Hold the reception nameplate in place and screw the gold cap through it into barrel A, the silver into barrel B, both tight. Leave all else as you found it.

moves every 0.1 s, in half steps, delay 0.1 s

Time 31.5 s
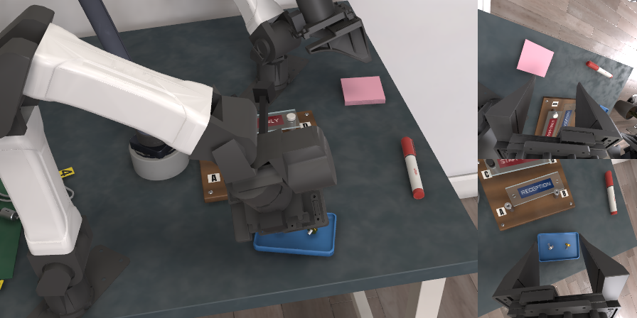C542 R504658410519584550598481495075 L541655486530594483521476405075

hold
R500502500498494498500
R502504498494486495494
R507506495487470491500
R509508495479452486494
R509512495474436482500
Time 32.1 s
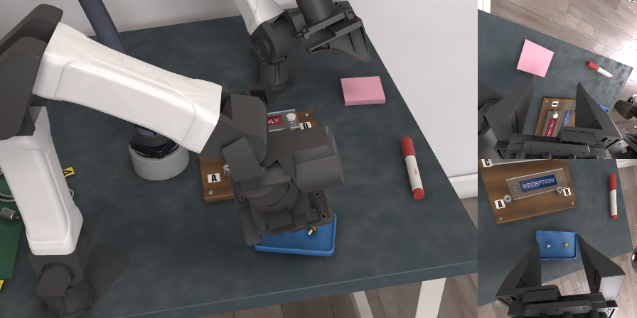C542 R504659410515587547596476515064 L541655486530594483521476405075

R509514495472428481495
R509516495471426483500
R511514495473424486495
R509514495475422486500
R511514493477420488495
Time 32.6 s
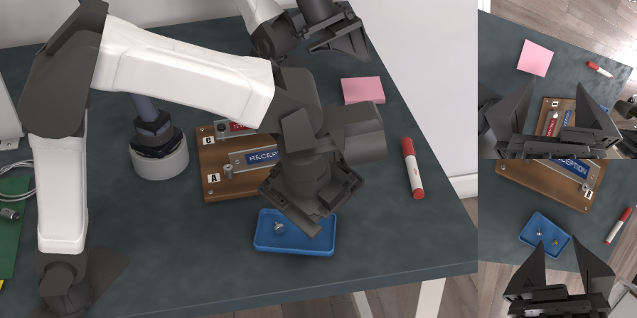C542 R506662408504595532565473571054 L541655486530594483522476405075

R511516493479420490500
R511516495479420492495
R509516495480420494500
R511514495480420496495
R511514493482420498500
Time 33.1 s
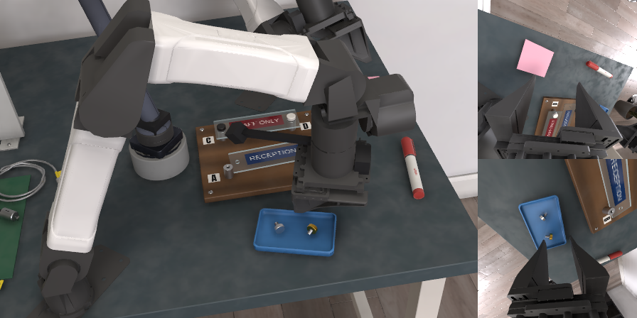C542 R509665407494599515505486599039 L541655486530594483522476405075

R511514493484418499496
R511514495486418503500
R511514495486420505495
R510514497486422505500
R511512495485424507500
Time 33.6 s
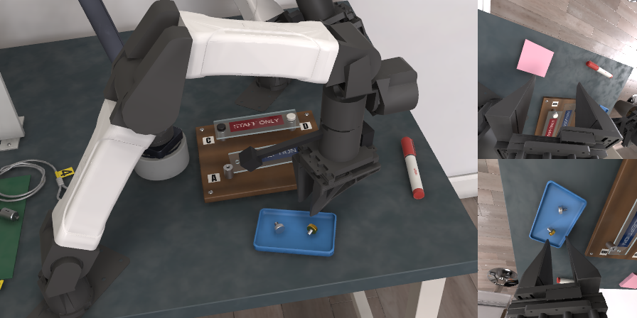C542 R511668405489599496443497582030 L541655486530594483521476405075

R510510497487436507500
R508508497491452505500
R504506498496472504500
R500504500
hold
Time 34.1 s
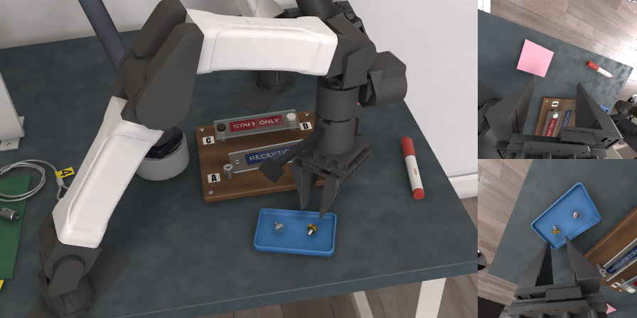C542 R513669404489599487419499558030 L541655486530594483522476405075

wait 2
R498506496496488504500
R499508494495478506497
R496520496495480506500
R496532498
R498538498
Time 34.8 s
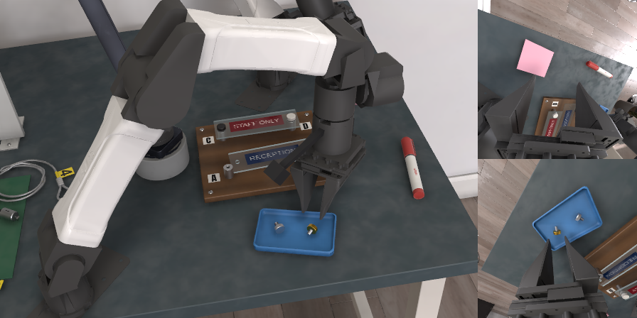C542 R513671404489598484413499550027 L541655486530594483521476405075

R500534498
R498528500
R498520500500498500497
R498514500
R500508500500500502493
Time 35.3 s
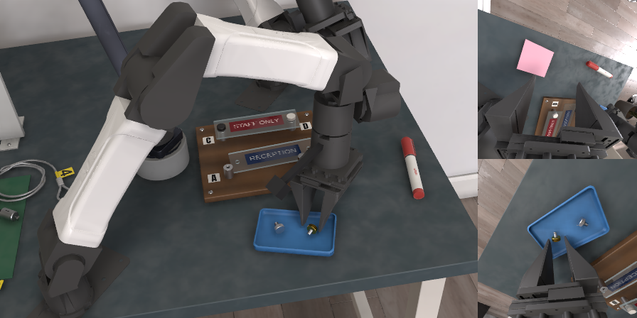C542 R513677403489598484413498550024 L541655486530594483521476405075

hold
R500504500500500500496
hold
R500504498500500500500
hold
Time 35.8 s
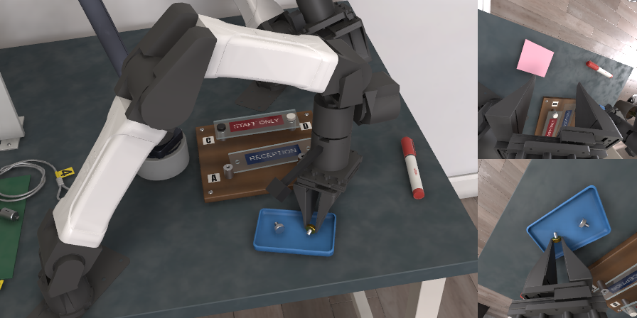C542 R512677404489598484413498550015 L541655486530594483521476405075

R500502498500500500496
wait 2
R500498498500498500500
R500492500500490500500
R500492496502474500500
R499492494502456502500
R499494492502442502500
R501496494502438500500
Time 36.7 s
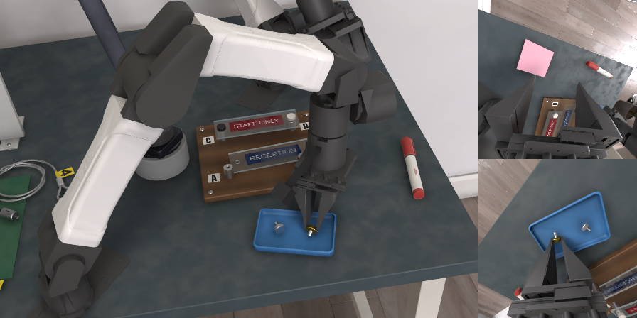C542 R512677403490598483405496532015 L541655486530594483522476405075

R501498492502436500500
R501498492502438500500
R501500494502450502500
R498502496502464500500
R498502496500478500500
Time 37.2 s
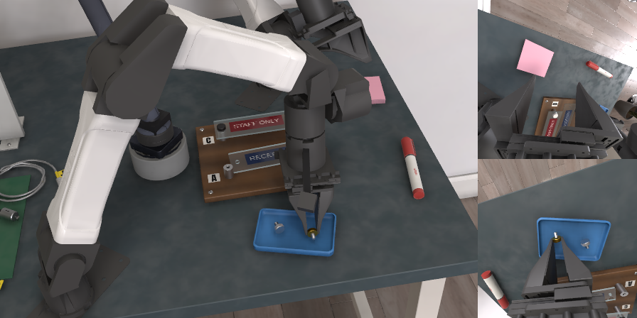C542 R513677401497598482401495486015 L541655486530594483521476405075

R498502498500490500510
hold
hold
hold
R500498500498498498503
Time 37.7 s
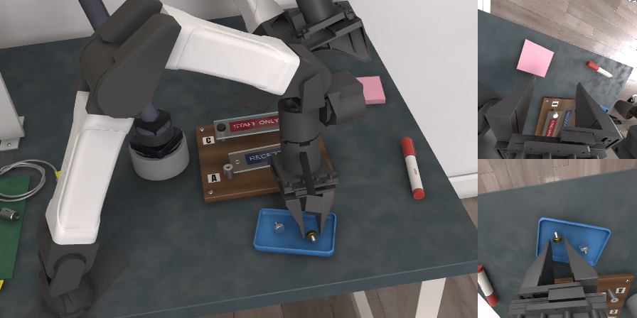C542 R512678401498598483402494480025 L541655486530594483521476405075

R502488502494498497500
R502480502488498497500
R506476503473498491500
R508478503457498488500
R506484505451498489500
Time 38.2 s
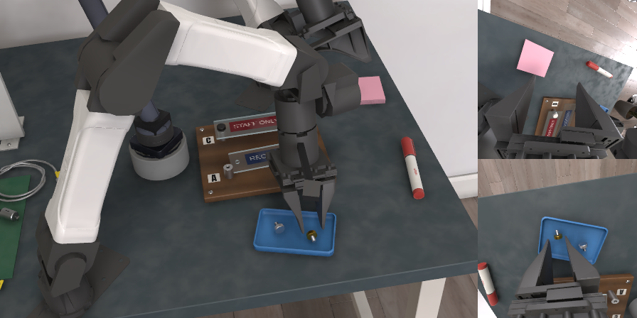C542 R513674401503594467402496479028 L541655486530594483522476405075

R504490502457500492500
R502494500474500494500
R500496500488500497500
hold
R500500502
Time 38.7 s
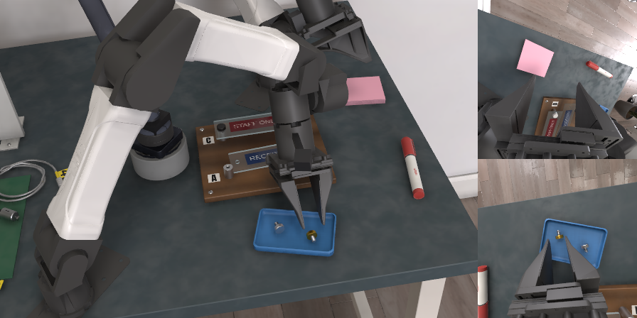C542 R514672401507586449402496480028 L541655486530594483521476405075

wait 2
R498500502498496500497
R496502500498494500500
R495514493
R497524492498498500500
R500522496
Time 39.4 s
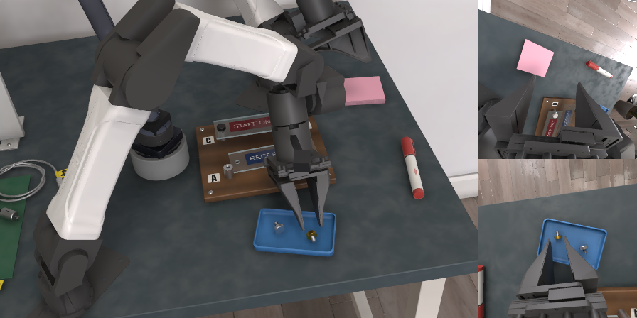C542 R513674400508585449403495478025 L541655486530594483521476405075

R502516498
hold
R498508496498500502491
hold
hold
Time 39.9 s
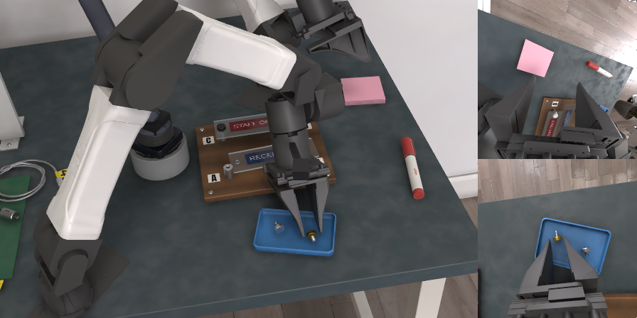C542 R513677400509585449403496478016 L541655486530594483522476405075

hold
R500504496498500502496
hold
R500504498498500502496
hold
R501504494
hold
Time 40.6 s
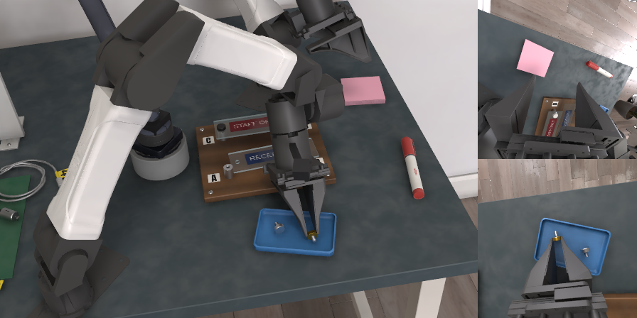C542 R513677400508585449403496478015 L541655486530594483521476405075

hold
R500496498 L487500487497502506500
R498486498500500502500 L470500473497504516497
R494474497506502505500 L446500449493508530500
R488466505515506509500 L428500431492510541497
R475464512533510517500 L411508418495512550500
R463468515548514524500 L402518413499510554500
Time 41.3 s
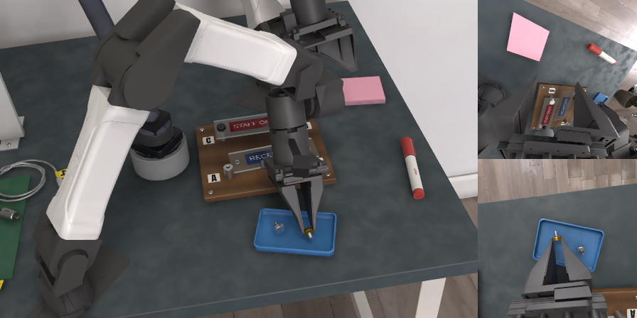C542 R511673400502588453402491479015 L530655475508597477521476405069

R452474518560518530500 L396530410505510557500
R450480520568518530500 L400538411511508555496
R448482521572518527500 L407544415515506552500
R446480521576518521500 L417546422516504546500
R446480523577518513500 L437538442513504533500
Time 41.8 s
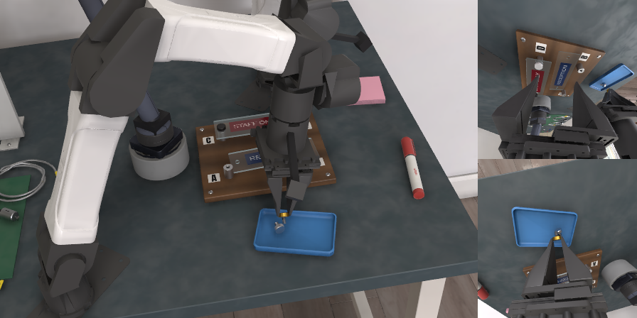C542 R499668405476597504404477485015 L507663455464592485522493403065

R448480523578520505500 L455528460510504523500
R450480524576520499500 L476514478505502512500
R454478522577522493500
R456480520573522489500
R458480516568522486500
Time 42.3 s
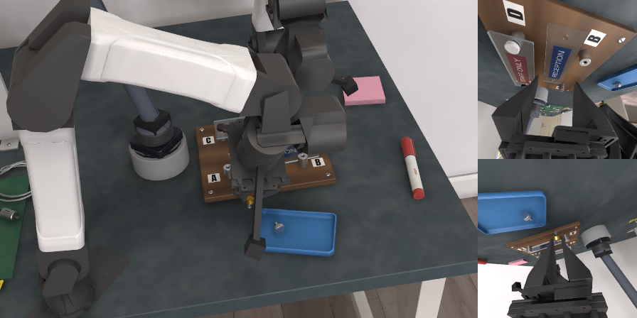C542 R487664410479574564402483488015 L500668448452587491521501402065

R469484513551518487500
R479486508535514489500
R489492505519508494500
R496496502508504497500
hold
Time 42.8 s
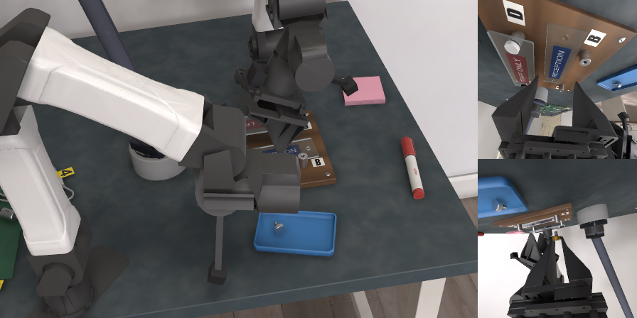C542 R481661412492551586400493495015 L500668448452587491521501402065

hold
hold
L496512498500500504497
L494524499501500508500
L494530501
L498528502
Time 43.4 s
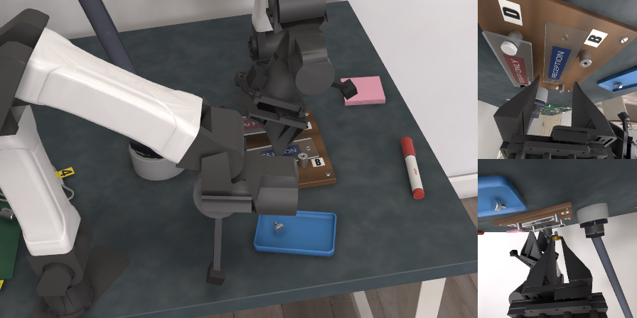C542 R481661412492550586400493495015 L499671448450586491520502402062

L500524502
L500524502
L500524502
L500522500500500502497
L500516502
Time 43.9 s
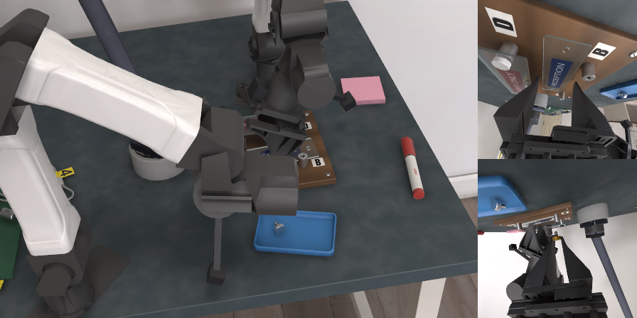C542 R481661412492550586400493495015 L499676448449586491521502402062

L500510502500500500497
hold
L501508506500500500497
hold
L499508506500502500497
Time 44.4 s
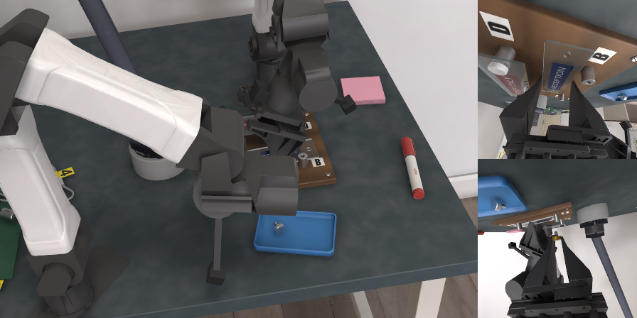C542 R481661412492550586400493495015 L499677448449585490521501402053

hold
L500508504500500500497
hold
hold
hold
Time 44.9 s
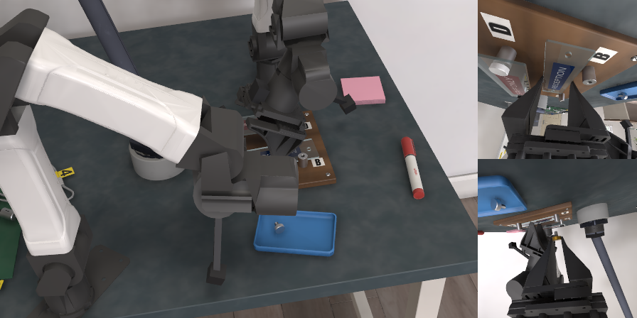C542 R481661412492550586400493495015 L499676448449585490521501402049

L500502504
L500492504
L502474502
L500454496
L496442478496502500500
L491448465496504500500
L486472457498506498500
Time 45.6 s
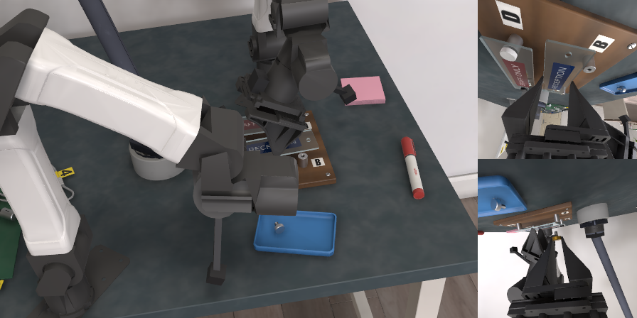C542 R481661412492550586400493495015 L499669447448585490520501402049

L482498458500508500500
L487516471
L493518483500502500500
L499510492
L498506496
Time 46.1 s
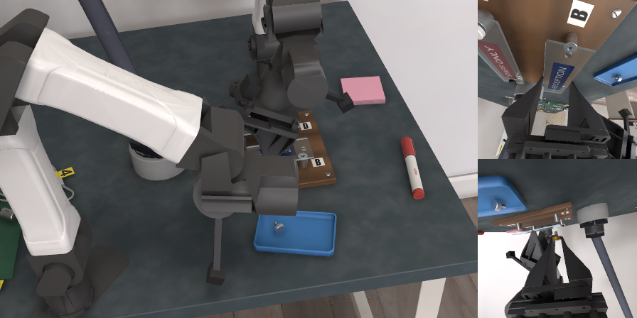C542 R481661412492550586400493495015 L496669440448585492516500401049

hold
hold
hold
L496510504502502500500
L494514503
L496514504502502502500
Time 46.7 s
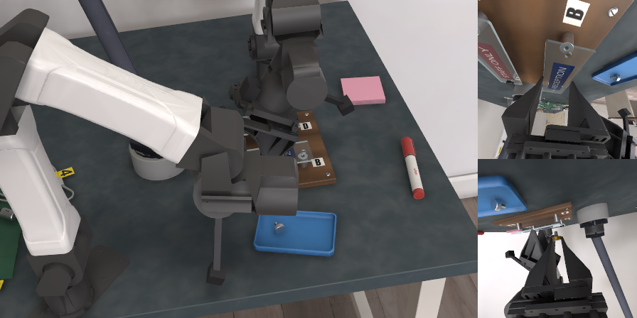C542 R481661412492550586400493495015 L496670440448585492515500401049

L498510500
L498508500
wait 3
L498504500
hold
hold
L500502500500500500500
L500502500
L502502500500498500500
L500502500
hold
L500502500
hold
hold
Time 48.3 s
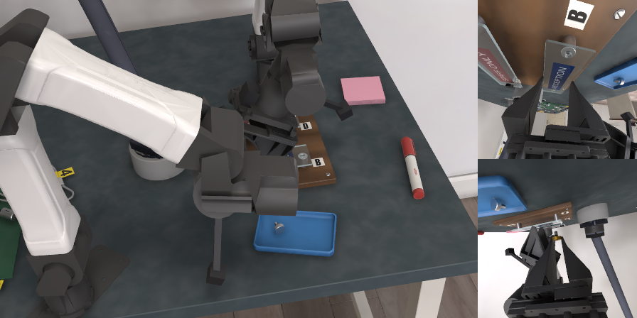C542 R481661412492550586400493495015 L496671440448585493515501401049

hold
L500502500500500500511
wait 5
L502500500
L502496500
L502488500500498500500
L504476498502494500500
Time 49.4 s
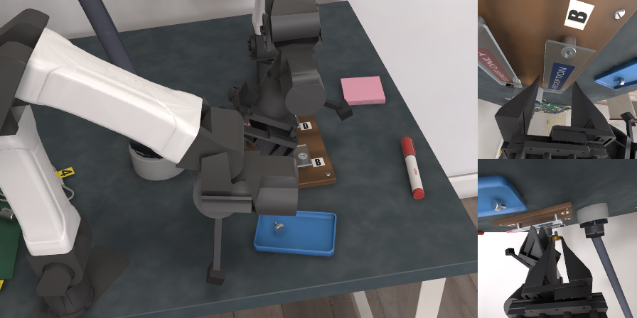C542 R481661412492550586400493495015 L496671440448585493515501401060

L506468497506482501497
L510468497514468503500
L512478499522454506497
L514490499530440507500
L514500499533432509497
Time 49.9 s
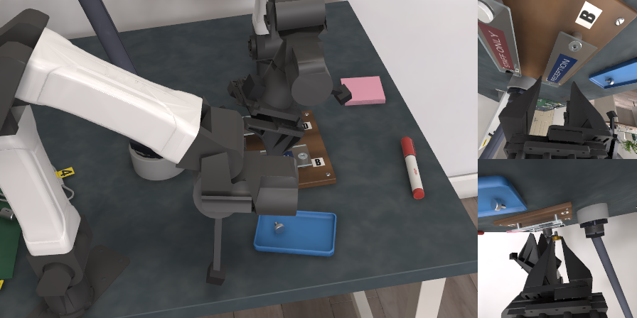C542 R481661412492550586400493495015 L498666440448585490538512408054

L514502499535430509500
L514502499535430511497
L514502497535432511500
L516504499535430511497
L516504497535430513500
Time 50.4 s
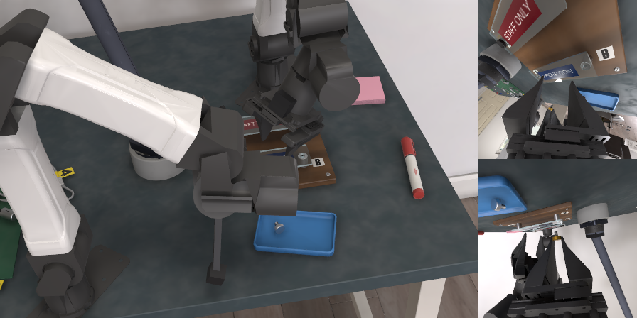C542 R481661412492550586400493495015 L501666440448584485577539450045

L516504497533430513497
L516504497533430513500
L514504499533432515497
L512506501533436515500
L510506501527446514497
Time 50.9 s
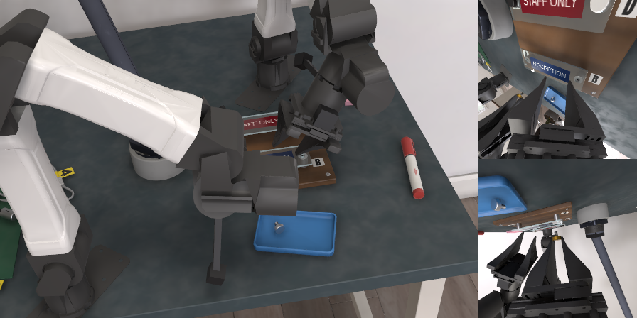C542 R481661412492550586400493495015 L505667440450584479584553511039

L506504501519460510500
L504502500511474507497
hold
L502502500502496502497
L500502500
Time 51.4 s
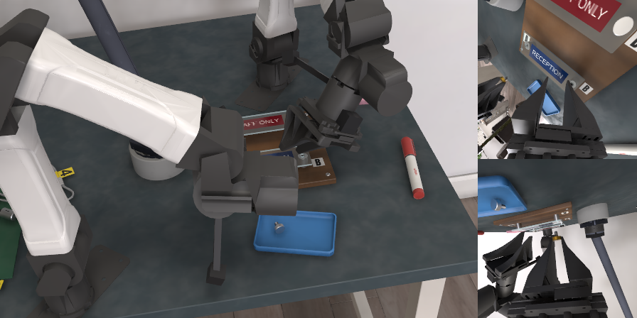C542 R481661412492550586400493495015 L506668440450583477575555537030

L500502500502498500497
hold
L502502500500498500497
hold
L500500500500500500497
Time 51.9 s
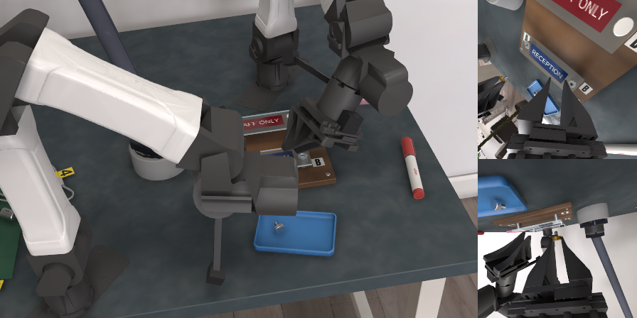C542 R481661412492550586400493495015 L506668440450584477575555537024

hold
L502500500500498500497
hold
L500500500500500500497
hold
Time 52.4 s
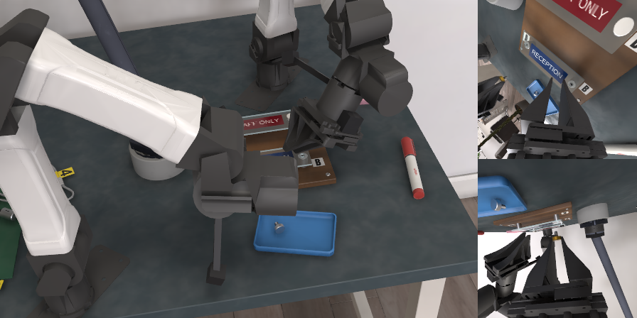C542 R481661412492550586400493495015 L506668440450584477575555537015

L502500500500500500497
hold
L500500500500500500497
hold
L502500500500498500497
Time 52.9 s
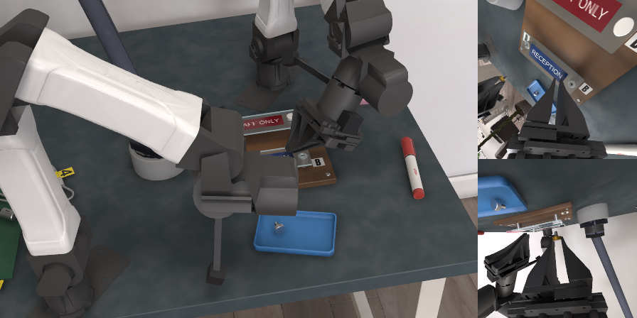C542 R481661412492550586400493495015 L506668440450584477575555537008

R501500510500500498500 L502502502500498502500
R502500526498500498500 L498508504502498504506
R501504552496500498500 L498512504
R500508584496500498500 L498516504
R497512600 L500514502
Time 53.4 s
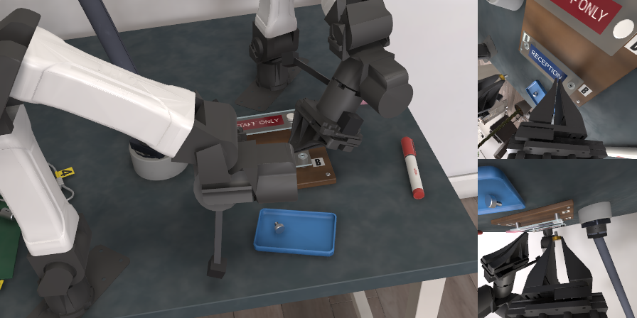C542 R481662418493552585400494495015 L506669441449583477574556538003

R497516596500502500500 L500512502
R497520572 L500510500
R498520544500502500500
R498516520 L500508502
R497510508500500500500 L502512504502500500500
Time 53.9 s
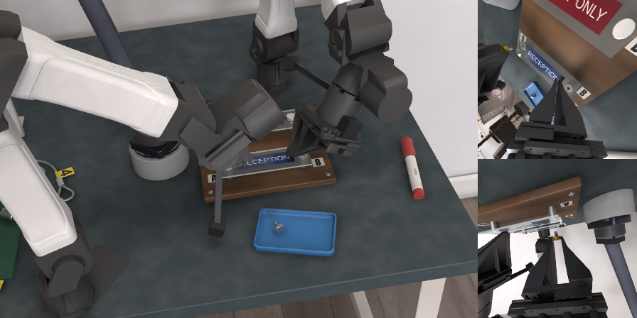C542 R481665436494551586400495497015 L506671441449583477574556538003

L501514506
L503518508504500498500
L503520508
L505522511506502497500
L505524511
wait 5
R498510500490500501500
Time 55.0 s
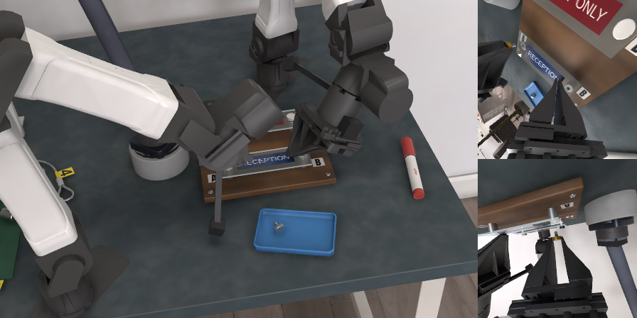C542 R481666436494551586400495497015 L506671441449583476573556538003

R496514500484498501500
R498514500486498501500
R500510500
hold
R502502502
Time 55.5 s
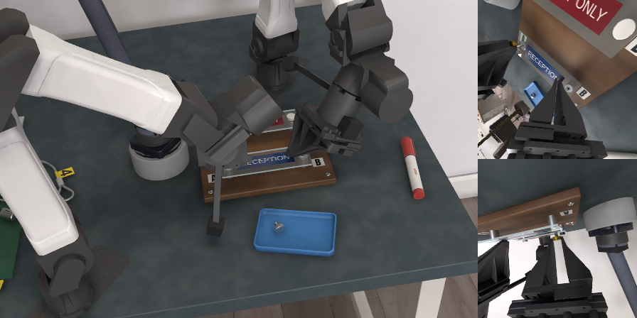C542 R480668436494557582400494496015 L506671441449583476573556538003

hold
hold
R500502500
hold
hold
R500504502
R500506502498500498500
hold
R500506500
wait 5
R500500498
R502498498502500500500
R500500500
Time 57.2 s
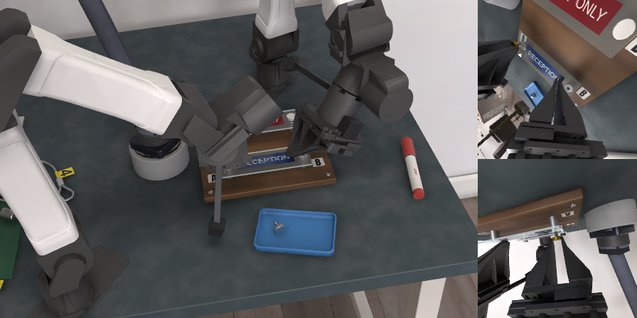C542 R481669436494558581400495497015 L506671441449583476573556538003

hold
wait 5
R502500498
R504498496
hold
R502500500
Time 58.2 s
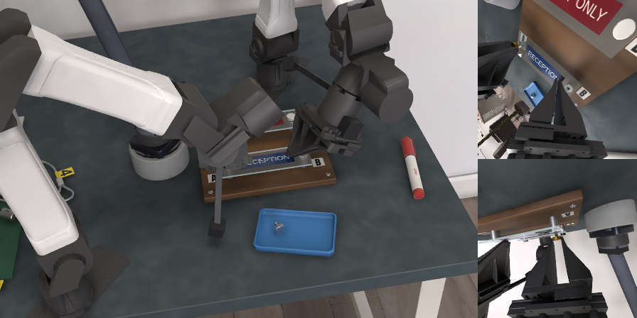C542 R481669435494558581400495497015 L506671441449583476573556538003

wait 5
R502500502
hold
R502502500502500500500
R500504500
hold
R500506500
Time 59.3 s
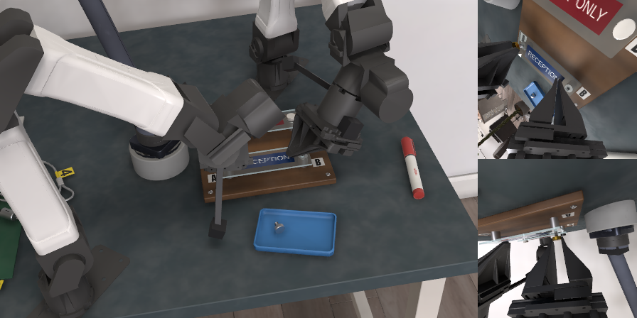C542 R481669436494557582400495497015 L506671441449583476573556538003

hold
R500508500
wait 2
R498512496498500502500
R495516493
R493520493496500504500
R491524491493502505500
R491528487491502505500
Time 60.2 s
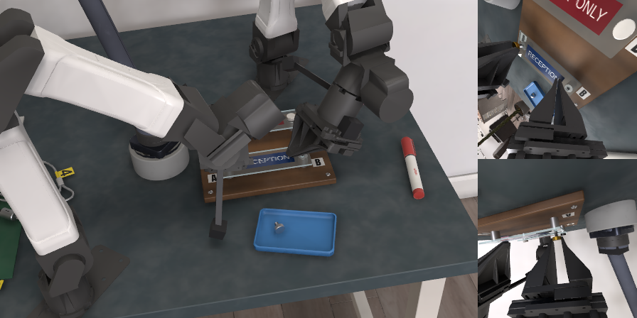C542 R481670436494557582400495496015 L506671441449583476573556538003

R489530485491502507500
hold
R487530487
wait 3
R493518491494502503500
R498506496498500500500
R499506494
R494506495
hold
R495504493
R495506493
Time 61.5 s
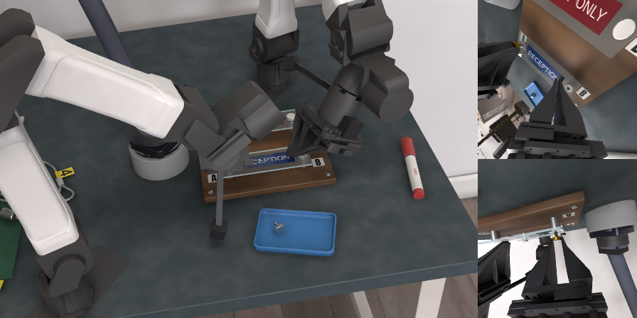C542 R481669436494556583400495496015 L506671441449583476573556538003

R495506493
R494506495
R495510493
R496508498
R498508498
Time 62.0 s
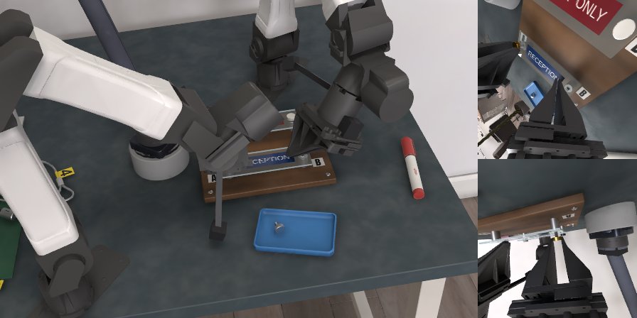C542 R481670436494556582400496496015 L506671441449583476573556538003

R497514494496502504500
R491518491493502505500
R489524487491502507500
R483528486489502509500
hold
R485528485
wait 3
R487524487491502507500
R491516491493502505510
R492510495496500504505
R498502496498500502508
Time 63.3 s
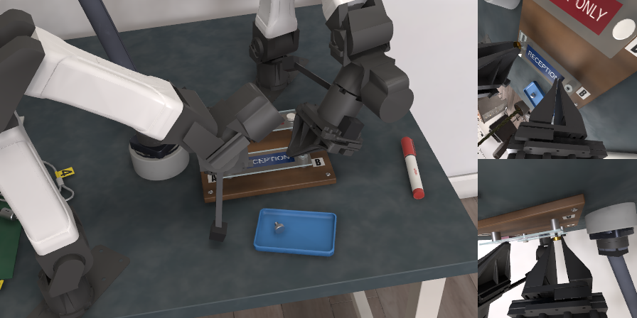C542 R481670436494556582400496496023 L506671441449583476573556538003

R498494496498498500500
R500486496496498498500
R503480494489490491500
R505476492475480484500
R502482496460464474500
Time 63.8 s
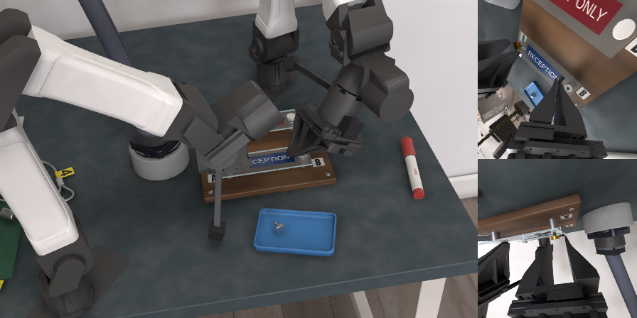C542 R480669434492561579400497492027 L506671441449583476573556538003

R500492500449452467503
R498502500441442466500
R496502498439434466500
R498500498441430468500
R498498498442428471500
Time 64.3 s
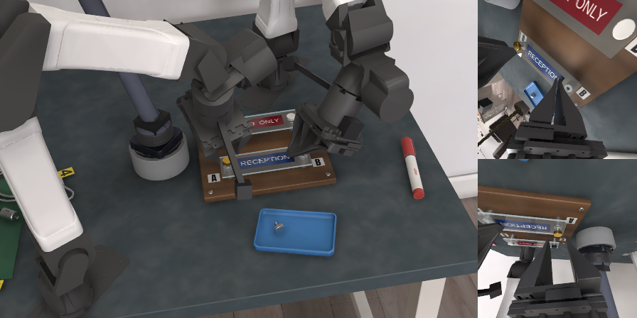C542 R481667434487591540415511449030 L506671441449583476573556538003

R500498500446428473500
R500498500452434478500
R500498500463446483500
R500498500475464490500
R500498502486480495500
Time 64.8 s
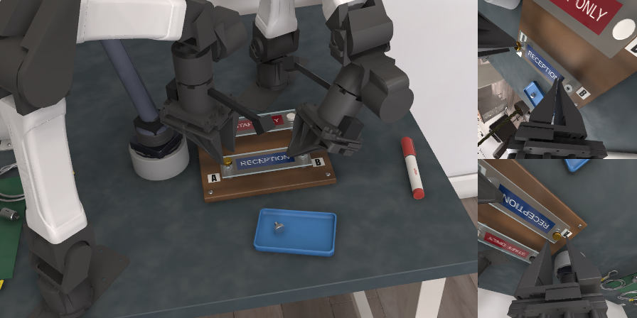C542 R481667433497600499453497412030 L506671441449583476573556538003

R500500502
hold
hold
hold
R500506502500496498500
R502512502
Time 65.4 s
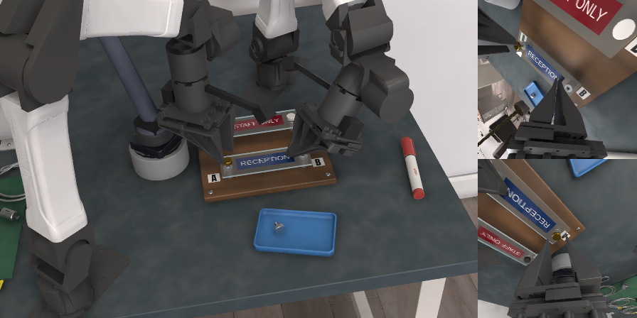C542 R481667434499600495458495410030 L506671441449583476573556538003

R500516502500496498500
R500516502500496498489
R500514500
R500510500498504500492
R500502500498526500500
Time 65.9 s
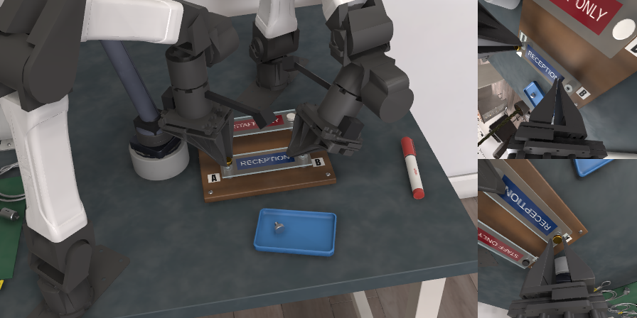C542 R481669434500600495458496409015 L506671441449583476573556538003

R502500502498554498500
R504500500498588496500
R504500500499614494500
R502500502499626494500
R500500502499630494500
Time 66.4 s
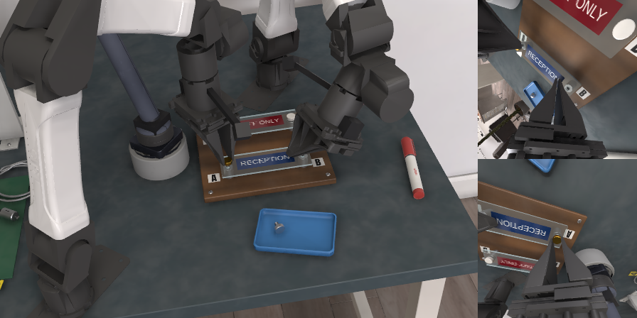C542 R482669434499600495408497460015 L506671441449583476573556538003

R500502502498630496500
R500502502498630496500
R500504502496630496500
R500504502496630496500
R500504502499628494500
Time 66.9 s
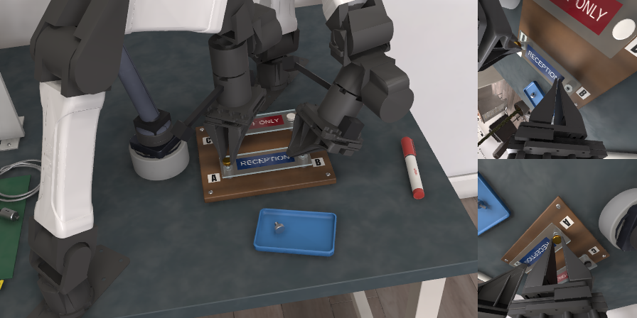C542 R482669434498600494420502560015 L506671441449583476573556538003

R500504502499630494500
R500504500499630494500
R500506500499630494500
R498506500499630494500
R498506500499628494500
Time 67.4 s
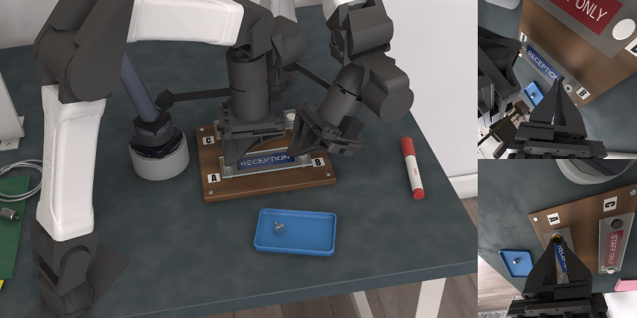C542 R482669434498600495516505599015 L506671441449583476573556538003

R498506498499626494500
R500506498499624494500
R498504500498606496500
R498504500498582498500
R500504500498550498500
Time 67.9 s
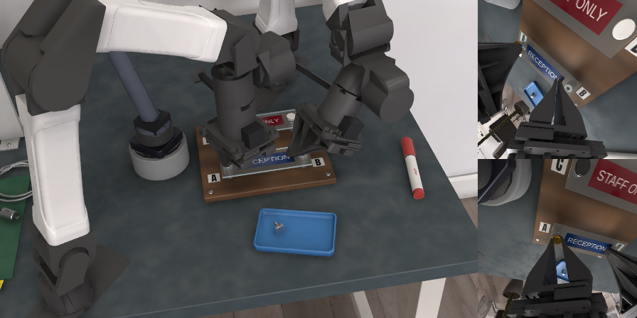C542 R481670434498600495588504548015 L506671441449583476573556538003

R502502498500522498500
hold
hold
R500502502
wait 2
R500500502502476502512
R499500506504446504500
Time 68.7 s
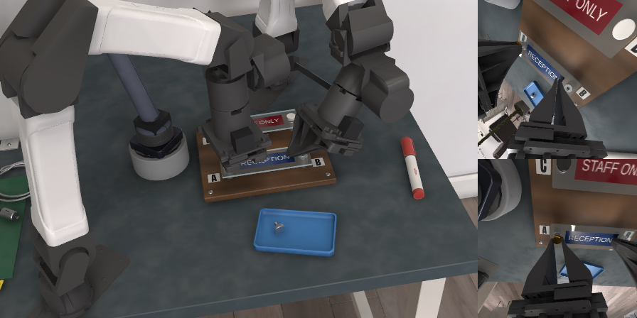C542 R481670433498600495591504541016 L506671441449582476573556538003

R499500508503410506500
R501498506504388504500
R502498502504374504500
R502498502504372504500
R502498502501370506500
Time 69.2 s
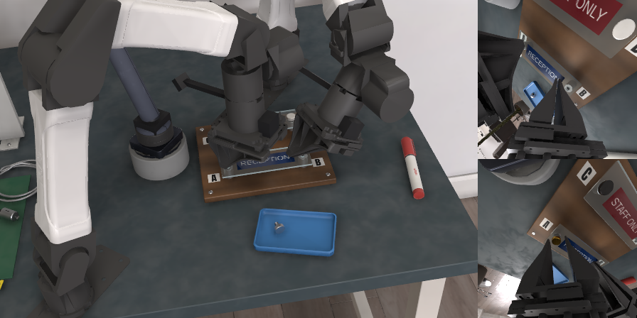C542 R481670434497600496532505595027 L506671441449582476573556538003

R502500500501372506500
R500500500501370506500
R502500500501372506500
R502498502504372504500
R502498502504372504500
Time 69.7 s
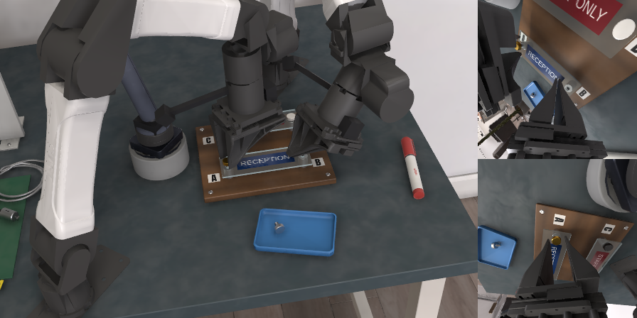C542 R481669434498600495433502574027 L506671441449582476573556538003

R500500500502372504500
R498500500502372504500
R498498500501370506500
R500498500501372506500
R500498500501372506500
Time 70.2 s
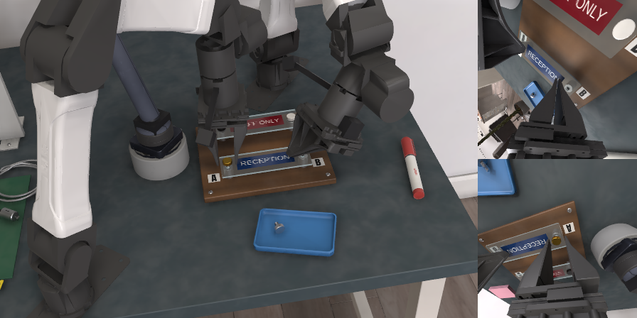C542 R481670434498600495403497477027 L506671441449582476573557538003

R498500498501374506500
R498500498502394504500
R500502498502420504487
R498500500500478500500
R496498504500534498500
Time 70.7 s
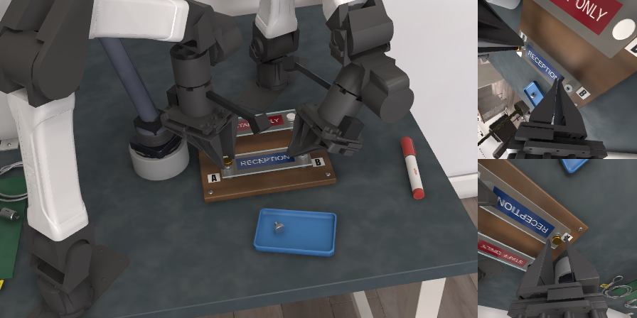C542 R481670434499600494452494413016 L506671441449582476573557538003

R500498500498584496497
R502498500499612494500
R500498502499624494500
R500498504499630494500
R500498504499628494500
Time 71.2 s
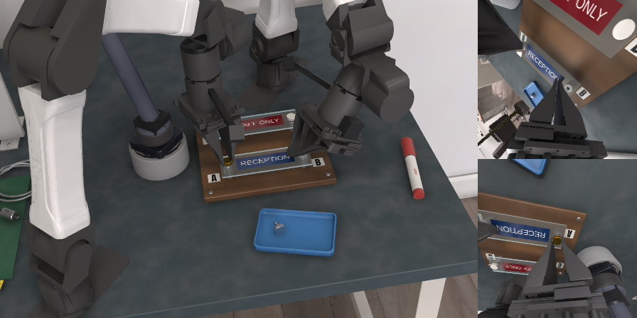C542 R482670434499600494404497470015 L506671441449582476573557538003

R500500504499628494500
R500500504501628494496
R500500504499628494508
R500500504501630494500
R500500504501632494500
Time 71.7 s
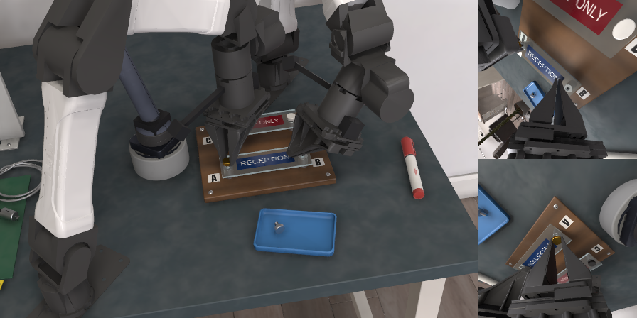C542 R482670434498600494427503569015 L506671441449582476573557538003

R500500504501630494500
R498500504500628496500
R498500504500630496500
R498500504500628496500
R498500504500628496500
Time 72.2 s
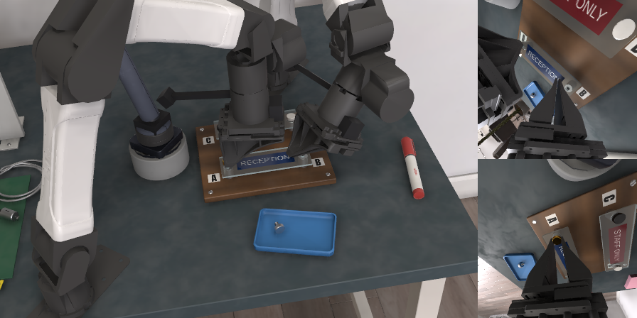C542 R482670434497600495525505597015 L506671441449582476573557538003

R498500504500626496500
R497500506500606496500
R497498506502578496512
R500498504502524500500
R500496504504468502500
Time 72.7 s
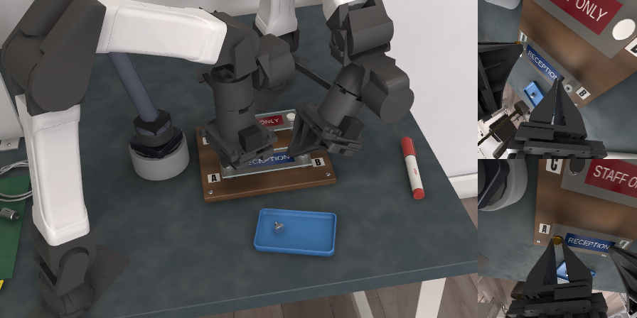C542 R481671434497600496589505546027 L506671441449582476573557538003

R499496506504418504500
R499496506504386504500
R502498504503376506500
R500500502503372506500
R500500502503370506500
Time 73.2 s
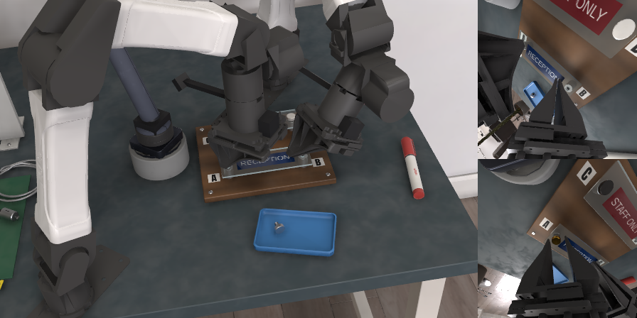C542 R481670434497600496533505594027 L506671441449582476573557538003

R502498502501370506500
R502498502502370504500
R502500502504372504500
R500500500503372506500
R502500500502372504500
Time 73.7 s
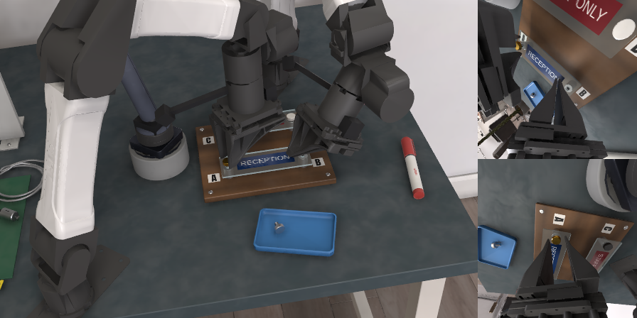C542 R481669434498600495432502574027 L506671441449582476573557538003

R502500502502372504500
R498502502501370506500
R496500500501372506500
R498498500501374506500
R498498500503374506500
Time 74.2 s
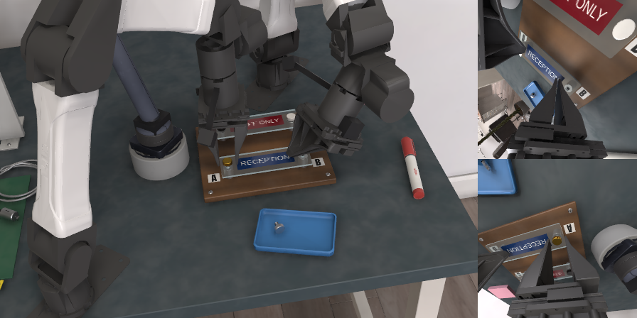C542 R481670434499600494403497477027 L506671441449582476573557538003

R498500500503376506500
R498500498502392504500
R498500498502422504487
R498500500500478502500
R496500504498532500500
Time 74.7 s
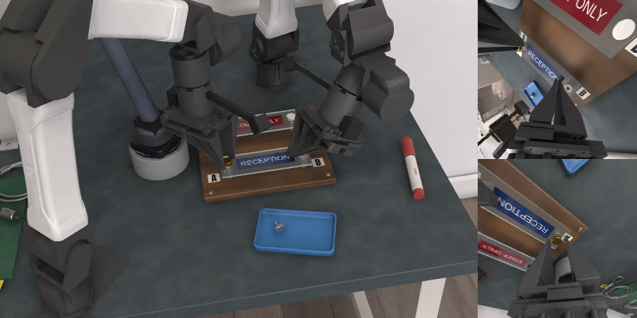C542 R481670434499600495451495413017 L506671441449582476573557538003

R500498500498582496500
R502498500499612494500
R500498502499624494500
R500500504499630494500
R500500502499630494500
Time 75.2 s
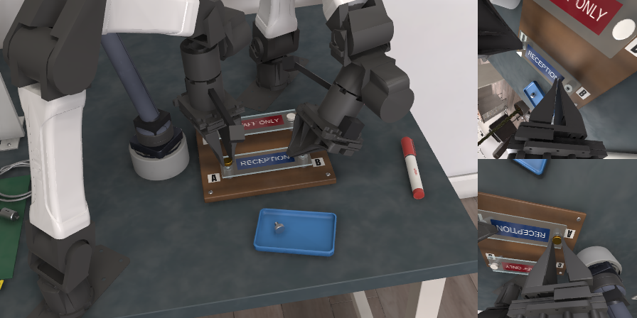C542 R482670434499600494405497470016 L506671441449582476573557538003

R500500502499630494500
R500500504499628494500
R500502504498628496500
R500502504501628494500
R500502504501628494500
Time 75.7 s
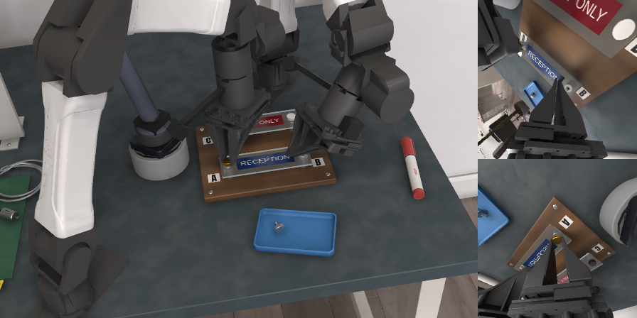C542 R482670434498600494428503569016 L506671441449582476573557538003

R500502502501628494500
R498502502500628496500
R498502504500628496500
R498502504500630496500
R498502504500628496500
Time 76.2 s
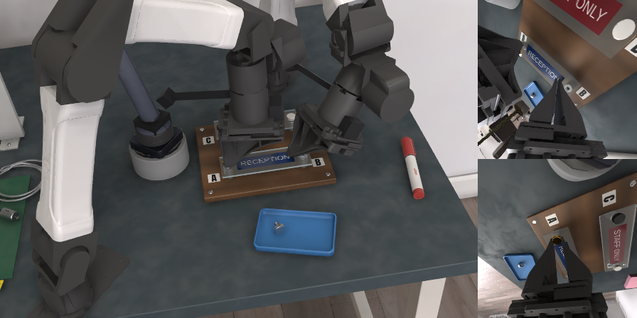C542 R482670434497600495525505597016 L506671441449582476573557538003

R498502504500626496500
R498500504500608496500
R497500506500584498500
R498498504502550498500
R500498504
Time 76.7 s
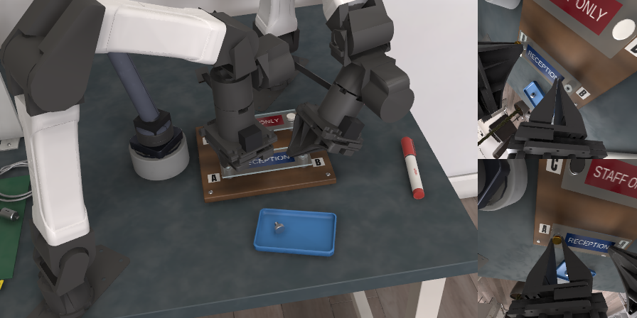C542 R481671434497600495590505544016 L506671441449582476573557538003

hold
hold
R500496504504476502512
R499496506504446504500
R497496508504410504500
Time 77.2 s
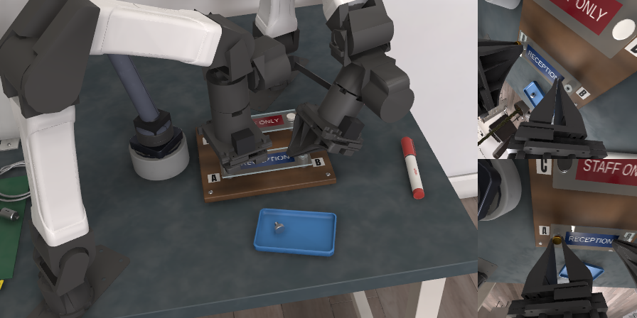C542 R481671434497600496587505548028 L506671441449582476573557538003

R502498504504388504500
R502500502503374506500
R502500502503372506500
R500500502501372506500
R502498502502372504500
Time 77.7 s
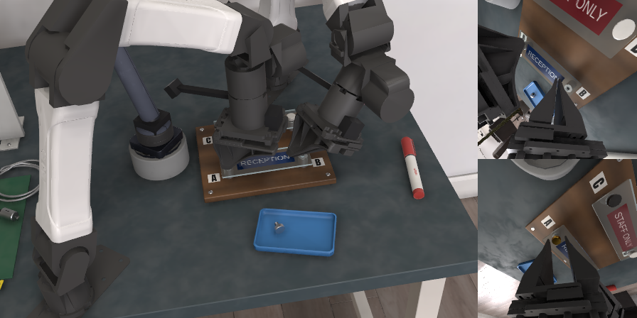C542 R481670434497600496512505599028 L506671441449582476573557538003

R502498502501370506500
R502500502503370506500
R500500502503370506500
R500500500502372504500
R500500500502372504500
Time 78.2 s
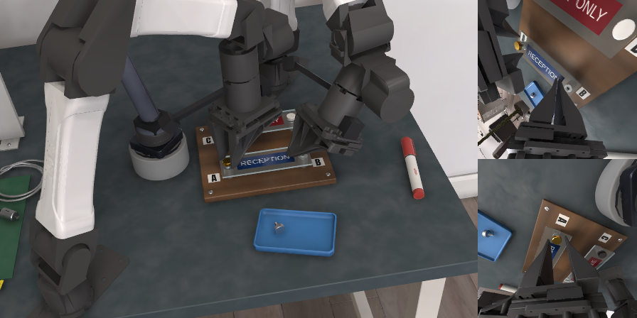C542 R481670434498600495419501558028 L506671441449582476573557538003

R498500500501370506500
R498498500501370506500
R498498500501370506500
R498500500503370506500
R498500500503376506500
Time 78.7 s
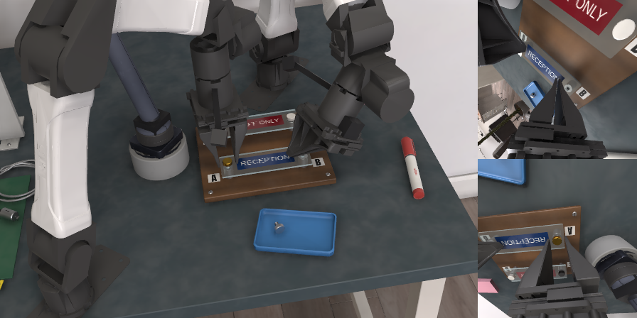C542 R481670434499600494410496457028 L506671441449582476573557538003

R500500498502392504500
R500500498502422504486
R498500502500478502500
R496500504498534498500
R498498502498582496500
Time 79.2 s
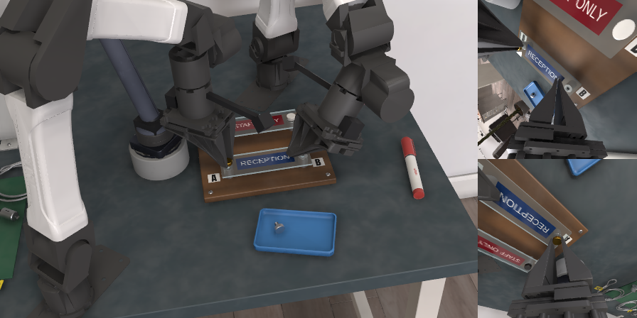C542 R481670434499600494448494415015 L506671441449582476573557538003

R500498502498612496500
R500498502499626494500
R500498504499626494500
R500500504499628494500
R500500504499628494500
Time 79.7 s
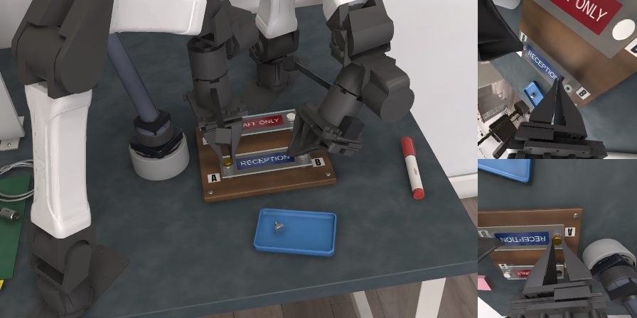C542 R482670433498600493400498492015 L506671441449582476573557538003

R500500504501628494500
R502502504501626494500
R502502504499628494500
R502502504499630494500
R502502504501630494500
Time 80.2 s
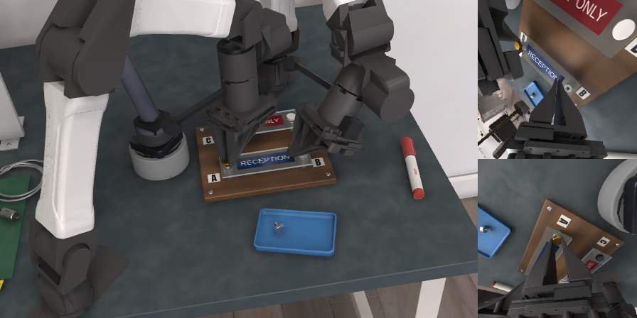C542 R482670434498600494444503583015 L506671441449582476573557538003

R500502504501628494500
R500502504501628494500
R500502504499628494500
R500502504498628496500
R500500504500624496500
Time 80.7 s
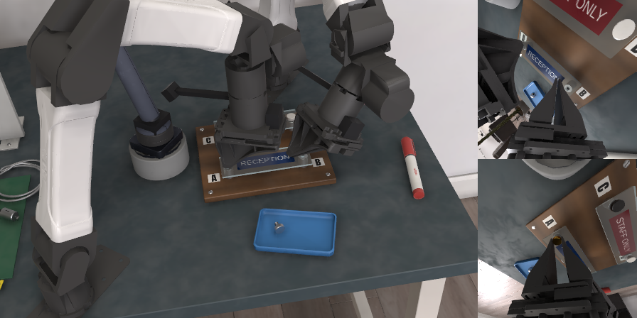C542 R481671434497600495545505589015 L506671441449582476573557538003

R498500504500608496500
R497500506500578496512
R500498502502524500500
R500498502504468502500
R499496506504416504500
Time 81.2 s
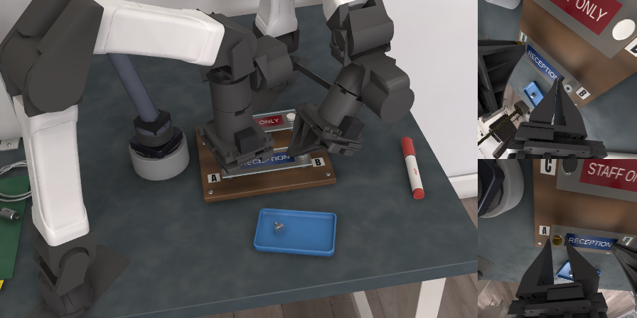C542 R481671434497600496587505549027 L506671441449582476573557538003

R499496506504388504500
R502498502504374504500
R500500500503370506500
R502500502501370506500
R502500502502372504500
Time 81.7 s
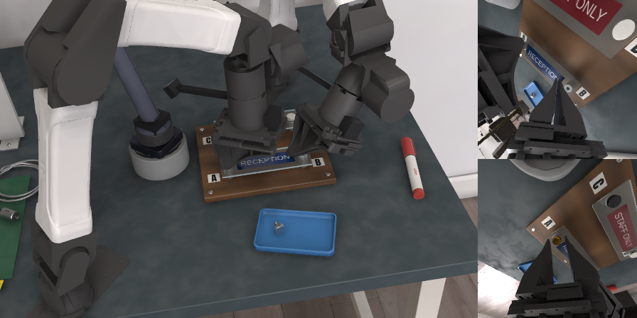C542 R481670434497600496511505599027 L506671441449582476573557538003

R502498502502372504500
R502498502501372506500
R502500502501372506500
R502500500504370504500
R500500500502372504500
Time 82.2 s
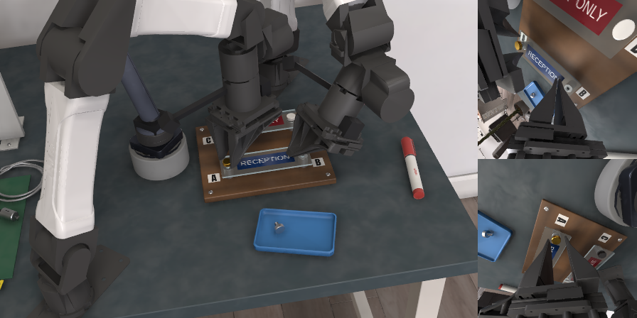C542 R481670435498600495419501558027 L506671441449582476573557538003

R498500498501370506500
R498500500501370506500
R500498500501370506500
R498498500501372506500
R498500500501376506500
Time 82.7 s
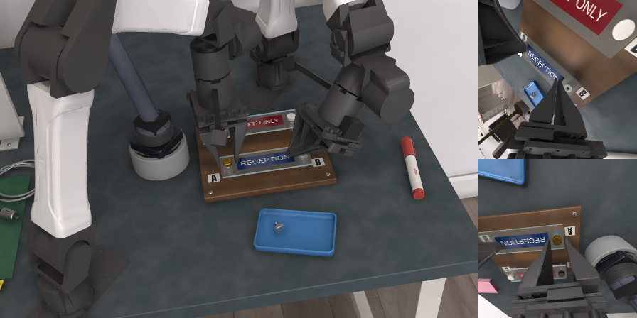C542 R481670434499600494410496457027 L506671441449582476573557538003

R498502498502396504500
R500502498502422504487
R498500500500478502500
R498498504500532498500
R500496500498584496497
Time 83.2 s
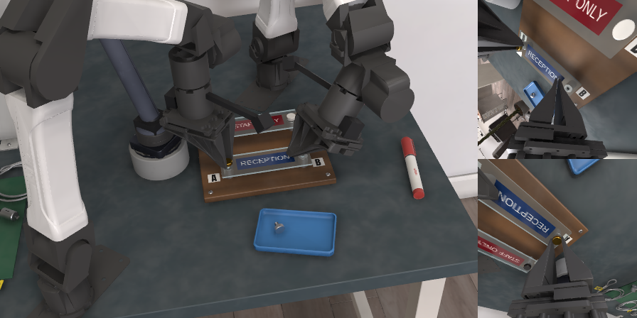C542 R481671434499600494448494415016 L506671441449582476573557538003

R502496500499612494500
R502496502499626494500
R500498502499626494496
R500498502499630494508
R500498502497630494500
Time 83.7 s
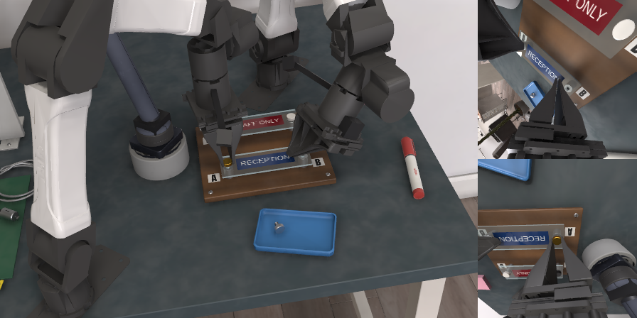C542 R481670434498600494400498490015 L506671441449582476573557538003

R500498502497630494500
R500500504499630494500
R500500504501628494500
R500500502499628494500
R498500502498628496500
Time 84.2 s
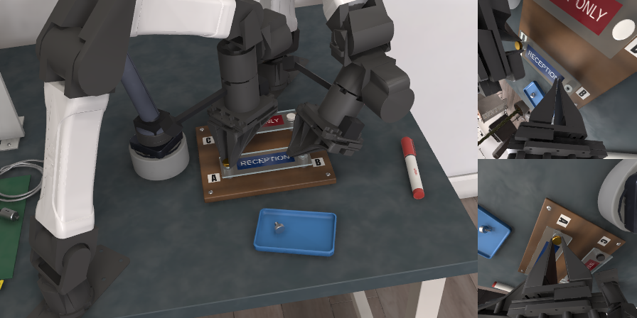C542 R482670434498600495444503583015 L506671441449582476573557538003

R498500504500628496500
R498500504500630496500
R498500504501630494500
R498500504500628496500
R498500504500626496500
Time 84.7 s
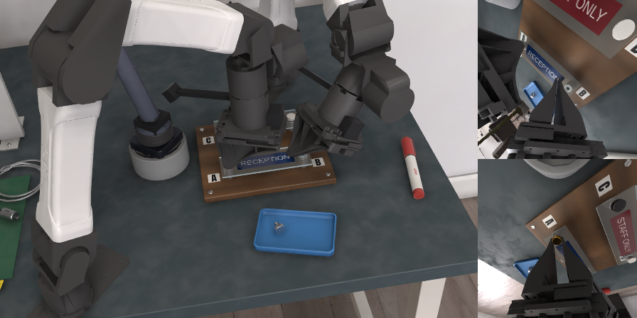C542 R482671434497600495545505589015 L506671441449582476573557538003

R495498506500608496500
R495498506500584496500
R500498504502550498500
hold
R497496506
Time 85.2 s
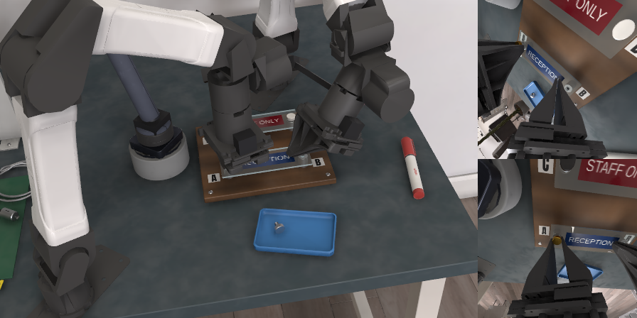C542 R481671433497600495592505540015 L506671441448582476573557538003

hold
R499496506504498500512
R499496506504474502500
R497496508504444502500
R501496508504410504500
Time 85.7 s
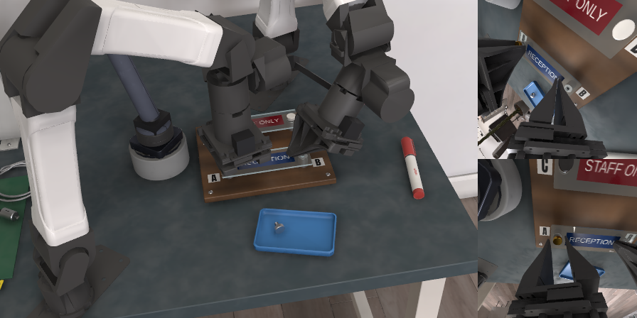C542 R481671434497600496587505549027 L506671441448582476573557538003

R504498504504388504500
R502498502503376506500
R500498502503372506500
R502498502503370506500
R502500502504370504500
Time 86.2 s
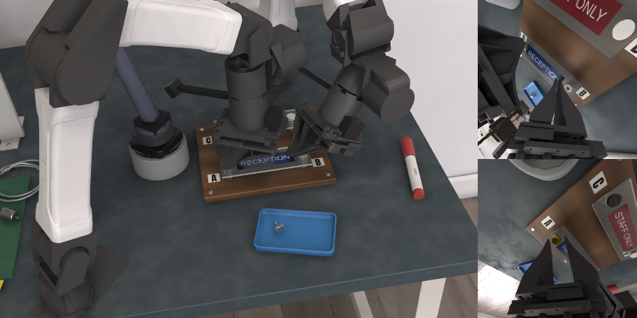C542 R481670434497600495512505599027 L506671441448582476573557538003

R502500500501370506500
R500500500501370506500
R502500502502372504500
R500498502504372504500
R500500500502370504500
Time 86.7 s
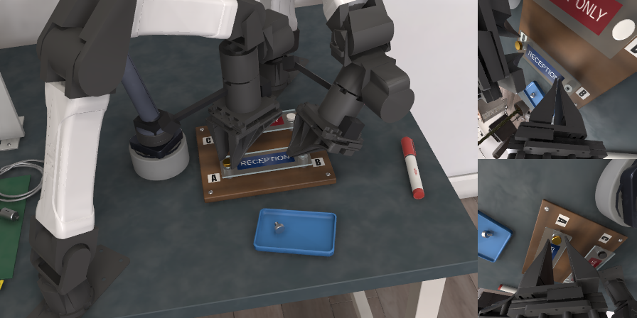C542 R481670434498600495419501558027 L506671441448582476573557538003

R498500498501372506500
R498498500501372506500
R500498500501374506500
R498500500503372506500
R498500500503376506500
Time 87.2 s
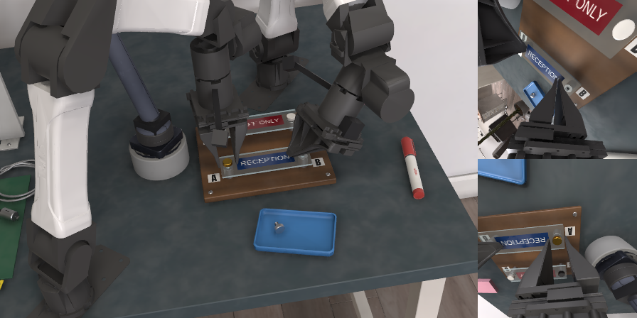C542 R481670434499600494410496457027 L506671441448582476573557538003

R498500498502394504500
R498500498502424502487
R498502500500478502500
R496500504498532500500
R500498502498582496497
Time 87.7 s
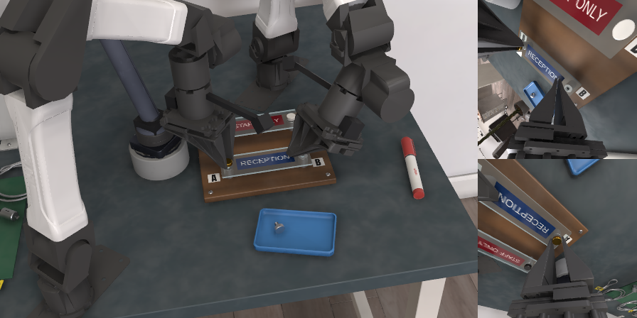C542 R481671434499600494448495415015 L506671441448582476573557538003

R500498500499610494500
R500498502499624494500
R500498504499626494496
R500500504499630494508
R500500504499630494500
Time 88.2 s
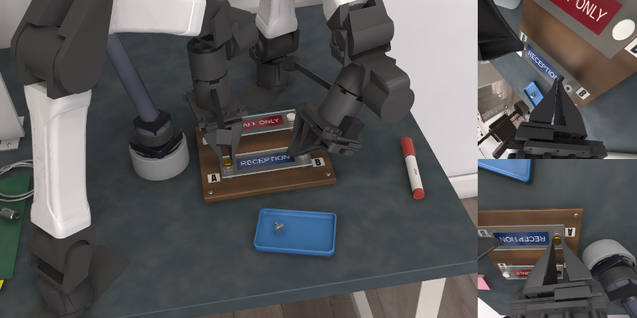C542 R482670433499600494400498491015 L506671441448582476573557538003

R500500504499628494500
R500500504499630494500
R500500504501628494500
R502500504501628494500
R500502504501628494500
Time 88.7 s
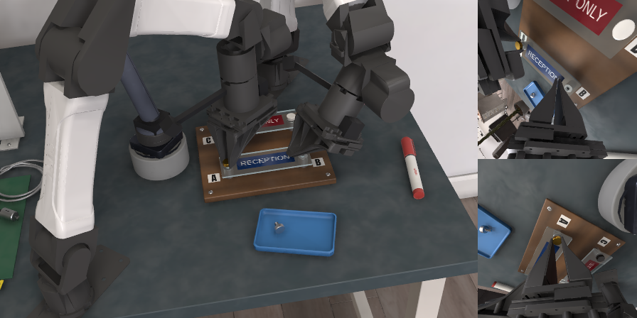C542 R482670434498600495444503583015 L506671441448582476573557538003

R500502502501630494500
R500502504500630496500
R500502504498630496500
R500500504498630496500
R500500504500624496500
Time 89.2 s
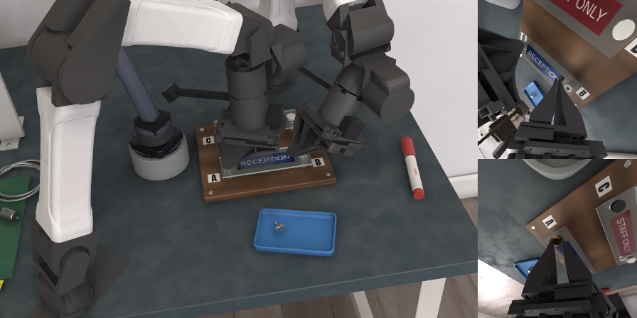C542 R481671434497600495545506589015 L506671441448582476573557538003

R498500504500606496500
R498500504500578496512
R500498504502524500500
R502498504504468502500
R499496506504418504500
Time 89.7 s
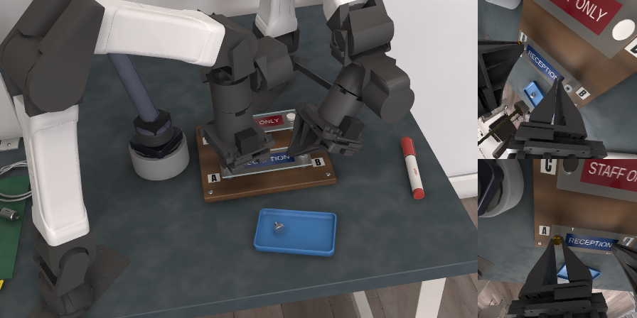C542 R481671434497600495587505549015 L506671441448582476573557538003

R499496508506386505500
R502496504505374507500
R500498502503370506500
R500498502503370506500
R500498502503372506500
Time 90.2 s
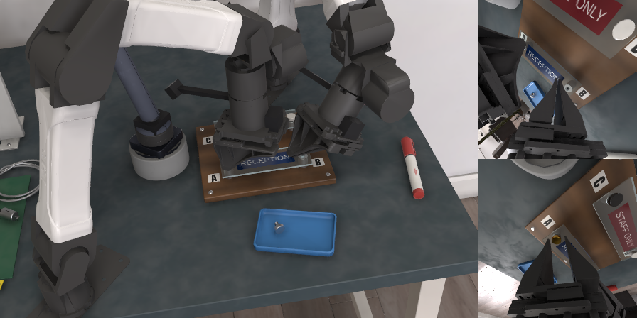C542 R481671434497600495511505599027 L506671441448582476573557538003

R502500502501372506500
R500500502501372506500
R500500504504372504500
R500498502504370504500
R500500500502372504500
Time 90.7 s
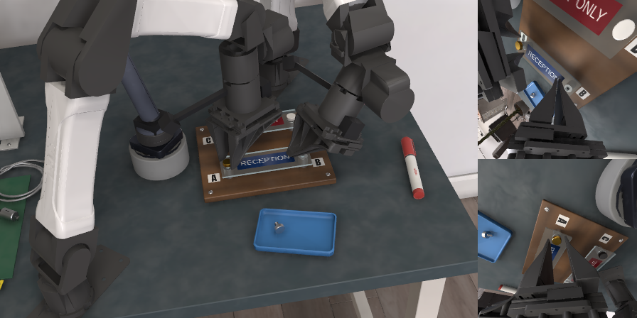C542 R481670434498600495419501558027 L506671441448582476573557538003

R498498500501372506500
R498498500501370506500
R500498500503370506500
R498500500503372506500
R498500498501378506500
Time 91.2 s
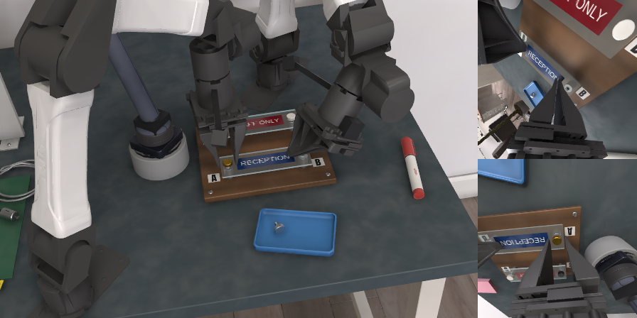C542 R481670434498600495410496457027 L506671441448582476573557538003

R498500498502394504500
R500500498502422504487
R498500502500478500500
R498500504498532498500
R500498500498582496500
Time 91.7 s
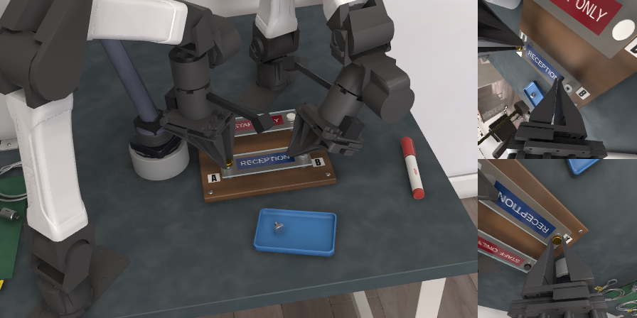C542 R481671434499600494448495415016 L506671441448582476573557538003

R502498500498612496500
R500498502499626494500
R500498502499630494500
R500500502499630494500
R500500504499628494500
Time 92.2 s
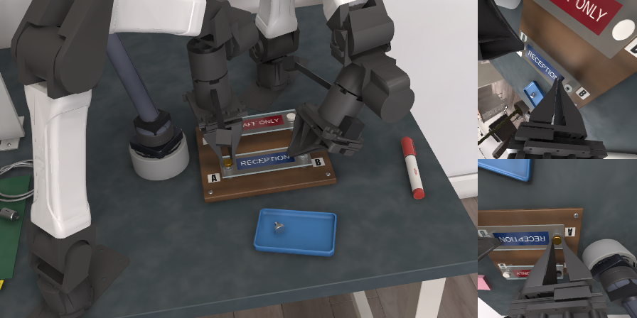C542 R482670434498600494400498491016 L506671441448582476573557538003

R500500504499630494500
R500500504498630496500
R500500504499628494500
R500502504501628494500
R500502504501630494500
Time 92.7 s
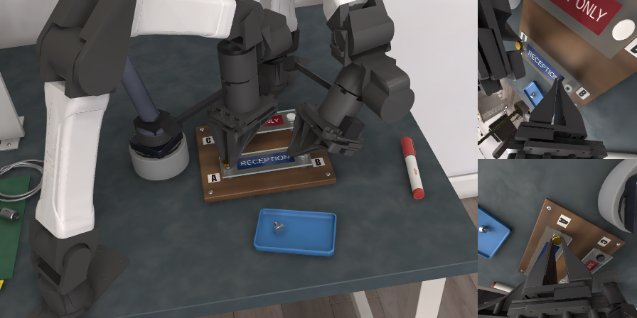C542 R482670434498600494444504583016 L506671441448582476573557538003

R498502504500628496500
R498502504500626496500
R498502504500628496500
R498500504500630496500
R498500504500626496500
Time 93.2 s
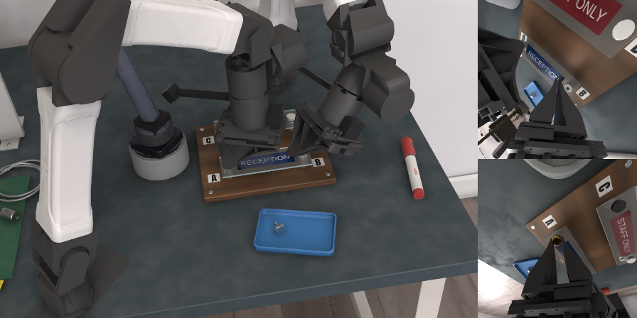C542 R482671434497600495545505589016 L506671441448582476573557538003

R497500506500606496500
R497500506500584496500
R500498504502550498500
hold
R500498504504506500500
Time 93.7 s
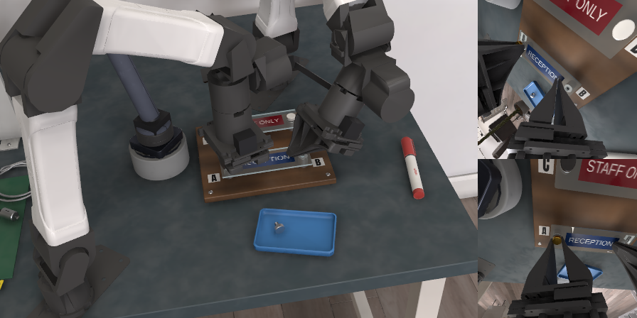C542 R481671434497600495591505540016 L506671441448582476573557538003

hold
R497496508504496500512
R497496508504474502500
R499496506504446502500
R499496510506412505500
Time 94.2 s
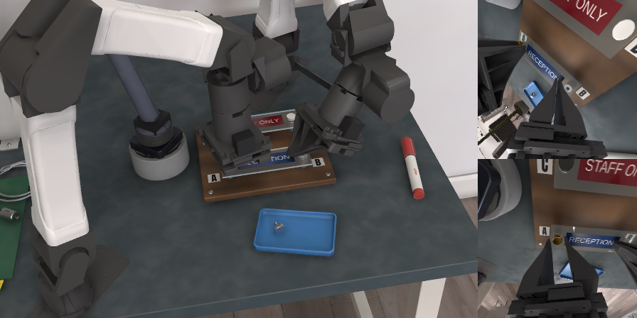C542 R481671434497600495587505549028 L506671441448582476573557538003

R501498506505388507500
R502500502503374506500
R500500502503370506500
R500498502503372506500
R502498502504370504500
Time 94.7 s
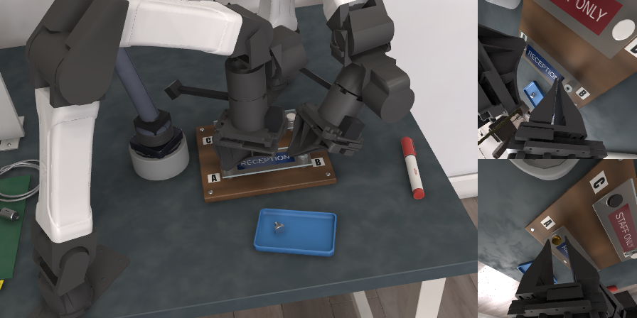C542 R481671434497600495512505599028 L506671441448582476573557538003

R502498502502370504500
R500500502501372506500
R500500502501370506500
R502500500504370504500
R500500500501370506500
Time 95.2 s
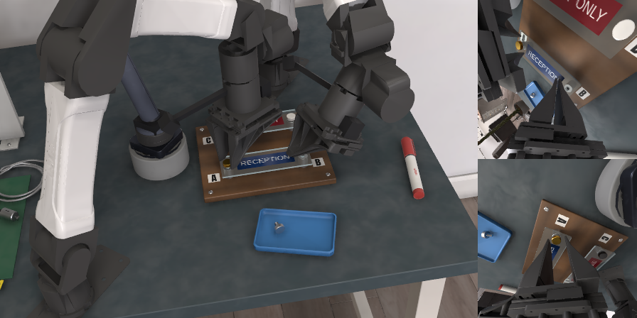C542 R481670434498600495419501558028 L506671441448582476573557538003

R498500498501372506500
R498498500501370506500
R496498500501370506500
R496500500501372506500
R496502498501374506500
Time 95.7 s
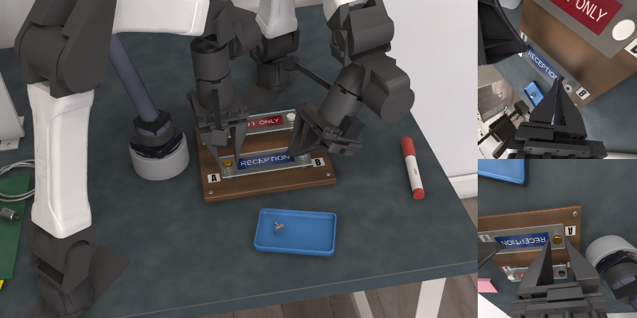C542 R481670434499600494410496457028 L506671441448582476573557538003

R500502496502394504500
R500500498502424504486
R498500502500478502500
R498498504498532498500
R500498500498582496500
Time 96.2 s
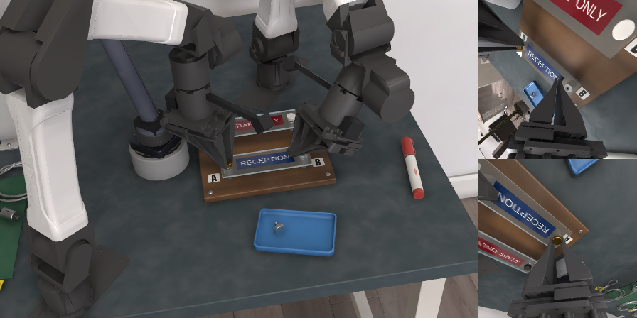C542 R481671434499600494448494415015 L506671441448582476573557538003

R502498500499612494500
R500498502499626494500
R500498504499630494500
R500498504499630494500
R500498504499628494500
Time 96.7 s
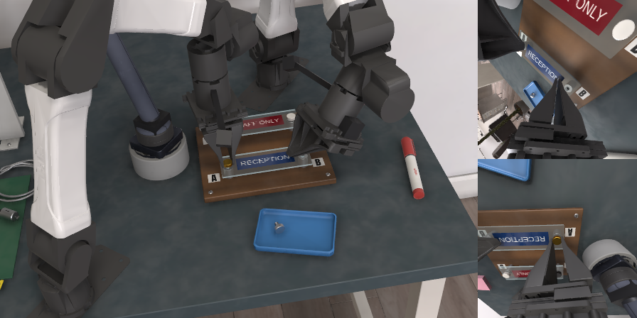C542 R481671434498600494400498491015 L506671441448582476573557538003

R500500504499630494500
R500500504499630494500
R500500504499630494500
R500500504501630494500
R500500504501628494500
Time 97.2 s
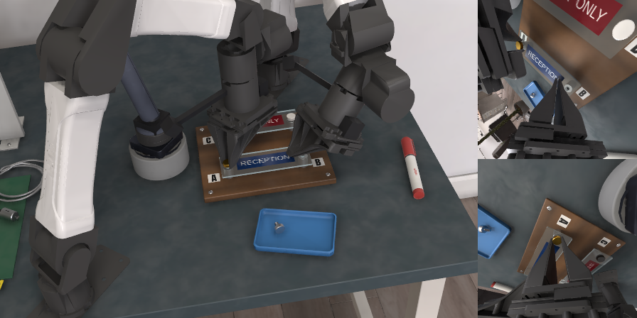C542 R482671434498600495444503583015 L506671441448582476573557538003

R498500502501630494500
R498500504500628496500
R498500504500628496500
R498500504500628496500
R498500504500626496500
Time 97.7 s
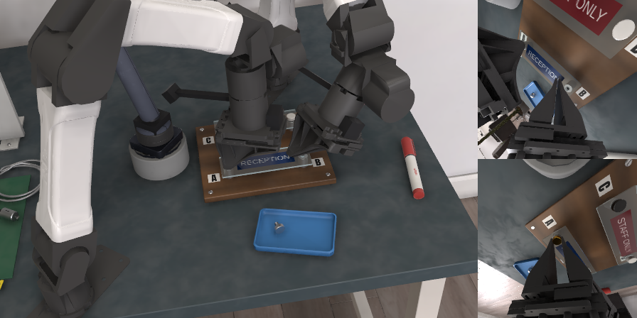C542 R482671434497600495545505589015 L506671441448582476573557538003

R495500506500608496500
R495498506500578498512
R500498504502522500500
R500496504504468504500
R497496508506418505500
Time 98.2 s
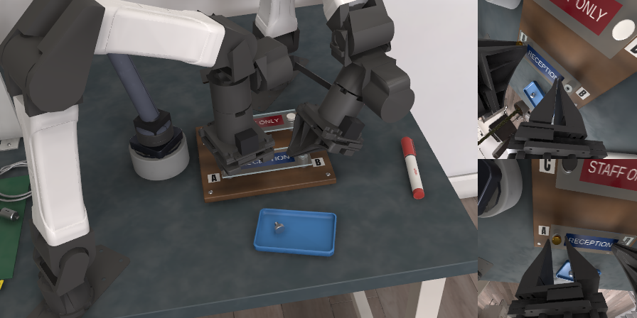C542 R481672433497600495587505549027 L506671441448582476573557538003

R499496508506388505500
R502498502503376506500
R502498502503370506500
R500500502503370506500
R500500502501372506500
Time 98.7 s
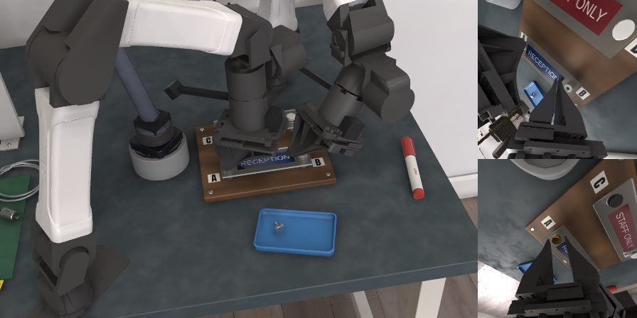C542 R481671434497600495511505599027 L506671441448582476573557538003

R500500502501372506500
R502500502503374506500
R502500502504372504500
R500498502502370504500
R498500502502370504500
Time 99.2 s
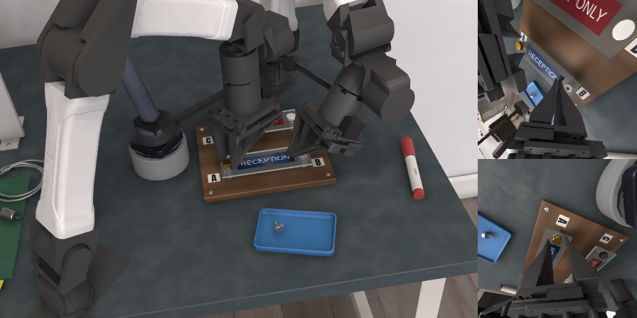C542 R481671434498600495419502558027 L506671441448582476573557538003

R498500500501372506500
R496500498501372506500
R496500498499370506500
R496500498501370506500
R498502498501374506500
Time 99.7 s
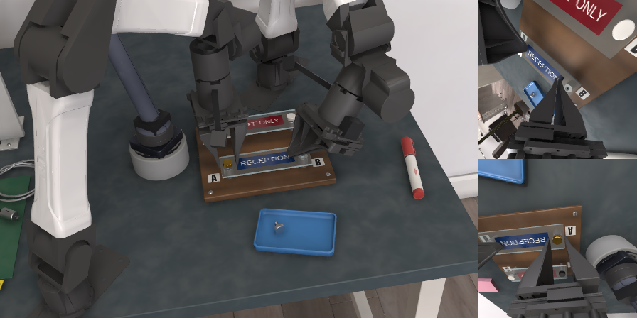C542 R481671434499600495410497457027 L506671441448582476573557538003

R498502498501394506500
R498500498502422504487
R496500500500478502500
R496498504498534500500
R498498502498582498497
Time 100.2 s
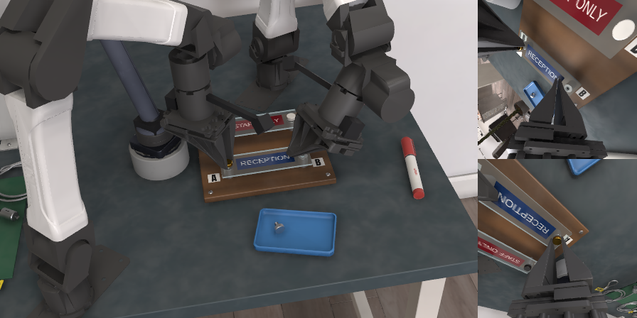C542 R481671434499600494448495415016 L506671441448582476573557538003

R500498500498612496500
R500498502499624494500
R500498504499626494496
R500498504499628494508
R500500504499628494500
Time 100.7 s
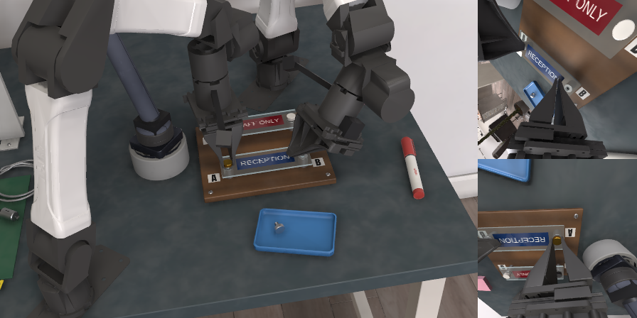C542 R482671433498600494400498491015 L506671441448582476573557539003

R499500506499630494500
R499500506499628494500
R499500506501628494500
R499500506501630492500
R500500504501632494500
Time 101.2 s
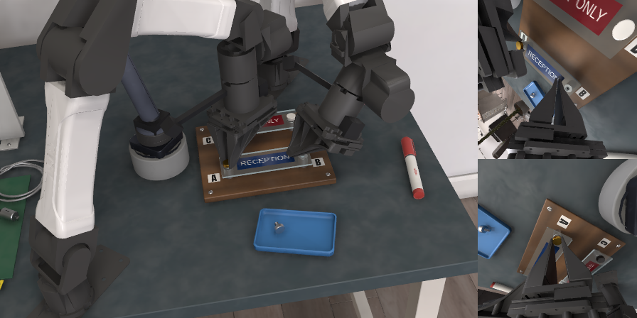C542 R482671434498600494443503582015 L506671441448582476573557539003

R500500504501630494500
R500500504500630496500
R498500504500628496500
R498500504501630494500
R498500504501626494500
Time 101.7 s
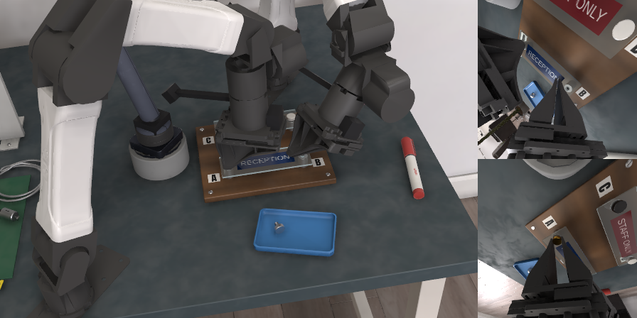C542 R481671434497600495546506589015 L506671441448582476573557539003

R498500504500606496500
R497498506500582498500
R497498506502550500500
hold
hold
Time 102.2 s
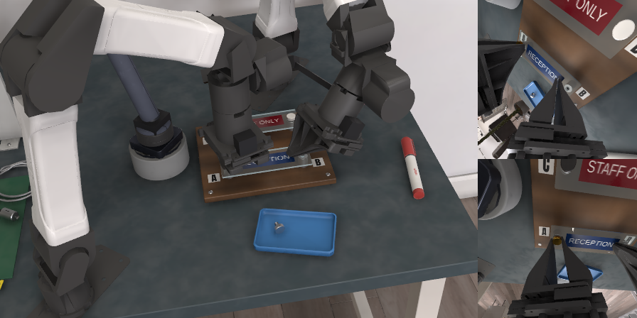C542 R481672434497600496592505540015 L506671441448582476573557539003

R497496506504474500512
R497496506504444502500
R499496508504408504500
R504498504503388506500
R502498502503374506500
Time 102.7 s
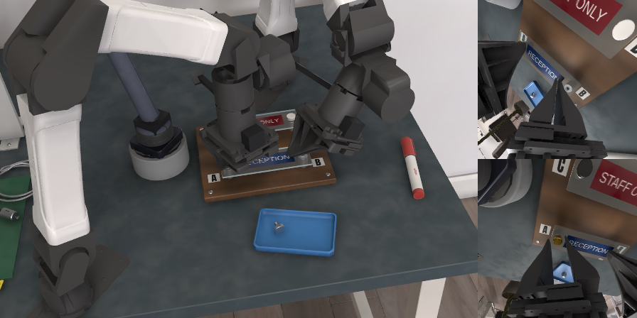C542 R481671434497600495568505573027 L506671441448582476573557539003

R500498502503372506500
R500498502503370506500
R502500502503370506500
R502500502503372506500
R502500502501370506500
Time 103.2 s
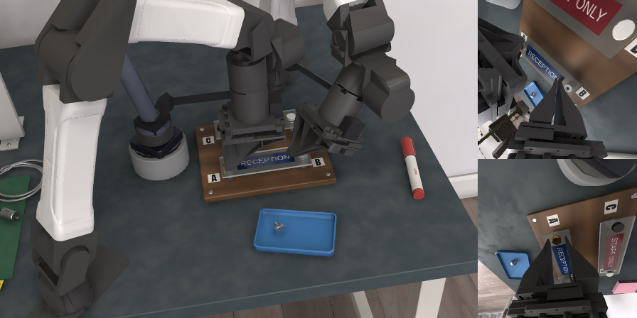C542 R481671434497600495469504595027 L506671441448582476573557539003

R502500502502372504500
R500500502504372504500
R500500500501372506500
R496500498501370506500
R494500497501372506500
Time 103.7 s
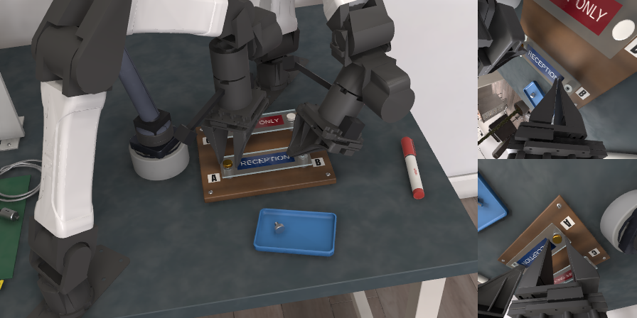C542 R482671435499600495402500519027 L506671441448582476573557539003

R494500495499372506500
R496502496499374506500
R498502498501376506500
R496502498501394506500
R496500500500424504487
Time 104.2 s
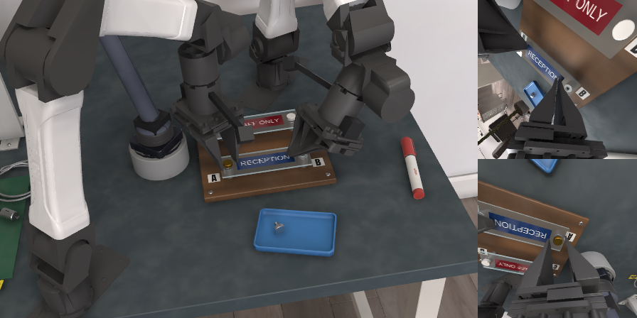C542 R482671434499600495434496425027 L506671441448582476573557539003

R496500504500478502500
R496500504500532500500
R498498502498580496497
R500498502498612496500
R500498502499624494500
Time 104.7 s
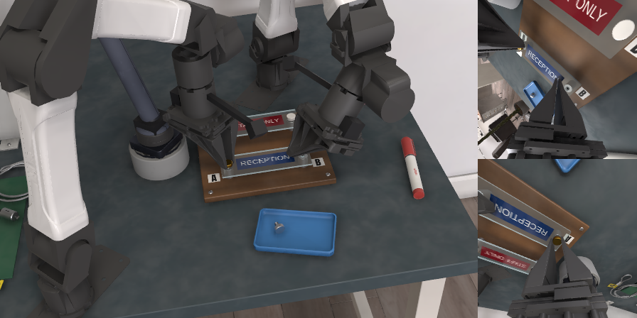C542 R482671433499600494425495434015 L506671441448582476573557539003

R500498504499628494496
R500500504499630494508
R500500504501628494500
R500500504501630494500
R502500504499630494500
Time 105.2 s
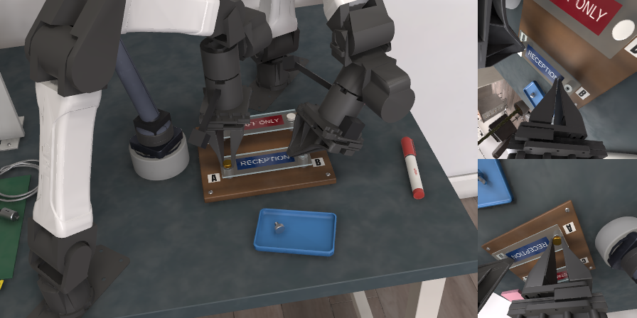C542 R481671433498600494406500533015 L506671441448582476573557539003

R502500504499628494500
R501502506501628494500
R502502504501630494500
R500502504501630494500
R500502504499630494500
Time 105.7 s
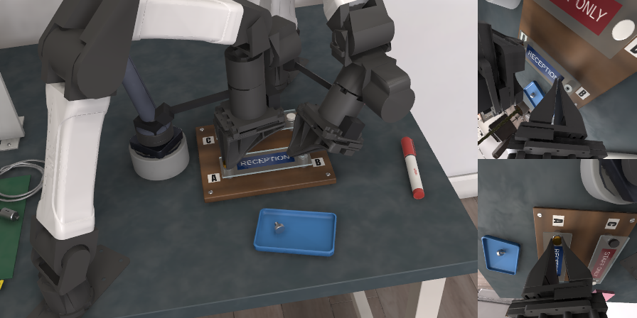C542 R481671434497600495483504598015 L506671441448582476573557539003

R500502504499630494500
R500500504499630494500
R500500502500624496500
R500500504500606496500
R500500504500580496512
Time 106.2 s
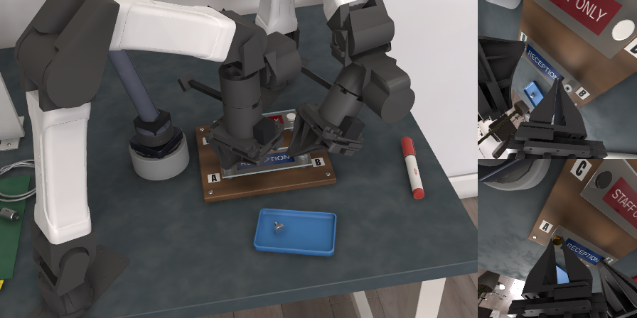C542 R481672434497600496576505565015 L506671441448582476573557539003

R500498502502524500500
R500498502502468502500
R500496504504416504500
R504496502504390504500
R504498502504376504500
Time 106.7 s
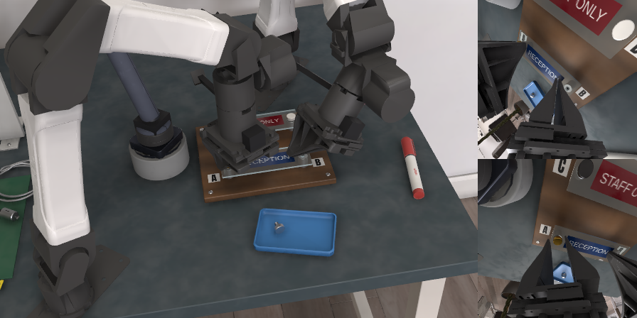C542 R481671434496600496567505574027 L506671441448582476573557539003

R500500502502372504500
R500500502502370504500
R502498502501370506500
R502498500501372506500
R502500500501372506500
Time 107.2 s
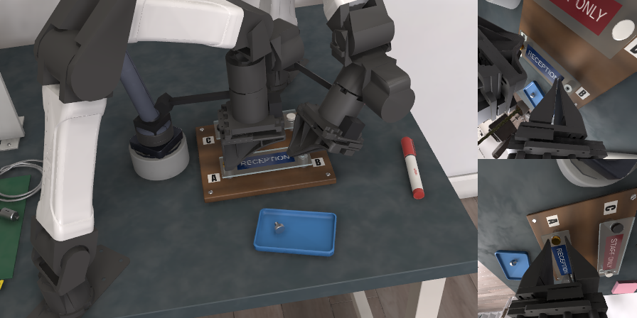C542 R481671434497600495469504595027 L506671441448582476573557539003

R500500500504372504500
R502500502504372504500
R500500500502372504500
R498500498501372506500
R496500496499372506500
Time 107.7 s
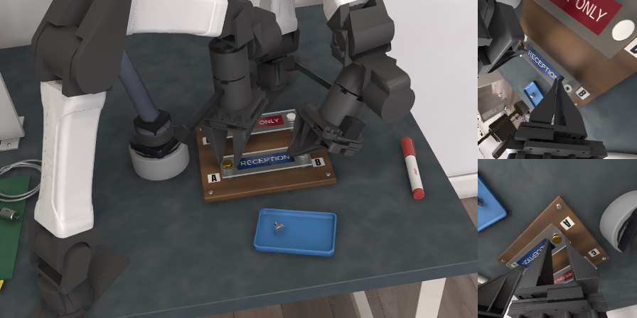C542 R482671435499600496402500520027 L506671441448582476573557539003

R496500496499370506500
R494502497499372506500
R496502498499376506500
R498502498501394506500
R498502498501422506487
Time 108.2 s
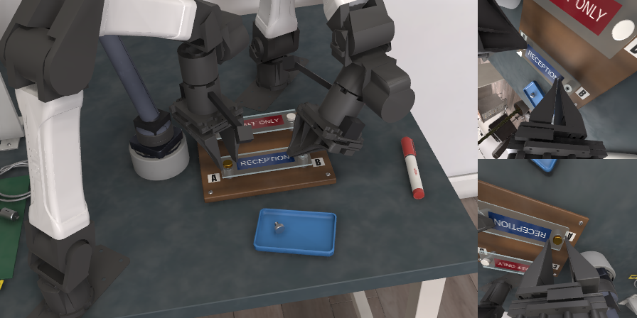C542 R482671434500600494434496425027 L506671441448582476573557539003

R496500502500478502500
R496498504498534500500
R500498502498582496497
R502498500499612494500
R500498502499626494500
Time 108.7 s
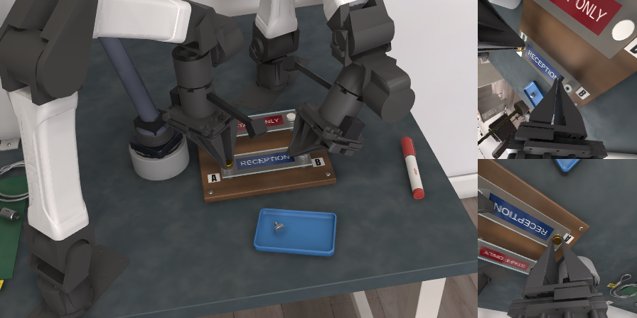C542 R481671433499600494425495434015 L506671441448582476573557539003

R500498504501628494500
R500500504499630494496
R500500504499628494508
R500500504499630494500
R500500504499630494500
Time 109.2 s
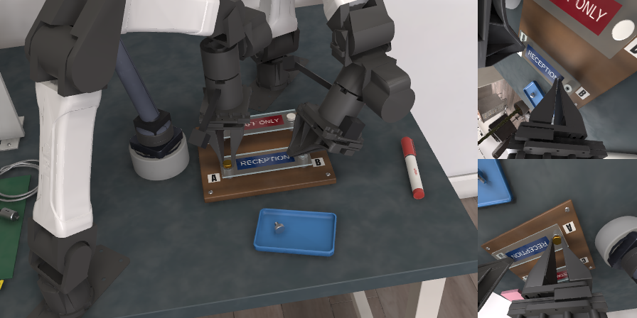C542 R482671434498600494406500533015 L506671441448582476573557539003

R500502504501630494500
R500502504501628494500
R500502504501628494500
R500502504501630494500
R498502504500628496500
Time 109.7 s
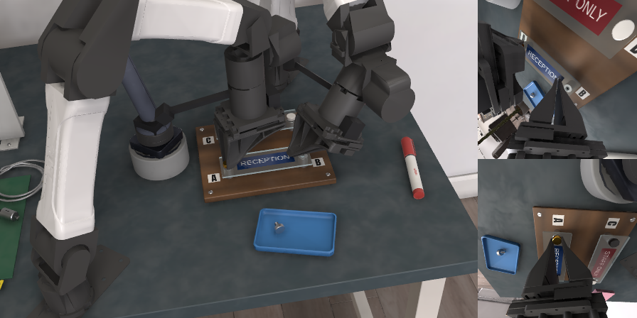C542 R482671434498600495483504598015 L506671441448582476573557539003

R498502504500628496500
R498502504500630496500
R498500504500628496500
R498500504500608496500
R497500506500582498500
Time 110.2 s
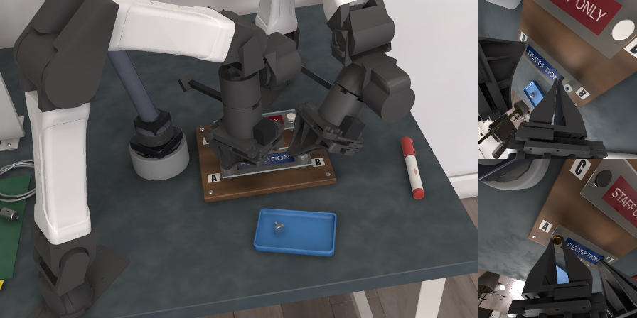C542 R481672434497600496577505564015 L506671441448582476573557539003

R500498504502550500500
R500498504502522500500
hold
hold
R502496504502478500512
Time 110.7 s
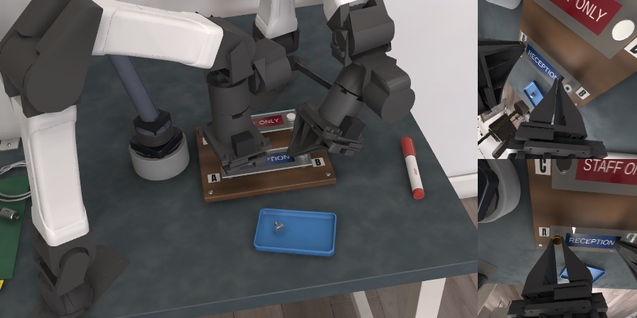C542 R481672434497600496592505540015 L506671441448582476573557539003

R502496504502450502500
R501496506504420504500
R499498506504400504500
R500500504504388504500
R502500500504386504500
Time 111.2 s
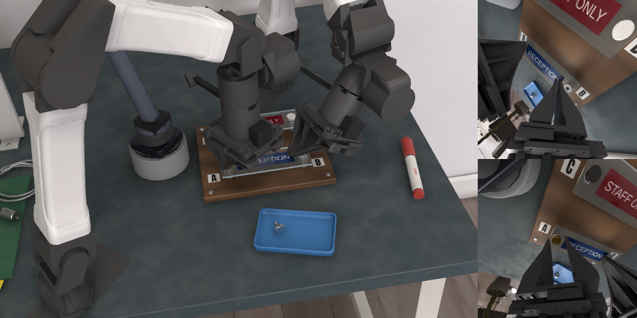C542 R481671434497600496557505582027 L506671441448582476573557539003

R502500500502386504500
R500498500502384504500
R500498502501386506500
R502500502501388506500
R502500502502386504500
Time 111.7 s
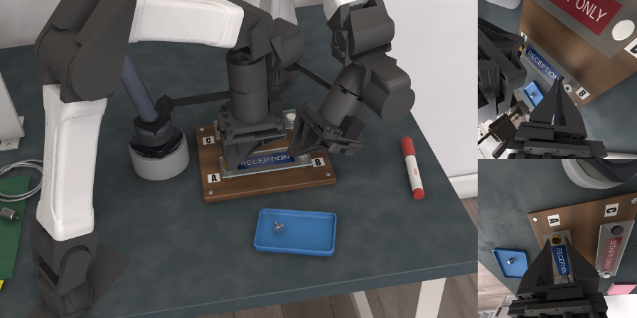C542 R481671434497600495466504594027 L506671441448582476573557539003

R500500502502386504500
R500500500502386504500
R500500500502386504500
R500500500502386504500
R496500498499388506500
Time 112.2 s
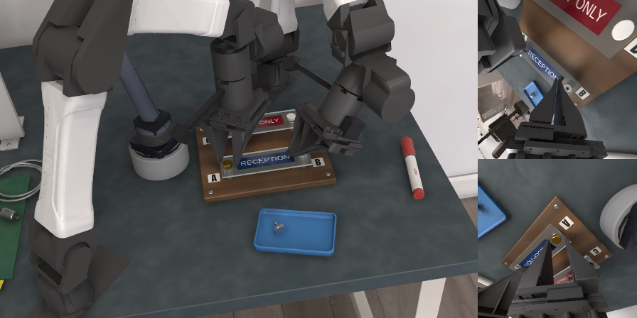C542 R482671435499600495404500529027 L506671441448582476573557539003

R496500496499404506500
R496500496500430504487
R498500496500482502500
R498500498498532500500
R500500500498572496497
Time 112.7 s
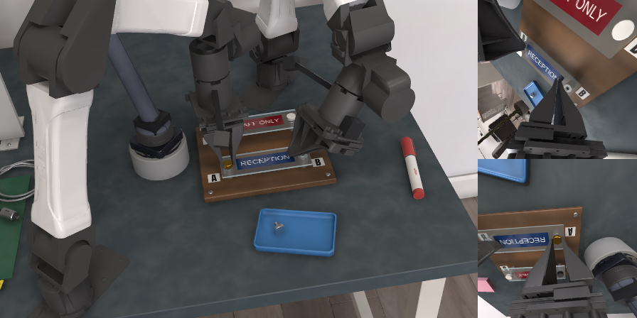C542 R482671434498600495403497478016 L506671441448582476573557539003

R500500502498598496500
R500500502498612496500
R500500502498616496496
R500500502498618496508
R500500504499618494500
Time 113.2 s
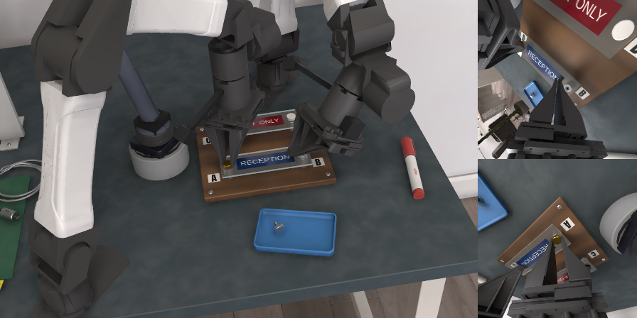C542 R482671434498600495417501556015 L506671441448582476573557539003

R500500504499616494500
R500500504501614494500
R498502502500616496500
R498502504500618496500
R498500504500616496500
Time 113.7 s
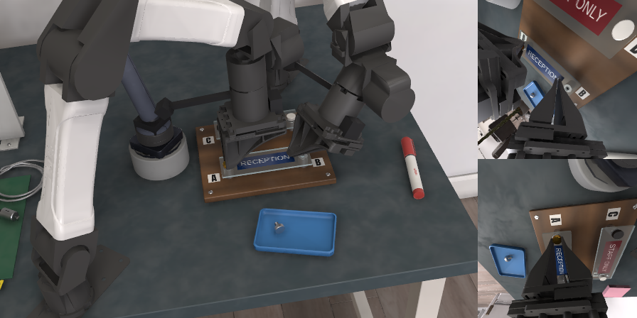C542 R482671434497600495498505600015 L506671441448582476573557539003

R498500504500614496500
R498500504500614496500
R498500504500612496500
R497500506500596496500
R497500506502570498512
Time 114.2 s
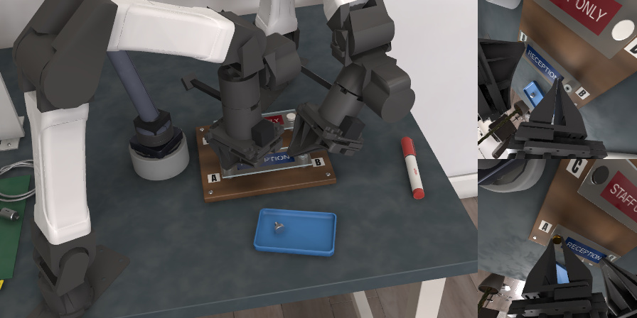C542 R481672434497600495579505562015 L506671441448582476573557539003

R500498504502520500500
R499496506502470502500
R502496504504428504500
R501496506504402504500
R502498502504388504500
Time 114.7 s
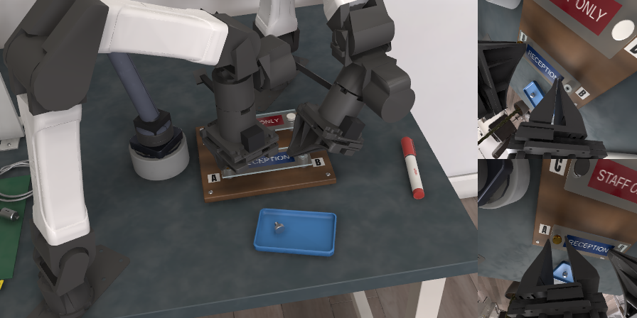C542 R481671434497600496571505570027 L506671441448582476573557539003

R500498502504386504500
R500500500501386506500
R502500502502388504500
R502500502502388504500
R502498502502390504500
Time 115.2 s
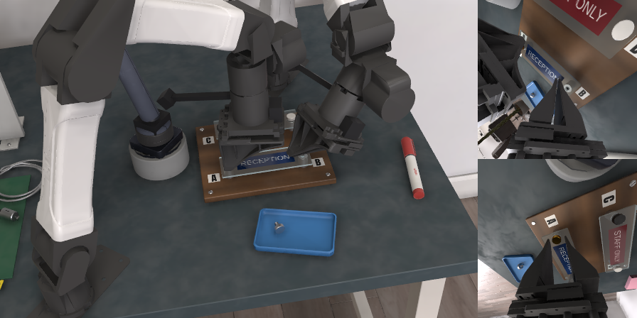C542 R481671434497600495486504599027 L506671441448582476573557539003

R502500502502406504500
R500500500500430504473
R500502498500482502500
R500504498500532500500
R498504502500572498500
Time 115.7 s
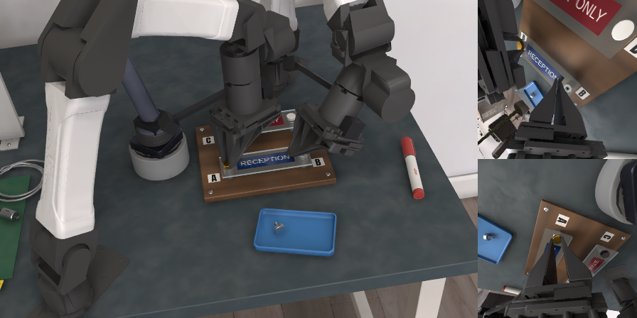C542 R482671434498600495440503580015 L506671441448582476573557539003

R498502502498598496500
R498502502498612496500
R498504504500614496500
R498502504500614496500
R498502504500618496500
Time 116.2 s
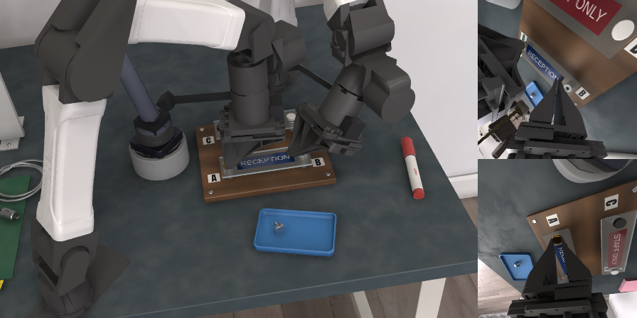C542 R482671434498600496515505599015 L506671441448582476573557539003

R498502504498620496500
R498502504498620498500
R500502504500604498500
R500500502500580498500
R502500500500550498500
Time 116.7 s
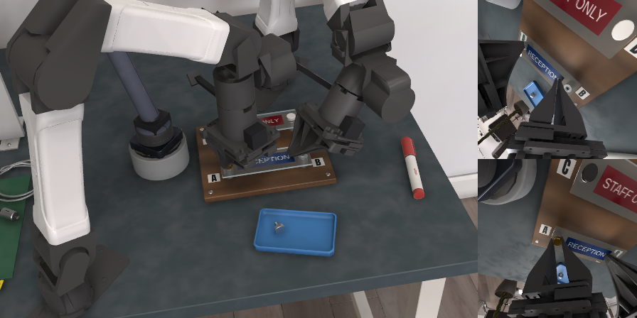C542 R481672434497600497584504554015 L506671441448582476573557539003

R502500498500528500500
hold
hold
hold
R500498500500508500510
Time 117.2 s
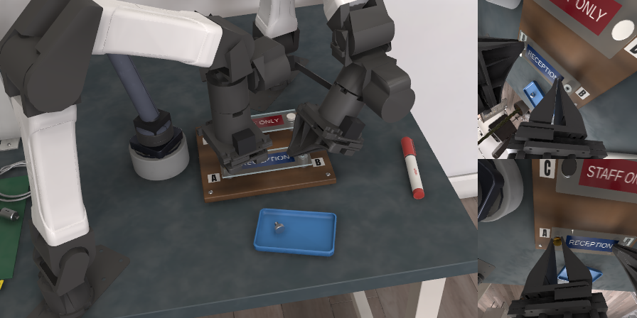C542 R481672434497600497590504543015 L506671441448582476573557539003

R500494500500506500505
R502488496500504500500
R507476493502502502503
R511466489506500505500 L505522509
R525470466513500511500 L505516509
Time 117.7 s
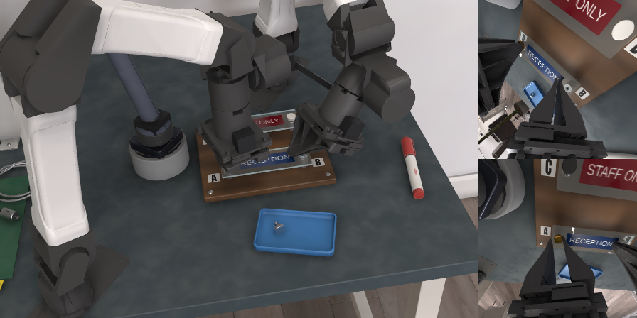C542 R481669433495600497590506544026 L506671441448582476573557539003

R537482443520500520500 L505508507
R552500418532502525500 L504492504503506494500
R561514405540502528500 L502478502499510490500
R563520401546504522500 L500476500492520479500
R561520407547506516503 L496478498485534468500
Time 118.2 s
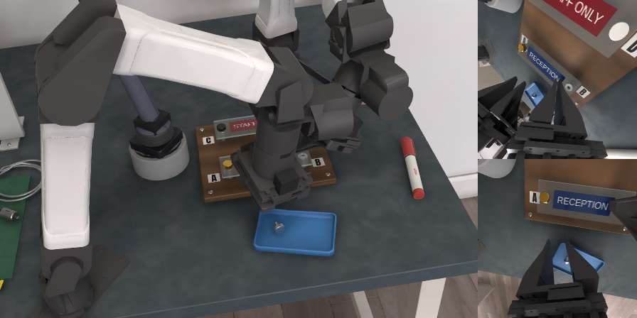C542 R493669415476595522589512545026 L505668442451585479578553534003

R549516426539508508500 L492488499482548456500
R535512449528506503500 L490496503480558450500
R519506470516504501500 L490498503479562446500
L489500505477562448500
R502500496504500500500 L488502505475560447500
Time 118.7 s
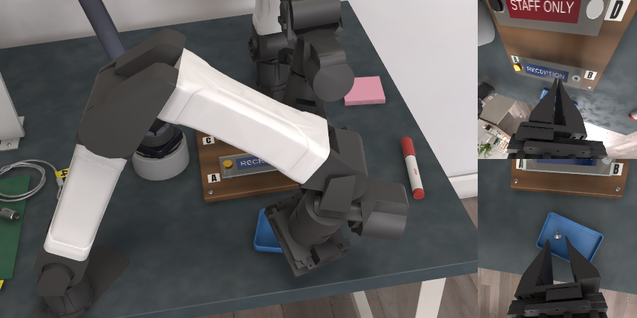C542 R501671404474587542590506543029 L503667442478595480597520487003

L486502505475560447500
L486502503473558447500
L488500501473558447500
L488500503471558447500
L486500503469556447500
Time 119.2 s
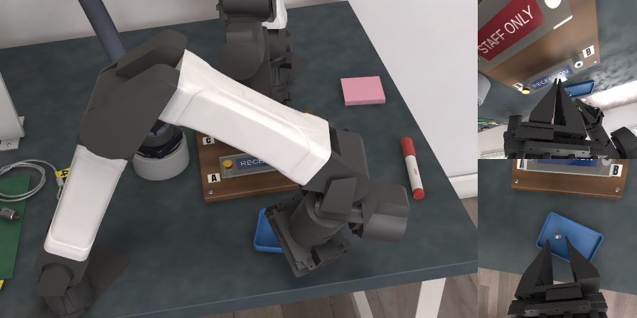C542 R501671404475587542590506543029 L500667442506592462578472444003

L484500503465554447500
L482498500463552446500
L482498500465548449500
L482498502464544451500
L486498503471534461500
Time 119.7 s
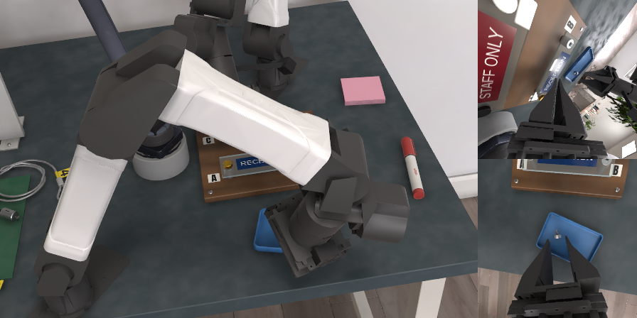C542 R501671404475587542590506543029 L495667442519571432530430435003

L492496501478524474500
L496496500487512485500
hold
L500500502498502498500
hold
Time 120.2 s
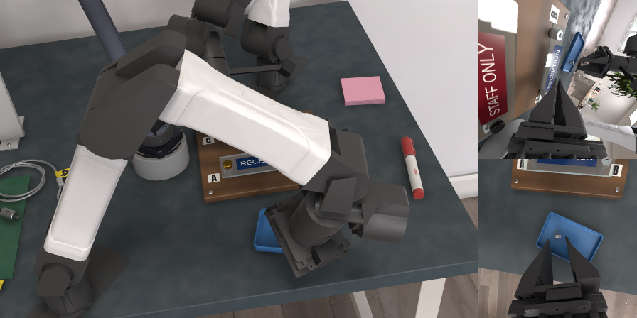C542 R501671404475587542590506543029 L494666442520561424515421440003

hold
hold
R498512502502504502497 L498512500500502502500
R496522504502506504500 L500522500498502504500
R493532505501506506500 L498526500
R493532505 L500522502
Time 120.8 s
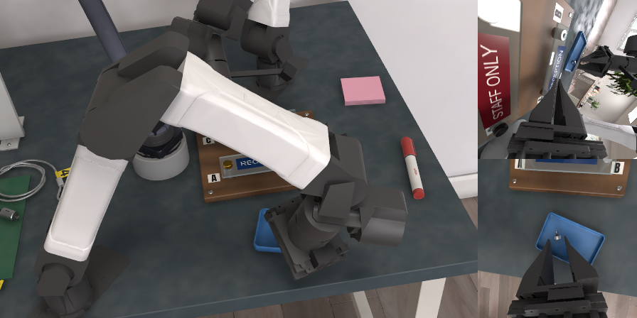C542 R500674405474586543591507541026 L494669442518561423516421441003

R496526502 L500516500
R498518502 L502512500502500500500
R500512502500500500497 L500508500
hold
L502512504504502498500
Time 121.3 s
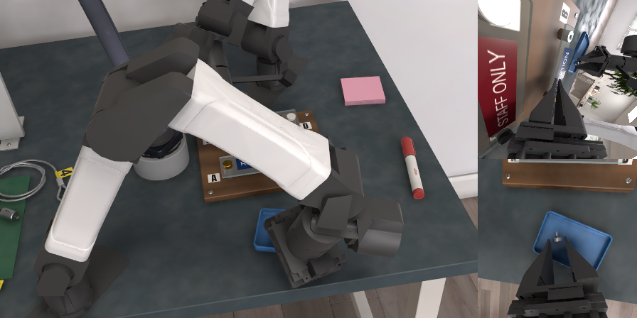C542 R500678405474587543591507541023 L494671442518561423516421441003

R498504502502500502489 L503516508506502499500
L505520512508502499500
L505524514
L507528517510502499500
R498504502500500502496 L508530519512502497500
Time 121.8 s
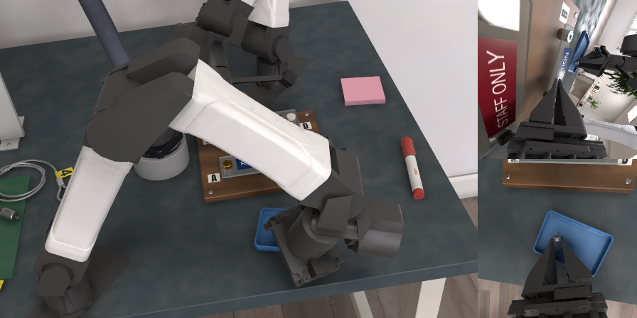C542 R500678405474586543591507541015 L494671442518560422516420442003

hold
L506530519514502497500
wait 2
R498498500
R498490502500498500500
R501478508501492494500
R507470511500486482500
R512470519499472466500
R516474528500460454500
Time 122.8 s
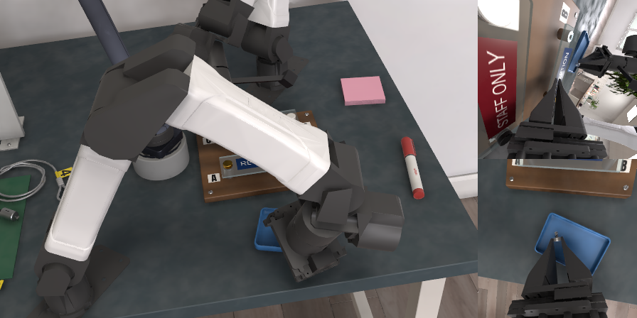C542 R500675406477588542589501546015 L494671442518560422516420442003

R515482534499452448500
R513490535499448446500
R511492537497446445500
R512492539495446443500
R514488539495446441500
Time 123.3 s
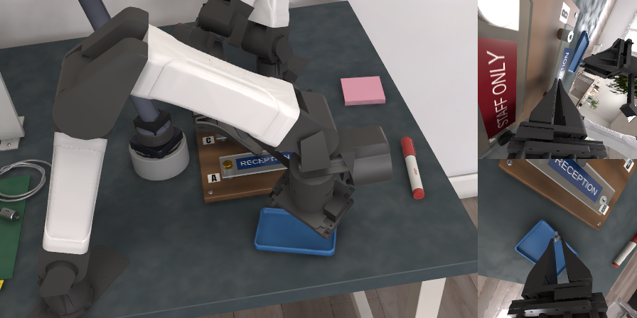C542 R504672415501593537556469577015 L494671442518560422516420442003

R514488539495448441500
R514488539494448439500
R514488539492448439500
R516488542492448439500
R518488542492450439500
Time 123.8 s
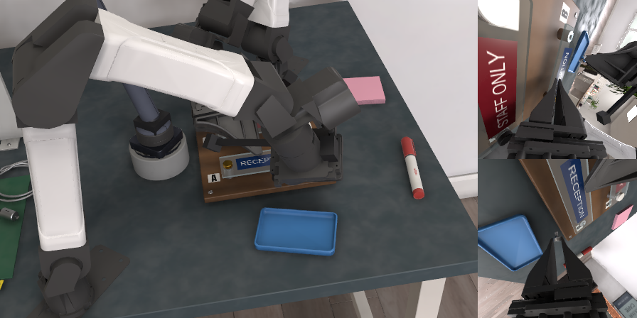C542 R508669424530587540500458591015 L494671442518560422516420442003

R516488542492452437500
R514486541490454437500
R514484543490456435500
R514486541492458437500
R513492537491464443500
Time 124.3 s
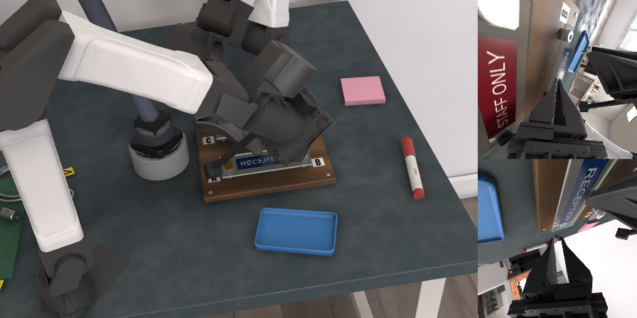C542 R512666434553568551448478583015 L494671442518560422516420442003

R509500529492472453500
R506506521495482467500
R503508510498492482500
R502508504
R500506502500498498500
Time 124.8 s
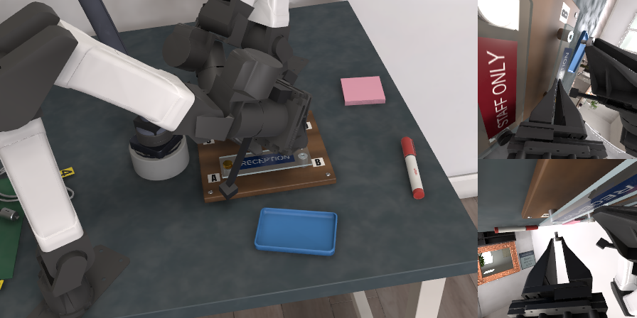C542 R513667440561554558432498573015 L494671442518560422516420442003

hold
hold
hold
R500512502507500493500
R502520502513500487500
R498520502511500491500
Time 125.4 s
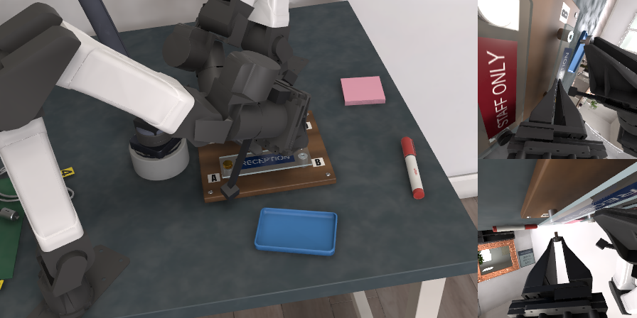C542 R514668440563550560432498573015 L494671442518560422516420442003

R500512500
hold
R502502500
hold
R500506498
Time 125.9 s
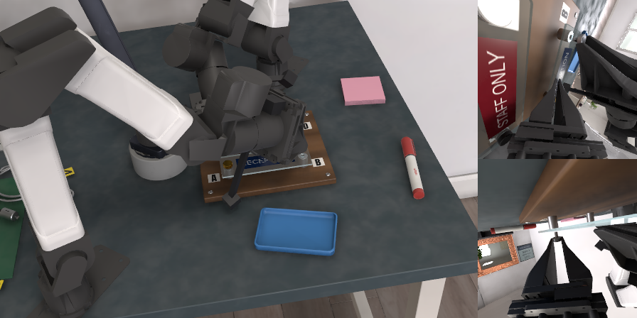C542 R513670441564546562431498573015 L494671442518560422516420442003

hold
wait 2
R500504496502500500500
R502506496
R502506496
hold
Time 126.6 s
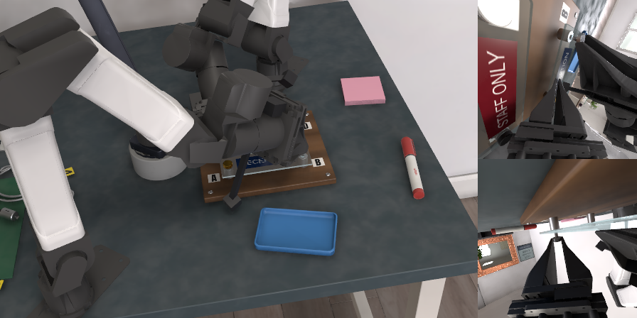C542 R514671440564546562432498573015 L494671442518560422516420442003

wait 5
R500504498
R500504500
R500504500
R502504498
hold
R502502496
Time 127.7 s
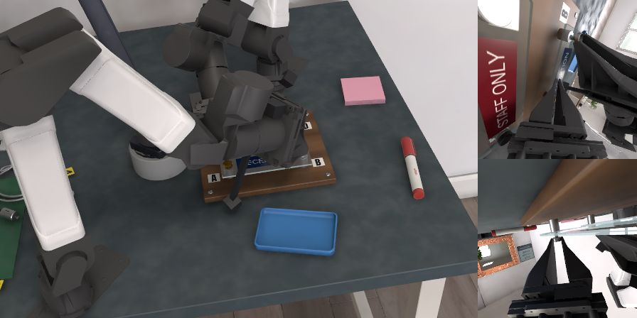C542 R514671440564546562431497573015 L494671442518560422516420442003

hold
R500504500
hold
R502506496
R499512494500500502500
R493518493497500506500
R489526491495500508500
R485534491495500510500
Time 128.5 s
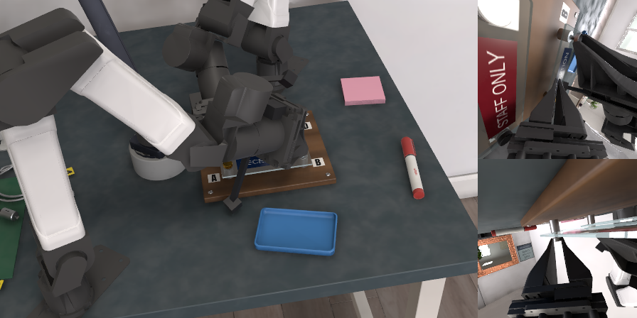C542 R514671440564545562431498573015 L494671442518560422516420442003

R481538488495502514500
R479544484493502515500
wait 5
R483536488493500511507
R489526491495500510510
R495516491497502506504
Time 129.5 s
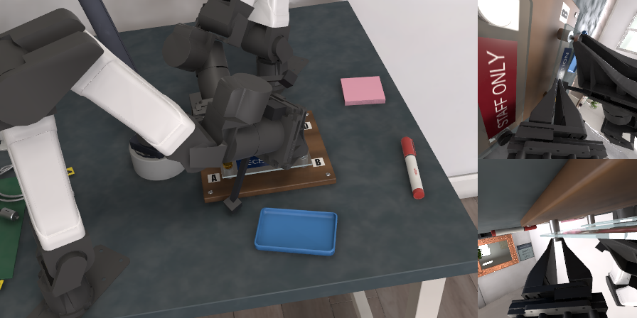C542 R514671440564545562431498572024 L494671442518560422516420442003

R498504498500500502500
R498496496498500502508
R494488495496498502509
R497480494486494505500
R498472498471488507500
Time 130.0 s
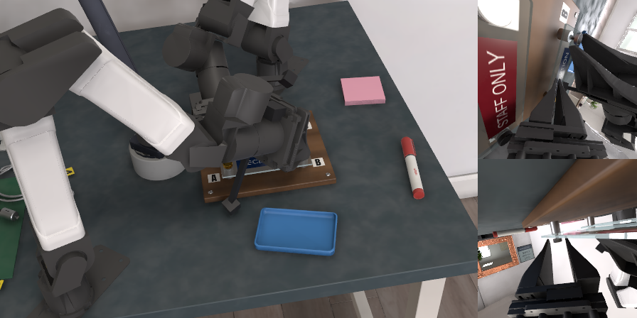C542 R513671439563548562431498572028 L494671442518560422516420442003

R504476498452480516500
R500484502436468522500
R498490504427458527500
R496496502425454529503
R494498501427448533500
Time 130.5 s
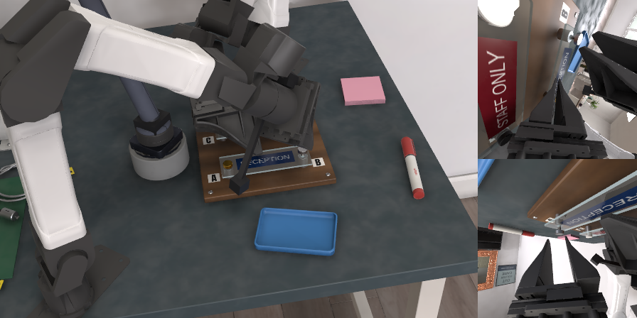C542 R513667439540580543415515551031 L494671442518560422516420442003

R494498501430444536500
R494498501438444537500
R494498499447448535500
R494498499457458530500
R496498500470470521500
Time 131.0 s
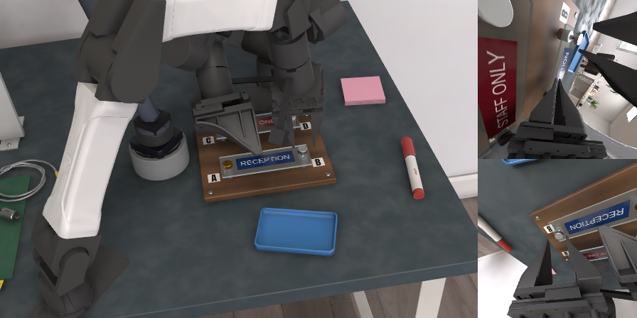C542 R513666439505600505400504503031 L494671442518560422516420442003

R496500500485482513500
hold
hold
hold
hold
R502510504500498502500
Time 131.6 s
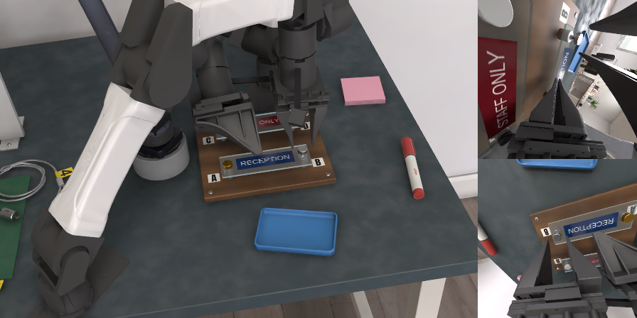C542 R512666438497600496400497493031 L494671442518560422516420442003

R502514504502496502500
R498518504
R498518504500496502488
R498512502
R500506500502504500483
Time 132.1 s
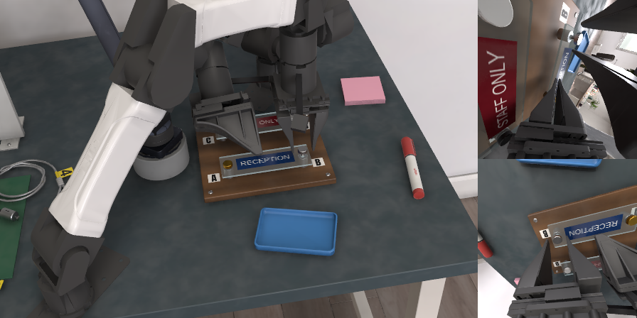C542 R512669438496600496400496492031 L494671442518560422516420442003

R502504502502524496500
R504502502503548492500
R502500500501578492500
R500500498501598494500
R500500498500610496500
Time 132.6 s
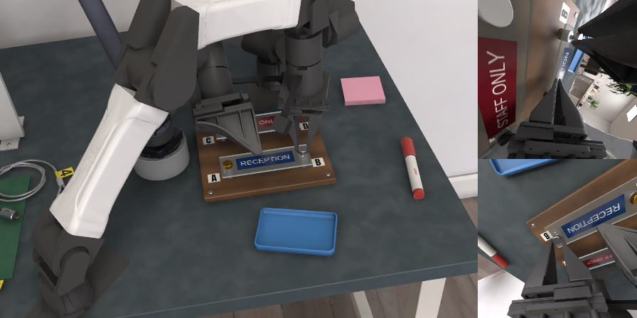C542 R512669439499600498407500536016 L494671442518560422516420442003

R500500498498614498500
R502500498498614498500
R502500498500614496500
R500500498500612498500
R498502498498614498500
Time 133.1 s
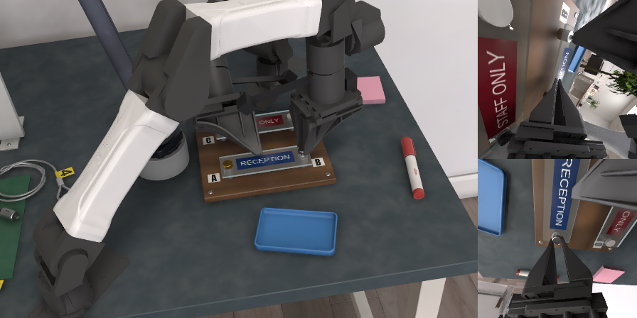C542 R513669439500600498473502596016 L494671442518560422516420442003

R496500496496614502500
R494500495494614503500
R496502496494614501500
R498502498496614498500
R498502498496614496500
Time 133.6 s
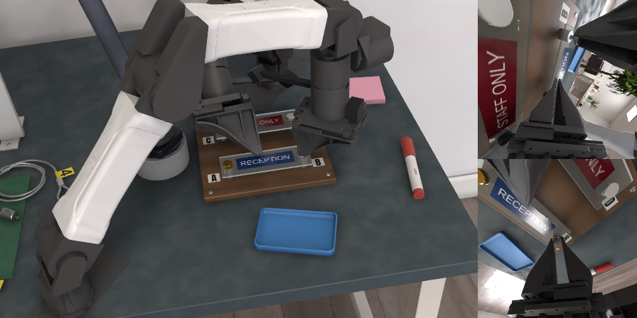C542 R513670438497600496562505578016 L494671442518560422516420442003

R498502498496610496500
R498500500498594498500
R496500504498572498500
R498500504498542498500
hold
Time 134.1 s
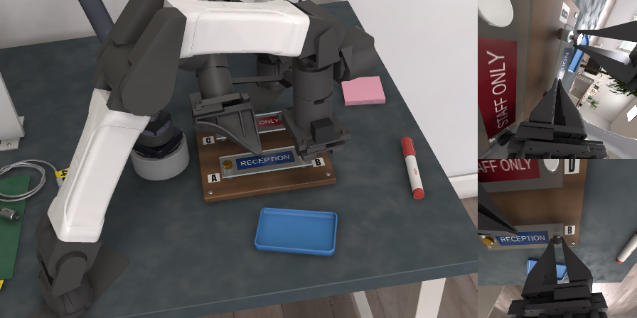C542 R512670438497600495598504521016 L494671442518560422516420442003

R500498500
hold
hold
R500500498500500500500
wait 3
R500498502504476500512
R500496504506448503500
R497496508506412505500
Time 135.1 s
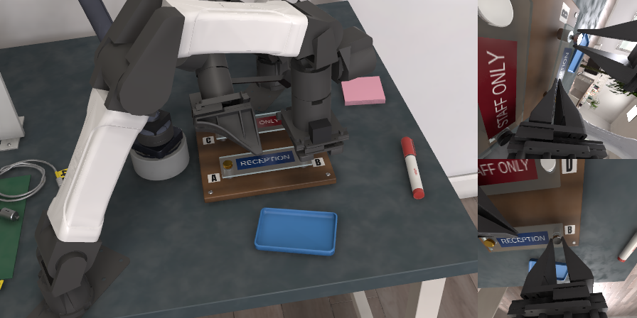C542 R512670438496600496594505534028 L494671442518560422516420442003

R499498506504386504500
R502500500504374504500
R500502500504372504500
R502502502504372500500
R504502504506370497500
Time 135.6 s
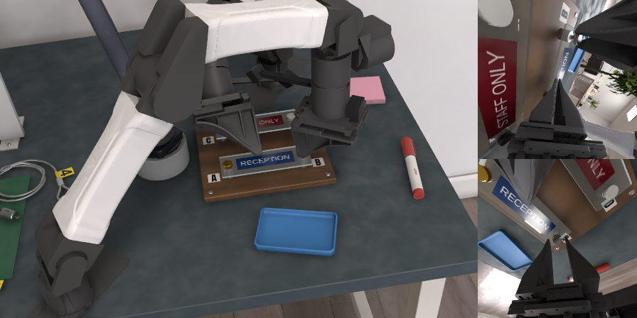C542 R512669439498600497522504597028 L494671442518560422516420442003

R502502504504370498500
R498502500500370502500
R500502500498372502500
R500500500500372502500
R500502502500372504500
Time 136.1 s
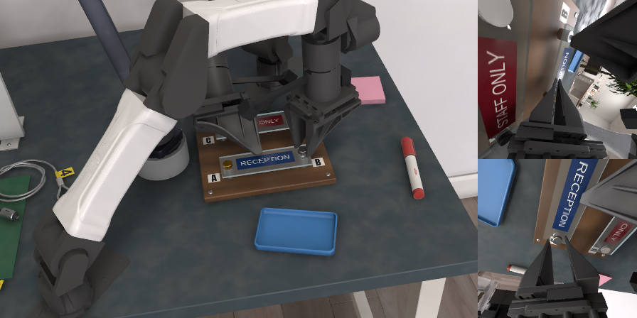C542 R512669439500600498425502566028 L494671442518560422516420442003

R498500500498376504500
R496496500497392508500
R496492502497420508486
R502494502500476502500
R506496501505528494500
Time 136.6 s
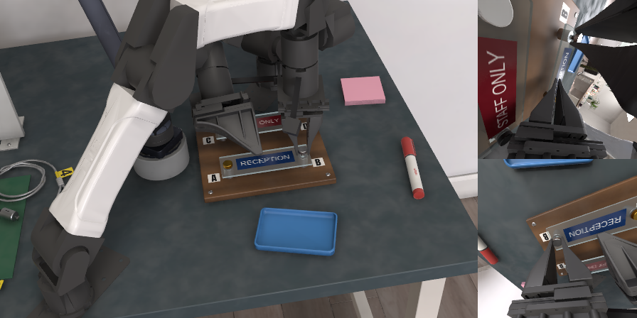C542 R512670438497600495400497501015 L494671442518560422516420442003

R502496502503570492500
R500494502503598492500
R500494502503610494500
R502494502502614496500
R502494502502614496500
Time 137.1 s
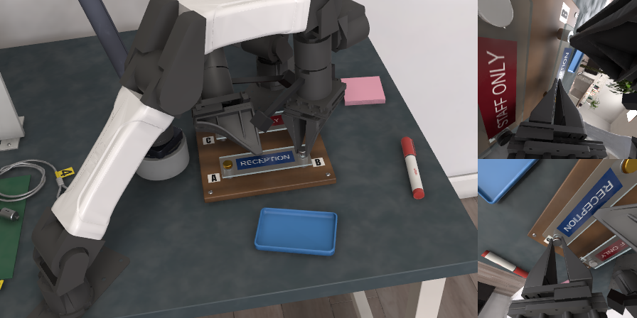C542 R512670438499600497427501568015 L494671442518560422516420442003

R502492502502614496500
R502494500502614496500
R502494500500614498500
R500494498498614500500
R498492498496616502500
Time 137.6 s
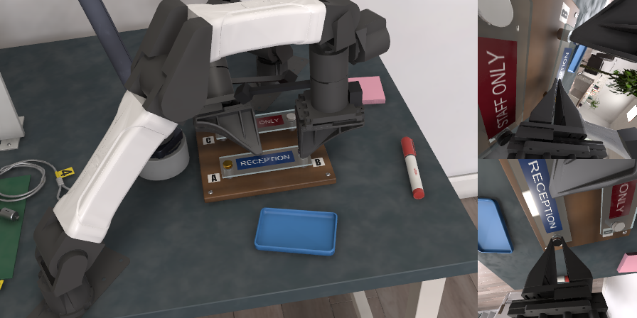C542 R512670438498600497511503599015 L494671442518560422516420442003

R498492500498614502500
R500494502498614498500
R502494500498614496500
R500494500499612494500
R500492502500596496500
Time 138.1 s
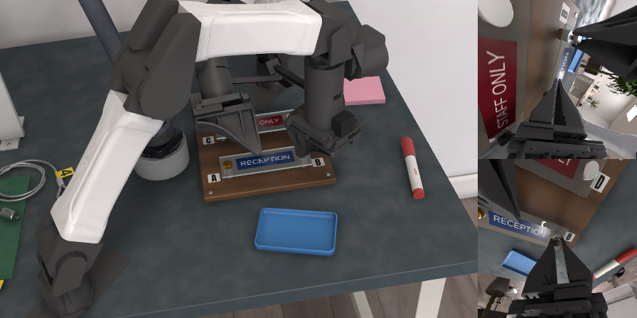C542 R512671438496600497586505550015 L494671442518560422516420442003

R498492502500570496512
R500492500500516500500
R502492496502464502500
R498490504504416502500
R498496504504388502500
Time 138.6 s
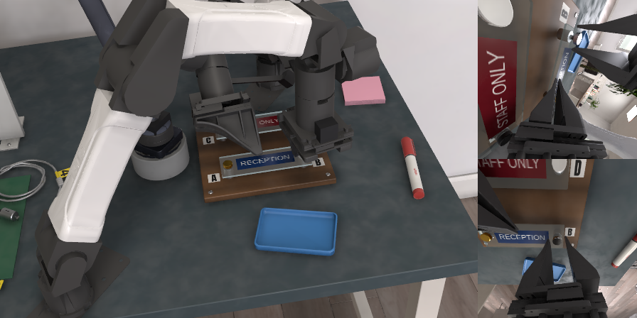C542 R512670439497600497587504549027 L494671442518560422516420442003

R500502500504376504500
R502506500502372504500
R502504502502372500500
R504502504504370498500
R502500502504370500500
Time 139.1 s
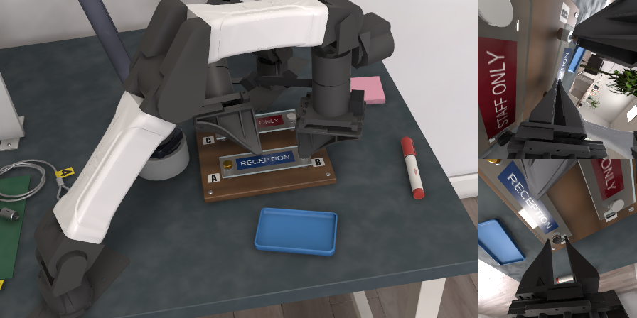C542 R512670439499600497501503600027 L494671442518560422516420442003

R500500500502372502500
R498500500500372502500
R500500502500370502500
R500502502498372502500
R498500502498374504500
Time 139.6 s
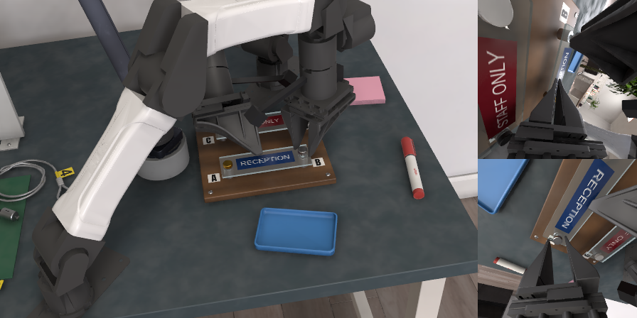C542 R512670439500600497413501549027 L494671442518560422516420442003

R496496500497392508500
R496492500499422508487
R502494498500476502500
R506496499503528494500
R502496502503572492497
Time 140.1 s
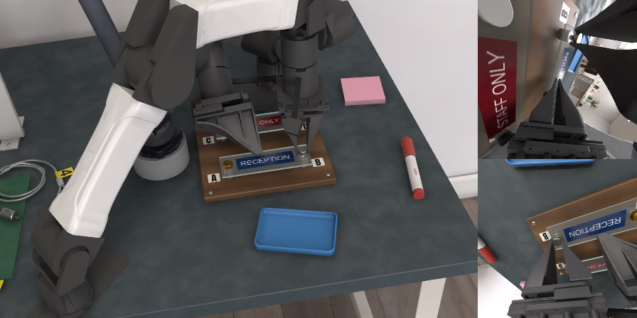C542 R512670438498600496400499508016 L494671442518560422516420442003

R500496502503598494500
R500496502500610496500
R502496500500612496500
R502494502503614494500
R502494502503614494496
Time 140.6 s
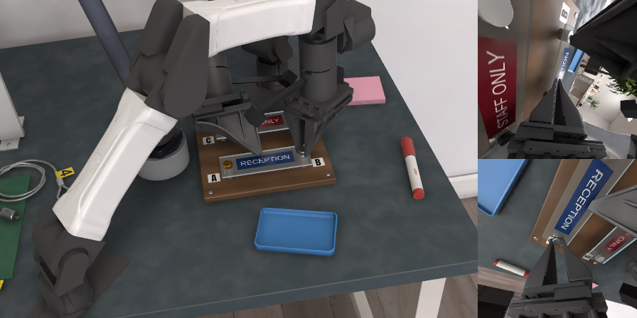C542 R512670438499600497441502581015 L494671442518560422516420442003

R502496500502612496508
R500496500500614498500
R498494498498614502500
R496494498496616504500
R498494500498616502500
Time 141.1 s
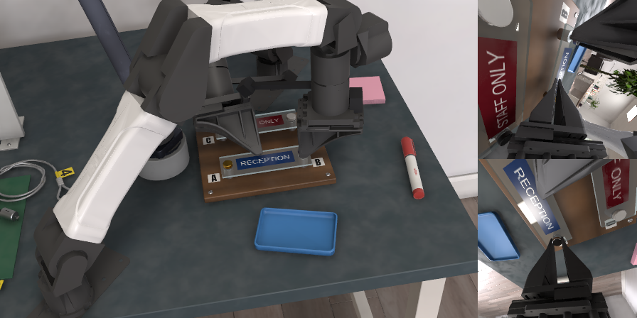C542 R512671438497600497530504595015 L494671442518560422516420442003

R500494502498614498500
R500494500498612496500
R500494502498610496500
R498494504500594496500
R498492504500574496500
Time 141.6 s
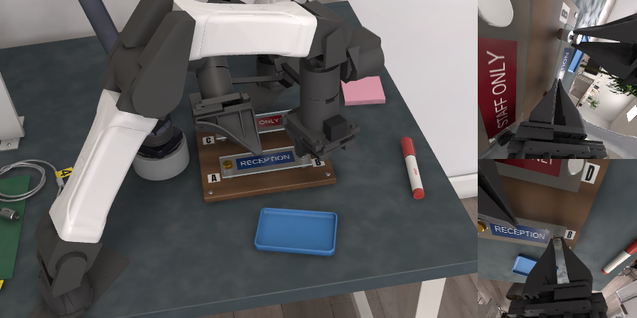C542 R512671439496600497593505537015 L494671442518560422516420442003

R500492500500544498500
hold
R500492502502506498500
R500490502
hold
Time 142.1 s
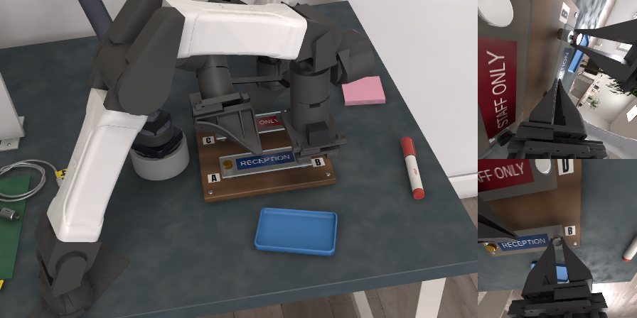C542 R512671439496600497598504518015 L494671442518560422516420442003

R500492502502496498512
R500492500502474500500
R500492500502444502500
R502494502504412502500
R502500504504388504500
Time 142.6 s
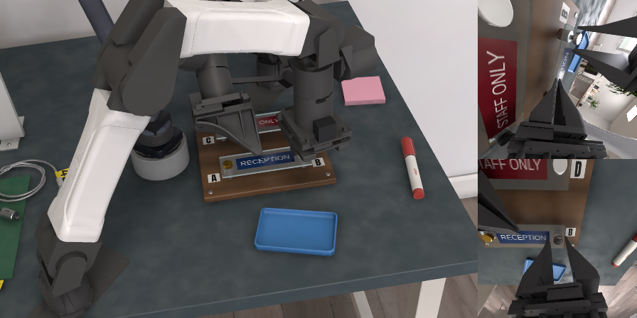C542 R512670439497600497587504548027 L494671442518560422516420442003

R502502500502374504500
R502504498502370504500
R502502500504370500500
R502502504504370498500
R502500504504370498500
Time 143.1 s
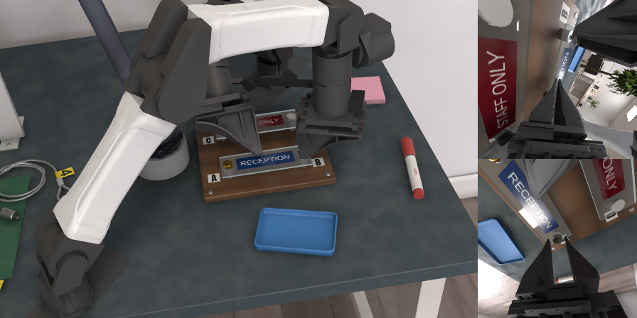C542 R512670439499600497502503600027 L494671442518560422516420442003

R500500502502370502500
R500500500500370502500
R500500500498370502500
R498502502498370504500
R496500502497376506500
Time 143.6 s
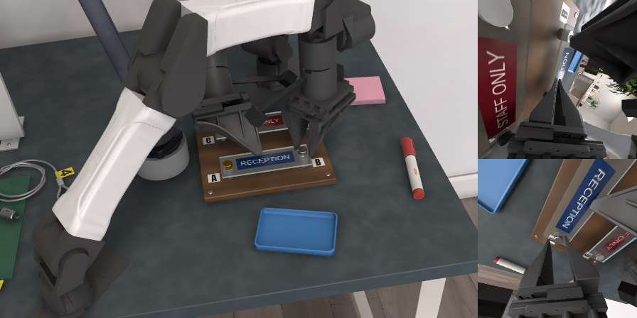C542 R512670439500600497413501549027 L494671442518560422516420442003

R496496500497394508500
R498492500499422508487
R502494500502476500500
R506498501503528494500
R502498502503572492497
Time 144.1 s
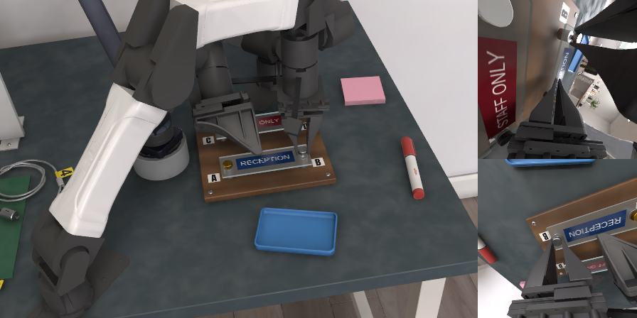C542 R512670438498600496400499508016 L494671442518560422516420442003

R500496502503598494500
R500496502501608494500
R502496502500614496500
R502494502502612496496
R502494502502612496508
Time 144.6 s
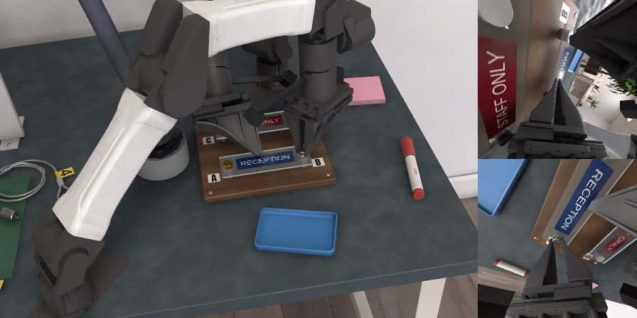C542 R512670438499600497441502581015 L494671442518560422516420442003

R502494500502612496500
R502494500502614496500
R498494498498616500500
R496494498496614504500
R498494500498614502500
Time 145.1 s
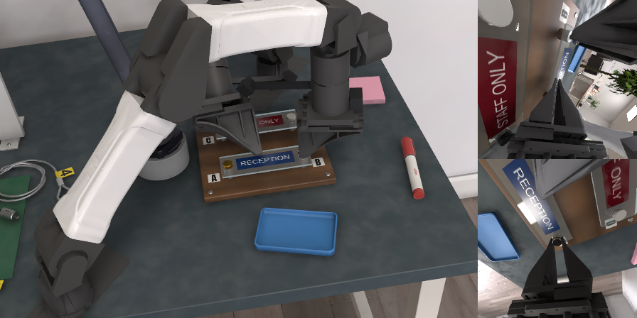C542 R512671438497600496529504595015 L494671442518560422516420442003

R500494500498616498500
R500494500498614496500
R500494502498610496500
R498494502500594496500
R498492502500570496512
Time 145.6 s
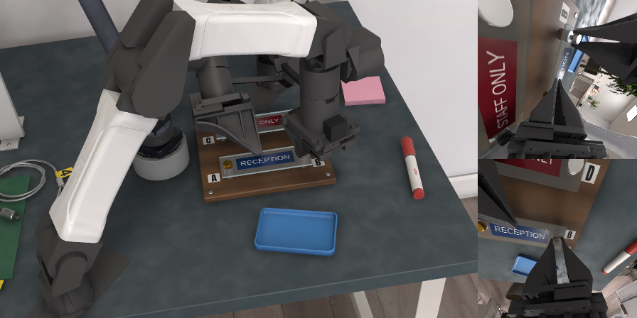C542 R512671439496600497593504537015 L494671442518560422516420442003

R500492500502518500500
R502492498502466502500
R498494502502418502500
R498498504504388504500
R500502500503374506500
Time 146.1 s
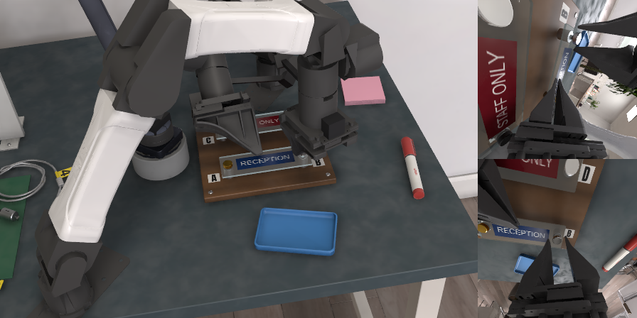C542 R512670439497600497576504565027 L494671442518560422516420442003

R502504500502370504500
R502504502502370500500
R502502504504372496500
R502502502504372498500
R500500500502372502500
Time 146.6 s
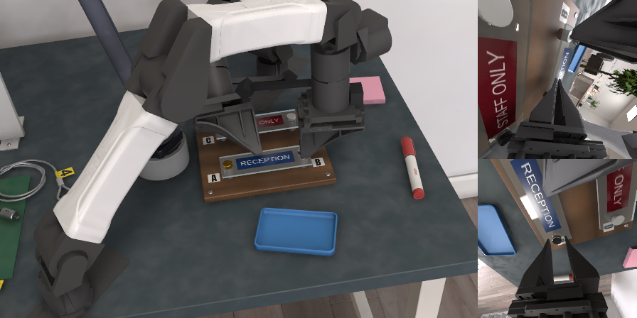C542 R512670439500600498480502598027 L494671442518560422516420442003

R500500500500372502500
R500500502500372502500
R500502502498372504500
R498500500498374504500
R496494500499394506500
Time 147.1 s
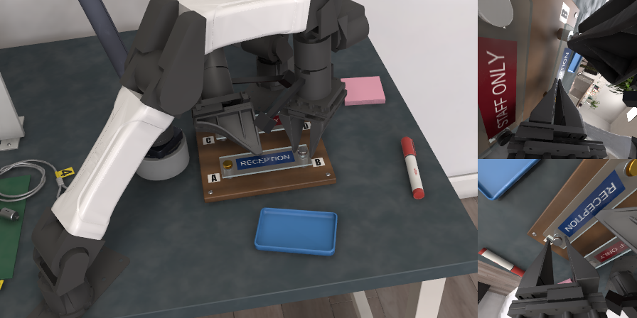C542 R512670439500600497405501531027 L494671442518560422516420442003

R494494497497420508487
R502498500500474504500
R504500500502528496500
R504500502503570492497
R500500502501598494500
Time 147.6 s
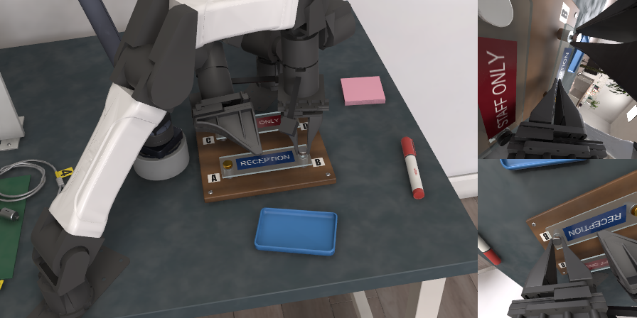C542 R512670438499600497402500520015 L494671442518560422516420442003

R500500502500610496500
R500500502500614498496
R502498502502614496508
R502498502502616496500
R502498500502614496500
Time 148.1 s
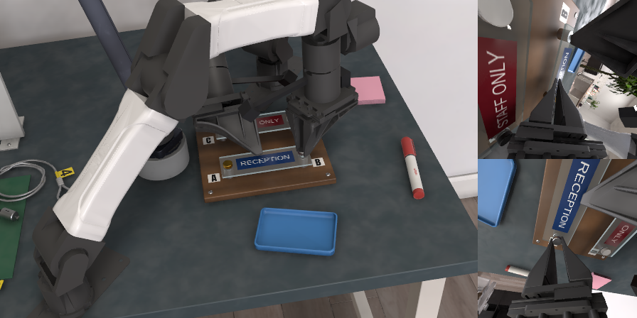C542 R512670439500600497457502590015 L494671442518560422516420442003

R500498500502612498500
R498498498498614502500
R496498498496614504500
R498498500498614502500
R500498500500612498500
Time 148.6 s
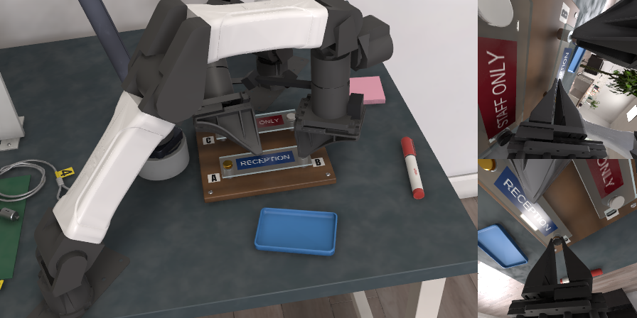C542 R512670438497600497548504588015 L494671442518560422516420442003

R500498500498612498500
R500498500498610498500
R498496502498594496500
R498496504500574496500
R500496500500544498500
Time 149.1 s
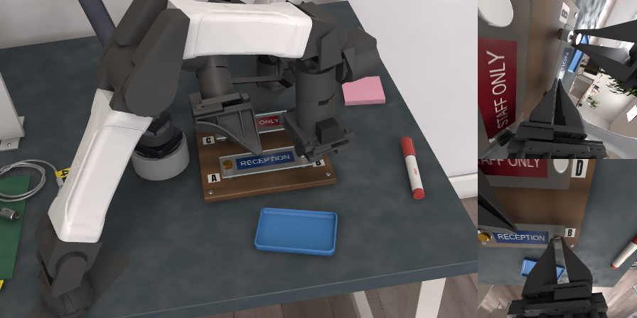C542 R512671439497600497596504526015 L494671442518560422516420442003

hold
hold
R500494498502476500512
R502494498502446502500
R500494502502408502500
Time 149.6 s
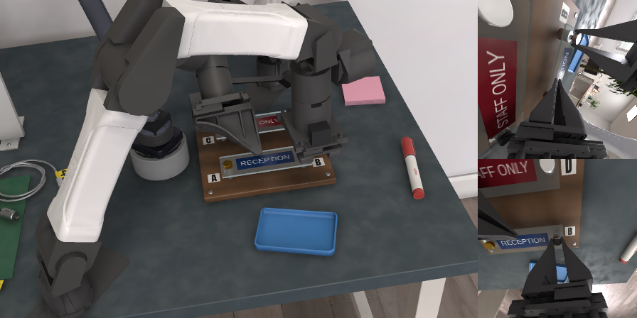C542 R512671438496600497594505534027 L494671442518560422516420442003

R500496504502386502500
R502500498502374504500
R502504500502372504500
R502504502504370502500
R502504504504370498500
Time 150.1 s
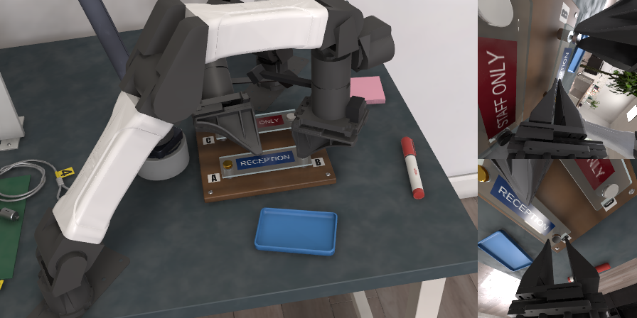C542 R512670439497600497522504597027 L494671442518560422516420442003

R502502502504370498500
R498500500502370502500
R500500500500372502500
R500500502498370502500
R500502502498370502500
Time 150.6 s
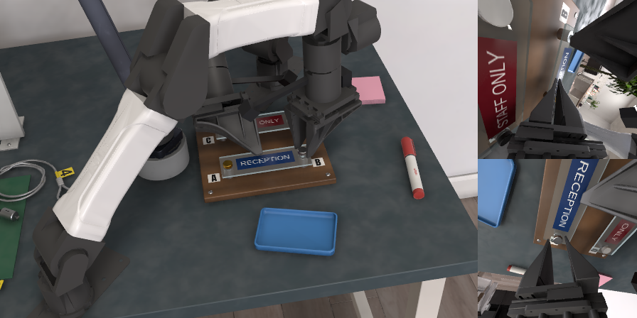C542 R512670439500600497425502567027 L494671442518560422516420442003

R498502500498374504500
R496496500499394508500
R494496497497422510487
R500498498500476504500
R504500498500528496500
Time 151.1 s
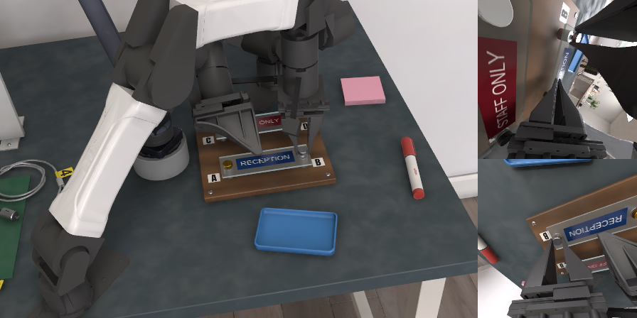C542 R512670438497600496400498501016 L494671442518560422516420442003

R502498500501572492497
R500498500501598494500
R500498500502610496500
R500498500502612496496
R502498500500614496508
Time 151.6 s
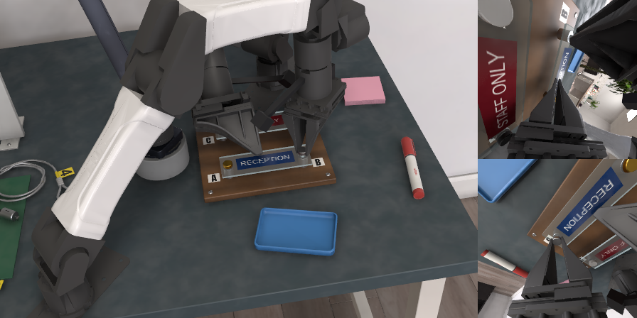C542 R512670439500600497427501568015 L494671442518560422516420442003

R502496500500616498500
R500496500502614498500
R500496500502614498500
R498496498498612500500
R496496498496612504500
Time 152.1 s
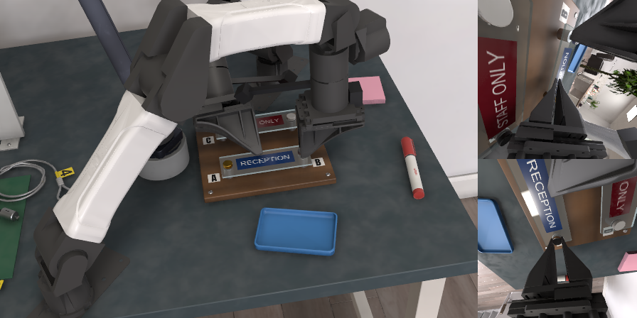C542 R512671438499600497512503599015 L494671442518560422516420442003

R496496500498612502500
R500496502500614498500
R500496502498616498500
R498496502498612498500
R498496504500596496500
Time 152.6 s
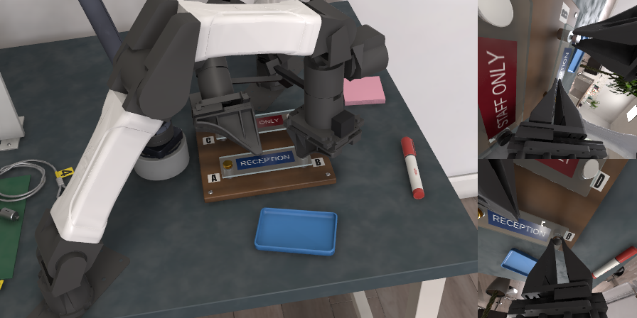C542 R512671438496600496586505550015 L494671442518560422516420442003

R498496504500568496512
R500496500502516500500
R502494500502464502500
R500494504504416502500
R497492506506388505500
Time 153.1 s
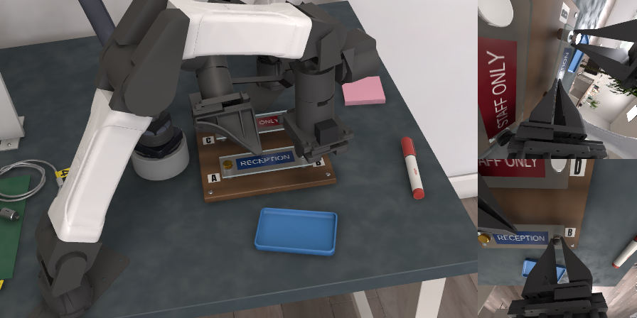C542 R512671439496600496587505549027 L494671442518560422516420442003

R500496502504376504500
R500500500504372504500
R500504502504370500500
R502504504504372498500
R500502504502372500500
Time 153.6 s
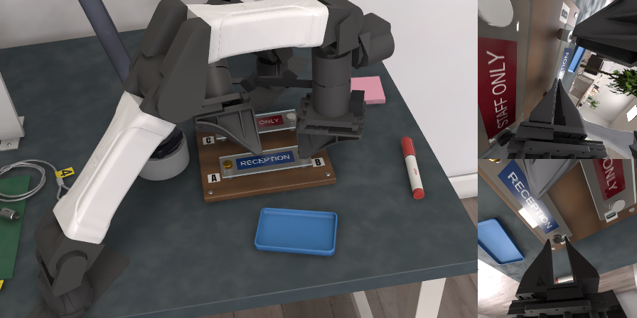C542 R512670439499600497501503600027 L494671442518560422516420442003

R500502502502372502500
R500500500500372502500
R500500500500372502500
R500500502500372504500
R498498500498374504500
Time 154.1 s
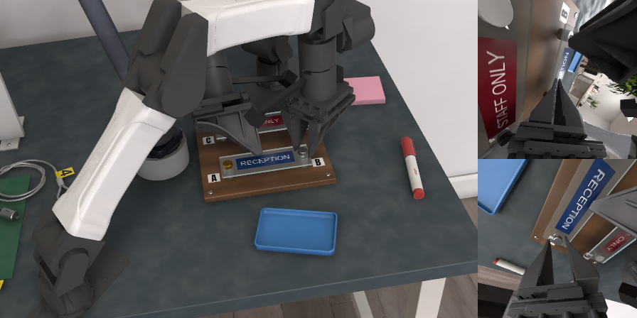C542 R512670439500600497413501549027 L494671442518560422516420442003

R496494500497392506500
R494496497497422508487
R502498500500476502500
R506500499502530496500
R502498502503572494500
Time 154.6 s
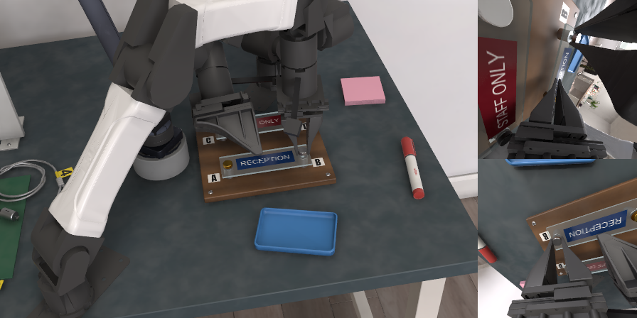C542 R512670438499600496400499508016 L494671442518560422516420442003

R500498500501596494500
R500498500500610496500
R500498500500614496500
R502498500502614496500
R502496502502614496500
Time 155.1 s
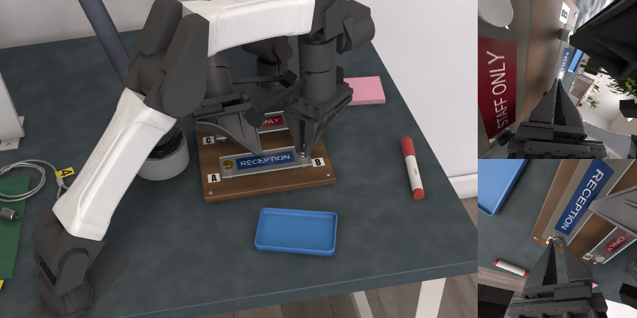C542 R512670438500600498441502581016 L494671442518560422516420442003

R502496500502614498500
R500498500500612498500
R498496498498614500500
R496496498496614504500
R498496500496614502500
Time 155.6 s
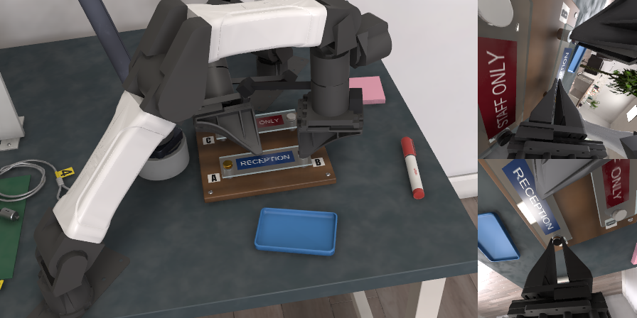C542 R512671438498600497530504595016 L494671442518560422516420442003

R500496500498614498500
R500496500498614496500
R500496500498610496500
R498496502500592496500
R498494504500572496500
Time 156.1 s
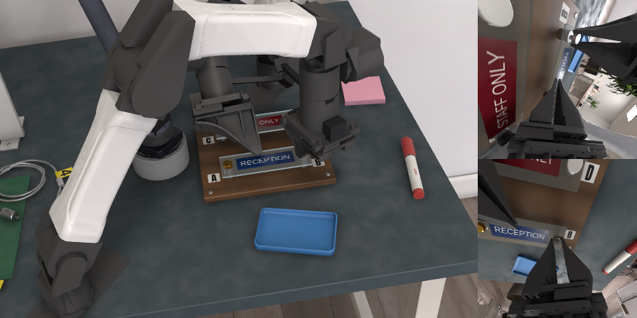C542 R512671439497600497593504537016 L494671442518560422516420442003

R500494500500544498500
hold
hold
R500494500502474500512
R500494500502444502500
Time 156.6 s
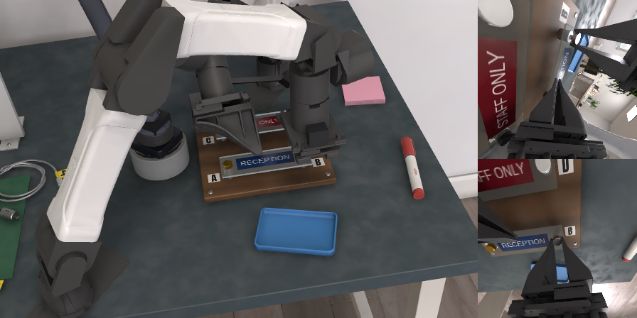C542 R512672438496600497597504523022 L494671442518560422516420442003

R500492504502410502500
R500496504504388504500
R502502498504376504500
R500506498502372504500
R502504502502370500500
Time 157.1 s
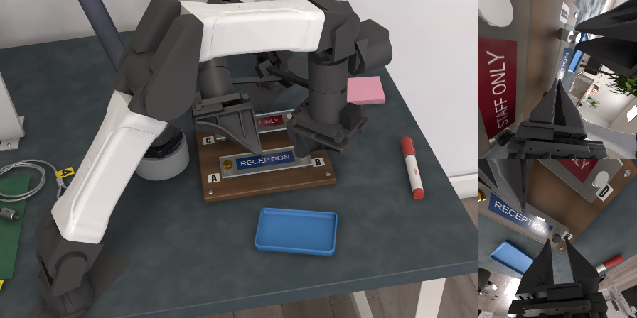C542 R512670439497600497543504590028 L494671442518560422516420442003

R502502504504370498500
R502500502504370498500
R500500500502370502500
R500500500500372502500
R500500502498372502500
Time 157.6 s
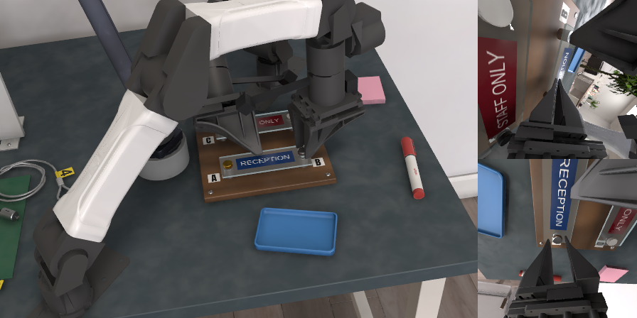C542 R512670439500600498441502580028 L494671442518560422516420442003

R500502502498372504500
R498500502498374504500
R496496500499394506500
R494496497497420510486
R500498498500476504500
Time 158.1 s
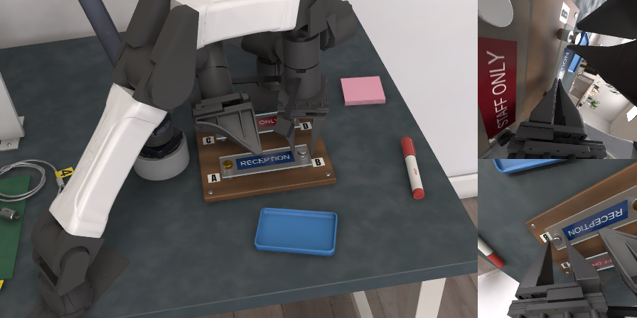C542 R512670439498600496400498502017 L494671442518560422516420442003

R504498498502530496500
R502498502501572492500
R500498502501596494500
R500498502500610496500
R500498502502614496500
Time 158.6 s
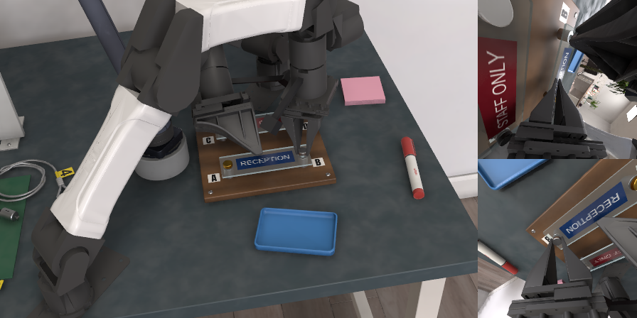C542 R512670438499600497415501553015 L494671442518560422516420442003

R502498502502614496500
R502498500502612496500
R502496500502614498500
R500498500500616498500
R498496500498616502500
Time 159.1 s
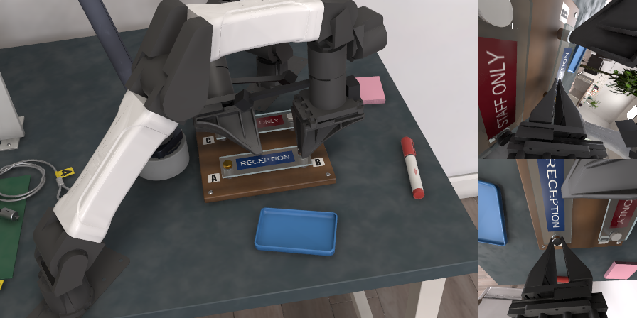C542 R512671438500600498493502600015 L494671442518560422516420442003

R496496498496614504500
R498496500498614502500
R500496500498614498500
R500496500498614496500
R500496500498610496500
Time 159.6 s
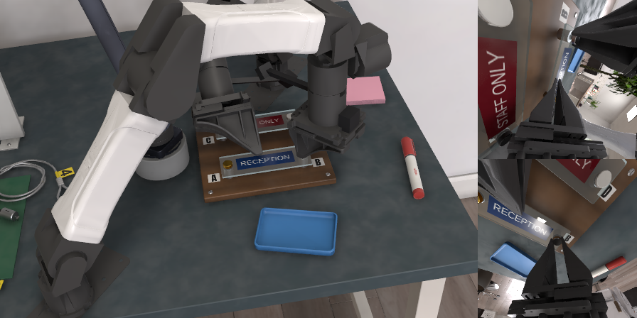C542 R512671438497600497576505565015 L494671442518560422516420442003

R498496504500594496500
R498494504500568498512
R500494500500518500500
R502496498502464502500
R500496500504416502500 L506530521
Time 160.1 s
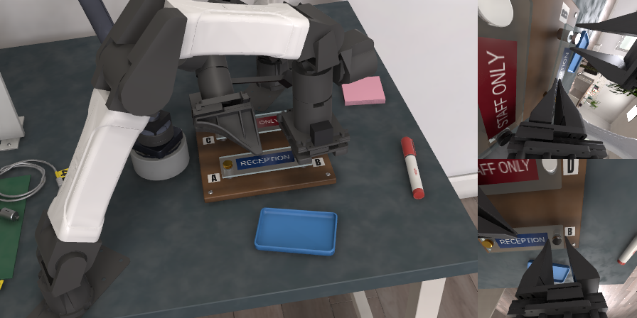C542 R512671438496600497594505534027 L494671442518560422516420442003

R499498506504388502500
R500500500504376504500
R500502500502372504500
R502504500502372500500
R504504504504370496500
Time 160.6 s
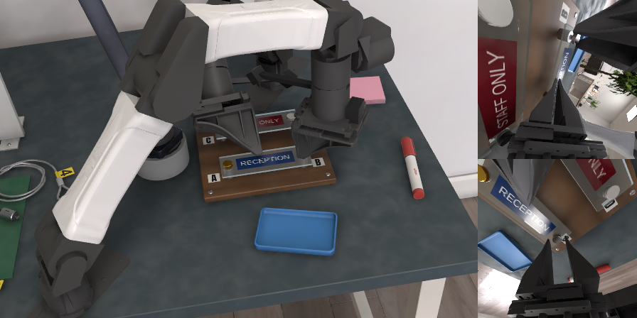C542 R512670439498600497522504597027 L494671442518560422516420442003

R502502502504370498500
R500500500500372502500
R500500500498374502500
R500502502500372502500
R500502502500370504500
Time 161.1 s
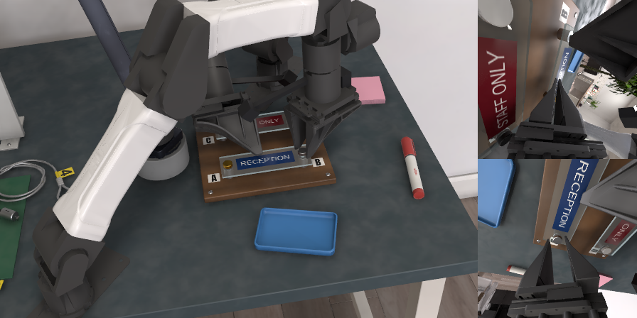C542 R512670439500600498426502567027 L494671442518560422516420442003

R498500502498374504500
R496498500497394508500
R494498497497420510487
R500500496498474504500
R504500496500530496500
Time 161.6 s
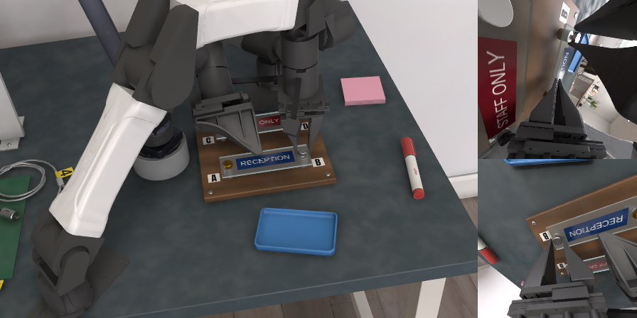C542 R512671439498600496400498500016 L494671442518560422516420442003

R502498500503572492497
R500498500503598494500
R500498498500610496500
R500498498500616498500
R500496500500616496500
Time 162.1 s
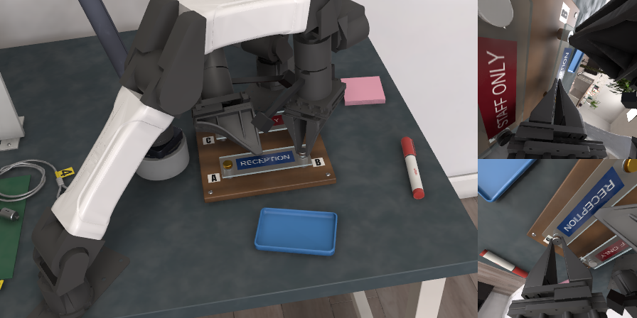C542 R512671439499600498427501568015 L494671442518560422516420442003

R502496500500614496500
R500496500502612498500
R498498500502614500500
R496496498498614502500
R494496497496616504500
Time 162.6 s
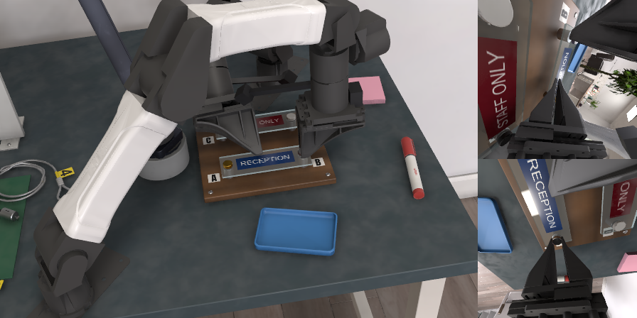C542 R513671438499600497512503599015 L494671442518560422516420442003

R496496500498614502500
R498496502498614500500
R498496502498614498500
R498496502500612496500
R496496504500594496500
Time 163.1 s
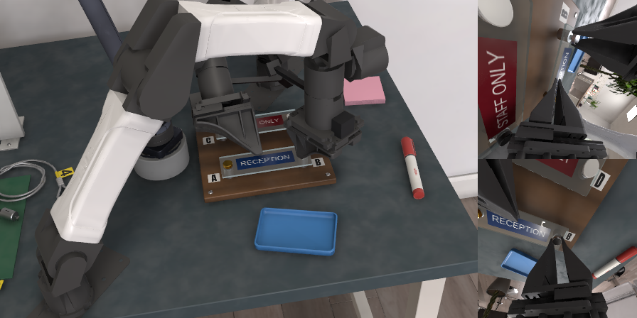C542 R512671438497600497586504550015 L494671442518560422516420442003

R495496506500574498500
R498494502500544500500
hold
hold
R500494502504474500512
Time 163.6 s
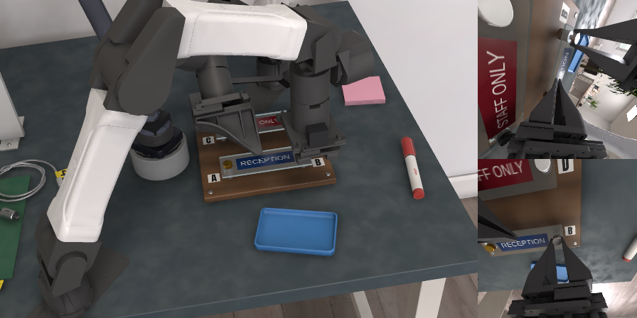C542 R512672438496600496598504518015 L494671442518560422516420442003

R500494502504444502500
R497494506504410502500
R499498506504388504500
R500502500503376506500
R500502500504370504500
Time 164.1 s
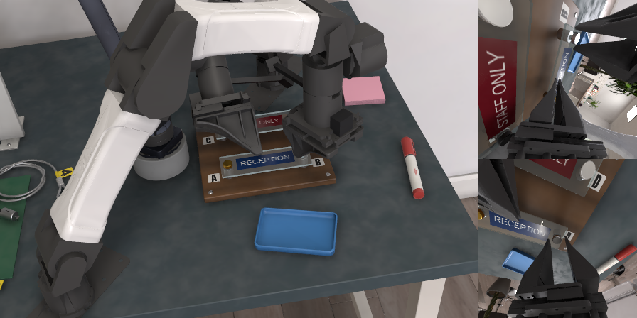C542 R512670439497600497561505579027 L494671442518560422516420442003

R502502502504370500500
R504502504504368496500
R502502502504368498500
R498502500500370502500
R500500500500370502500
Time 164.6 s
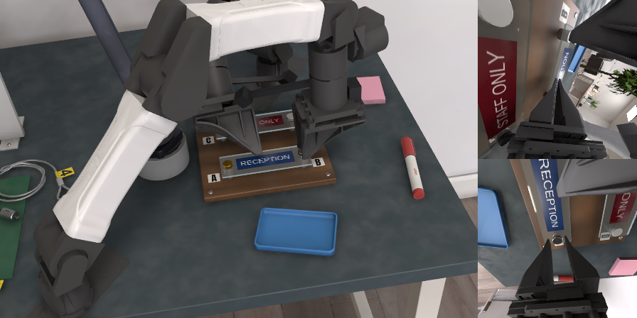C542 R512670439500600498459502591027 L494671442518560422516420442003

R502500502500372502500
R502502502498372502500
R498500502498376504500
R494498499497392508500
R494498495495420510487
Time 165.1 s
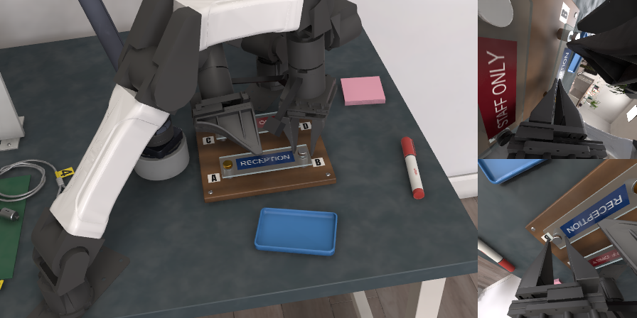C542 R512670439499600497401500514027 L494671442518560422516420442003

R500498496498476504500
R504500496502530496500
R502500500503572492497
R500498500501598494500
R500498500500610498500
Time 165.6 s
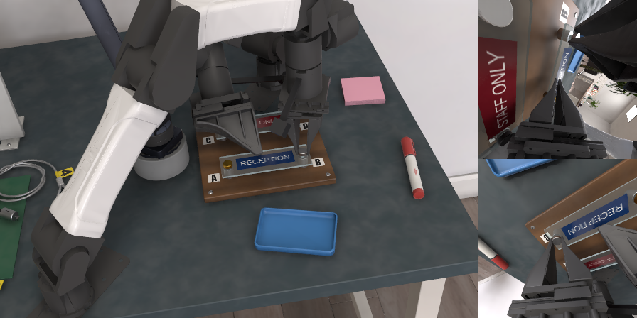C542 R512671439500600497407501537015 L494671442518560422516420442003

R500498500500614498496
R500498500500612496508
R502498500500612496500
R500498500502612498500
R498498500502614500500
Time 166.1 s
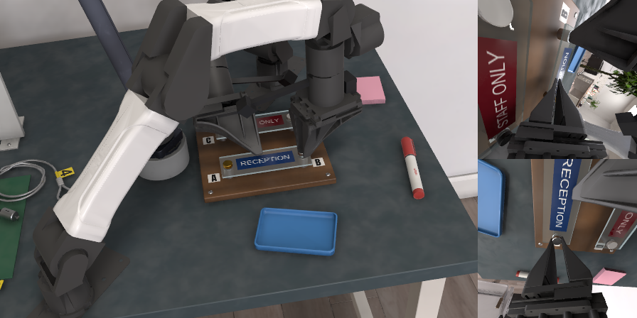C542 R513671439500600498474502597015 L494671442518560422516420442003

R496498500498614502500
R494498497496614504500
R496498500498614502500
R498498502498614500500
R498498502498614498500
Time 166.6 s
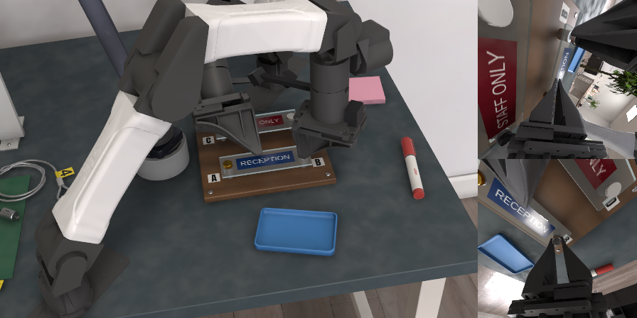C542 R512671438497600496563505578015 L494671442518560422516420442003

R498496502500612498500
R497496506500596496500
R495496506500570498512
R500496502502516500500
R500496500502464502500
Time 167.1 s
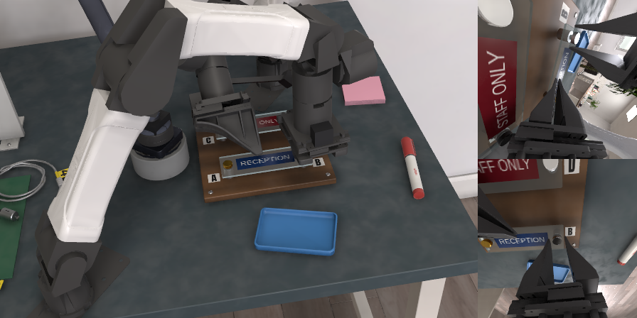C542 R512672438496600497596504526027 L494671442518560422516420442003

R500496504504416502500
R499498506504388504500
R500500502504374504500
R500502500504372504500
R502504502504370500500
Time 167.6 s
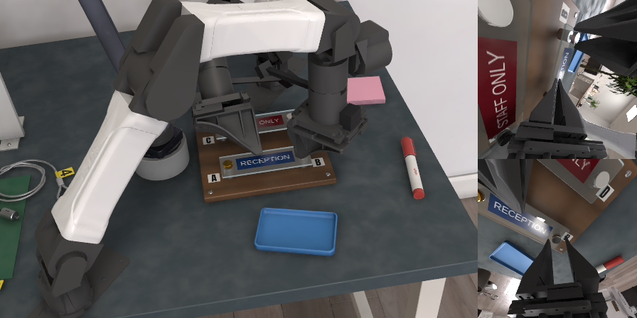C542 R512670439497600497543504590027 L494671442518560422516420442003

R504504504504368496500
R502502502504370498500
R498500500500370502500
R500500500500370502500
R500500502500372502500
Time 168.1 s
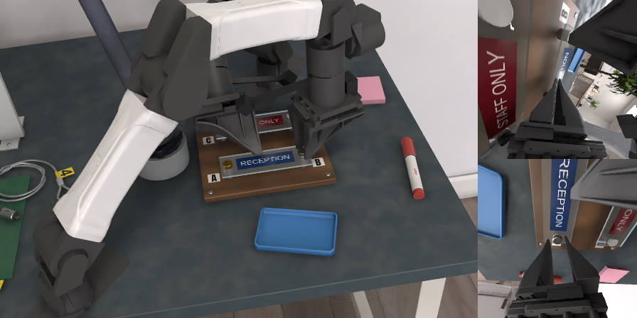C542 R512670439500600498441502581027 L494671442518560422516420442003

R502500502500372502500
R498500502498376504500
R494498497497392508500
R494498495495420510487
R500500496498476504500
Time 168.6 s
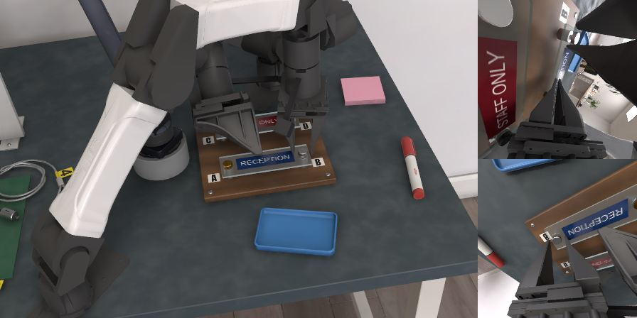C542 R512670439498600496400498502023 L494671442518560422516420442003

R504500498500530496500
R502500500501572492497
R500500500501598494500
R500500500500610496500
R500500500500614498496
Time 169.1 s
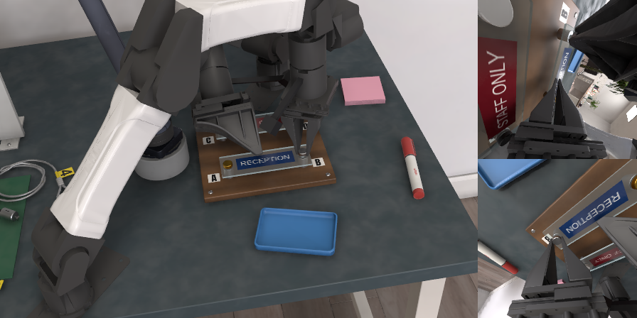C542 R512671439500600497416501554015 L494671442518560422516420442003

R500498500502612496508
R502498500502614496500
R500500500502614498500
R500500500500614500500
R496498498498612502500
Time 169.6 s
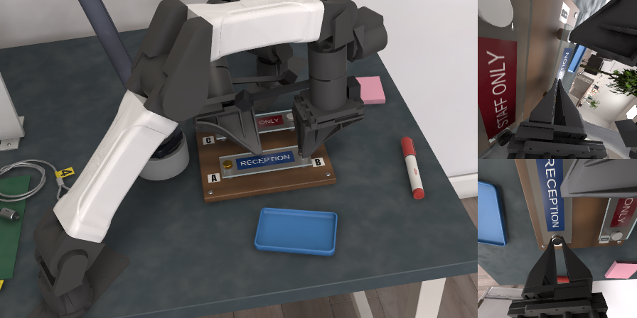C542 R513671439500600498492502600015 L494671442518560422516420442003

R496498498496616504500
R496498500498614502500
R498498502500614500500
R498498502500612498500
R498498502498608498500
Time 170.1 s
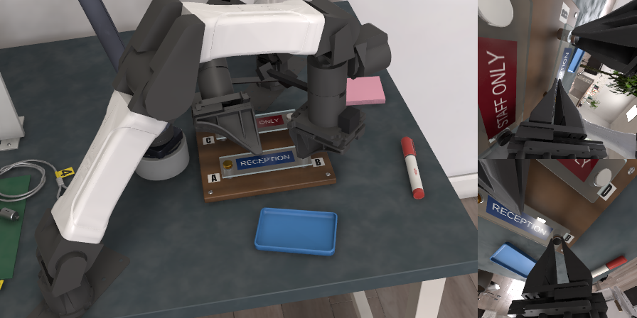C542 R512671438497600497577504564015 L494671442518560422516420442003

R498498504498594498500
R498496504500574498500
R500496502500544498500
hold
R500494502502506498500
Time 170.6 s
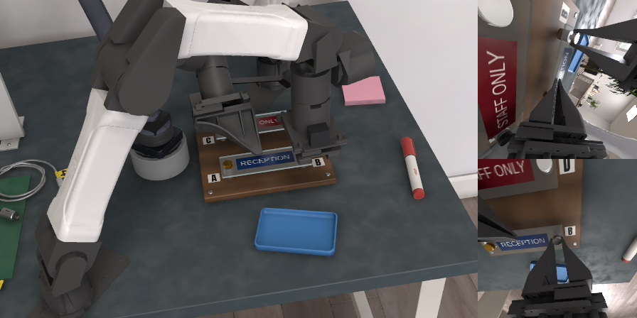C542 R512672438496600497598504519015 L494671442518560422516420442003

R500494504
hold
R500494502502496498512
R500494502502474500500
R498496504502444502500
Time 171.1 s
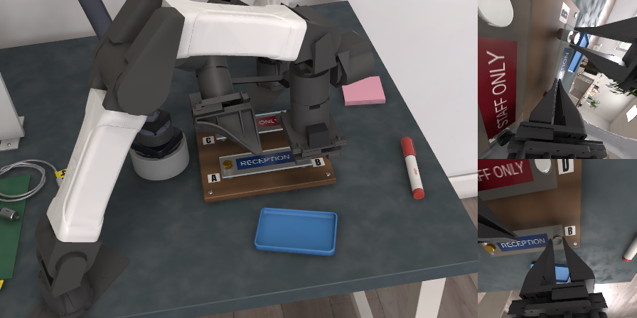C542 R512672438496600497597504524027 L494671442518560422516420442003

R501496506502410502500
R502500504504388504500
R502502498504374504500
R500504498502372504500
R502502502502370500500
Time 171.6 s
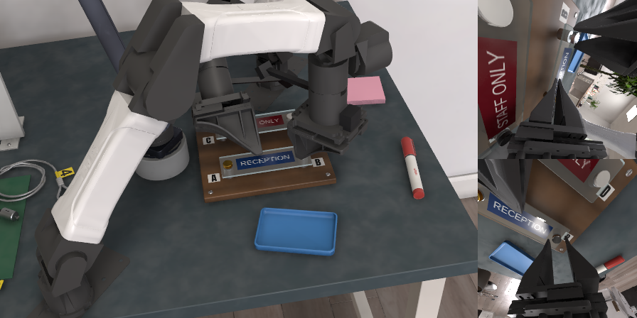C542 R512671438497600497543505590027 L494671442518560422516420442003

R504502504504368496500
R502502502504368498500
R500500500500372502500
R502500500500372502500
R500500502500372502500
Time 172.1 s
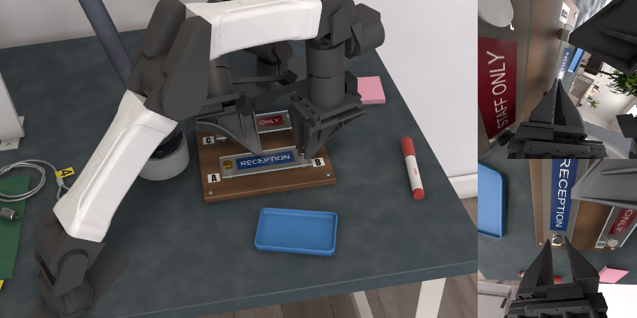C542 R512670439500600498441502581027 L494671442518560422516420442003

R500502502498372504500
R498500502497374506500
R494500499497392508500
R493500493495422510487
R499500494498476504500
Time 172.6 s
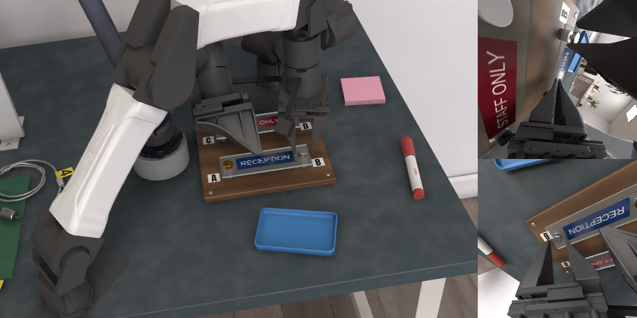C542 R512670439499600496400499502027 L494671442518560422516420442003

R504502496500528498500
R502500498501572494500
R500500498501598494500
R498500498500612496500
R500500498500614498500
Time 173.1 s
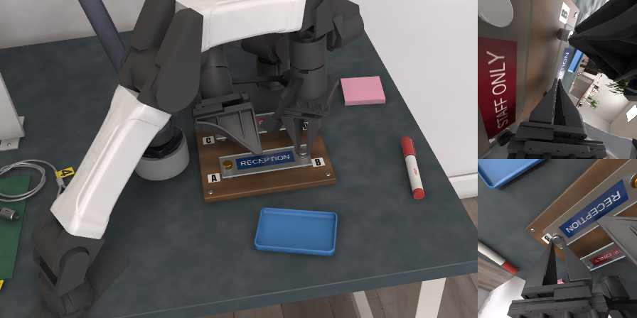C542 R512671439500600498416501554016 L494671442518560422516420442003

R500500498500614498500
R500498500500612498500
R498500498500612498500
R498500498500614500500
R494500497498614502500
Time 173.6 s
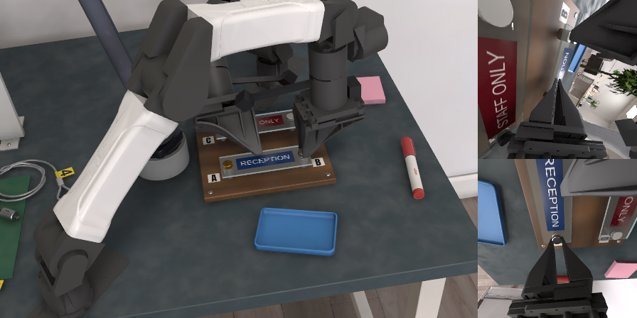C542 R513671439500600498493502600016 L494671442518560422516420442003

R492498497495614506500
R494498499496614504500
R496500502498614500500
R496498502500612498500
R496498504500610498500
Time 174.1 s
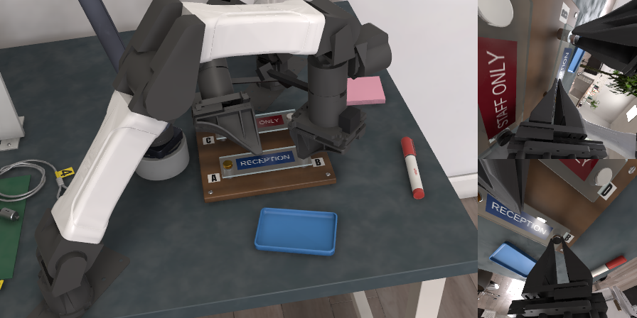C542 R512671438497600497577504564016 L494671442518560422516420442003

R495498506500594498500
R495498506500568498512
R500496502502516500500
R498496502502464504500
R497496506504416504500
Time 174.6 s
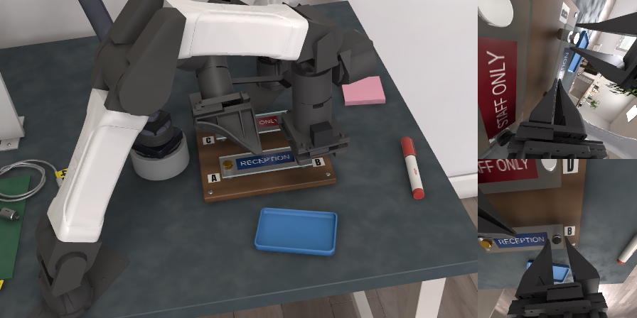C542 R512671438497600497594504534028 L494671442518560422516420442003

R497498508504388504500
R500502502504376504500
R500502502504370504500
R502504502504370502500
R504502504504370498500
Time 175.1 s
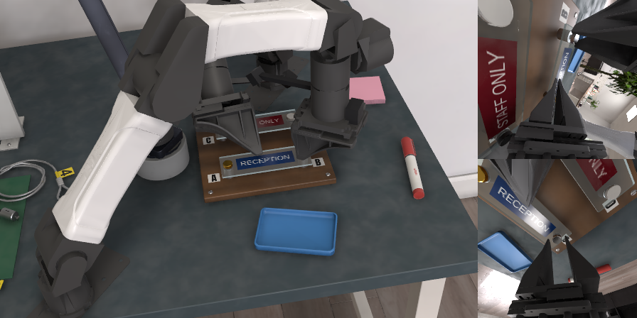C542 R512671439498600497523504597028 L494671442518560422516420442003

R502502502504370498500
R498500500502370502500
R498500500498370502500
R502500502498370502500
R502502502500372504500
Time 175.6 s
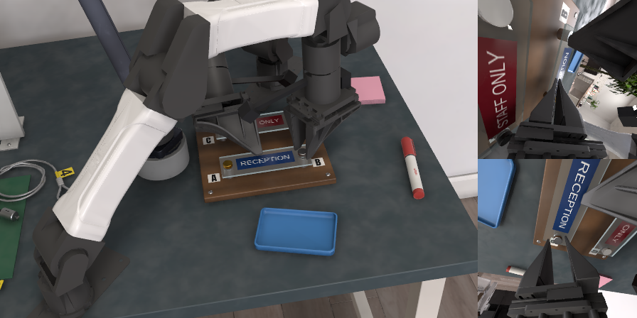C542 R512670439501600497425502566028 L494671442518560422516420442003

R498502500499376506500
R494500497497394508500
R492500495495422510486
R500500498498476504500
R504502496500528496500
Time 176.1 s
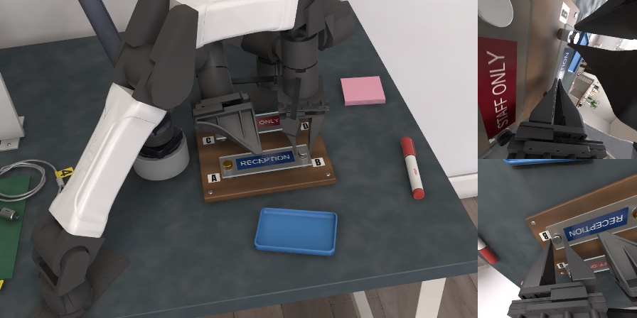C542 R512671439498600496400498501015 L494671442518560422516420442003

R502500500501572492500
R500500498501598494500
R500500498500612496500
R500500498500614498500
R500500500502616498500
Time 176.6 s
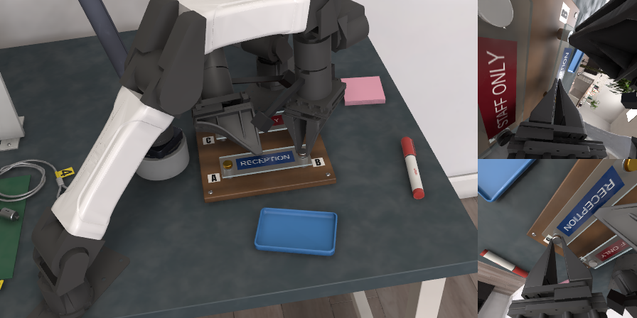C542 R512671439500600497427502568015 L494671442518560422516420442003

R502500500502614496500
R500500498500614498500
R498500498500614500500
R496500500498612502500
R494500497496614504500
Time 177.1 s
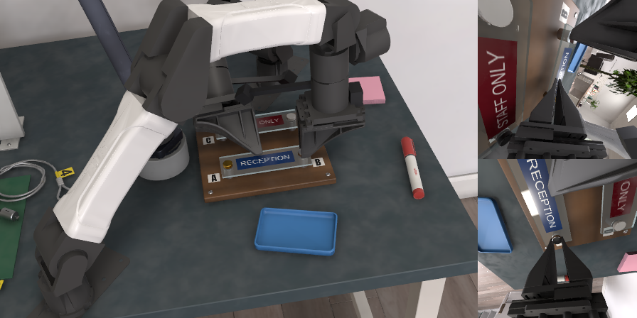C542 R513671438499600497511503599015 L494671442518560422516420442003

R496500500498614504500
R496500502500614500500
R498500502498616498500
R498500502498610498500
R498498504500594498500
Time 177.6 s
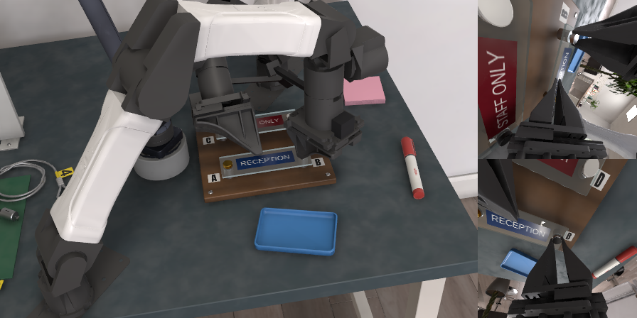C542 R512671438497600496587505549015 L494671442518560422516420442003

R495498506500572498500
R500498504500544498500
hold
R500496504502506498500
hold
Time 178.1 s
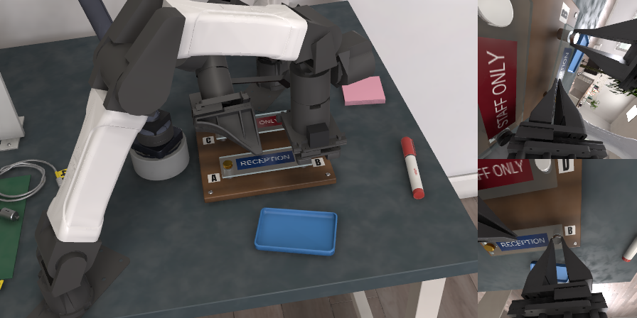C542 R512672438496600497598504519015 L494671442518560422516420442003

hold
R500500500500500500500
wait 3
R500496504502474500512
R500496504504444502500
R499496506504408504500
R500498504504386504500
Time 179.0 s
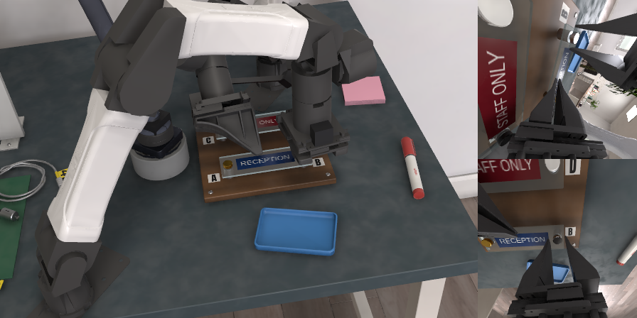C542 R512671439496600497591505541027 L494671442518560422516420442003

R502500500504376504500
R500502500502372504500
R502502502504370500500
R502502504504370496500
R502502502504372498500
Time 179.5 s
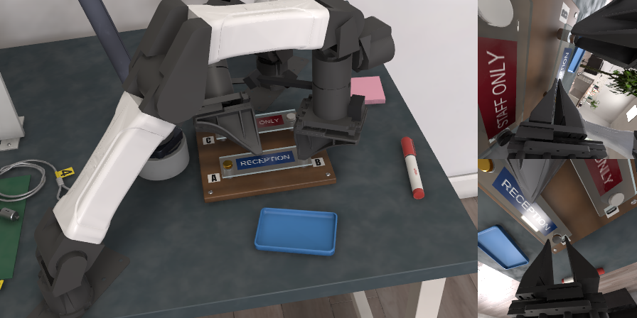C542 R512671439498600497512503599027 L494671442518560422516420442003

R500500500502370502500
R502502500500370502500
R500500502500372502500
R500502502498372502500
R498500502498374504500
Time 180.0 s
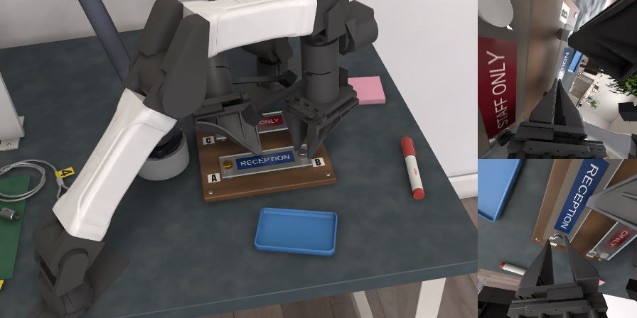C542 R512670439500600498419501558027 L494671442518560422516420442003

R494500497497394508500
R493500493495422510487
R499500494498476504500
R504502496500528498500
R502502498501572494497
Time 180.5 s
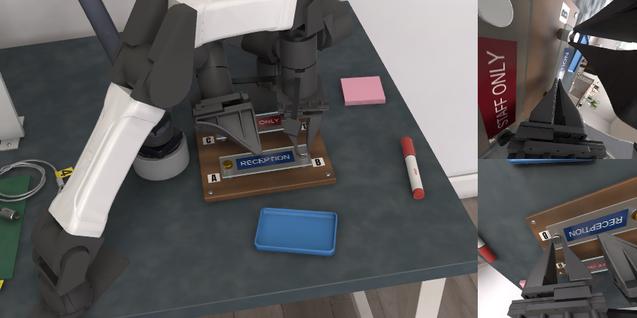C542 R512671439498600497400499503016 L494671442518560422516420442003

R500500496498598496500
R500500496500610496496
R500500498500614498508
R500500498500614498500
R500500498500616498500
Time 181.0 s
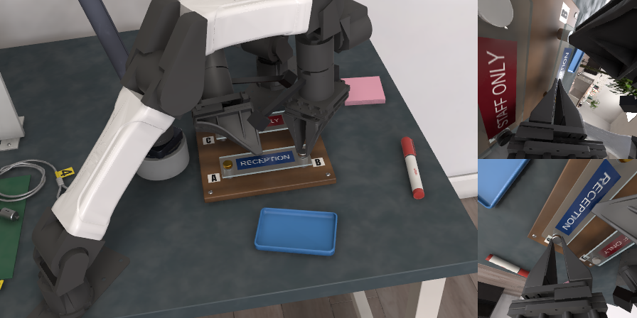C542 R513671439500600498433501575015 L494671442518560422516420442003

R500500498500614498500
R498500498500612500500
R494500497498614504500
R492500497493614505500
R494500499496614504500
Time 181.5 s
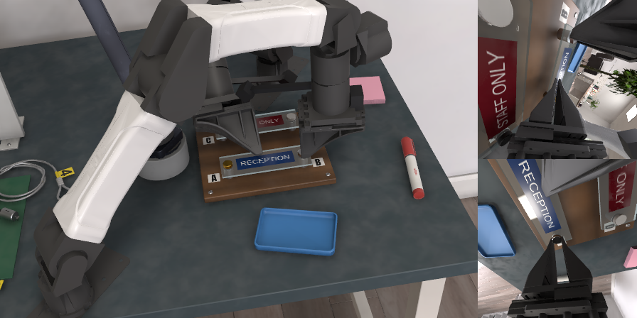C542 R513671438499600498521503598015 L494671442518560422516420442003

R498500502498612500500
R498500502498614498500
R496500504498610498500
R495498506500594498500
R498498504500568498512
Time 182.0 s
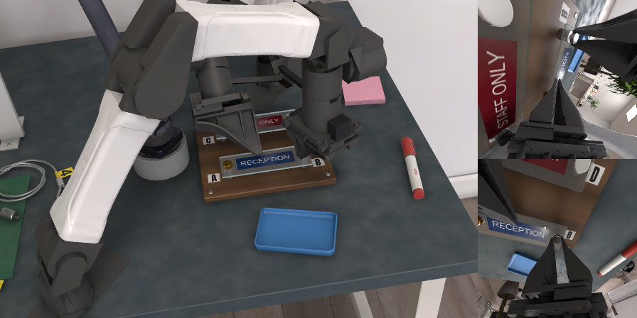C542 R512671438497600496590505543015 L494671442518560422516420442003

R500498502502516500500
R500498502504464502500
R497496506504416502500
R499498506504388502500
R502500500504376504500
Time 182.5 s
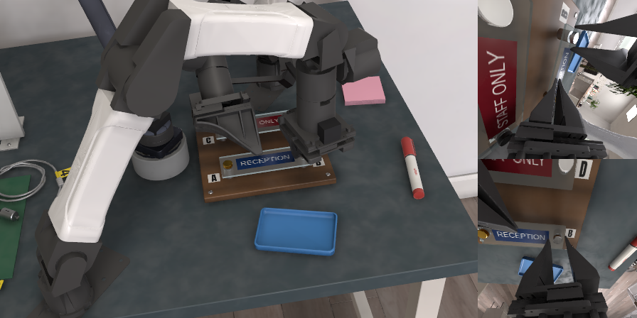C542 R512671439497600497582504557027 L494671442518560422516420442003

R502502500502372504500
R502502502502372500500
R502502504504370496500
R502502502504372500500
R500500500500370502500
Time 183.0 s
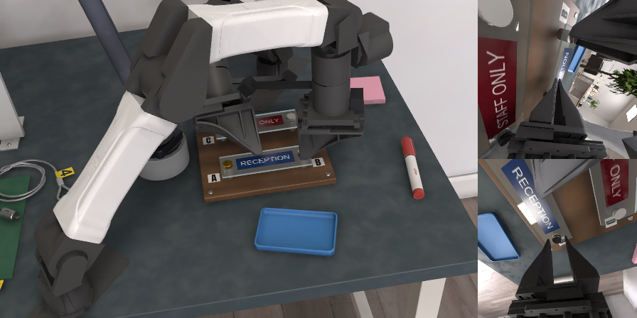C542 R512671439499600498491502600027 L494671442518560422516420442003

R500502500500370502500
R500500502500372502500
R500500502500372504500
R498500500498374504500
R494500497495392508500
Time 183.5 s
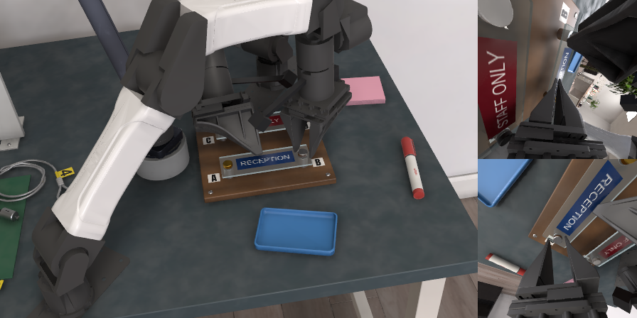C542 R513670439501600498408501540027 L494671442518560422516420442003

R492500495495420510487
R500502496498476504500
R504502496500528496500
R502502498503572494497
R500500498502598496500
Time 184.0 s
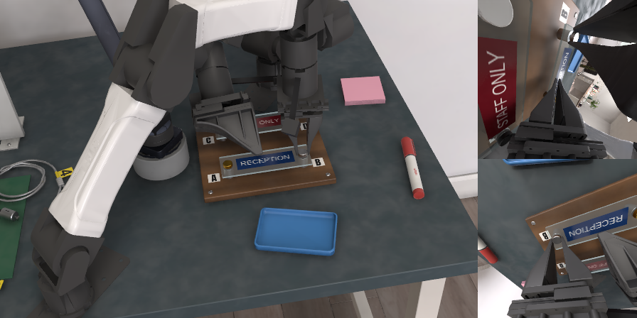C542 R512671439499600496401500513016 L494671442518560422516420442003

R500500498500610498500
R500500498498614498496
R500500498500614496508
R500500500502614496500
R498500500500614498500
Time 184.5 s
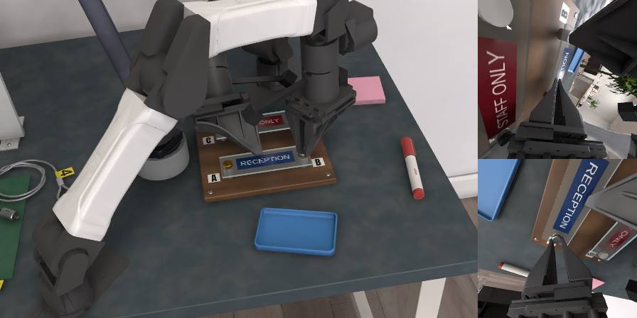C542 R513671439500600498449502586015 L494671442518560422516420442003

R498500498500614500500
R496500498498614504500
R494500497495614506500
R496500500498614504500
R496500502500614500500
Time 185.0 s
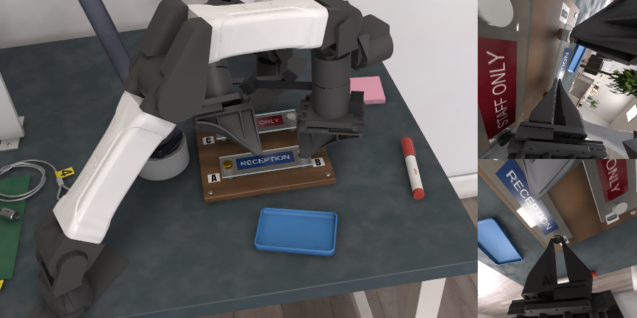C542 R513671438498600496538504592015 L494671442518560422516420442003

R496500502500616498500
R498500502498612498500
R496498504498594498500
R495498506500572498500
R498498504502544498500
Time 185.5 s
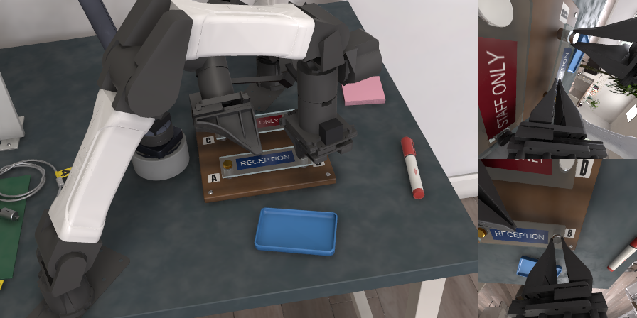C542 R512672438497600497595504531015 L494671442518560422516420442003

hold
hold
R500500500500500500500
hold
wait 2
R500498504502476500512
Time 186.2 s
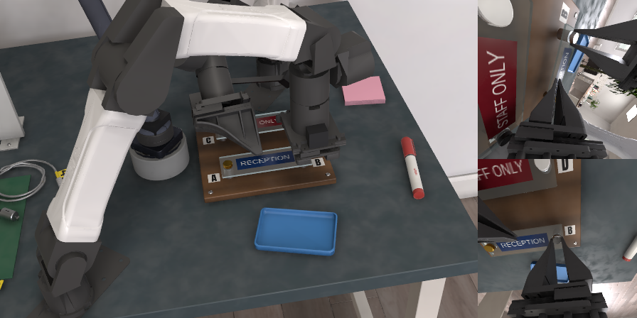C542 R512672438497600497598504518015 L494671442518560422516420442003

R500496504502448502500
R497496506502416504500
R497500506502396504500
R500502500504384504500
R502502500504380504500
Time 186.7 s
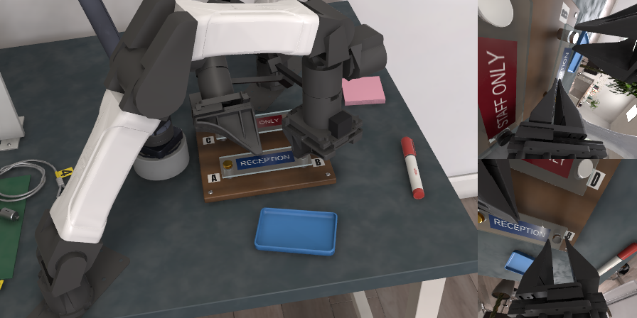C542 R512671439497600497565505576027 L494671442518560422516420442003

R504502500504382500500
R504502504504382496500
R500500502504382498500
R498500500500380500500
R498502500498382502500
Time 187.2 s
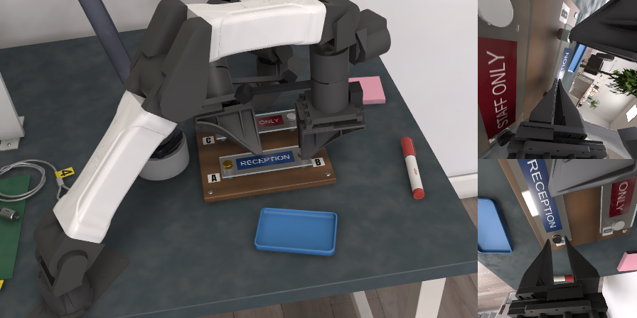C542 R512670439500600498473502596027 L494671442518560422516420442003

R500502502498382504500
R502502502500380504500
R502500502500386502500
R500500500500402502500
R498500498498428502473
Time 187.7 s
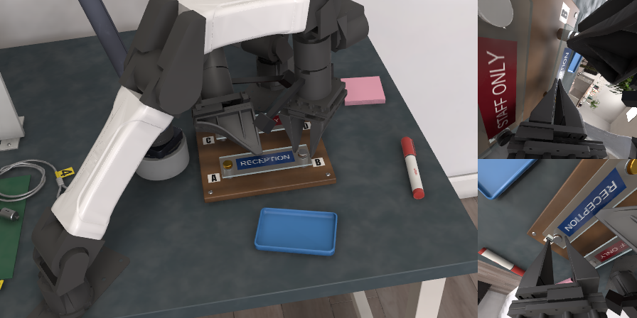C542 R512670439501600498406501535027 L494671442518560422516420442003

R499502494498478502500
R497502492498528502500
R498502496498566500500
R498502496498590500500
R498502496498602500500
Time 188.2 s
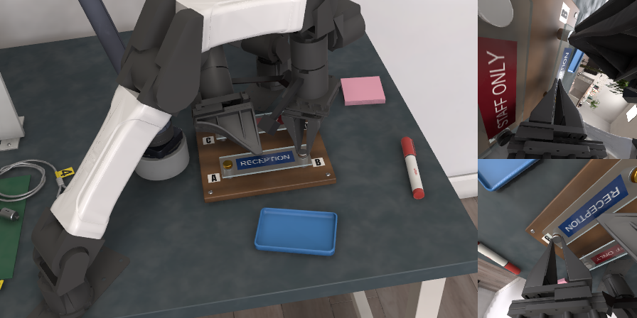C542 R513671439500600498416501555015 L494671442518560422516420442003

R498502496498606498500
R498500498500606498500
R496500498500606500500
R496500498500606502500
R496500498500604504500
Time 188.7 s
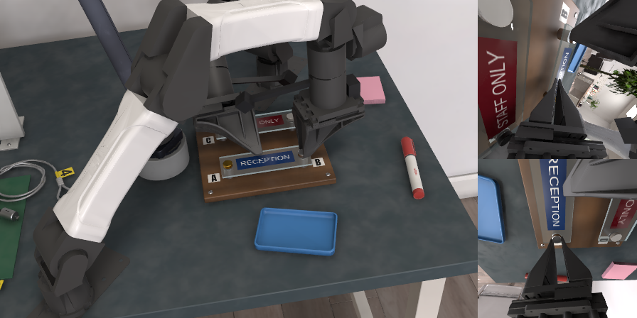C542 R513671439501600497487503599015 L494671442518560422516420442003

R496500500500606504500
R496500500500608504500
R494500499500610502500
R496500502500612500500
R496500502500612500500
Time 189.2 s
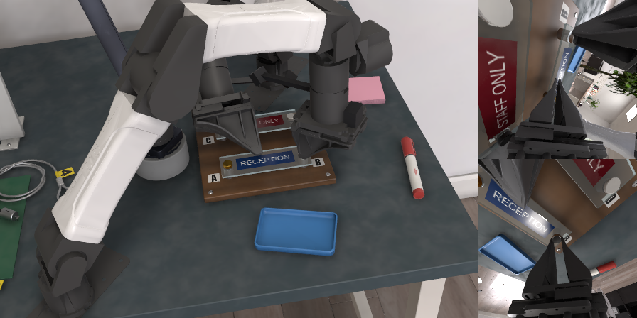C542 R513671438498600496564504576015 L494671442518560422516420442003

R496500502500610500500
R495498506502596500500
R495498508502574500500
R497498508504548500500
hold
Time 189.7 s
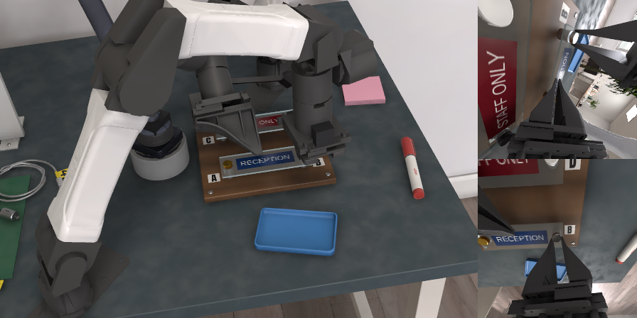C542 R512672437498600495597503523015 L494671442518560422516420442003

hold
R497496512506482503513
R497496512506456505500
R497496514505420507500
R497498512505400507500
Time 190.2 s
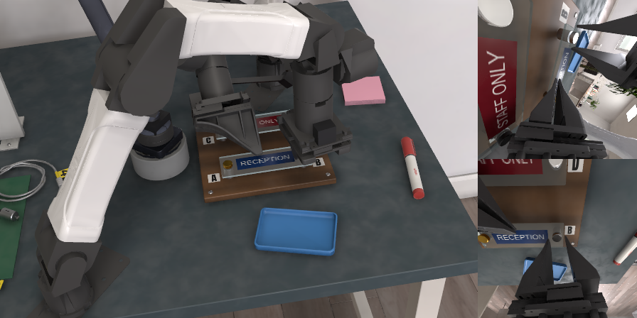C542 R512671438497600495589504546028 L494671442518560422516420442003

R499500506505390507500
R497500506505386507500
R499502508506386503500
R501502508508386499500
R499502506506384501500
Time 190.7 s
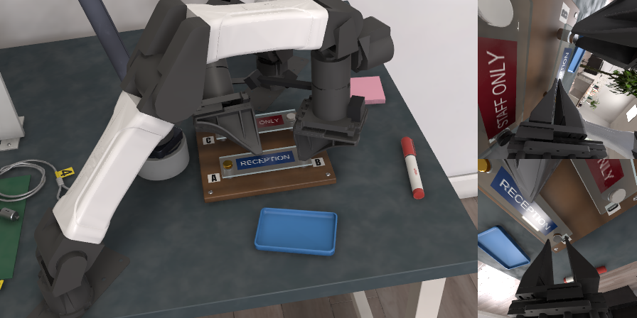C542 R512671439499600497516503599028 L494671442518560422516420442003

R498500502502390502500
R498502504500406504500
R500502502500430502473
R502502500502480500500
R502502498502532500500
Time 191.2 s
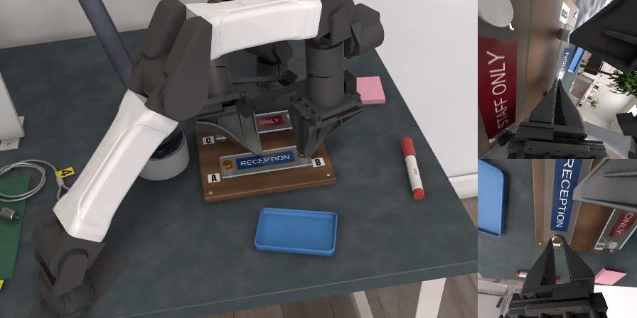C542 R513670438500600497455502589015 L494671442518560422516420442003

R500502500500574498500
R500502500500604498500
R496502500498620502500
R492502497495622508500
R492502499497622506500
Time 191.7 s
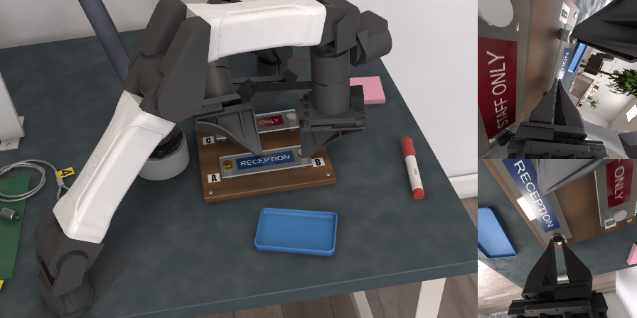C542 R513671438500600497527503596015 L494671442518560422516420442003

R492502503500620502500
R489502507500618502500
R487502509502614502500
R476500516502590504500
R481500514502552504500
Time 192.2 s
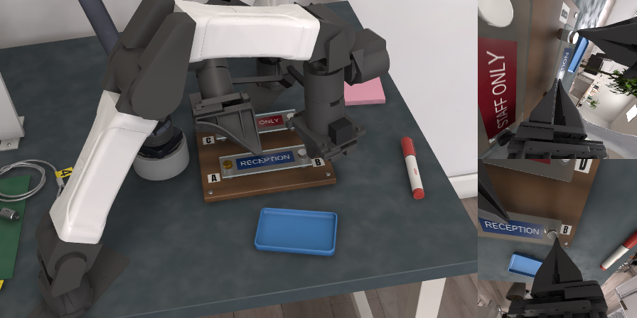C542 R514671437499600496593502536000 L494671442518560422516420442003

R483498514
hold
R500500500500500500500 L500500500500500500500
hold
hold
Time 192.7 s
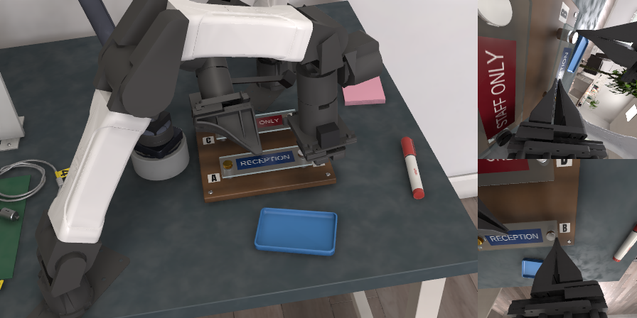C542 R515672436499600496596502527000 L494671442518559421516419443003

hold
hold
R496492504502500500512
R493486507502496502527
R477484512503478508500
R452486516504456518500
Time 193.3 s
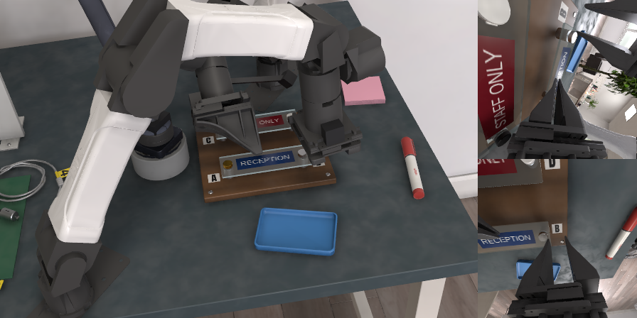C542 R517671437503600496595498530027 L494671442518559421516419443003

R452492516504434520500
R454500516502422520500
R475508510501426512500
R488510505503440508493
R496508502504462504500
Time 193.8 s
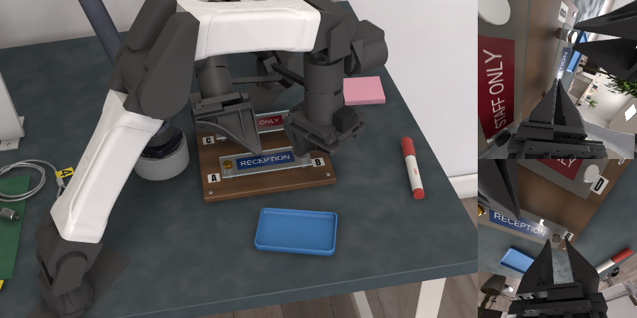C542 R511670439496600496566505575026 L494671442518559421516419443003

R498506502502480502475
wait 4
R498502504
hold
R500502502502506500500
R500500502502518500500
R498502504502532500500
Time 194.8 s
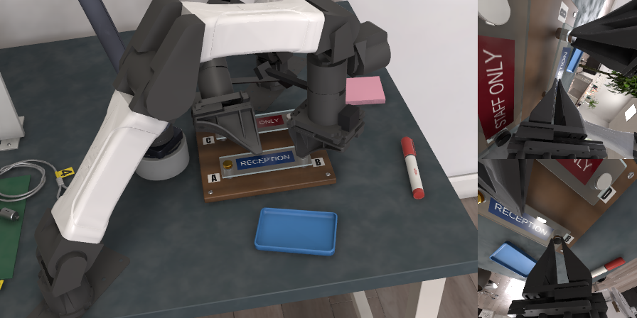C542 R512671439497600497563505578015 L494671442518559421516419443003

R498502504500544500500
R498502502500548500500
R498502502500544500500
R498500502502532502500
hold
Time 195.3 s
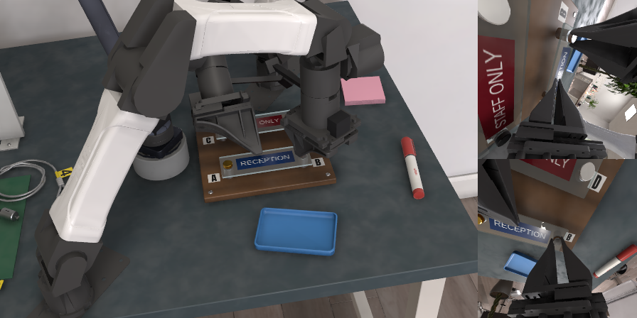C542 R512671439498600497580504559015 L494671442518559421516419443003

R498500502502514502500
hold
hold
hold
R498498502502508502510
R498494504502506502505
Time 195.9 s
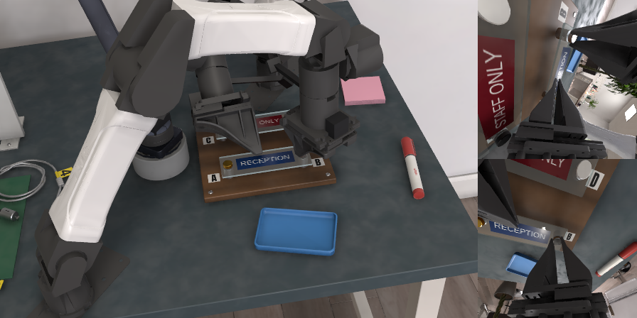C542 R512671439498600497581504558019 L494671442518559421516419443003

R498486502502502500503
R496472498504502496500 L500498504
R493456491509502491508 L504490504504502500506
R476444478518500480500 L511474509508500501500
R464440459525500466510 L521458516510500501518
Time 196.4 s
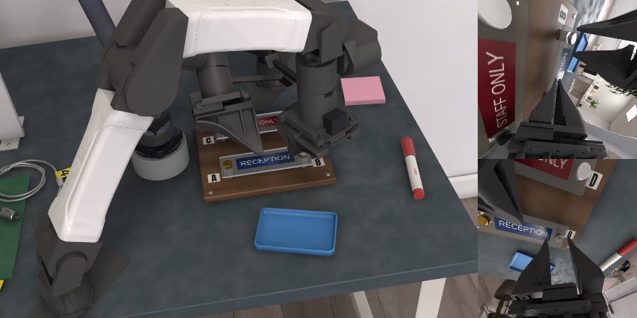C542 R510666438501600500581499558036 L494670443518561423515420441009

R451444441532502457500 L543446532518500502500
R448454435535502451504 L564442546524500502517
R451470443526500458500 L573440557526500504500
R461486460515498471500 L569446557526500506506
R478498480507498487500 L556458549519500508500
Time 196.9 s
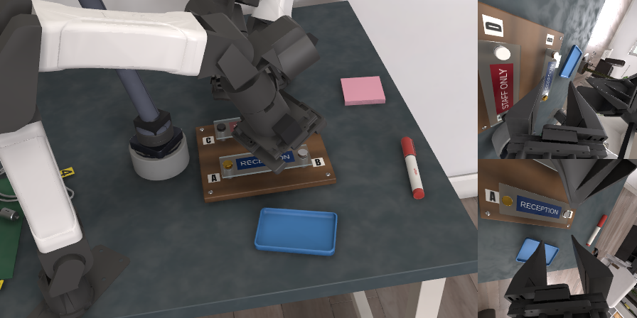C542 R501654425536591523574457552050 L507657451517572433517431430050

R487504489502500496500 L539470534514500505500
L520484520
L509490509502500502500
hold
hold
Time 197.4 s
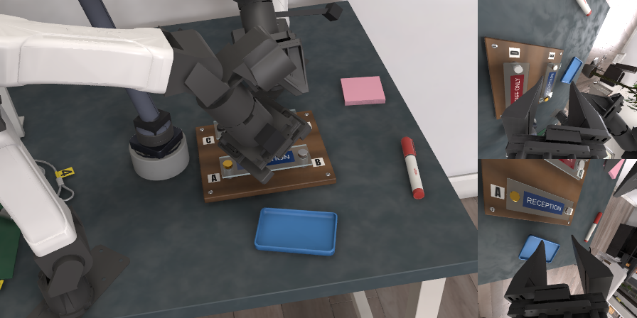C542 R499655424538589525572454552050 L513653457514578440519438424050

L500496498
hold
hold
hold
hold
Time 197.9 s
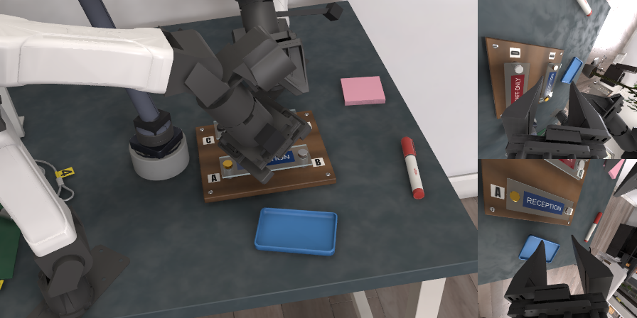C542 R499655424538589525572454552050 L513653457514579440519438424050

hold
hold
hold
hold
hold
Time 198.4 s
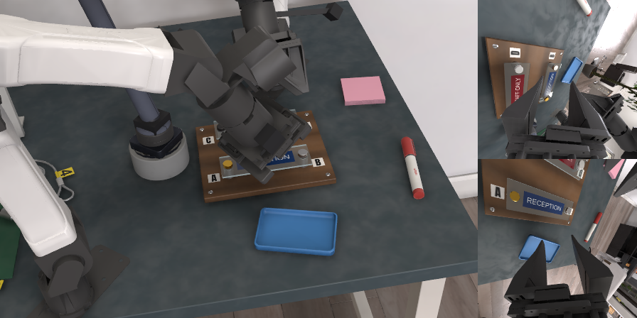C542 R499655424538589525572454552050 L513653457514579440519438424050

done
